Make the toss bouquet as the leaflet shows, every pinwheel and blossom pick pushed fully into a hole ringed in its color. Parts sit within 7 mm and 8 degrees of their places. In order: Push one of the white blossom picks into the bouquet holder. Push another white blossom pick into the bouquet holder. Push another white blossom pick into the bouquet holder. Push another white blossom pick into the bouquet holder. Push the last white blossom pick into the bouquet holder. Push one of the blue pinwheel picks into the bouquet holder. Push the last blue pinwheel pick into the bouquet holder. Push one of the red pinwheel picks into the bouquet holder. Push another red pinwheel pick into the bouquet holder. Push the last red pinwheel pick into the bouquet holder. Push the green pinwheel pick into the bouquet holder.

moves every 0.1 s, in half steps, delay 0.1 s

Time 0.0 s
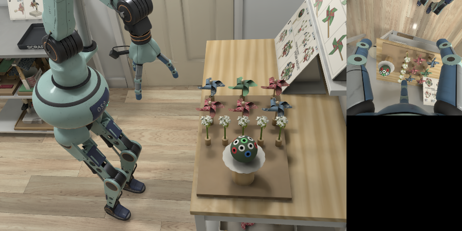C545 R457686479500600500537500593142t500418647i571541647m429541647e393610536

hold
B501499500
B503496501
B505493503
B508489505
B511486506
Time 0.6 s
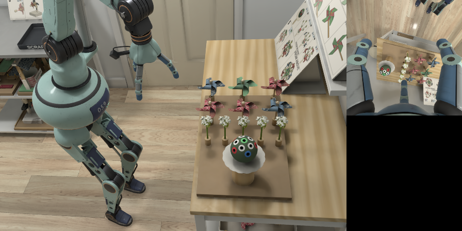C545 R458686477501600500537500593142t500418647i571541647m429541647e394610533

B514483507
B517479508
B519476510
B520474511
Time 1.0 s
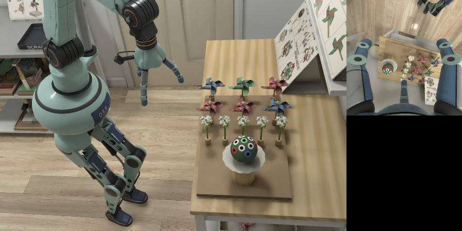C545 R462686471501600500535500594142t500418647i571541647m429541647e397610526

B522472512
B524469513
B526467513
B527466514
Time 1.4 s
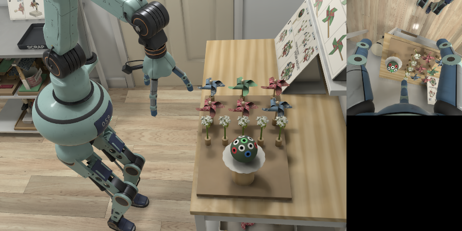C545 R470686459501600500532500595142t500418647i571541647m429541647e402610511

B529465515
B530463515
B530463515
B530463516
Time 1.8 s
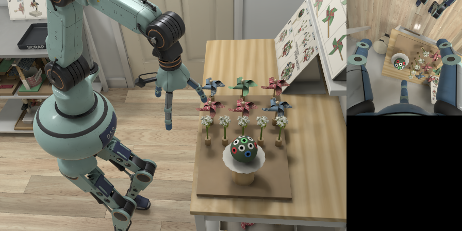C545 R481686442500600500527500596142t500418647i571541647m429541647e413610489

B530462516
B529462515
B529463515
B528465515
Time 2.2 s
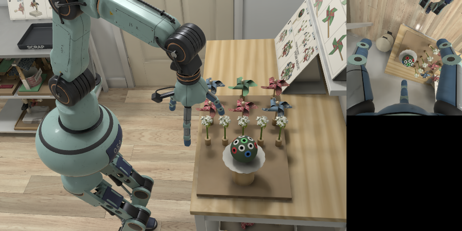C545 R493686427500600500522500598142t500418647i571541647m429541647e422610471

B528466515
B526467514
B524469512
B523471511
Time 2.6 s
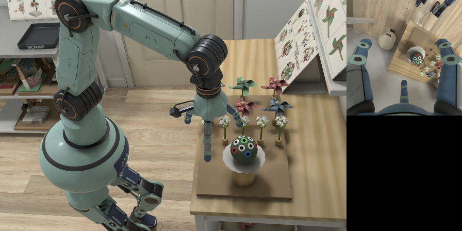C545 R504686414500600500518500598142t500418647i571541647m429541647e431610455

B521474511
B519476510
B516479509
B514482508
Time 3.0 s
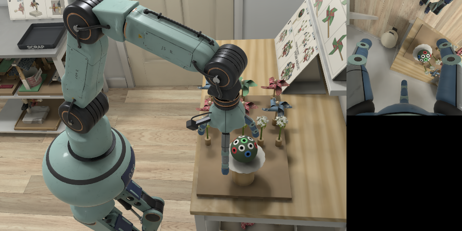C545 R511686405500600500515500599142t500418647i571541647m429541647e436610446

B511485506
B509489504
B506492503
B503496502
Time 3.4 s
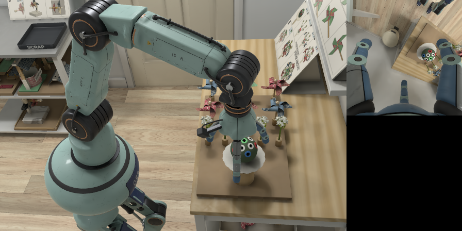C545 R517686400500600500513499599142t500418647i571541647m429541647e440610439

hold
hold
hold
hold
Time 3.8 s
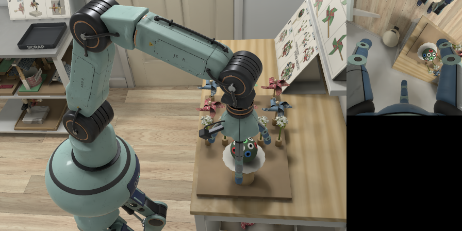C545 R517686400500600500513500599142t500418647i571541647m429541647e441610438

hold
R495512516494498500500t500511500i491495500m509495500
R486526539486492503500t500512500i490494500m510494500
R476540566472484506500t500511500i490495500m510495500
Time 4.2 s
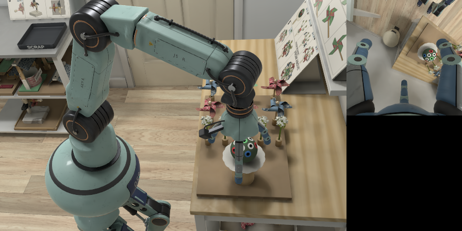C545 R517687400500600499512501599142t500420647i569540647m431540647e440610439

R469552584460476508500t500507499i491495499m509495499
R464556592455470511500t500506500i491495500m509495500
R462558595455466511500t500505500i491494500m509494500
R462558595457462511500t500506500i490494500m510494500
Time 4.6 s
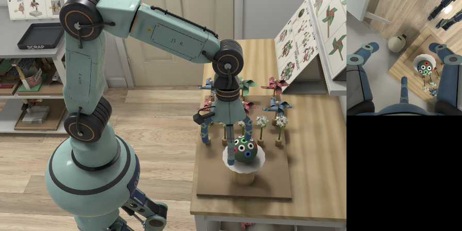C545 R509700419497594467491533594112t500434647i554532647m446532647e432607449

R462560593457460513500t500507500i490494500m510494500
R460564593459458513500t500508500i490494500m510495500
R458566595463456510500t500508500i490494500m510494500
R454566595467454510500t500508500i490494500m510494500
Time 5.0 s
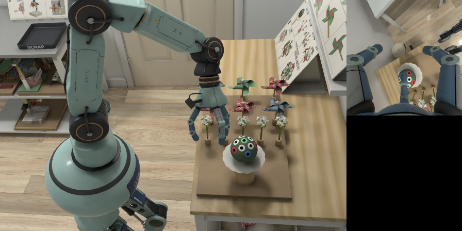C545 R501713439504578438461559571089t500443647i543525647m457525647e437608456

R452568595469452510500t500508500i489494500m510494500
R454570593472450508500t500508500i489494500m511494500
R456572593476448505500t500511500i489494500m511494500
R455574591478446501500t500512500i489494500m511494500
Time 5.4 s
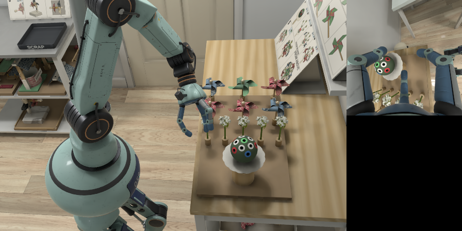C545 R492726457523563426439568539067t500451647i532519647m467519647e445613470

R455578591480446497500t500512500i495497500m505497500
R459580587484446493500t500512500i495497500m505497500
R465582584485444491500t500513500
R475584578487446485500t500507498i488493496m512493496
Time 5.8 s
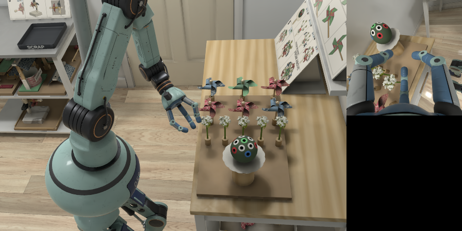C545 R484742477555550433432574499043t500466647i524514647m476514647e448627498

R488586567491448481500t500504500i499500500m501499500
R511582547495456482500t500502500
R530572526497466484500
R539550508497480490500
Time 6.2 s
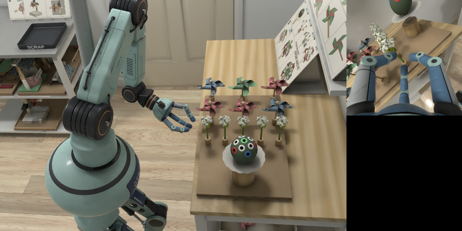C545 R483759492582536456449580469031t500474646i519511646m481511646e444651524

R536528494500492496500m499501500
R522512493i501500500
hold
hold
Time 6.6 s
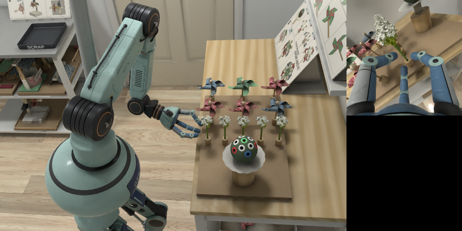C545 R490766493588531464456582464034t500475647i521513647m479512647e451663527

hold
R502500498
hold
hold
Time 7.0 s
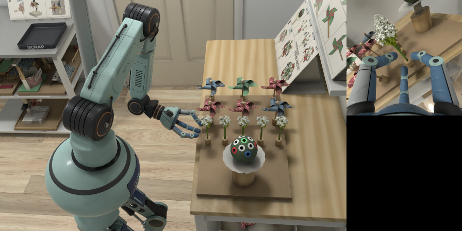C545 R490766493588531464456582464034t500475647i522513647m478512647e452663527

hold
R516508503t500505500i495497500m505497500
R534516504
R536518498t500505500i495497500
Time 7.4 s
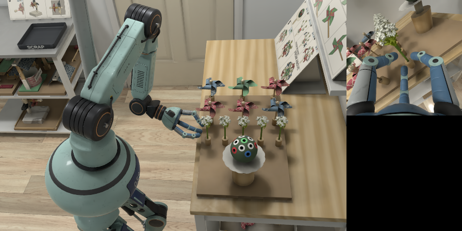C545 R492767493588531464456582464030t500477647i520512647m480511647e453663526

R530514494t500505500i495497500m505497500
R520506495t500505500i495497500m505497500
R510502497t500505500i495497500m505497500
Rt500505500i495497500m505497500
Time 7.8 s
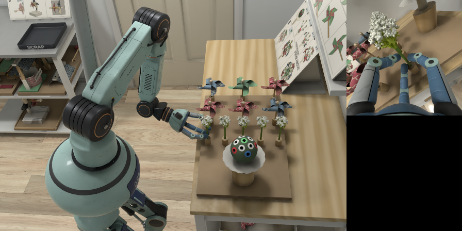C545 R498770492588531464456582464017t500483647i514508647m486508647e459666523

Rt500505500i495497500m505497500
Rt500505500i495497499m505497499
Rt500501500i498499499m502499499
Rt500503498i493496496m505498497
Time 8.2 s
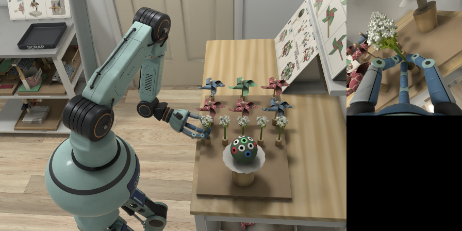C545 R498770492588531464456582464008t500488647i511506648m490505647e460666523

Rt500506496i489494493m509496495
Rt500508495i487492492m511495493
Rm510496494
R500498500m509498496
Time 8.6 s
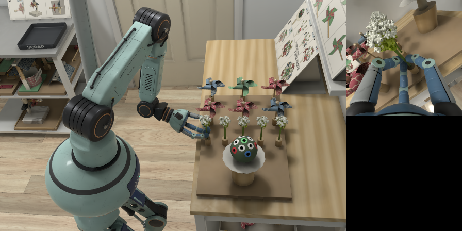C545 R498770492588531464456582464003t500491645i510506647m493502645e460666523

R500482500t500505498i488493493m508499497
R500464500
R500452500m508500497
R500448496500502500500
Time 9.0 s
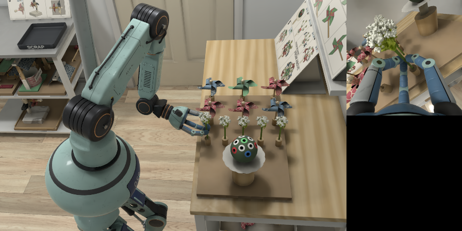C545 R498763492588531464456582464003t500491645i510506647m493503645e458658520

R503444484506514502500
R508440467512528503500
R513430445516538505500
R516420431518544505500i488492492m509501496
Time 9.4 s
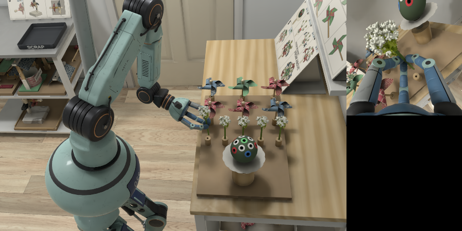C545 R499752487581536454450583476003t500491645i510506647m492503645e457646513

R517418425520544503500
R519422423520542501500
R523422416522542499500
R525424414522538499500
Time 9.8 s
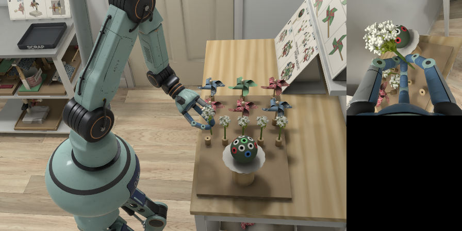C545 R502735469563546437445583507003t500491645i510506647m493503645e454625489

R527430412522534497500
R533436410522530495500
R538446407524526493500i487492492m508502497
R542458407527520488500
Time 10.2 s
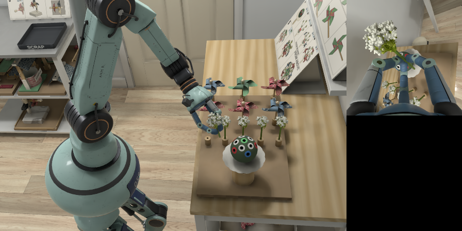C545 R509719447547558434454580538003t500491645i510505647m493503645e441610461

R545482421525510486500
R546504437523504489500
R536520466517500491500
R523524489510498493500
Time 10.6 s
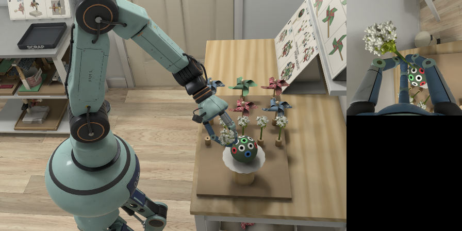C545 R518718433549565442463576554003t500491645i510506647m493503645e438608454

R512518499504498498500
R504508502
hold
hold
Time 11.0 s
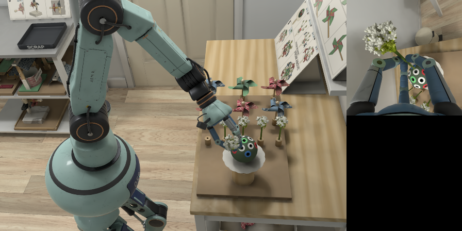C545 R520721433550566444464575555003t500491645i510506647m493503645e440609454

R500500500
hold
Rt501504498
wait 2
R502502504502498500500
R506504506504496502500t501504498i486491491m507502497
R506504508504496504500
R506506508
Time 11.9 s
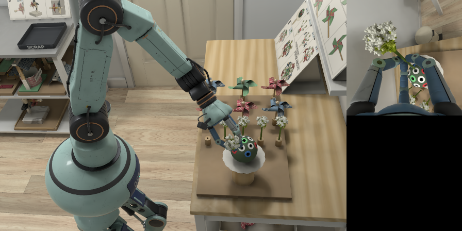C545 R521721434550567446462574556003t500491645i510505647m493503645e440609454

R504508506
R502508506
R502510506
R502510506
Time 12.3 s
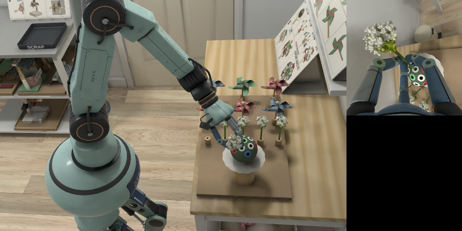C545 R522723435550568446461573556003t500491645i510505647m493504645e443610455

R502508506
R502508506
R502510506
R502510506
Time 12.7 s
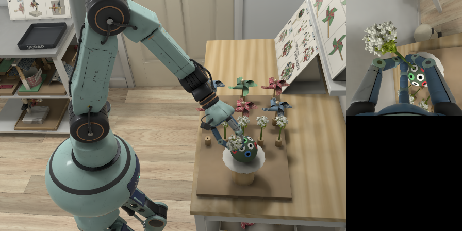C545 R522725437550568446461573556003t500491645i510505647m493504645e445611456

R502508506
R502508506
R502510506
R502510506
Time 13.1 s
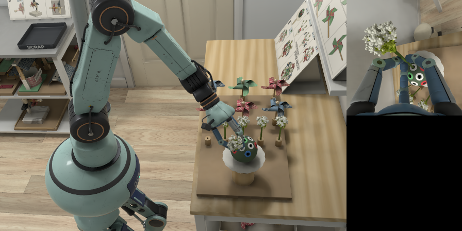C545 R523727438550568446461573556003t500491645i510505647m493504645e447612457

R502508506
R502508506
R502508506
R504510506
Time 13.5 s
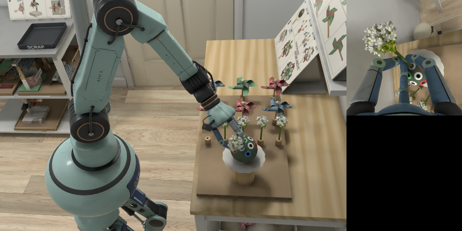C545 R523729439550568446461573556003t500491645i510505647m493504645e449613457

R504510506
R500500500
Rt501504498i484494491m506504499
hold
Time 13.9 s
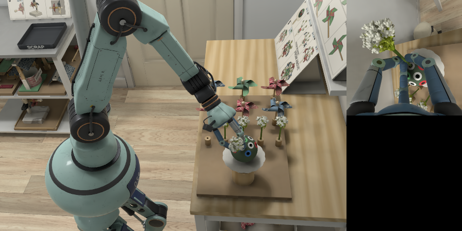C545 R524730440550568446461573556003t500490645i511503646m493502644e450613458

hold
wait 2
R500500502t501504498i486494492m505501499
R498502502t500502499i494497497m503501499
R498502502t500499500i501500500m499500500
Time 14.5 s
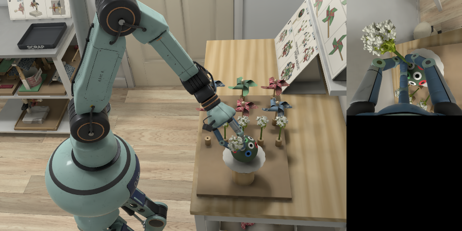C545 R523730440550568446461573556003t500491645i510504646m493502645e449613458

R498502504t500497500i502501500m498502500
R491492511t500496500i503503500m496503500
R483480519498500500500t500486500i510508500m487509501
R480478525494498502500t500488501i511509500m487509502
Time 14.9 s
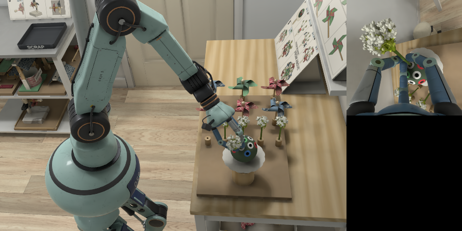C545 R522729441550568446461573556008t500488645i513505647m491503645e449613458

R478488531486494505500i508506500m490507502
R469504550472488506500t500497501i503502500
R458520573462482506500
R453534589456476505500t500499500i499500500
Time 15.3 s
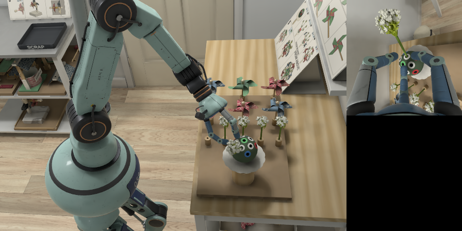C545 R516727451552561440455579542034t500476646i522513646m479511647e449614467

R450546593456470501500m500501500
R452554593458466499500
R455560591462462496500
R463570584468458494500
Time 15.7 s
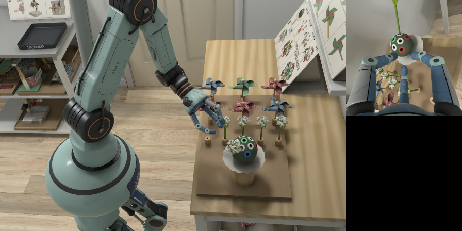C545 R507735469564543436450586507034t500475646i522513646m479512647e456625487

R471578578471454492500
R484586565475450489500
R497590550479448489500
R514588531488452493500
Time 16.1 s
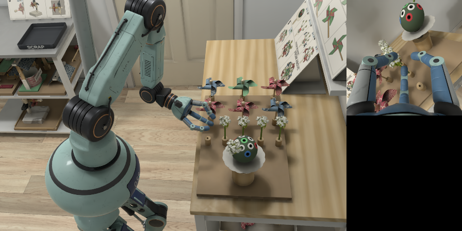C545 R501754488588523458462586467034t500475646i522513646m479512647e461658518

R525578513494460494500
R528556498496474498500
R526534494498484500500
R516516495
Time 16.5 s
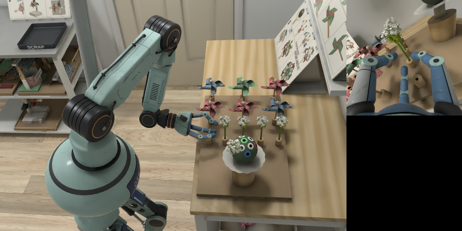C545 R506767492596517479474585454034t500475646i522513646m479512647e469674519

hold
hold
hold
hold
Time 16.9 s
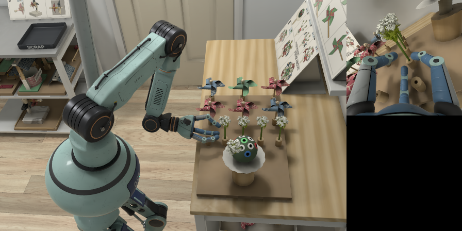C545 R508769491597517482476585453034t500475646i522513646m479512647e472677517

R514500497t500504500i496497500m504497500
R526502496
R528504496t500504500m504497500
R524502497t500504500i496498500m505497500
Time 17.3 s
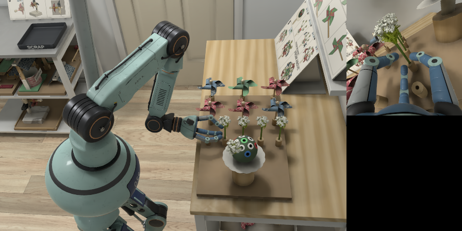C545 R511770491597518482476585453027t500478646i519511647m482510647e474676515

R516502497t500504500i496498500m505498500
R508502500t500504500i496498500m505498500
Rt500504500i496498500m505497500
Rt500504500i496498500m505497500
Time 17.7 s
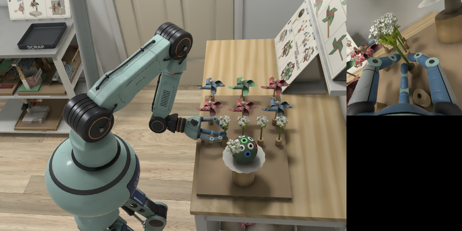C545 R514770490597518482476585453017t500483646i515508647m487508647e477676512

Rt500504500i496498500m505497500
Rt500504500i496497500m505497500
Rt500504500i495497499m505497499
Rt500504500i500500499m506497499
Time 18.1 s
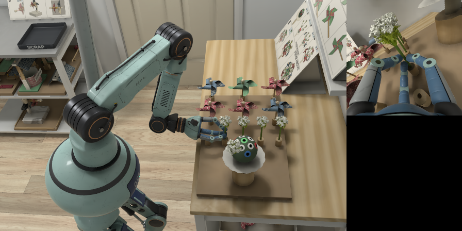C545 R514770490597518482476585453008t500488647i511506647m491504648e477676512

Rt500505500i500500499
Rt500505500
R502496498t500506500
R502482498t500503498i496498498m505498497
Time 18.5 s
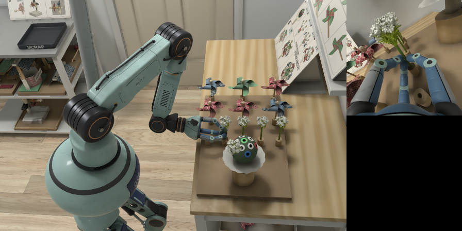C545 R514770490597518482476585453005t500492648i512507647m493503648e477676512

R500464498t500505496i492495496m510495494
R500452498t500507495i488492493m514492491
R502446498498502498500t500507496i490494494m512494493
R511444491488506499500t500506497i492495496m510495495
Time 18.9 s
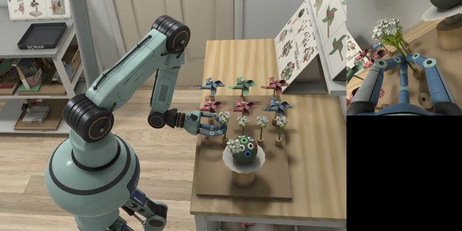C545 R514760490597517481476585453002t500492646i512506646m494502647e474666510

R525438482480512503500
R536424470483520509500i491495496m510495494
R543414457489526517500
R549410451495528522500
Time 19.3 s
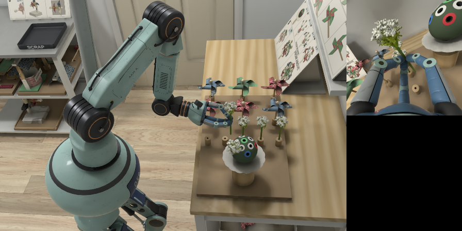C545 R520746484593520469466577447003t500492646i512506647m494502647e472652503

R551412447500530526500t500507496i490495494m511495493
R551414443506530528500t500508496i489494494m512494493
R552416437512532529500i488494493m513494492
R552424429516532531500
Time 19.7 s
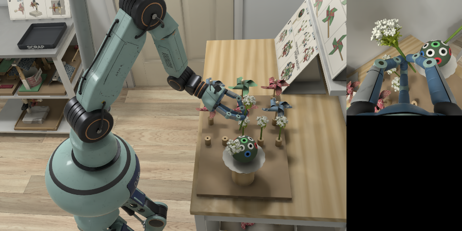C545 R531728471578538450440569459002t500492646i512506646m494502647e461626481

R549432423520534529500
R547446411526536526500
R540464403529536522500i489494494
R525494410527534514500t500507496i490494495m511494493
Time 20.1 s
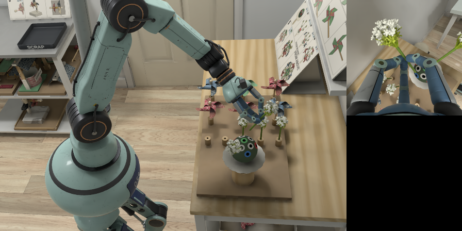C545 R540715453553562442420559490002t500492646i511506646m495502647e453616464

R509520425521530509500t500506497i492496496m509496495
R499530452512520505500
R493528476506510502500
R493518490
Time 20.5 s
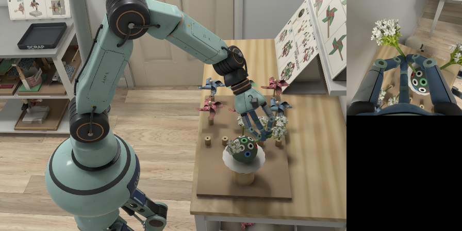C545 R542719439538573443416553513002t500492646i512506646m494502647e455616458

R496506496500502500500
hold
hold
hold
R498500502498500498500
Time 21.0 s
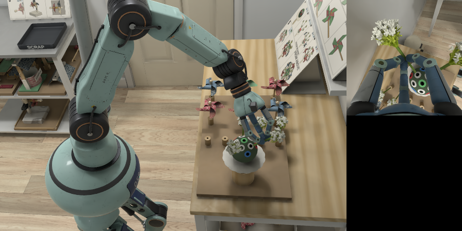C545 R541721438537573443417553514002t500492646i512506646m494502647e456617458

R494502504496500496500
R492504506494500494500
R491504509494500492500
R493506508496500494500
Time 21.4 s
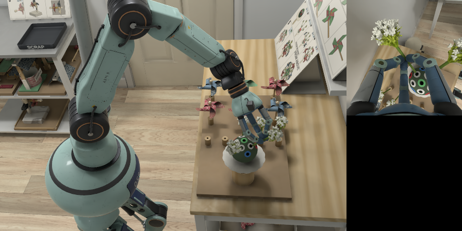C545 R540721439540569440419557512002t500492646i512506646m494502647e456617459

R494508506
R494510504
R496510504
R496508504
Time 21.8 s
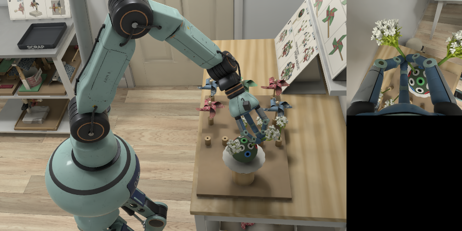C545 R539723440541568440420558512002t500492646i512506646m494502647e457618460

R494508504
R494508504
R496510504
R496510504
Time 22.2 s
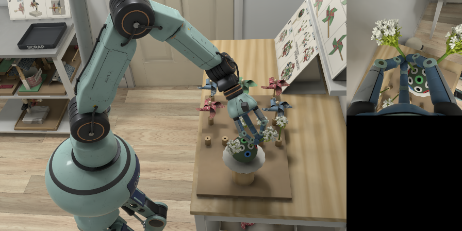C545 R537725441541568439419558511002t500492646i512506646m494502647e457618460

R496508504
R494508504
R494508504
R496510504
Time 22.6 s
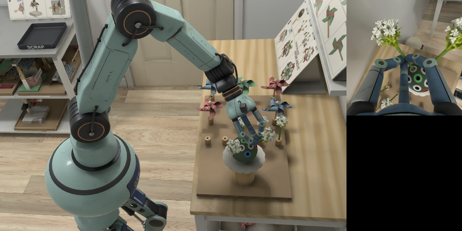C545 R536727442541568440420558511002t500492646i512506646m494502647e458619461

R496510504
R494510504
R494508504
R496510504
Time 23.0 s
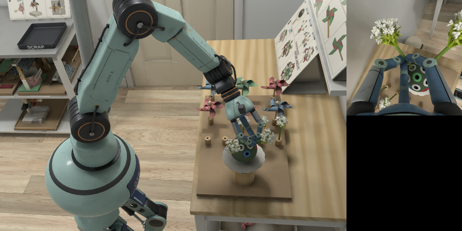C545 R536729443541568439420558511002t500492646i512505646m494502647e459619462

R502498500t500507496i489496494m511495493
Rt500506497i493497497m509494494
Rt500505498i496498498m508495495
Rt500505497i495498497m509494494
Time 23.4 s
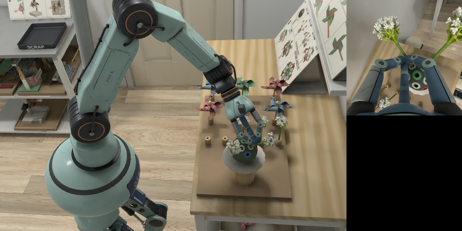C545 R536729443541568440419558512000t500493646i508504645m495503647e459619462

Rt500507497i494497497m510494494
hold
R496496504t500506497
R489484515t500497499i501501499m500499497
R482474527500498500500t500486500i509506501m488506499
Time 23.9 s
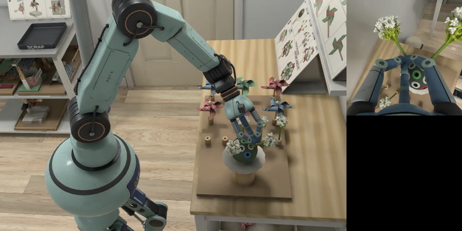C545 R535727445541568440419558511000t500492646i508504645m495503647e457618462

R473478542498496496500t500482501i513509502m483510500
R463492558495492490500t500485501i512508502
R453514579491484483500
R447536589488474475500t500498500m496502500
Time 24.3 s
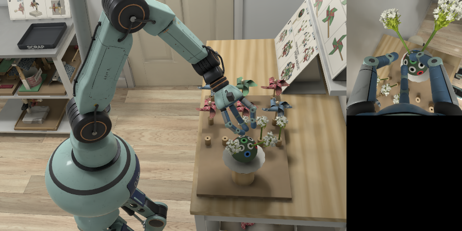C545 R527725457550562440424564503033t500475647i520512646m479512647e453616467

R449556589486466471500m499500500
R457574581484460471500
R464588574486454473500
R474596566489450477500
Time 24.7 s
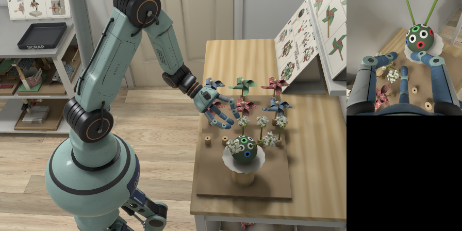C545 R519737474575544450440577478034t500474647i521513646m478513647e458624481

R487602553493448482500
R501604542497450488500
R518596529502456492500
R529576516502466496500
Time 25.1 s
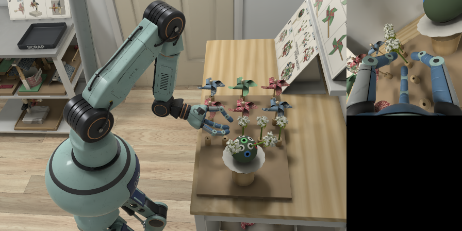C545 R519761487593532484464582455034t500474647i522513646m478512647e477656500

R534548504502480498500
R528522496502490500500
R516508495500496500500
R506502498
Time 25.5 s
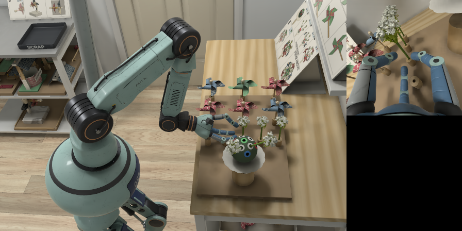C545 R524768488595531493469582452034t500474647i522513646m478512647e483664497

hold
hold
hold
R514504499t500505500i496498500m504498500
R528506500
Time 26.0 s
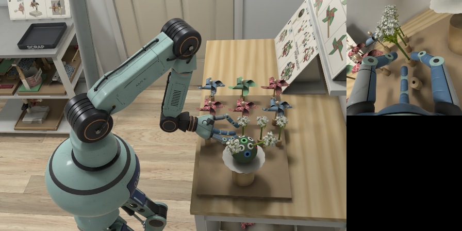C545 R526768488595531493470582452033t500475647i521512646m479512647e484664495

R530508500t500505500i496498500m504497500
R526508500t500505500i496497500m504497500
R518506499t500505500i496497500m504497500
Rt500505500i496497500m505498500
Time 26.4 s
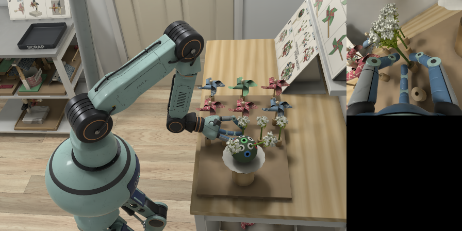C545 R531770488595531493470582452021t500482647i516509647m484509647e486665493

R502500500t500505500i496498500m505498500
Rt500505500i496498500m505498500
Rt500505500i496498500m505497500
Rt500505500i496497500m505497500
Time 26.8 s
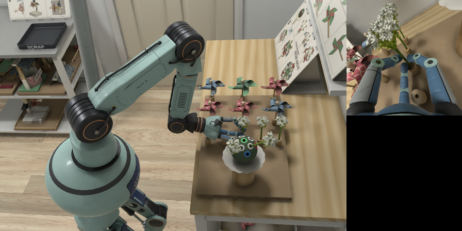C545 R531770488595531493470582452011t500488647i512507647m488507647e486665492

Rt500506500i500499500m505497500
Rt500502499i496498498m503498498
Rt500505496i491495495m507497495
Rt500505496i490494494m507497495
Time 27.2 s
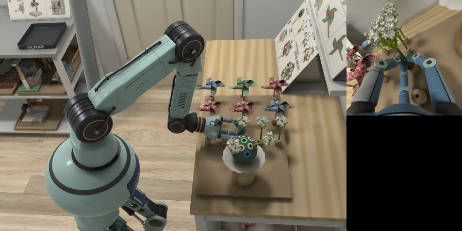C545 R531770488595531493470582452006t500491647i512507647m492504647e486665493

R500498500m506499497
R500482500
R500464500
R502450500498500500500i491494495
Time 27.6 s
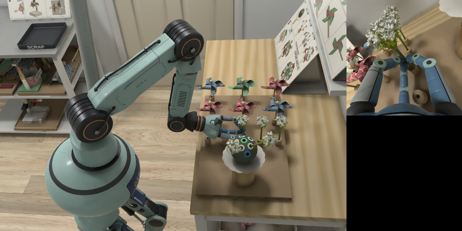C545 R532767488595531493470582452004t500491646i511506646m493503645e486664492

R504440500494504502500
R514428495482510505500i490494494m506500497
R523418491471516510500i490493494m507500497
R531410482467522516500t500505497i489493494
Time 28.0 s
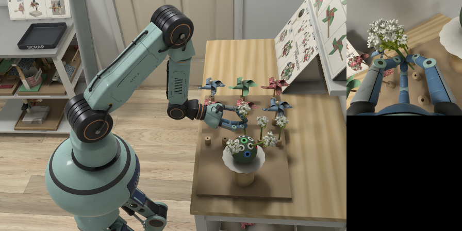C545 R534753487593533485465576446004t500491646i511506646m493503645e479649489

R536402474467526520500t500506497i488492493m508499496
R538400466473526524500
R535408458480524527500i489492493
R531420448486522531500
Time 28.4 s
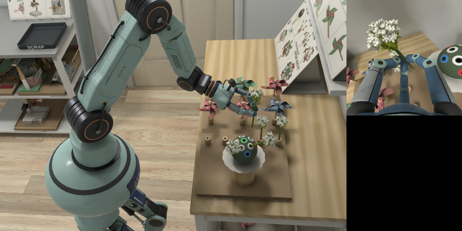C545 R542730478580543459440553440003t500492645i511506646m493504645e462626478

R524434438492520533500
R516454429498518532500
R506478432502514530500
R497496448501510522500t501506497m508500497
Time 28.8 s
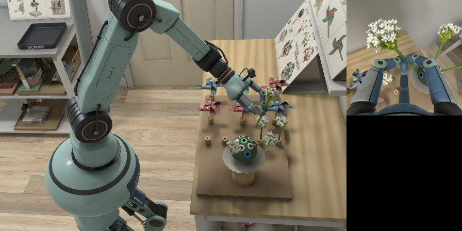C545 R544720463562560449422536448003t500492646i511506646m493503645e456618467

R492508464501506514500
R495508484
R498504494
hold
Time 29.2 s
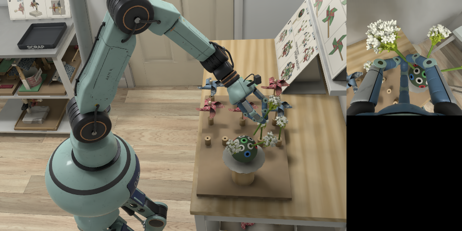C545 R543721459557564448419531450003t500492646i511506646m493504645e456618465

hold
hold
R498502500498500502500
R496504500
R494506498498500502500t501505497i488492492m507501497
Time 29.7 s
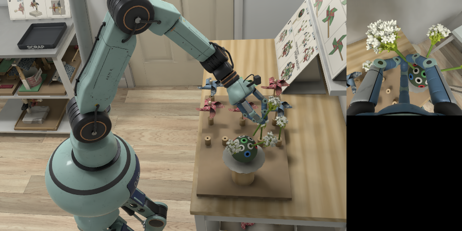C545 R543722459556564447419530450003t500492646i511506646m493504645e456618465

R494508498498500504500
R494510498
R494510496
R494510496
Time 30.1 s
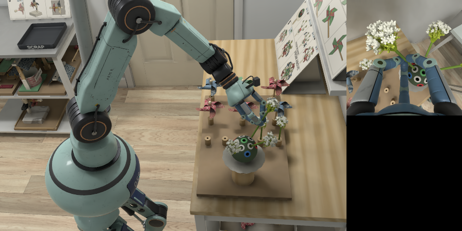C545 R541724458555564446418528450003t500492645i511506646m493504645e457618466

R494510496
R494510496
R494508496
R494508498
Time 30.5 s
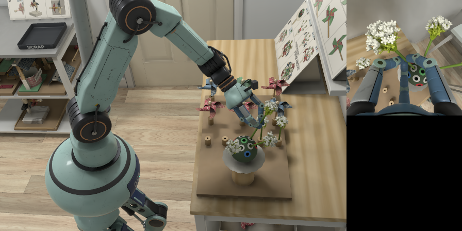C545 R540726457555564446418528450003t500492645i511506646m493504645e457619466

R494510498
R494510496
R496508496
R496508496
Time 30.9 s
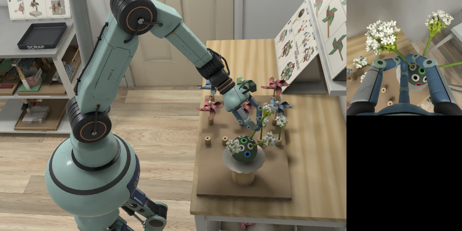C545 R539728457555564446418528450003t500492645i511506646m493504645e458619466

R494508496
R494508496
R494510498
R494510498t501505498
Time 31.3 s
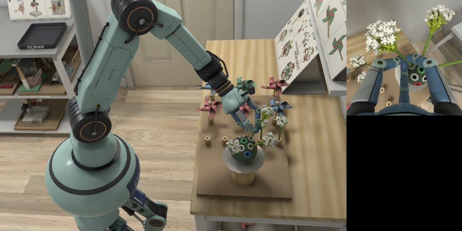C545 R537730456555564446418528450003t500492645i511506646m493504645e458619466

R494508496
R494508496
R502498500t501505497i486494492m506502498
hold
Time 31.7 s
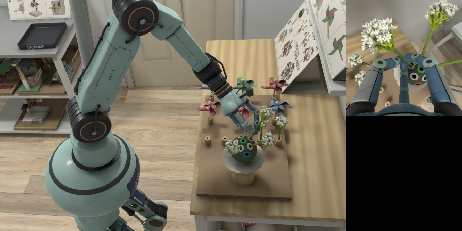C545 R537731456555564446418528450003t500491646i512504646m494503645e459620466

hold
hold
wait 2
R500502502t501503499i491496496m504501499
R498504502t500501500i498499499m501500500
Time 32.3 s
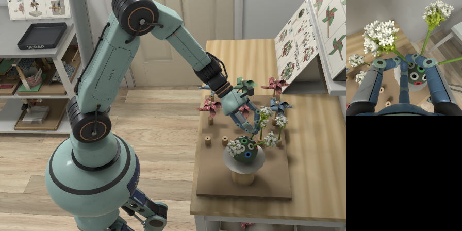C545 R537730456555564446418528450003t500492645i512505646m493503645e459620466

Rt500498500i501501500m499501500
R496500502t500497500i503502500m497502500
R489490511t500493500i505504500m493505500
R479480521500498498500t500484500i511508500m486509501
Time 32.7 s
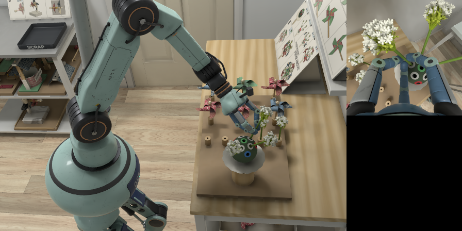C545 R536730457555564446418528450010t500488646i515506646m491505645e458619467

R472484534498496494500t500487500i508506500m488507501
R469500546495492488500i504504500
R472528564495484478500t500498501m496502501
R477556576498476470500
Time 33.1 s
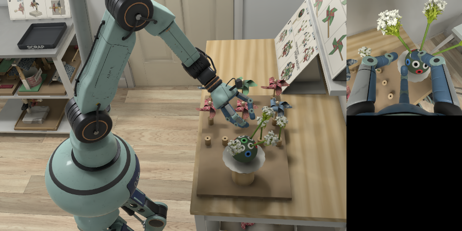C545 R530729465562559448423533445033t500475646i522512646m480512646e455618469

R488576571508472467500
R502586560520472467500
R517596547530474468500
R528604538538474470500
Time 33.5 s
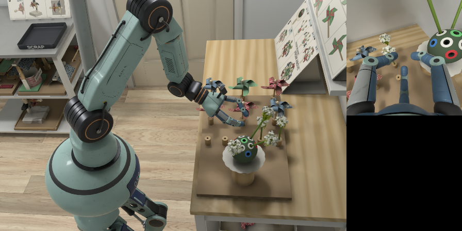C545 R531748481585543470448558437034t500475647i522512646m479512647e470636487

R538600526540478473500
R543588513539482478500
R538564504529488484500
R530540498517494491500
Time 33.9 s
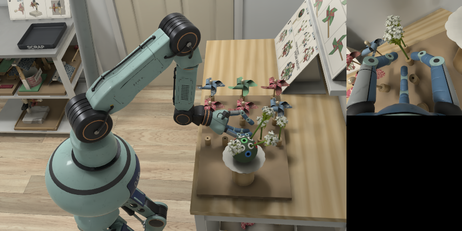C545 R538765486594533490466579448034t500475647i522512646m479512647e484655488

R516518497
R506504498502498498500
hold
hold
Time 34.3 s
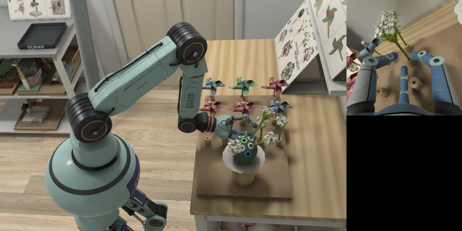C545 R541768486595531493470583452034t500475647i522512646m479512647e488663486

R500500498
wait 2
R514504501t500506500i497498501m505498500
R528506500
R530508500t500506500i496498500m505497500
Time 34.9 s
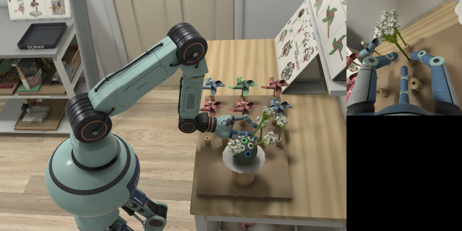C545 R544769486595531494470582452030t500478647i521512647m480512647e489664485

R524506499t500506500i495497500m505497500
R516504499t500506500i495497500m504497500
R508502500t500506500i495497500m505497500
Rt500506500i495497500m505497500
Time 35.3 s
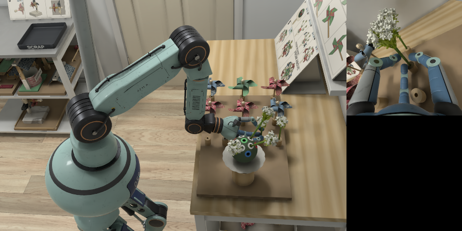C545 R548770486595531493470582452017t500486647i516509647m486508647e490665484

Rt500506500i495497500m505497500
Rt500506500i495497500m505497500
Rt500501499m505497499
Rt500503498i495497497m504498498
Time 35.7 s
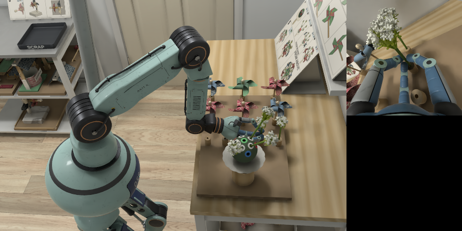C545 R548770486595531494470582452007t500491648i512507648m490506647e490665484

Rt500506496i491495494m507497495
Rt500510495i488493492m510496493
Rm510496494
R500496500
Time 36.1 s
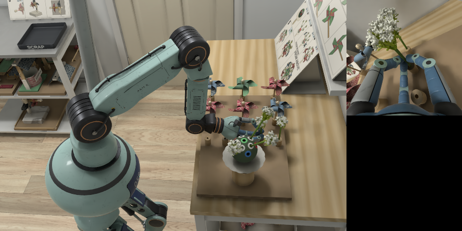C545 R548770486595531494470582452003t500492646i511506647m492503645e490665484

R500480500t500507497i490494494m507498497
R498460500t500505498i492494496m505499498
R498448500496502498500
R496440500492504496500i492493495
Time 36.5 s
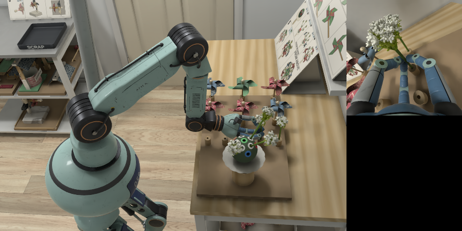C545 R548764486595531493470582452003t500493646i511507647m492504646e487658483

R482430501479510489500t500505497m506500497
R468418500467516484500
R456408497461524480500t500506497i490493494m507499497
R447400489463532478500t500507497i489492493m508498497
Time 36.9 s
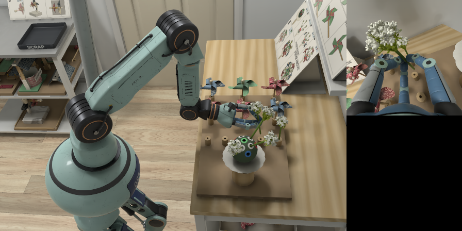C545 R544750485596522483472576442003t500493646i511506647m493504645e481650487

R440400476465540478500t500507496i488491492m509498496
R440410466469546480500
R445432453473546482500i488492493
R457456447479544485500
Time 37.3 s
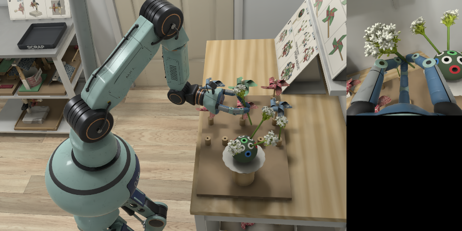C545 R532728480589501454464564432002t500493646i511506646m493504646e471642494

R473482450485534491500
R486504463492522495500
R495508480t501506497i490493494m506499497
Rt501504498i491494495m505500498
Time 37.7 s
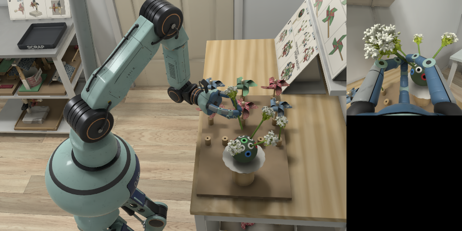C545 R524723468574488434452559435002t500493646i511506647m493504646e472645495

R500500498500502498500
Rt501504498i490494494
Rm505500498
hold
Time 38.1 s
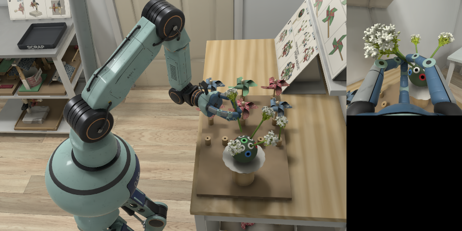C545 R524723468574488433452560436003t500493646i511506647m493504646e473646496

hold
R500500498504502504500
R502500494512504507500
R504500492517504511500
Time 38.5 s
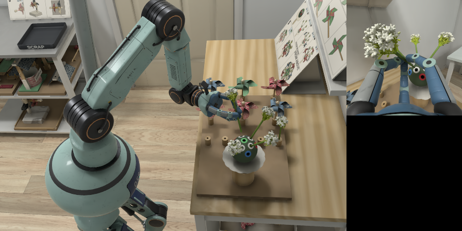C545 R524723468573489433451560437003t500493646i511506646m493504646e472645495

R503502490513504509500
R502506492506502504500
R502508494
R502508494t501504498i489493494m504501499
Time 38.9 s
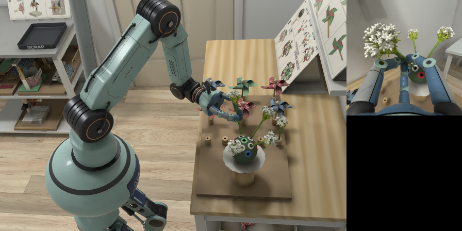C545 R525724466572499431446563444003t500493646i511506646m493504646e471641492

R500508494
R500510494
R502510494
R502510494
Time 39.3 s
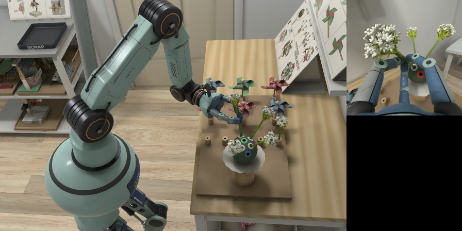C545 R525726464572499430446563444003t500493646i511506647m492504646e472642492

R502508494
R502508494
R502508494
R502510494
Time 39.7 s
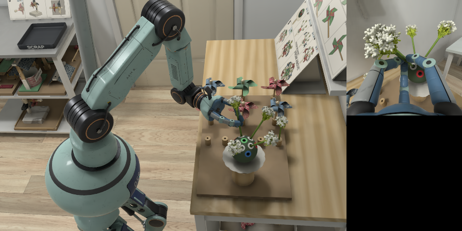C545 R525728463572499431446563444003t500493646i511506647m492504646e473644492

R502510492
R502508492
R502508494
R502510494
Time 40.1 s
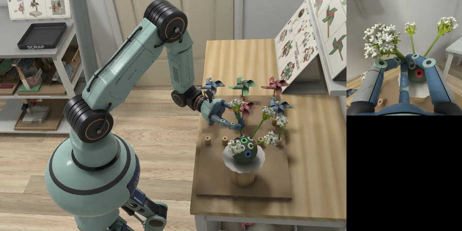C545 R526730461572499430446563444003t500493646i511506647m492504646e475646492

R502508494
R502508494
R500500500t501506497i487493492m506501497
Rt501506497
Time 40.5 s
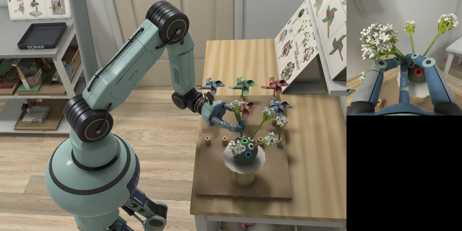C545 R526731461572499431446563444003t500492646i512503646m493504646e476646492

Rt501506497i487495493
Rt501505498i488495494m506500498
Rt501505498
Rt501505498
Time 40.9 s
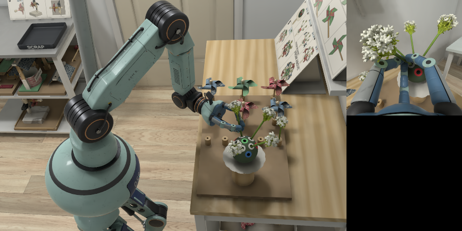C545 R526731461572499430446563444003t500493646i511504646m492504646e476646492

Rt501503498i492497496m504500498
R500502500t500501499i498499499m501500499
Rt500498500i501501500m499501500
R500504500t500496500i503502500m497502500
R496504504t500491500i505503499m494504500
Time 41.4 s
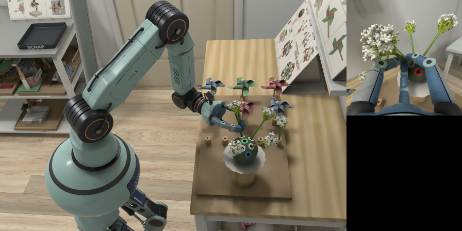C545 R526731461572499430446563444007t500491646i513505647m491505646e476647492

R485502515t500483500i513509500m486508501
R476502530500498502500t500486500i509507500m489507501
R473510546504494504500t500492500i505504501
R481524557510486505500i500501500
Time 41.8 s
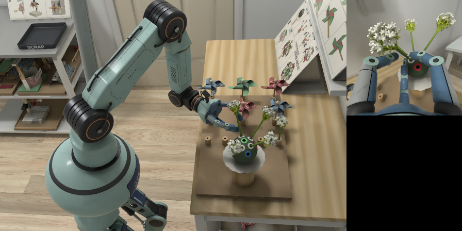C545 R522732466573500432446562443032t500476646i523512646m480511646e474647495

R502544562519474509500
R520560559527464512500m499500500
R535566546533458512500
R546568531535456512500
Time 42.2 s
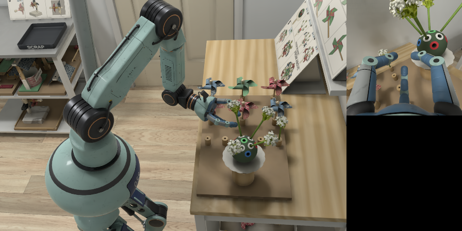C545 R524743479585515450455568443034t500475646i522512646m479512647e471648500

R555568521533460510500
R567566512531464508500
R582560505526470506500
R588554501520476505500
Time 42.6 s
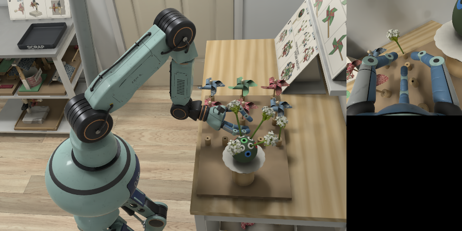C545 R541760485594529483466580450034t500475646i522512646m478512647e483655489

R582544497512484503500
R574534495508490502500
R554520495
R534512496
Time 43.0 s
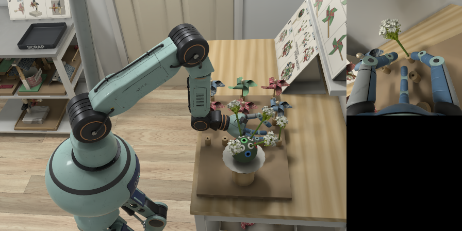C545 R556768484595531492469582452034t500475646i522512646m478512647e490662481

R518504497500498500500
hold
hold
hold
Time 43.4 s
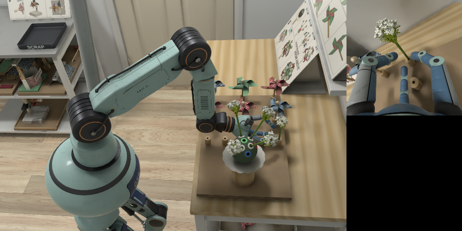C545 R558768484595531493469582452034t500475646i522512646m478512647e491663480

hold
R514502501t500505500i496498500m504498500
R526506502
R530508500i496498500m504498500
R526508498t500505500i496498500m505498500
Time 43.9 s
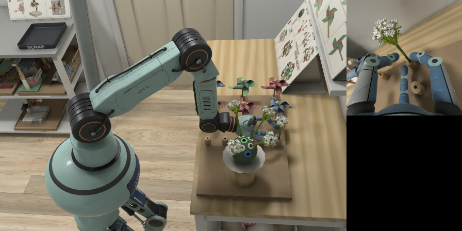C545 R562769484595531493469582452027t500479646i519511646m481511647e491664479

R516504499i496498500m504498500
R508502500t500504500i496498500m504497500
Rt500505500i496498500m504497500
Ri496497500m504497500
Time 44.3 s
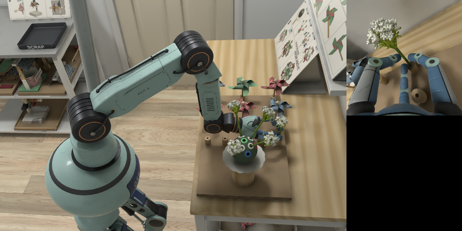C545 R565770484595531493469582452016t500485646i514509647m486508647e492666478

Rt500505500i496497500m505497500
Rt500505500i496497500m505497500
Rt500505500i495497500m505497500
Rt500499500i500500499m505497500
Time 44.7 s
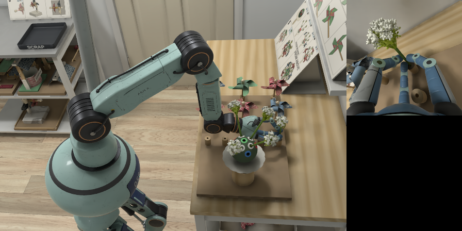C545 R565770484595531493469582452007t500489647i512507648m491505647e492666478

Rt500502499i496498498m503499499
Rt500506497i492496495m506498496
R500496500t500510496i488493494m509496494
R500482500t500509495i487492492m510495493
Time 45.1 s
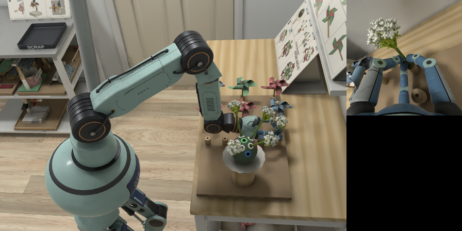C545 R565770484595531493469582452004t500491646i511507647m493503646e492666478

R500464500m509496495
R500452500t500507496
R498448502498502500500i488492493
R486456507494508502500m508497495
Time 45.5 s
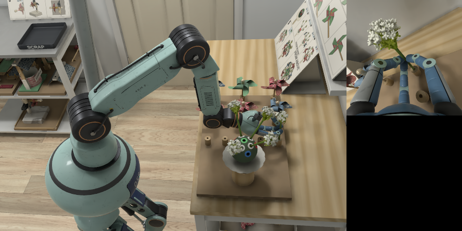C545 R565761484595531493469582452003t500492646i511507647m494503646e490659477

R469460512488516505500
R443452518484524503500
R421442521484528499500
R409438518486528493500
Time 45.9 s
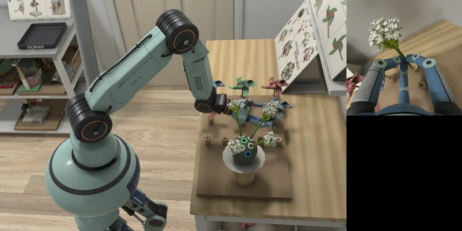C545 R553750487592531475460577450003t500492646i511507647m494503645e479647486

R405438512487528489500
R406440504491526485500i488491493m509498496
R406440496497526478500
R407442484500526474500
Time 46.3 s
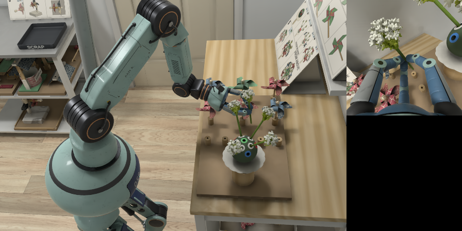C545 R534738488588522459459577452003t500492646i511506647m494503645e470641494

R408442474504528470500
R415446455510528463500
R426454438516528459500
R445466419519528457500
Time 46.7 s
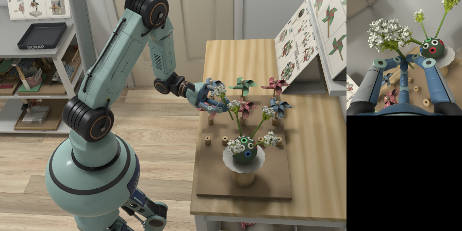C545 R515725480582504443470589464003t500492646i511506647m494503646e462637500

R462476404521526457500
R484490405522522465500t501507497i488490493m508499496
R501500414518518471500
R510508437513512481500
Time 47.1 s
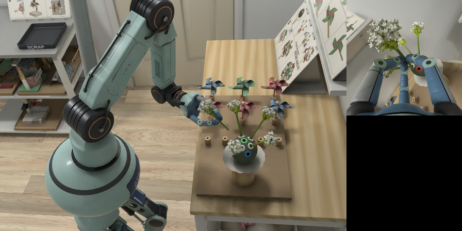C545 R508720460570493429493598483003t500492646i511506647m494503646e465639497

R512510463507506490500
R507506484
hold
hold
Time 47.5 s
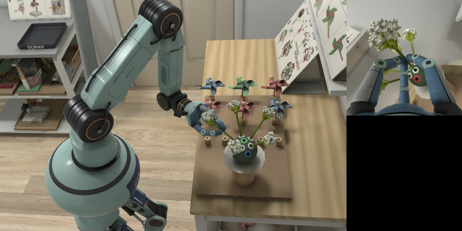C545 R509722453567491426499599487003t500492646i511506647m494503646e471641492

hold
Rt501507496i487490491m507500496
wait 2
R502502500500502502500
R506504500498502506500
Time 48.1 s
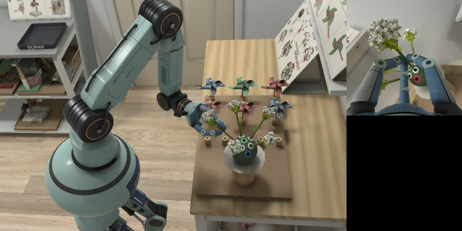C545 R510722453567492426498599487003t500492646i511506647m494504645e471641492

R508506498498502508500
R508508498t501506497m507500498
R508508500
R506508500
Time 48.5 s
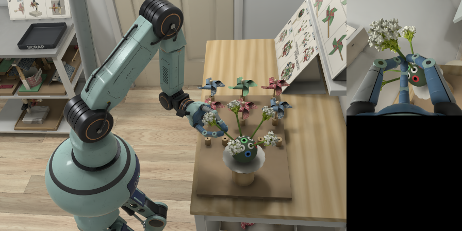C545 R511724452566493425495599487003t500492646i511506647m494504646e472642491

R506508500
R506508500
R506510500
R506510500
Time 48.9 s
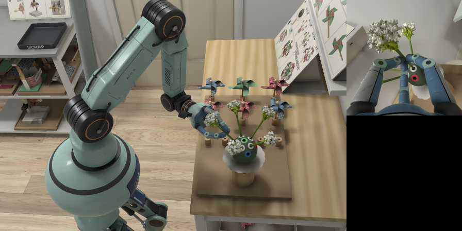C545 R513726452566493425495599487003t500492646i511506647m494504646e474644492

R506508498
R506508498
R506510500
R508510500
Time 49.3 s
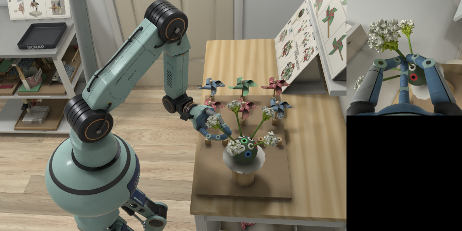C545 R514728452566493425495599487003t500492646i511506647m494504646e475646492

R508508500
R506508500
R506510500
R506510500
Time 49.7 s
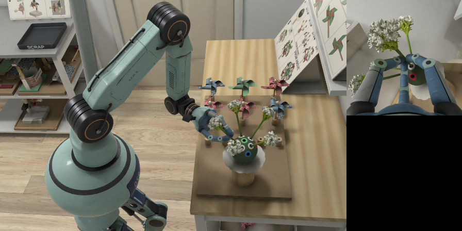C545 R516730452566493425495599487003t500492646i511506647m494504646e477648492

R506508500
R506508500
R506510500
R498498500t501507497i485492491m506502498
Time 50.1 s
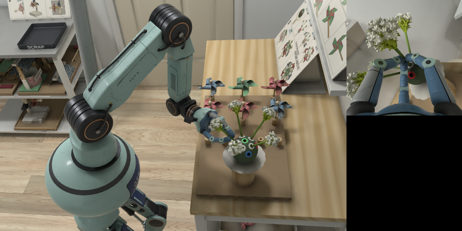C545 R517731452566493425495599486003t500491646i512503647m494502646e478649492

Rt501507496
hold
Rt501506497
hold
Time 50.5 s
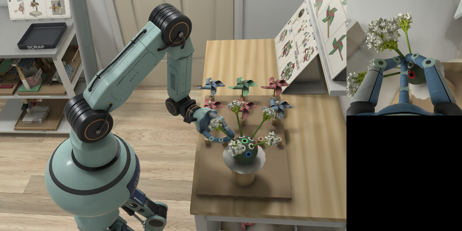C545 R516731452566493425495599487003t500492646i512504647m494503646e478649492

hold
R500502500t501503499i492496496m503500499
Rt500500499i499500500m501500500
R500502500t500498500i502501500m498501500
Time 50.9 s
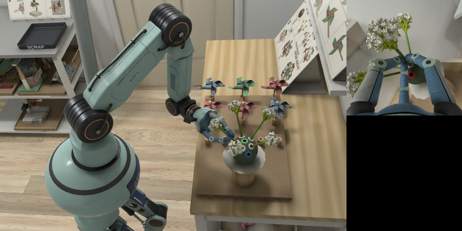C545 R516731452566493425495599487004t500491646i512505647m494503646e478649492

R498504502t500496500i503502500m496502500
R489504513t500489500i508505499m489507500
R478502525t500482500i513510499m483510500
R476498538508500505500t500486500i509507499m486508500
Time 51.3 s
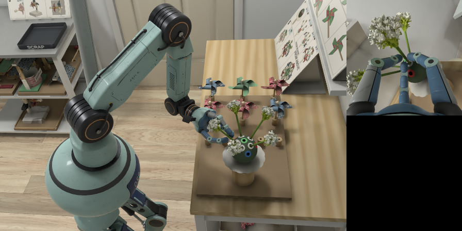C545 R514731454566493425495599487017t500484646i517508647m488507646e477649493

R481494547517502513500i504504500m492505501
R486486567529504522500
R489480589540504530500
R490480605548506533500
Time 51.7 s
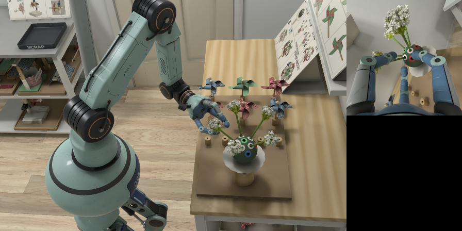C545 R510730469564519425480598508038t500473646i524513646m477513647e462634495

R493482609550508533500
R497486612550508533500
R499492608550508533500
R499496610552510533500
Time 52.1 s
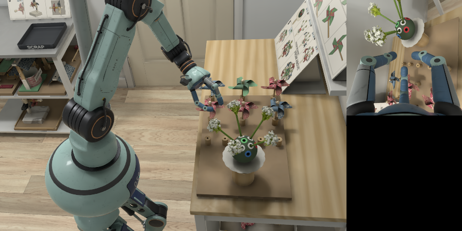C545 R508728494550560437459580544038t500473646i523513647m477513647e450622489

R498500606552512531500
R500508604554512529500
R502514602554510529500
R502522598554510529500
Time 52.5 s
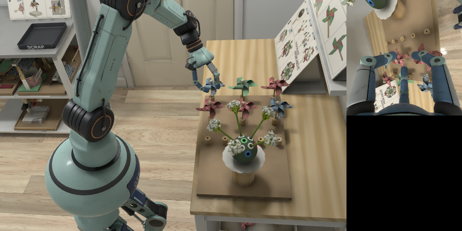C545 R507730516532586460451551570038t500473646i523513647m477513647e449621486

R502530592556512527500
R503540588556512527500
R503548582556512525500
R504552568549510521500
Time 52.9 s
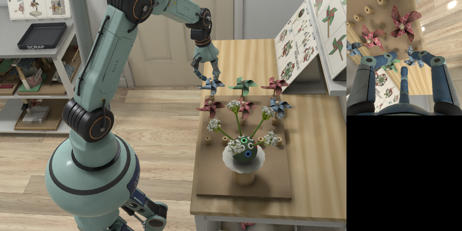C545 R507738540510600501452504588038t500473646i523513647m477513647e455625487

R505552550541508516500
R504546532529506510500
R503536516516504507500
R500522504508502504500
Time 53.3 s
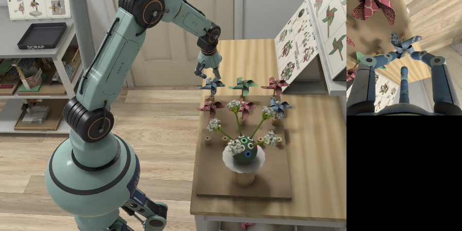C545 R508746549503598521456482588038t500473646i523513647m477513647e460628488

hold
hold
hold
hold
R498510502t500504500i496498500m505497500
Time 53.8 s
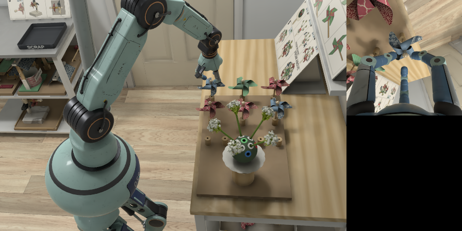C545 R508748549502597524457480588038t500473646i523513647m477513647e462630488

R498518504
R498522506t500504500i496498500m505497500
R498522506t500504501i496497500m505497500
R498518504t500504501i496497500m505497500
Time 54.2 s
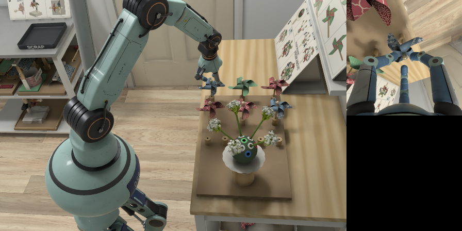C545 R507751550502597523457480588030t500476646i520512647m481511647e463631489

R500512504t500505500i496497500m505497500
R500506502t500506500i495498500m505497500
Rt500505500i495498500m505497500
Rt500505500i495498500m505497499
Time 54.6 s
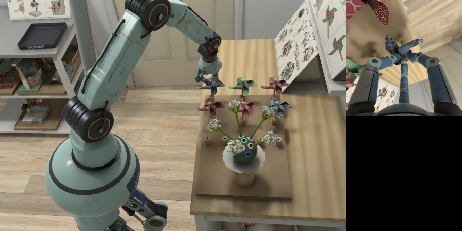C545 R507754550502597523457480588016t500484647i515508647m487507647e464633491

Rt500505500i495497500m501499499
Rt500501500i499499500m503498499
Rt500504498i495497497m507496496
Rt500506496i492495494m511493494
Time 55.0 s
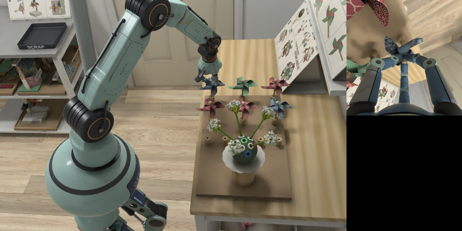C545 R507754550502597524457480588012t500486647i512508648m488507647e464633491

Ri492495495
R500496500m509494495
R500482500
R500464500
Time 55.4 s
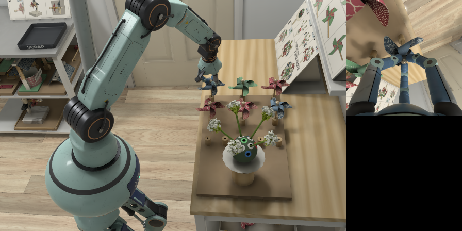C545 R507754551502597524457480588011t500486646i512507646m490506647e464633491

R502448500
R506438498496502500500
R521430483482514501500
R542428465466524500500
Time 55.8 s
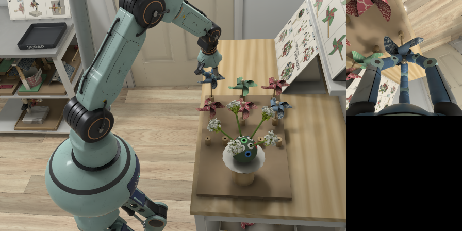C545 R508743550502597523457481588011t500486646i512507646m489506647e460628488

R557436448458530499500t500507497i491496496m509494495
R564448436454534497500i490495495m510494494
R568458428452536495500t500508496i489494494m512493493
R569466424451536493500
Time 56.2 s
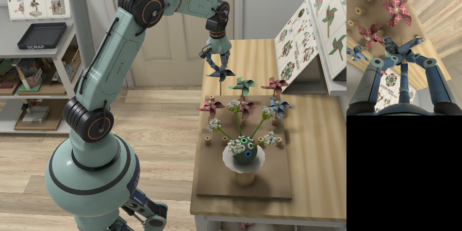C545 R519729539504600494477507597010t500486646i511507646m489506647e461629488

R565474420453536493500m511493494
R561480416453536493500
R559488414453536491500
R555494412453538491500
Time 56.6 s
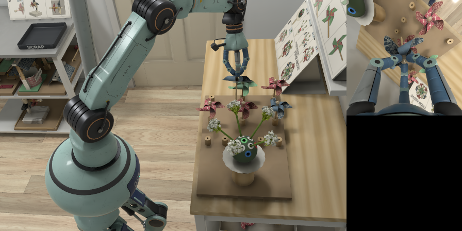C545 R532722520502592460504540592010t500486646i511507646m490506647e469639492

R547502409455538491500
R541508409457536491500
R529514414461534490500
R519518423465528492500
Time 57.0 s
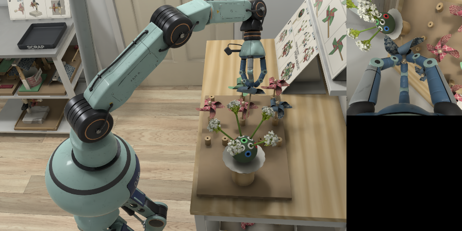C545 R543721500492574434531565569010t500486646i511507646m490506647e479653493

R508518441476518493500
R500516462486512497500
R499508480494506498500
R500504494
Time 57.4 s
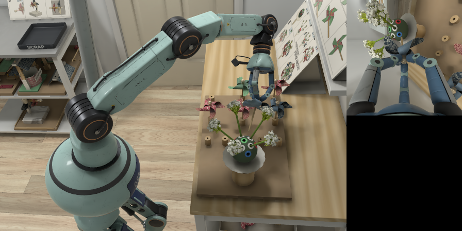C545 R545724487483562423544575550010t500486646i511507646m490506647e485661491

hold
hold
hold
R500502498498500502500
R500504496492502504500
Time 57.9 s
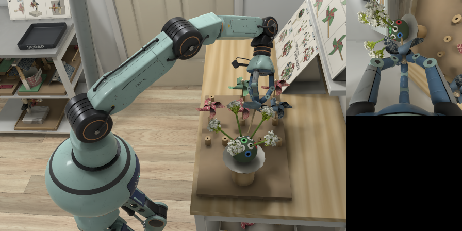C545 R545725486483561423544575550010t500486646i511507646m490506647e485661491

R498506494492502504500
R496506492
R495504490
R495506490
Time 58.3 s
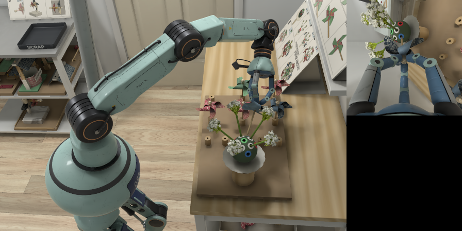C545 R544726485481558421542578546010t500486646i511507646m490506647e486663492

R497506490
R497504490
R495504490
R496506492
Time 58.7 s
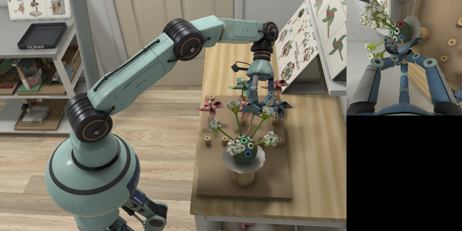C545 R543727482481558421543578546010t500486646i511507646m490506647e486661490

R496506492
R498504492
R497504490
R495506490
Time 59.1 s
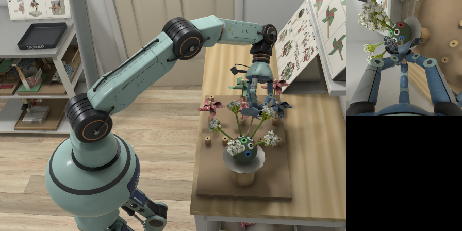C545 R542728480481558421543578546010t500486646i511507646m490506647e485660489

R496506492
R496504492
R496504492
R498504492
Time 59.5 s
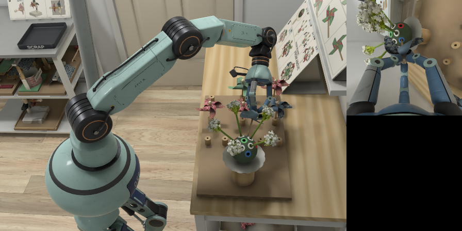C545 R541729478481558421543578546010t500486646i511507646m490506647e485658488

R497506490
R495506490
R500500500
hold
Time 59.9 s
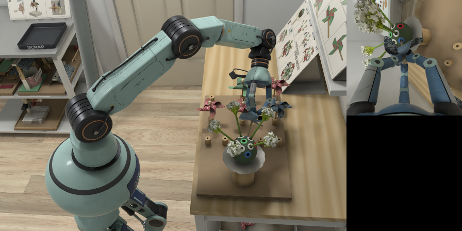C545 R541730477481558421543578546010t500487646i511507646m490506647e485657488

hold
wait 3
Ri491494495m510494495
R500502502t500503499i496497498m504497498
R500504502t500499500i501500500m499500500
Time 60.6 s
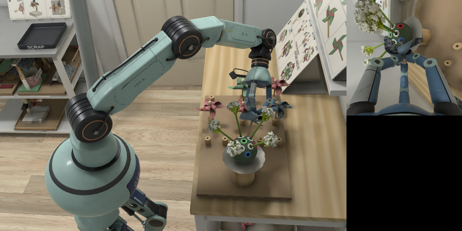C545 R541730477481558421543578546010t500487646i511507646m489506647e485658488

R500502504t500497500i502501500m498501500
R503490516t500495500i504502500m496502500
R510480533504500496500t500487500i511507500m487508499
R523482553517504485500t500488500i510506500m489507499
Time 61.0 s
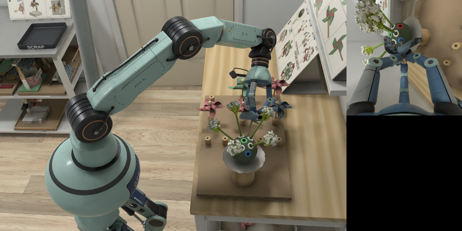C545 R542729480481558421543577546017t500482646i514508646m487508647e485659489

R534490568530508474500t500492500m492505500
R545504573540510467500t500498500
R553520577548512463500
R559536573552512463500
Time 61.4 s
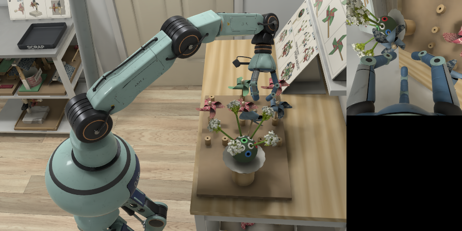C545 R550729496490578438560554559038t500473646i523514646m477513647e484659491

R558548565552512463500
R555558551548514465500
R548564537544512471500
R535558522533508480500
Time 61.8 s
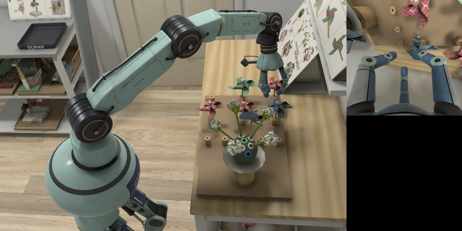C545 R563740509508595469575514564038t500473646i523514646m477514647e485657487

R520542507519504489500
R508524502510502493500
hold
hold
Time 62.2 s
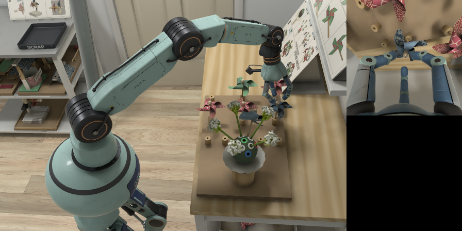C545 R567748512515597481578500563038t500473646i523514646m477514647e486657486

hold
hold
R502506498t500504500i496498500m504497500
R504514498
R506518498t500504500i496498500m505497500
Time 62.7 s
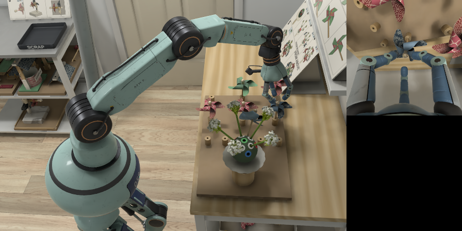C545 R567748512515597481578500563037t500474646i523514646m477513647e486657485

R506518498t500504500i496497500m505497500
R504516498t500504500i496497500m505498500
R504514498t500504500m505497500
R502512498t500504500i496498500m505497500
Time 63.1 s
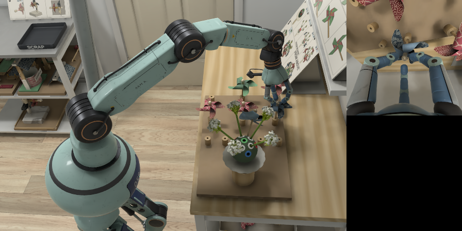C545 R568752511515597481578500563025t500479646i518510646m483510647e487660486

R502508498t500504500i496498500m505497499
R500504498t500504500i496498500m505497499
R500502500t500504500i496498500m505497500
Rt500504500i496498500
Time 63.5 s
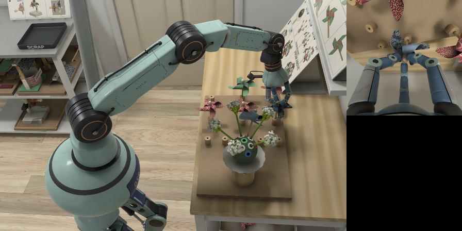C545 R569754511515597481578500563014t500484646i514508647m489506646e488661486

Rt500501500i498499499m502499499
Rt500504497i494496496m506497495
Rt500507496i490494494m510494493
R500498500t500508496i490494494m511494493
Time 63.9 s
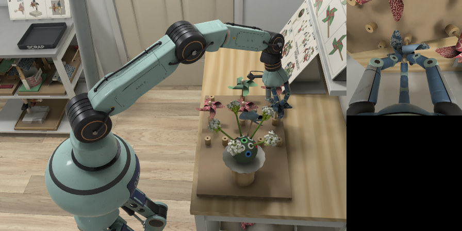C545 R569754511515597481578500563012t500485647i513507647m490506647e488661486

R500480500
R500460500t500507497m510495495
R500452500
R500454496502504500500
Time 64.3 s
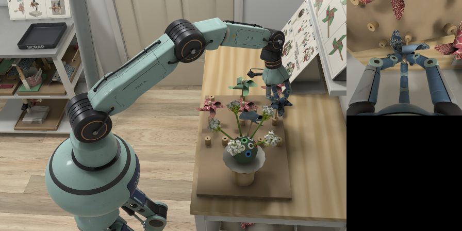C545 R569750511516597481578500563010t500486646i512507646m490505646e487659485

R505472484504520502500
R508494467508534504500
R513508445514544503500
R515514425520552503500
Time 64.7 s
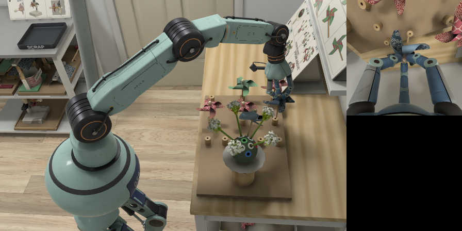C545 R569744507512598483586499551010t500486646i512507646m491505646e487657483

R514518407526554504500
R513520393530552506500
R511518385533546508500
R507516379534540506500
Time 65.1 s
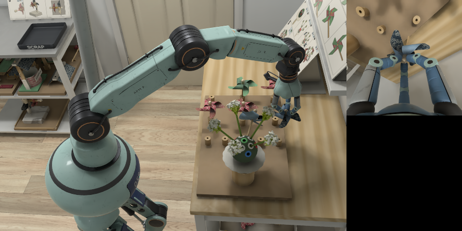C545 R572748488504600498599496513010t500486646i512507646m491505646e491656468

R501512378536532506500
R494506376536526506500
R490502376534520506500
R484498377534516506500
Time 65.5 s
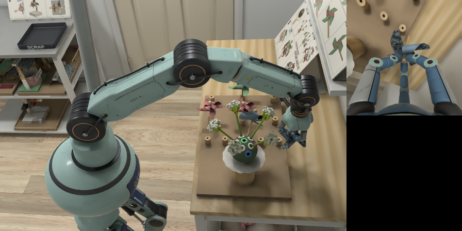C545 R572750459502596527599502485010t500486646i512507646m491505646e492655443

R479492379534510506500
R471484384532504506500
R463476388530500506500
R457468392528496506500
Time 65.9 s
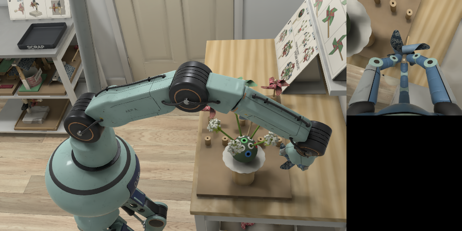C545 R566747433501586550597510480010t500486646i512507646m491505646e490659423

R448460401527490508500
R440452411523488511500
R431444426521484513500
R424438443519482513500
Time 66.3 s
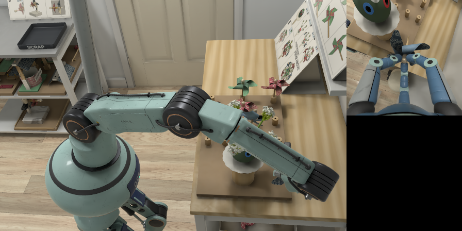C545 R556738414494576564598518488010t500486646i512507646m491505646e487663412

R424442467515482513500
R431450490511484511500
R452472509506490508500m509494494
R473492520504494504500
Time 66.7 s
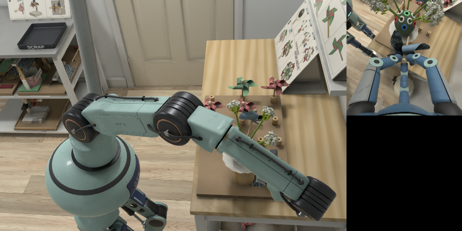C545 R538725406480567572597526503010t500486646i512507646m491505646e481658407

R491502515
R498502506500498502500
hold
hold
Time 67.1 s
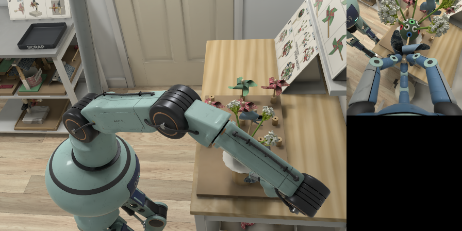C545 R536725409478566572596527505010t500485646i512507646m490505646e481656408

hold
R502500502500498502500
R506502504502496504500
R508506507504494506500
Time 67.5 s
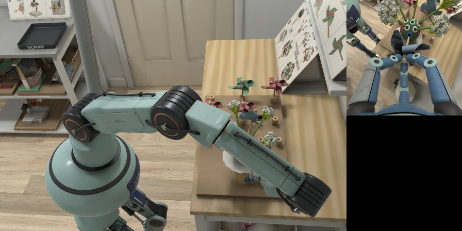C545 R537725409475565572596529507010t500485646i512507646m490505646e482658408

R504506508504494504500
R500506508
R499504510502500500500
R499504510
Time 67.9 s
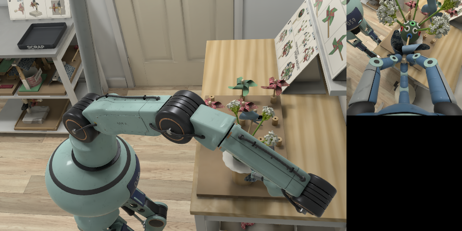C545 R537726411472563573595530510010t500485646i512507646m490505646e484661408

R498504508
R498504508
R496504508
R496504508i492494496m509495495
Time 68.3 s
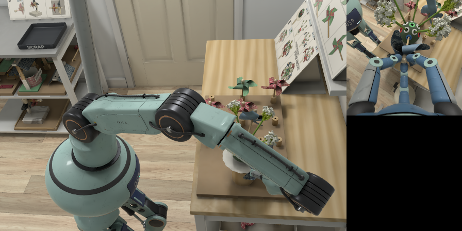C545 R537727413473563573595530510010t500485646i512507646m490505646e484660409

R498504508
R499506510
R499506510
R498504508
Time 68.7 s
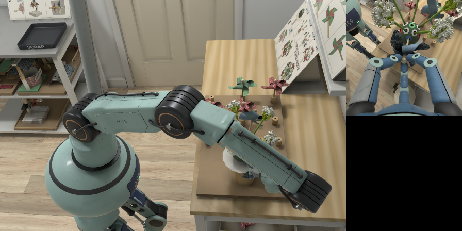C545 R536728415473563573595530510010t500485646i512507646m491505646e483659410

R496504508
R496504508
R498504508
R498504508
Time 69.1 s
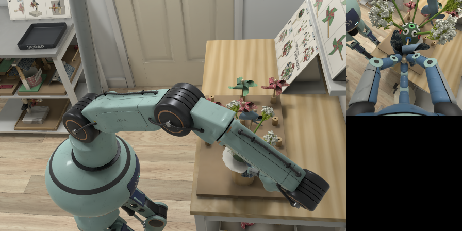C545 R536729417473563573595530510010t500485646i512507646m491505646e483658411

R498504508
R499504510
R499504510
R498504508
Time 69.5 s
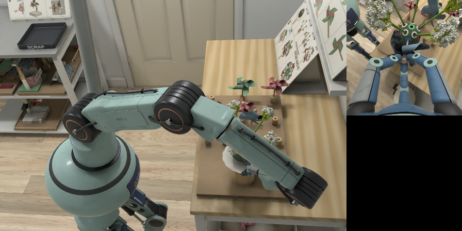C545 R535730419473563573595530510010t500485646i512506646m491505646e483657412

R500500500
hold
hold
hold
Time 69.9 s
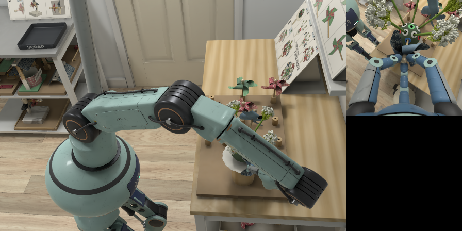C545 R535730419473563573595530510010t500485646i512506646m491505646e483656412

hold
hold
R492500496500506500500
R486500493500512500500
R478498493500518500500
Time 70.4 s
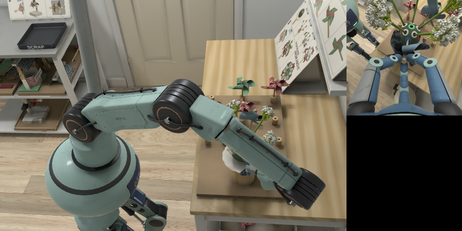C545 R534730418475563574595530507010t500485646i512506646m491505646e483655411

R470498494500526500500
R464498496498530500500
R462498498498530500500
R462498500500532500500
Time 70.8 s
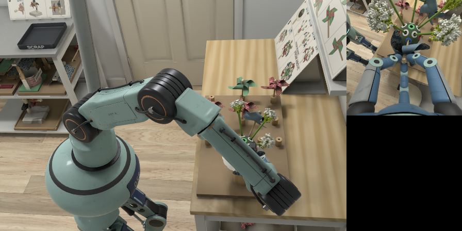C545 R527730417493563577594530485010t500485646i512506646m491505646e473643411

R460500502500534500500
R458500505500534500500
R458498509500534500500
R461498510498536500500t500508496i491495495m508495495
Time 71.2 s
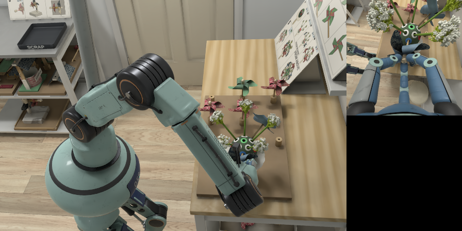C545 R520730418511563577588530463010t500485646i512506646m491505646e466634412

R461500514500536500500
R459500519500536500500
R461498520500536500500
R461498524500536500500
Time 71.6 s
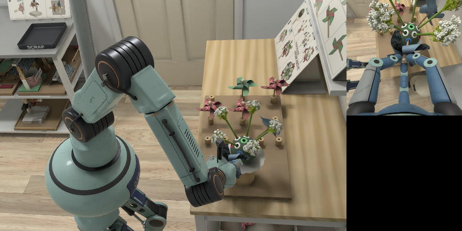C545 R512730422532563571574530440010t500486646i512507646m490505646e455624416

R464500528500536502500
R470500528500534502500
R474498526500530500500
R481498521500524500500
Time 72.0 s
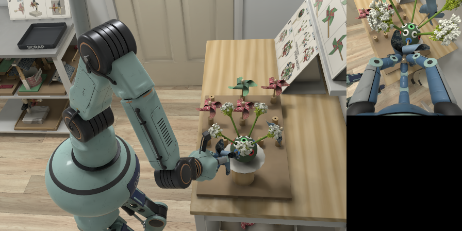C545 R504730428552563559553530421010t500486646i512507646m490505646e445615424

R487500515500516500500
R494500506498508500500
hold
hold
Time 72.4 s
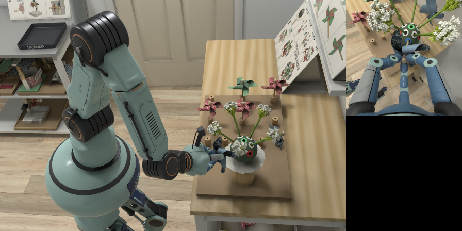C545 R503730430556563554547529417010t500486646i512507646m490505646e442613427

hold
R500502502
R504504504
R506504506
R506504504
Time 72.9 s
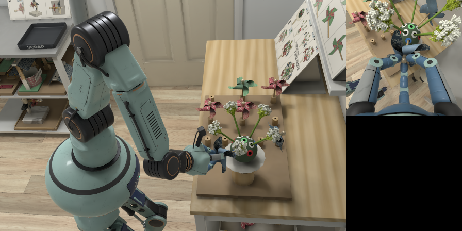C545 R503730430556563554547529417010t500486646i511507646m490505646e443614427

R500500500
hold
hold
hold
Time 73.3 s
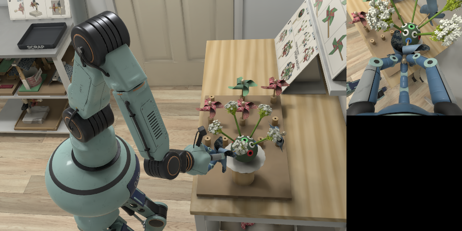C545 R503730430556563554547529417010t500486646i512507646m490505646e443614427

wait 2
R500502500t500506497i494495497m506496497
R498502498t500502499i498498499m502499499
R498502498t500499500i501501500m499501500
R498502498t500497500i503502500m497502500
R487490489t500495500i504503500m496502500
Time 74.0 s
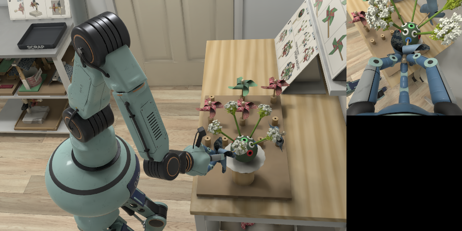C545 R503731430556563554547529417013t500484646i513508646m489506646e443614426

R477472483t500487500i511506500m487507500
R470444498502498504500t500491500m489507500
R469422522502496508500m492505501
R477420557503490514500t500499501i503501501
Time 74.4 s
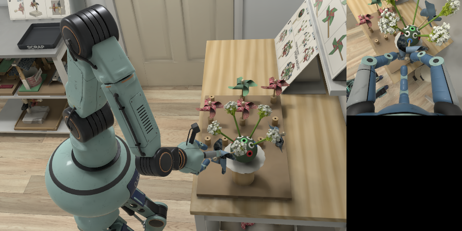C545 R497719430554564555547532418036t500474646i523513646m478512646e433608435

R487432589505484520500
R498452606504480526500
R507474614502476528500
R513494615500474528500
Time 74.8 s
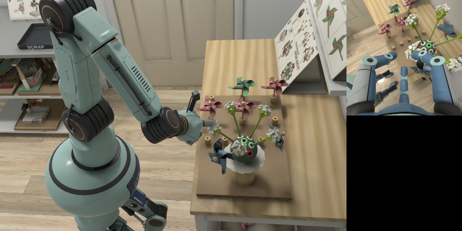C545 R495709449536570561551540424038t500473647i524513647m477513647e423605447

R517510611496474526500
R519524609489472525500
R519534611485472523500
R521546613479472521500
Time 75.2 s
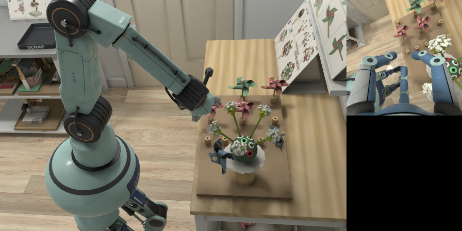C545 R497712473509579561556547432038t500473647i523513647m477513647e427605448

R523554613473474520500
R523562609465476516500
R520566605461478512500
R520572605455480513500
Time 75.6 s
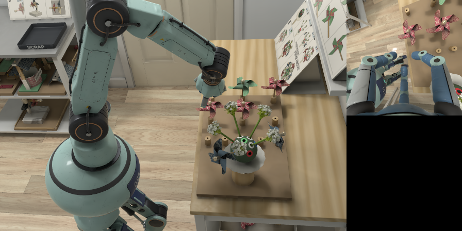C545 R501725496486591540563539433038t500473647i523513647m477513647e444611453

R520576599451482511500
R519574587450488507500
R514566571454492505500
R507550546466496504500
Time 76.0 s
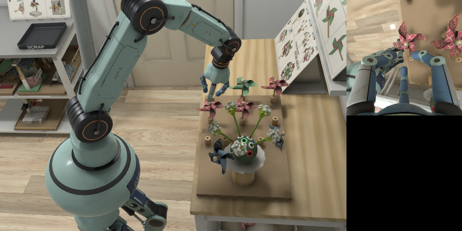C545 R506741515475597502568519430038t500473647i523513647m477513647e463625474

R504536528478498501500
R501520512
R500506502498500500500
hold
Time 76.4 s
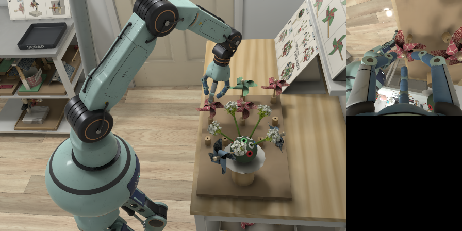C545 R506748520473596488569510429038t500473647i523513647m477513647e469635485

R500500500
hold
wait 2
R496510494t500506500i495497500m505497500
R492518493
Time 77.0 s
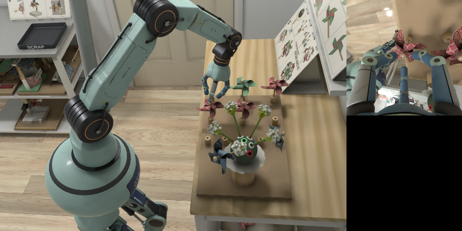C545 R506748520473596488569510429037t500473647i523513647m477513647e469635485

R492522493t500506500i495497500m505497500
R492524493t500506500i495497500m505497500
R494520494t500506500i495497500m505497500
R496514498t500506500i495497500m505497500
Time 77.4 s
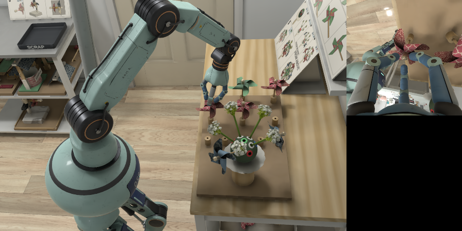C545 R504752518473596488569510429025t500480647i518510647m482510647e470636486

Rt500506500i495497500m505497500
Rt500506500i495497500m505497500
Rt500501500i499500500m506497500
Rt500503499i497498499m503499499
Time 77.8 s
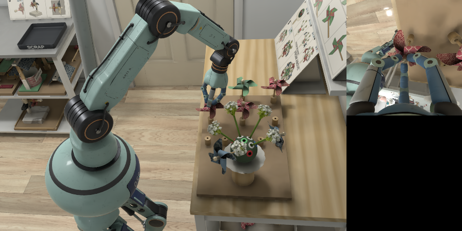C545 R504754518473596488569510429012t500487648i513508648m488507648e470636486

Rt500506497i493496496m506497496
Rt500510495i489493494m510495493
R500498500m510494494
R500480500i489493494
R500462500
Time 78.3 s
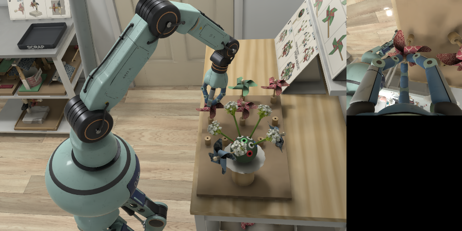C545 R504754518473596488569510429010t500488647i512507647m489506647e470636486

R500450498498500498500
R496442496494496496500
R487442487481488491500t500509495i488492493m510494494
R479444477469482482500t500510495m511493494
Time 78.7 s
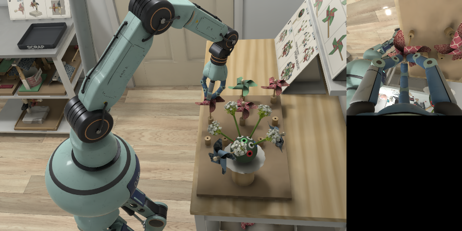C545 R504743518475596486570508429010t500488647i512507647m489506647e466631484

R472446466460476476500
R469448456454470477500
R471454448452468477500
R472460444454466475500
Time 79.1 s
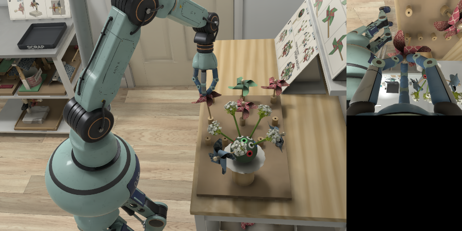C545 R498731509495590457581479445010t500488647i512507647m489506647e455623485

R476468437454464477500
R478476431454464477500
R481486425456464477500
R485494421458462476500
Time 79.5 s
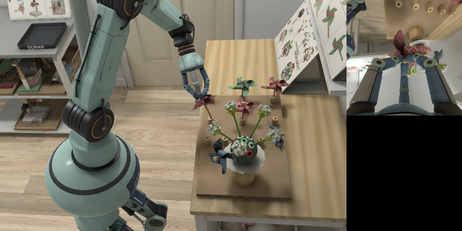C545 R494724494524570432584450479010t500488647i512507647m489506647e446619485

R493504422463464478500
R500510428467470482500
R505514444477478487500
R506514462488486493500
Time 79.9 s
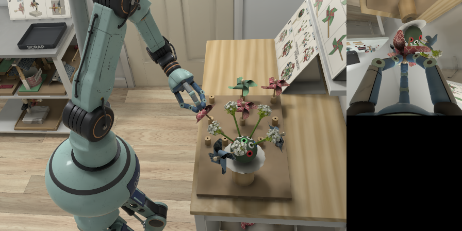C545 R493723476554541427575436519010t500488647i512507647m489506647e446620488

R503510480494494496500
R502504494
hold
hold
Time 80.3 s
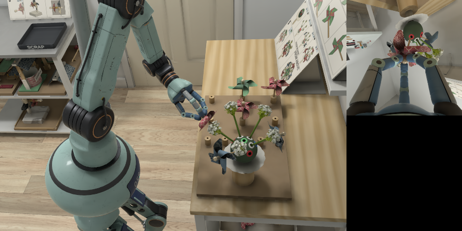C545 R494725472558537427572435524010t500488647i512507647m489506647e447621489

hold
R500500498500498500500
R502500492500494498500
R501502488500494496500
R501502490502494496500
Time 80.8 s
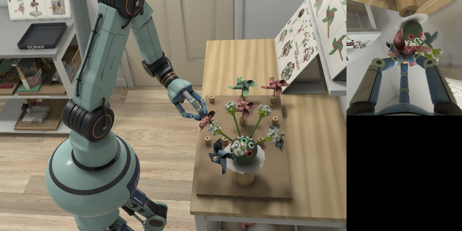C545 R494725472560537429571435526010t500488647i512507647m489506647e447621488

R504502492
R508504494
R508506494
R508504496
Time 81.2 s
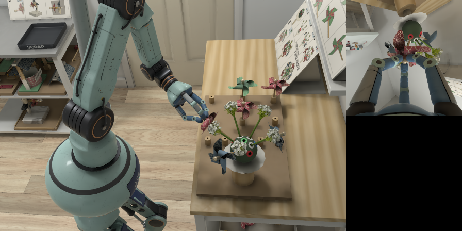C545 R495726469562536431569433527010t500488647i512507647m489506647e448621488

R508504496
R508506496
R506506496
R506504496
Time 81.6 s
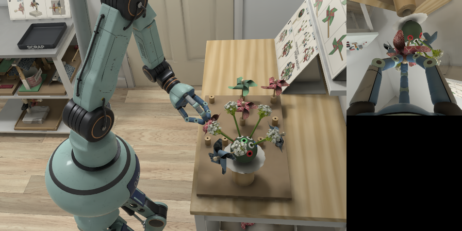C545 R497727469562536431569433527010t500488647i512507647m489506647e449621488

R508504496
R508506496
R508506496t501509496i488491493m511494494
R508504496
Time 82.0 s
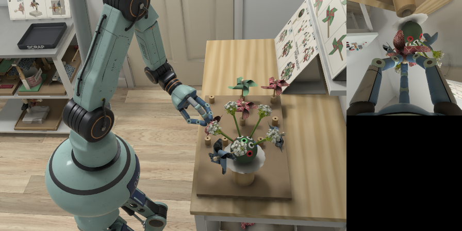C545 R499728467562536431569433527010t500488647i512507647m489506647e451623488

R508504494
R508504496
R508504496
R508506496
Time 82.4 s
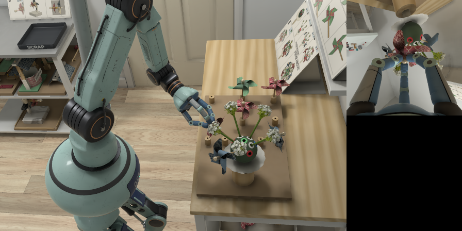C545 R500729466562536430569433527010t500488647i512507647m489506647e452623487

R508506496
R508504496
R506504496
R500500500
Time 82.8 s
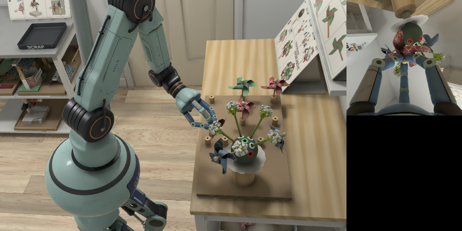C545 R502730466562536430569433527010t500488647i512507647m489506647e454624487

hold
hold
hold
hold
hold
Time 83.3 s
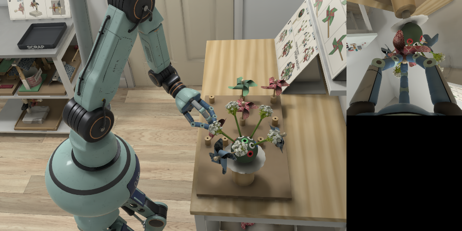C545 R501730466562536431569433527010t500488647i512507647m489506647e454624487

R500502500t500505498i493495496m506497497
Rt500501500i499500500m501500500
R500504500t500498500i502501500m498501500
R498502502t500496500i503502500m497502500
R489496513t500490499i508504499m492504499
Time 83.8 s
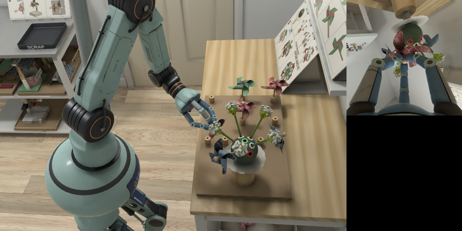C545 R501730466562536431569433527013t500486647i513508647m488507647e454624488

R480488527500500502500t500486499i514508499m488507499
R485482549501496514500t500490499i509505500m490506500
R496480568502490528500t500495500
R513484585505486542500m498501500
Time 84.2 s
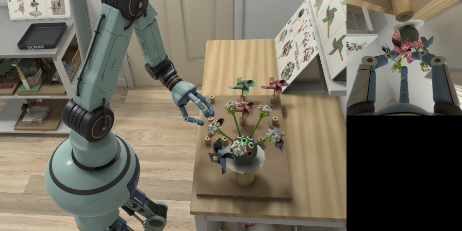C545 R498727474561541432573438529038t500473646i524514646m477513646e449622488

R530490598509482550500i499500500
R546502597513480553500
R558514591517476555500
R569526580521474553500
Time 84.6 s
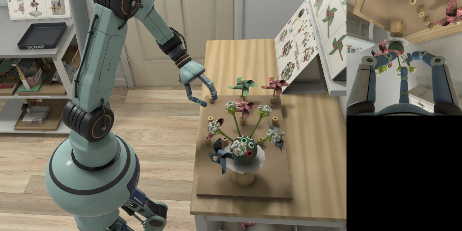C545 R505727495549567444587466536039t500473647i524514646m476513646e446618484

R576534567523474549500
R580542555523472545500
R579550545525472541500
R576554531522476535500
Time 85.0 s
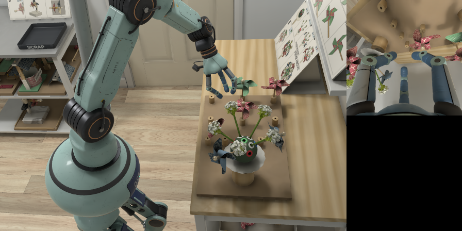C545 R521736510530589465586491551038t500473647i523514646m476513646e455623484

R567554520518478527500
R551548511513484519500
R532536502509490511500
R516520499
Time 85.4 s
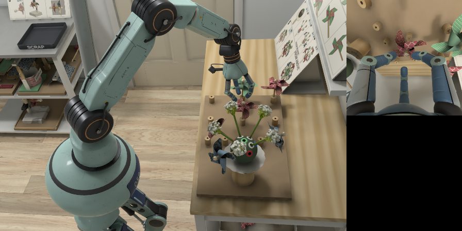C545 R534746515516597479579500562038t500473647i523514646m476513646e468634485

hold
hold
hold
hold
R502510498t500505500i496497500m504498500
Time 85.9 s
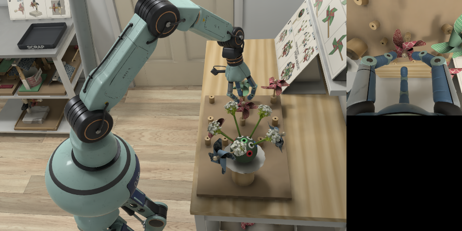C545 R535748515515597481578500563038t500473647i523514646m476513646e470636485

R504518496
R506522494t500505500
R506522494t500505500i496498500m504498500
R504520496t500505500i496498500
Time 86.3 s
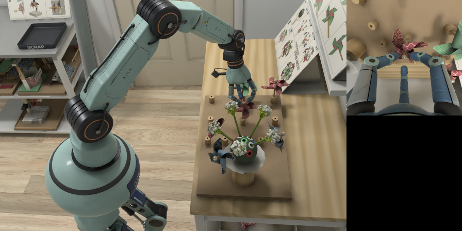C545 R536751514515597481578500563030t500477647i520511646m480512646e471637486

R502514496t500505500i496498500m503498500
Rt500505500i496497500m504498500
Rt500505500i496498500
R500502500t500505500i501500500m504498500
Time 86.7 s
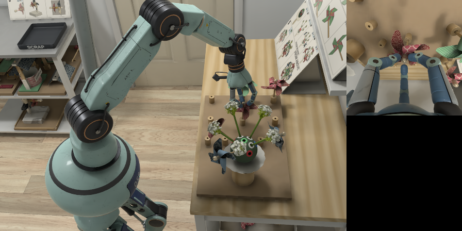C545 R536754514515597481578500563020t500483647i515509646m483510646e473639486

Rt500501500m504498500
hold
Rm504498500
Rm504498500
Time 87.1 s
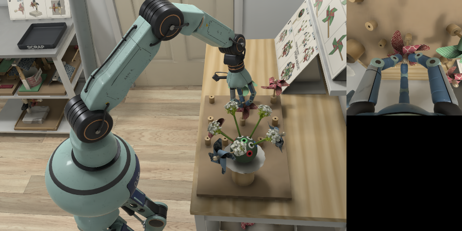C545 R536754514515597481578500563015t500485647i516509646m488507647e473639486

Rt500502499i500499500m501499499
R500500500t500506497i495497498m504498497
Rt500509496i491495496m508496495
R500496500t500510496i489494495m510494495
R500480500t500506497i493495496m507496496
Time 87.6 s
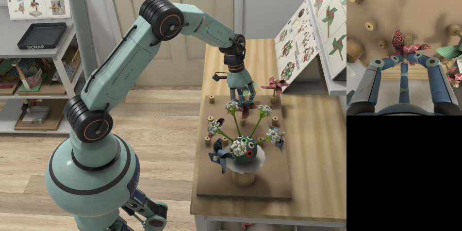C545 R536754514515597481578500563011t500488646i514509646m490506645e473639486

R500462500
R500446500i493495496m507496496
R502434498i492495496
R501418484500500502500
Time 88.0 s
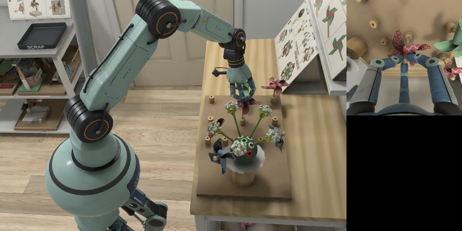C545 R536745514516597481578500563010t500488646i514508645m490506645e469633483

R500404470502500502500t500506497
R499398454504498502500t500507497i491495496m508495496
R501402444504496504500
R502406436506496506500
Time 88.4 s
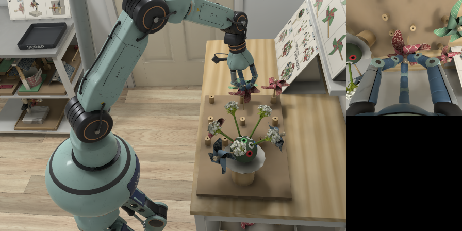C545 R536724506515598484577499564010t500489646i514508645m490506645e460623473

R504410428508494505500
R503416420510494505500
R505424414510494505500
R506430407512492507500
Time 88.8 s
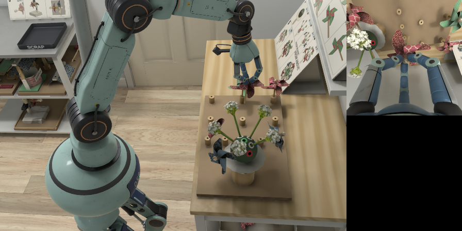C545 R536704490512599492574497567010t500489646i514509646m490506645e452615462

R508438401517490509500
R508450395519490509500
R509458391521492509500
R511472387525490509500
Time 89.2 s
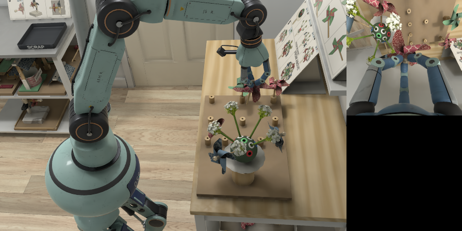C545 R537691468506600506569491572010t500489646i514509646m490506645e450613452

R513486385527490508500
R513500381531490508500
R513514383532490506500
R513530385536490506500
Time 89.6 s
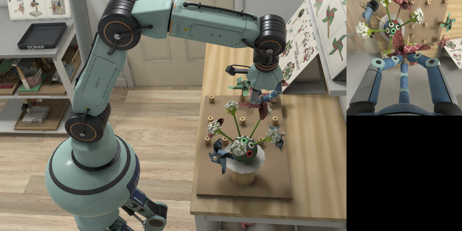C545 R540689443500596529565479573010t500489646i514509646m490505645e458618440

R511544391538490506500
R512560397538490504500
R512570407538490504500
R509584417540492502500i491494495m509496495
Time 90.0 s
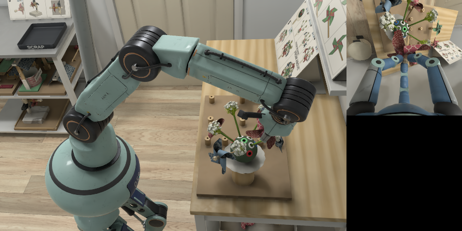C545 R542697422494585552560462570010t500489646i514509646m490505645e468630426

R506594432540492500500
R501594458536494500500
R497586484528496498500
R492560504516496499500
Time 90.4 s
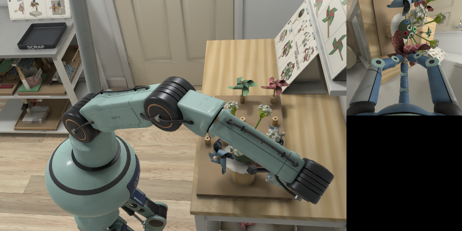C545 R543716408490567574556443559010t500489646i514508646m490506645e479653408

R491536515506498500500
R495514512
R498504506
R500500500500500500500
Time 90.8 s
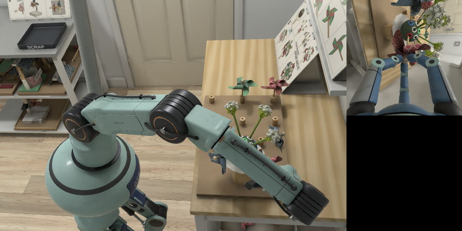C545 R542724410489561579555438556010t500489646i514508646m490506645e481658406

R500500500
hold
hold
hold
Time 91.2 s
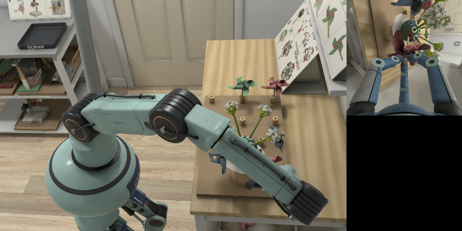C545 R542725410489561579555438556010t500489646i514508646m490506645e481658406

R500502502
R500504506504500502500
R502506508506500502500
R500506508
R498506508
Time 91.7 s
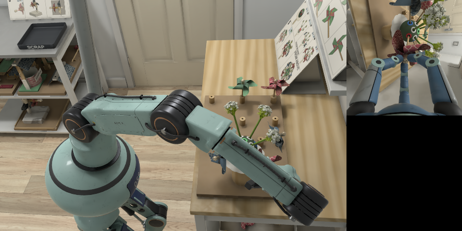C545 R542726411489559580555437554010t500489646i514508646m490506645e481659406

R496504508
R496504508
R496504508
R496504508
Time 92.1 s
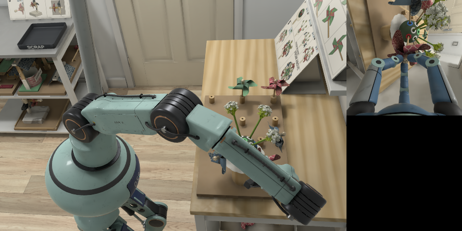C545 R541726413489559580555437554010t500489646i514508646m490506645e481658407

R496504508
R498504508
R498504508
R496504508
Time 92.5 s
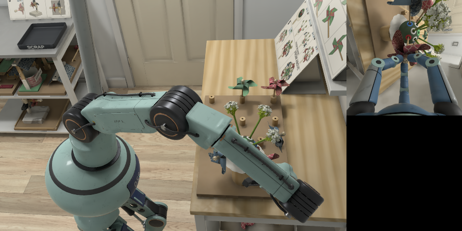C545 R541728415489559580555437554010t500489646i514508646m490506645e481656408

R496504508
R496506508
R496506508
R496504508
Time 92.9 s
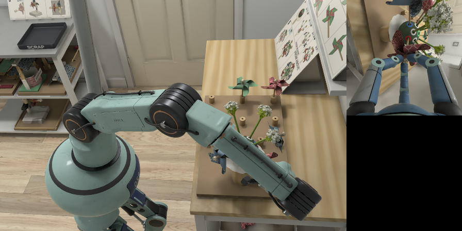C545 R540729417489559580555437554010t500489646i514508646m490506645e481655409

R496504508
R496504508
R496504508
R496504508
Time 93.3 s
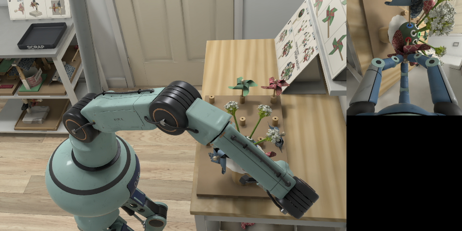C545 R539730419489559580555437554010t500489646i514508646m490506645e481654410

R497504510
R498504508
R500500500m508497496
hold
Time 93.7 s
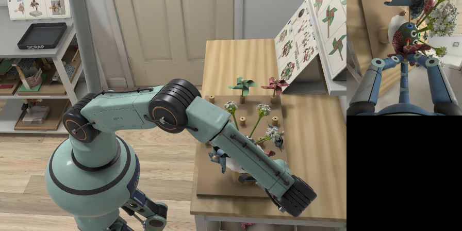C545 R539730420489559580555437554010t500489646i514508645m490506645e481653410

hold
hold
hold
hold
R502502500t500504498i494496497m505498497
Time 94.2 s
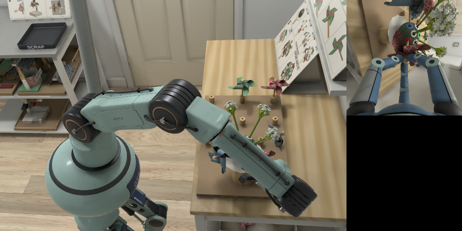C545 R539730420489559580555437554010t500489646i514508645m490506645e481654410

Rt500501499i499499499m501499499
R500504498t500498500i501501500m499501500
R500502496t500496500i503502500m497502500
R503490484t500492500i506503500m494504500
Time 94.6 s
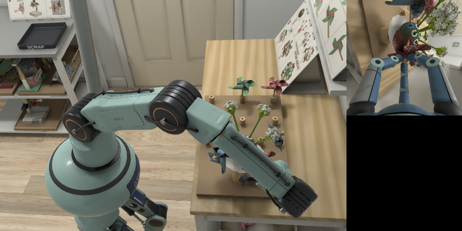C545 R539731419489559580555437554013t500487646i515509646m489506645e481654410

R504472474498500498500t500487501i512506501m488507501
R501444484493496486500i507504501
R498420506487488477500i503502501
R497412544478482471500
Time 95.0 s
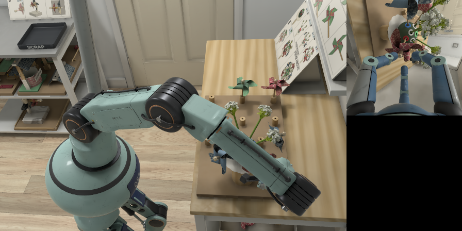C545 R540722416491562578550435558036t500475647i524514646m479513646e479652409

R501418578476478469500
R506430600474474470500
R511446610474472472500
R513462617474470474500
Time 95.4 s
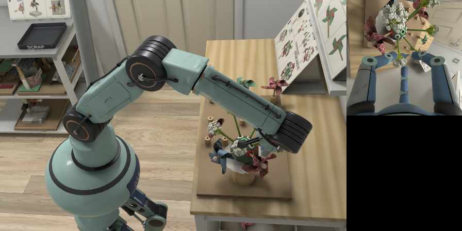C545 R541704436495579561520441578038t500473647i523514647m477514646e468628429

R517476621476470475500
R521490621479472477500
R523502619479474477500
R525512619481474477500
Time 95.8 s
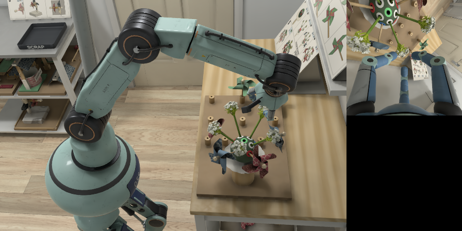C545 R545702463498589545491455589038t500473647i523514647m477514646e464622444

R527520617481476479500
R529526614483476481500
R529532614485476483500
R531542612485478483500
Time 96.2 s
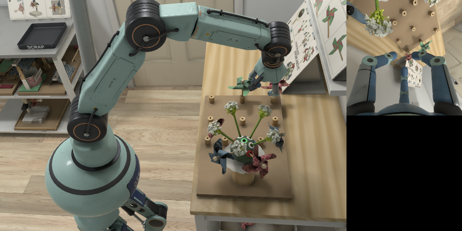C545 R551707485503594534471468590038t500473647i523514647m477514646e466623453

R533546608485480483500
R532550604487480485500
R532556602489482487500
R534564600489482487500
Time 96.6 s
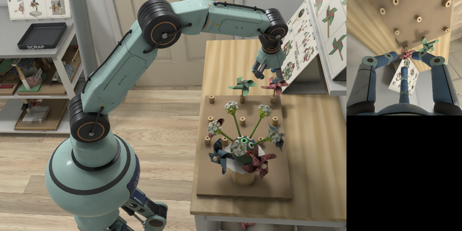C545 R558717508509597524454483587038t500473647i523514647m477514646e473631465

R534568596489484487500
R536574592491486487500
R535576584491486489500
R532576570494488492500
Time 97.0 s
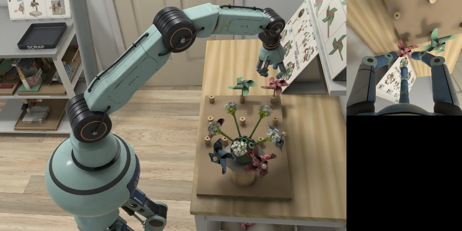C545 R567734532516597517441496581038t500473647i523514647m477514646e483650483

R528574558496492494500
R520560537498496494500
R513542517
R506522506
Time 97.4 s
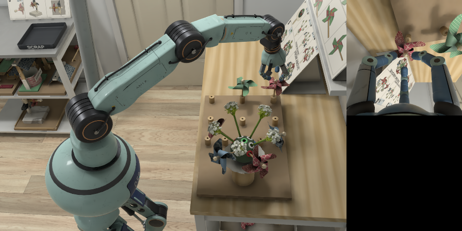C545 R572746541518597515437500578038t500473647i523514647m477514646e487663489

hold
R500500498500500500500
hold
hold
R500510504t500506500i496497500m504498500
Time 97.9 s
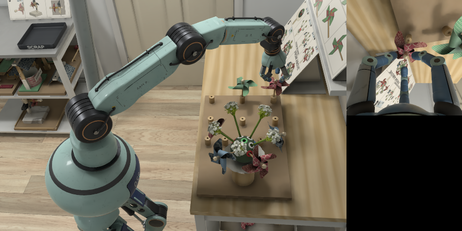C545 R572748541518597515437500578038t500473647i523514647m477514646e487665490

R500518508
R501524510t500506500i496497500m504498500
R502522508t500506500i495497500m504497500
R502516504t500506500i495498500m504497500
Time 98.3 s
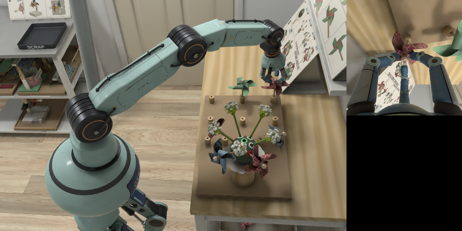C545 R572752542518597515437500578028t500480647i519511647m481512646e488668491

R502512502t500506500i495498500
R502506502t500506500i495497500m504498500
Rt500506500i496497500m504498500
R500502500t500506499i498498500m504498500
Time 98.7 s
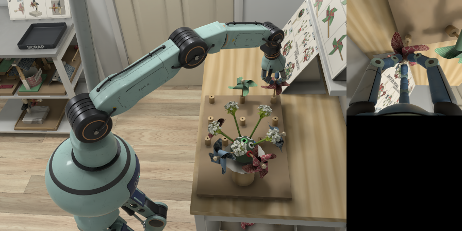C545 R572754543518597515437500578016t500487647i514509647m485509646e489670492

Rt500501499i501499499m504497500
Rt500504498i495496498m504498498
Rt500507496i491493495m508495495
R500498500t500511495i488492494m510494494
R502480500i488492493m511494494
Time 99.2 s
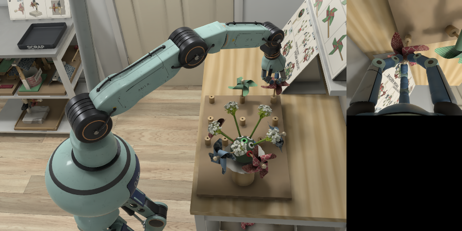C545 R572754543518597515437500578013t500488647i513509647m486508647e489670492

R502460500t500506497i493496496m506497496
R498442498496502500500
R491434491490504499500
R474432468474512498500m507496497
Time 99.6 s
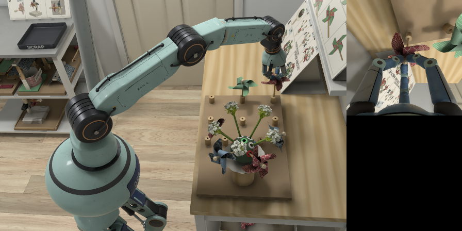C545 R572744542519597513438501579011t500490646i512507646m487508646e486665491

R453438445458522499500
R442444429448528497500t500507497i491494496m508495497
R437452418444528497500t500508496i490494495m510494495
R436462412442528500500
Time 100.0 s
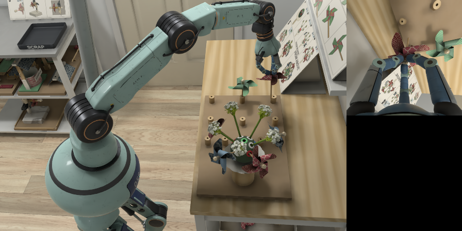C545 R563732531520597485450524583010t500490646i512508646m487508646e481655493

R438470408442528500500i490494494
R440478405440528500500
R442484405442528502500
R450494409446526501500
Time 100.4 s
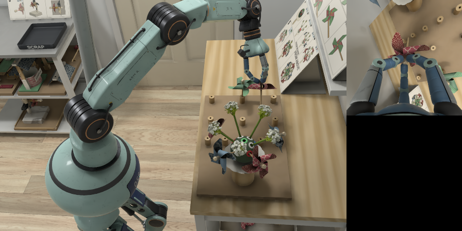C545 R549725510513581443467558574010t500490646i511507646m487507646e476649495

R459502414450522501500
R472508436464516502500
R483510457478510501500
R491508477t500507497i492495496m509495496
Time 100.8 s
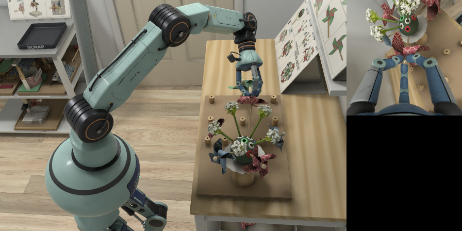C545 R540724491502557418477580555010t500490646i511507646m487507646e477651495

Rt500505498i493496497m507496497
hold
R500502500498500502500i493496496m507496496
hold
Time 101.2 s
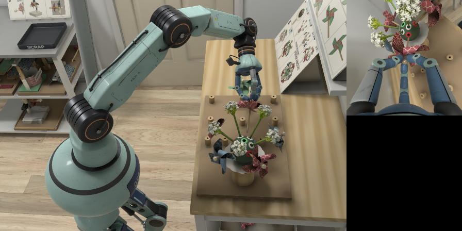C545 R539724488500554416478582552011t500489647i512508646m487507646e478652494

hold
hold
R500500498498502500500
R502502494496506502500
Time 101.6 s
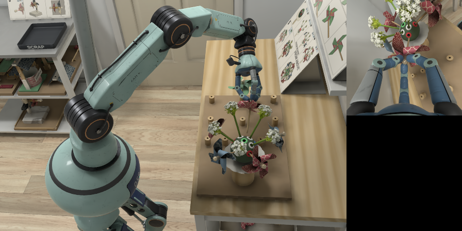C545 R539725488500553415477583552011t500489647i511507646m487507646e478653495

R504506492494508506500
R501506490
R499504490
R498502492
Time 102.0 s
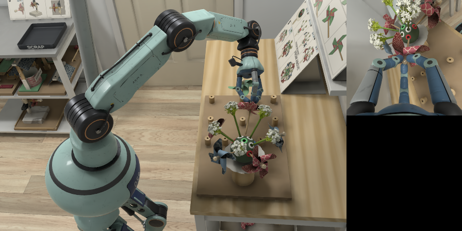C545 R539726487495550414477583550011t500489647i511507646m487507646e480656495

R498504492
R498506492
R498506492
R498504492
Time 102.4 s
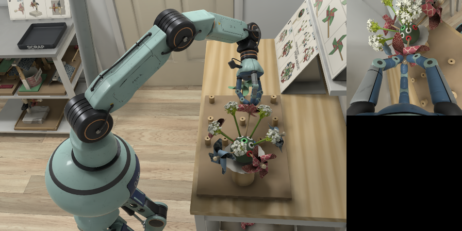C545 R539726485495550414477583550011t500489647i511507646m487507646e480655494

R497504490
R497506490
R498504492
R498504492
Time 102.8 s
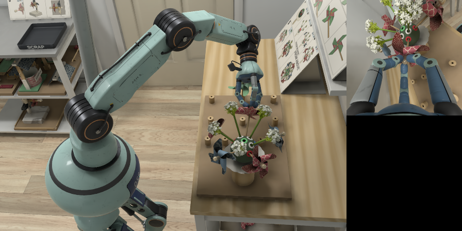C545 R538728483495550414477583550011t500489647i511507646m487507646e480654493

R495504490
R497504490
R498504492
R498506492
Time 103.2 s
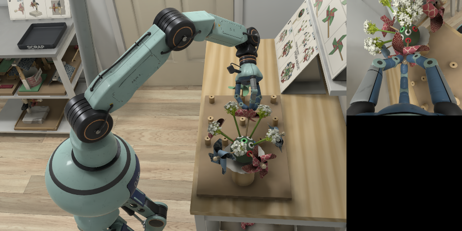C545 R537729481495550414477583550011t500489647i511507646m487507646e480653492

R498506492
R498504492
R498504492
R498504492
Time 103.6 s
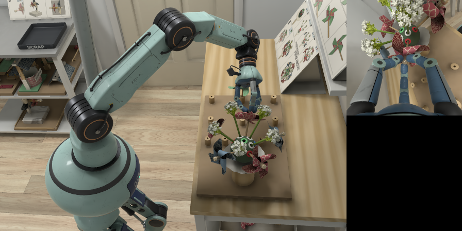C545 R537730479495550414477583550010t500489647i511507646m487507646e480652491

R500500500t500507497i492495496m508496496
Rm509496496
hold
Ri491495495
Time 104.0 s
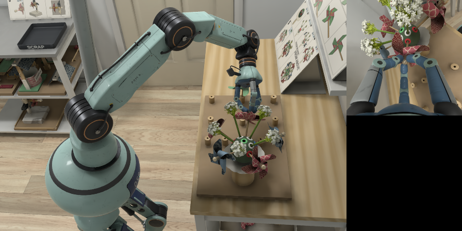C545 R537729479495550414477583550010t500489647i511507646m487507646e480652491

hold
hold
R494500504500494500500t499505497i493496496m507497497
R486498507500488500500
R476498507500480500500
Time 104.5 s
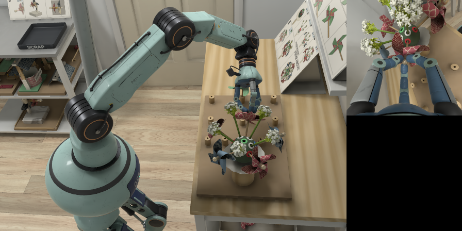C545 R536730479496550414476583550010t500489647i511507646m487508646e480651491

R470498506500474500500
R464498506500470500500
R462500502500470500500
R462500500500468500500
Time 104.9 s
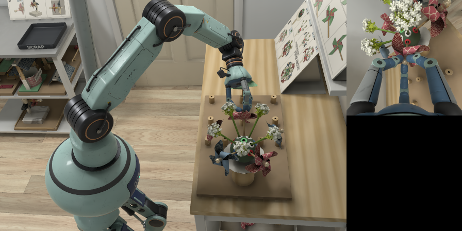C545 R530729481515550415466584543011t500489646i511507646m487508646e470640491

R462498498502468500500
R460498496502468500500
R459500492500466500500
R459500490500466502500
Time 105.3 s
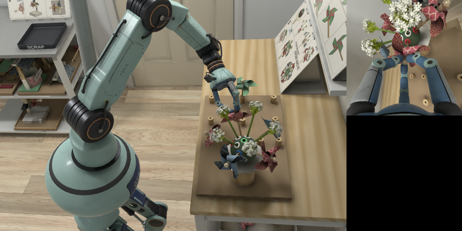C545 R523729480534550420458584535011t500489646i511507646m487508646e463632489

R461500488500468502500
R465500486500470500500
R469500486500472500500
R477500487500480502500
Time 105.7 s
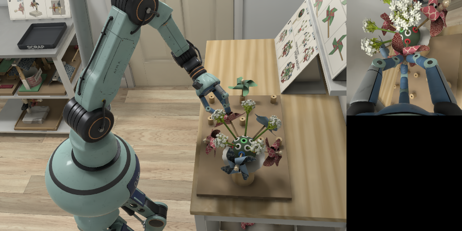C545 R515729478553550431450584523011t500489646i511507646m487508646e455624485

R486500493500488502500
R492500496500494500500
hold
hold
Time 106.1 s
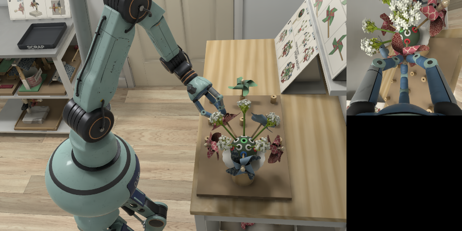C545 R511729476560550438448583517011t500489646i511507646m487508646e452621483

hold
R502500498
R504502496
R504504494t499505498i493496497m508496497
R504504494
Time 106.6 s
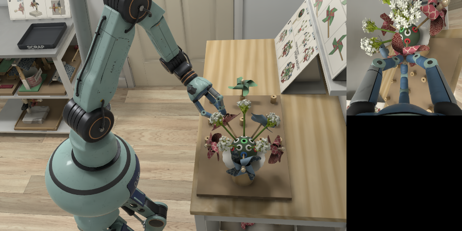C545 R511730476560550438448583517011t500489646i511507646m487508646e452621483

R500500500t499506497i492495496m509495496
Rt499507497
Rt499507496
Rt499507496
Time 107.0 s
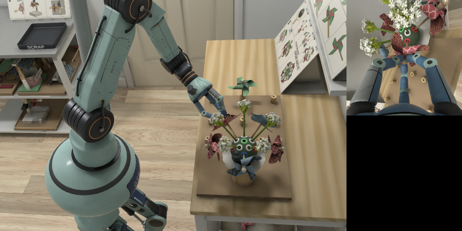C545 R512730476560550438447583517010t500489647i511507646m487507646e452621483

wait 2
Rt499505498i493496496m508496496
R498502502t500502499i497498499m503499499
Rt500499500i501500500m499500500
R498502504t500497500i503502500m497502500
R489492513t500495500i504503500m496503500
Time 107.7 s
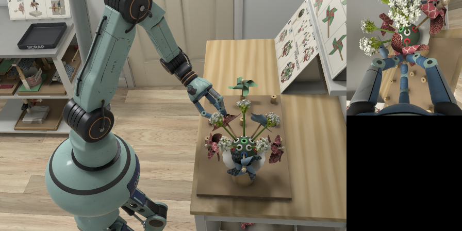C545 R511730476560550438448583517013t500488647i513507646m486508646e452621483

R480482527502500500500t500484500i512507500m488507500
R483478557512502505500t500487500i510505500m491505500
R495482584525504511500i507504500m495503500
R516494599537506516500
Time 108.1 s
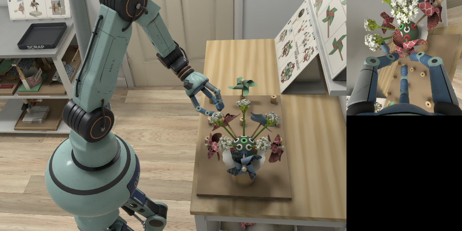C545 R508727485558556441446581523036t500474647i522513646m477513646e447618483

R535508608547508521500
R547520607550508523500
R552526603549506521500
R556532601549506521500
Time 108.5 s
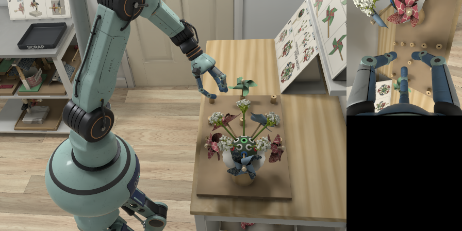C545 R515730509545580461437559550038t500473647i523514646m477513646e451621484

R560536595547508521500
R562540592543506521500
R564544588541506520500
R559544579537506518500
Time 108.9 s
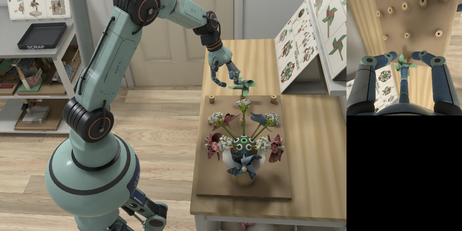C545 R526737529531594485434533568038t500473647i523514646m477513646e459627488

R552542565533504516500
R539536548525502511500
R526528528514502505500
R513516511
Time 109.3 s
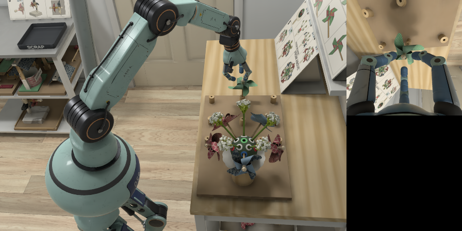C545 R537746545520598506434509575038t500473647i523514646m477513646e469639492

hold
R500502500502500500500
hold
hold
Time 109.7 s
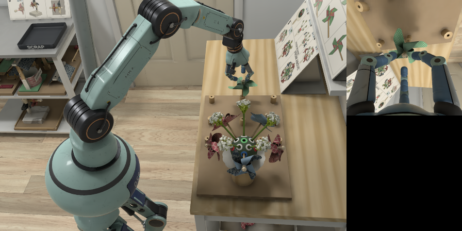C545 R538748546519598509435506575038t500473647i523514646m477513646e471641492

hold
R502510500t500505500i496498500m503498500
R504520502
R506524504t500505500i496498500m503498500
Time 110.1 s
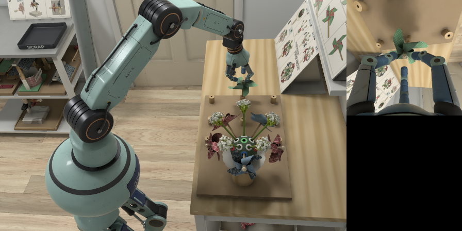C545 R539749546519598509435506575035t500475647i522513646m478512646e471642493

R506522504t500505500i496497500m503498500
R504518502t500505500i496497500m503498500
R502512502t500505500m503498500
R500506500t500505500i496498500m504498500
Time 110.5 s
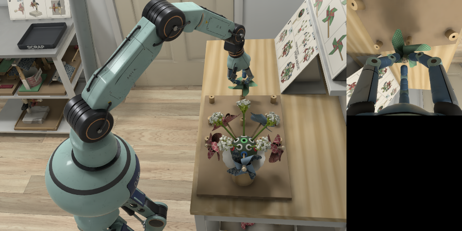C545 R540754547519598509435506575022t500482647i516510646m482510646e473645494

Rt500505500i497498501
Rt500505500i497498501m504498501
Rt500505500i497498501
Rt500500499i502500500m504498500
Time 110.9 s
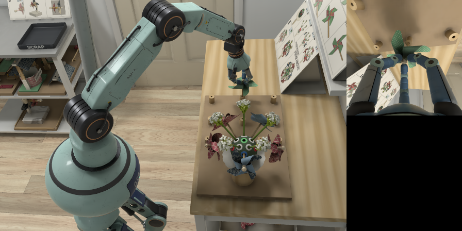C545 R540754547519598509434506575015t500486647i513509647m485508647e473645494

Rt500502499i500498499m502499499
R502504502t500505497i495495497m505497497
Rt500509496i491494495m508495495
R502498500t500511495i488492494m511494494
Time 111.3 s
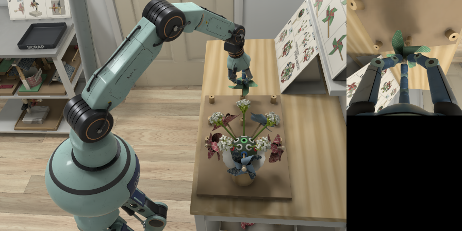C545 R540754547519598509434506575014t500487647i513509646m487507646e473645494

R502482500
R500464500
R498446500t500505498i494495497m506496497
R498434494
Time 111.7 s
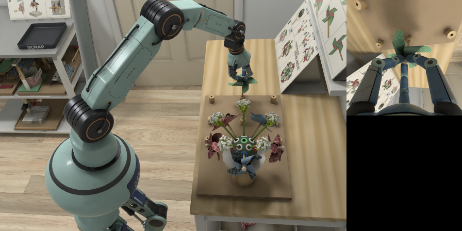C545 R540748547519598509434506575010t500489646i511508646m488507646e472643493

R490422475500500502500i493495497
R481412453t500506497
R476408439500500504500
R474412429498500506500t500508496i491494495m508496496
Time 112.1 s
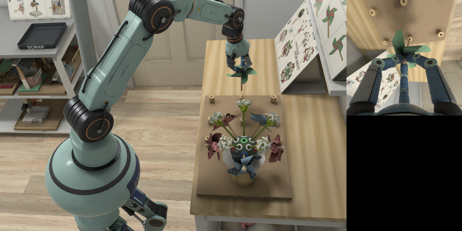C545 R536728538518598510434505575011t500488646i511508646m487507646e464629484

R475418421498500506500i490493494m509495495
R477422417498500506500t500509496
R477426415498500508500
R479428411496500508500i490493494
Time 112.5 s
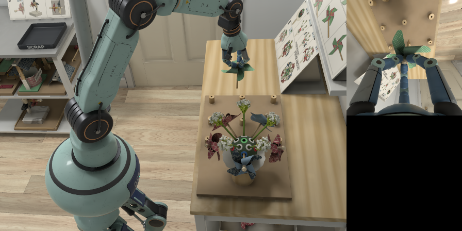C545 R531712523515598509434503575010t500489646i511508646m488507646e456620474

R480432409496500508500t500508496
R482436405498500508500
R484440401498502508500
R488444399498502508500
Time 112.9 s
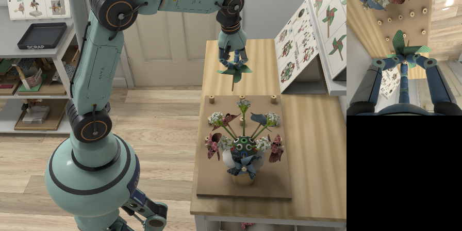C545 R526696499509599509434499575010t500489646i511508646m488507646e444611460

R492452396
R493460392498502504500
R497468386498502502500
R501480384498502498500
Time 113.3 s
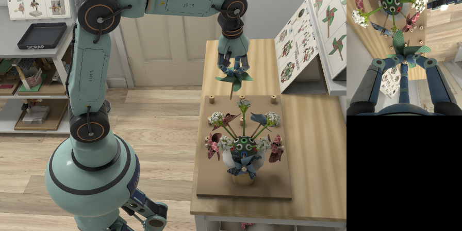C545 R524688479507599509435497576010t500489646i511508646m488507646e438609454

R507500385498504492500
R513522391497506488500
R515544413499506486500i489493493m509495496
R514558439499504486500
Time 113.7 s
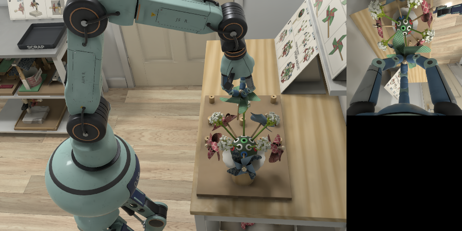C545 R526691454515599509438502578010t500489646i511508646m487507646e434607449

R510554465
R505540486500502496500
R502522496
hold
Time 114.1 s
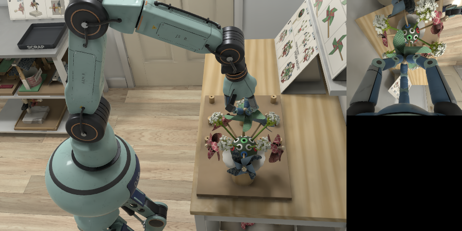C545 R528700449519598509439505579010t500489646i511508646m487507646e435608448

hold
hold
hold
R500504500498500498500
R498508502496500494500
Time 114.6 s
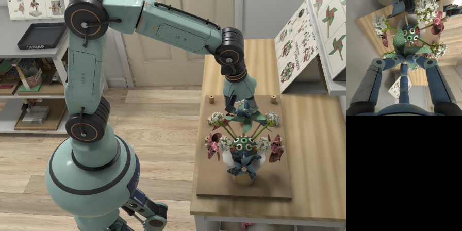C545 R528700449519598508439505579010t500489646i511508646m487507646e435608448

R496508504498500494500
R496508502500500496500
R500512500
R500512498
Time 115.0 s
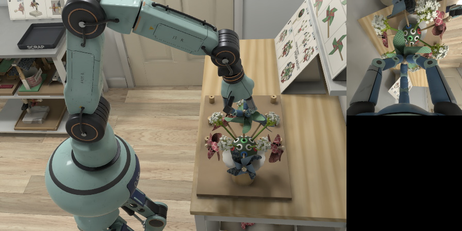C545 R527702449523597507439509579010t500489646i511508646m487507646e434607449

R500510500
R500510500
R500510500i489492493
R500510500
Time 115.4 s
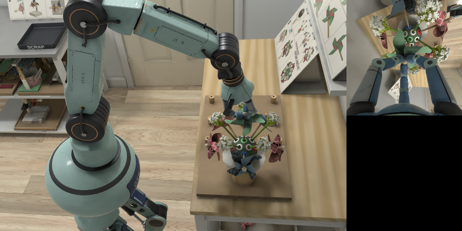C545 R527704449523597507439509579010t500489646i511508646m487507646e435607449

R500510500
R500510500
R500510500
R500510500
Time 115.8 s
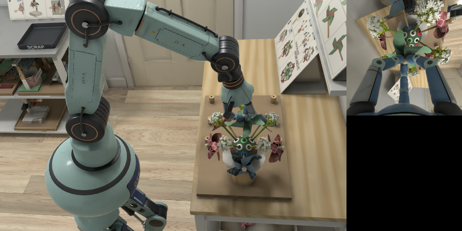C545 R527706449523597507439509579010t500489646i511508646m487507646e435608448

R500510500
R500510500
R500510500
R500510500
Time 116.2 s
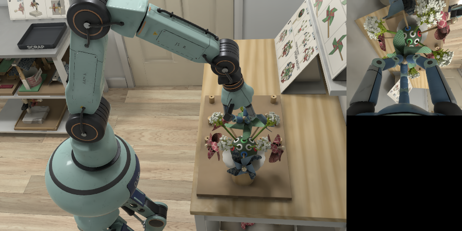C545 R527709449523597507439509579010t500489646i511508646m487507646e437608448

R500510500
R500510500
R500510500
R500500500
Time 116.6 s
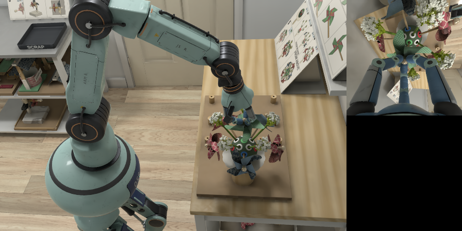C545 R527710449523597507439509579010t500489646i510508645m487506646e437608448

hold
hold
hold
hold
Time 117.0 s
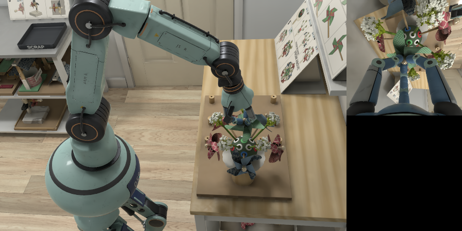C545 R527710449523597507439509579010t500488646i510508645m487506646e437608448

hold
R500498500t500505498i494495496m506498497
Rt500501500i499499500m501500500
R500498500t500498500i501501500m498501500
R498494500t500496500i503502500m497502500
R496480498t500491500i507504500m493504500
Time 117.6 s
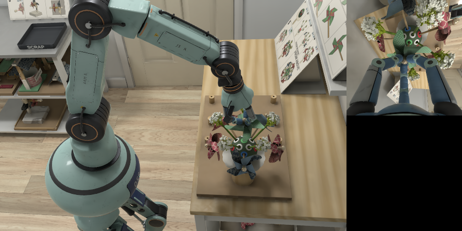C545 R527710449523597507439509579013t500487647i511508646m486507647e437608448

R490466497t500484500i515507501m488508500
R474446496t500487500i511505501m491506500
R456432497
R446436497t500498500
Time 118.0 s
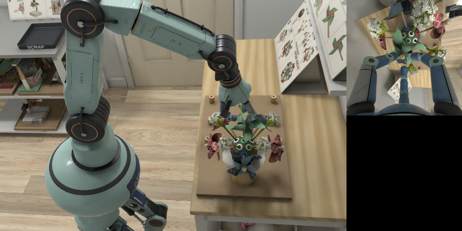C545 R525702449523597507439509579038t500473647i522514646m476513647e431606449

R446446497i501500500
R460462498
R474474498
R488486499
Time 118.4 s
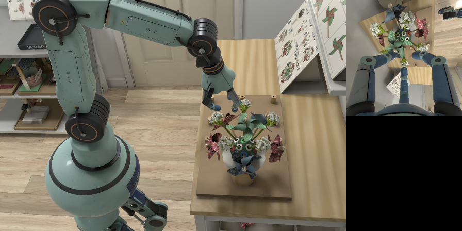C545 R513690448523597507439509579042t500471647i525514646m475514647e415604450

hold
hold
hold
hold
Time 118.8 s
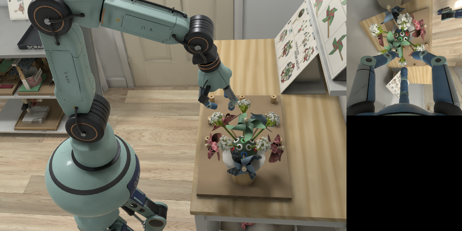C545 R512689448523597507439509579042t500471647i525514647m475514647e415604450

hold
hold
hold
hold
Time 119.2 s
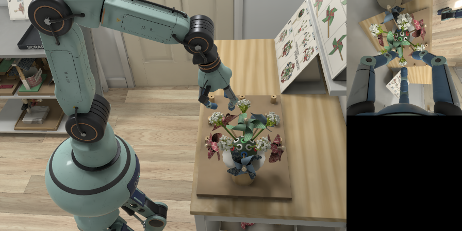C545 R512689448523597507439509579042t500471647i525514647m475514647e415604450

hold
hold
hold
hold
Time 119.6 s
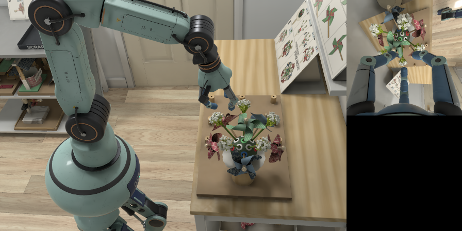C545 R512689448523597507439509579042t500471647i525514647m475514647e415604450

done
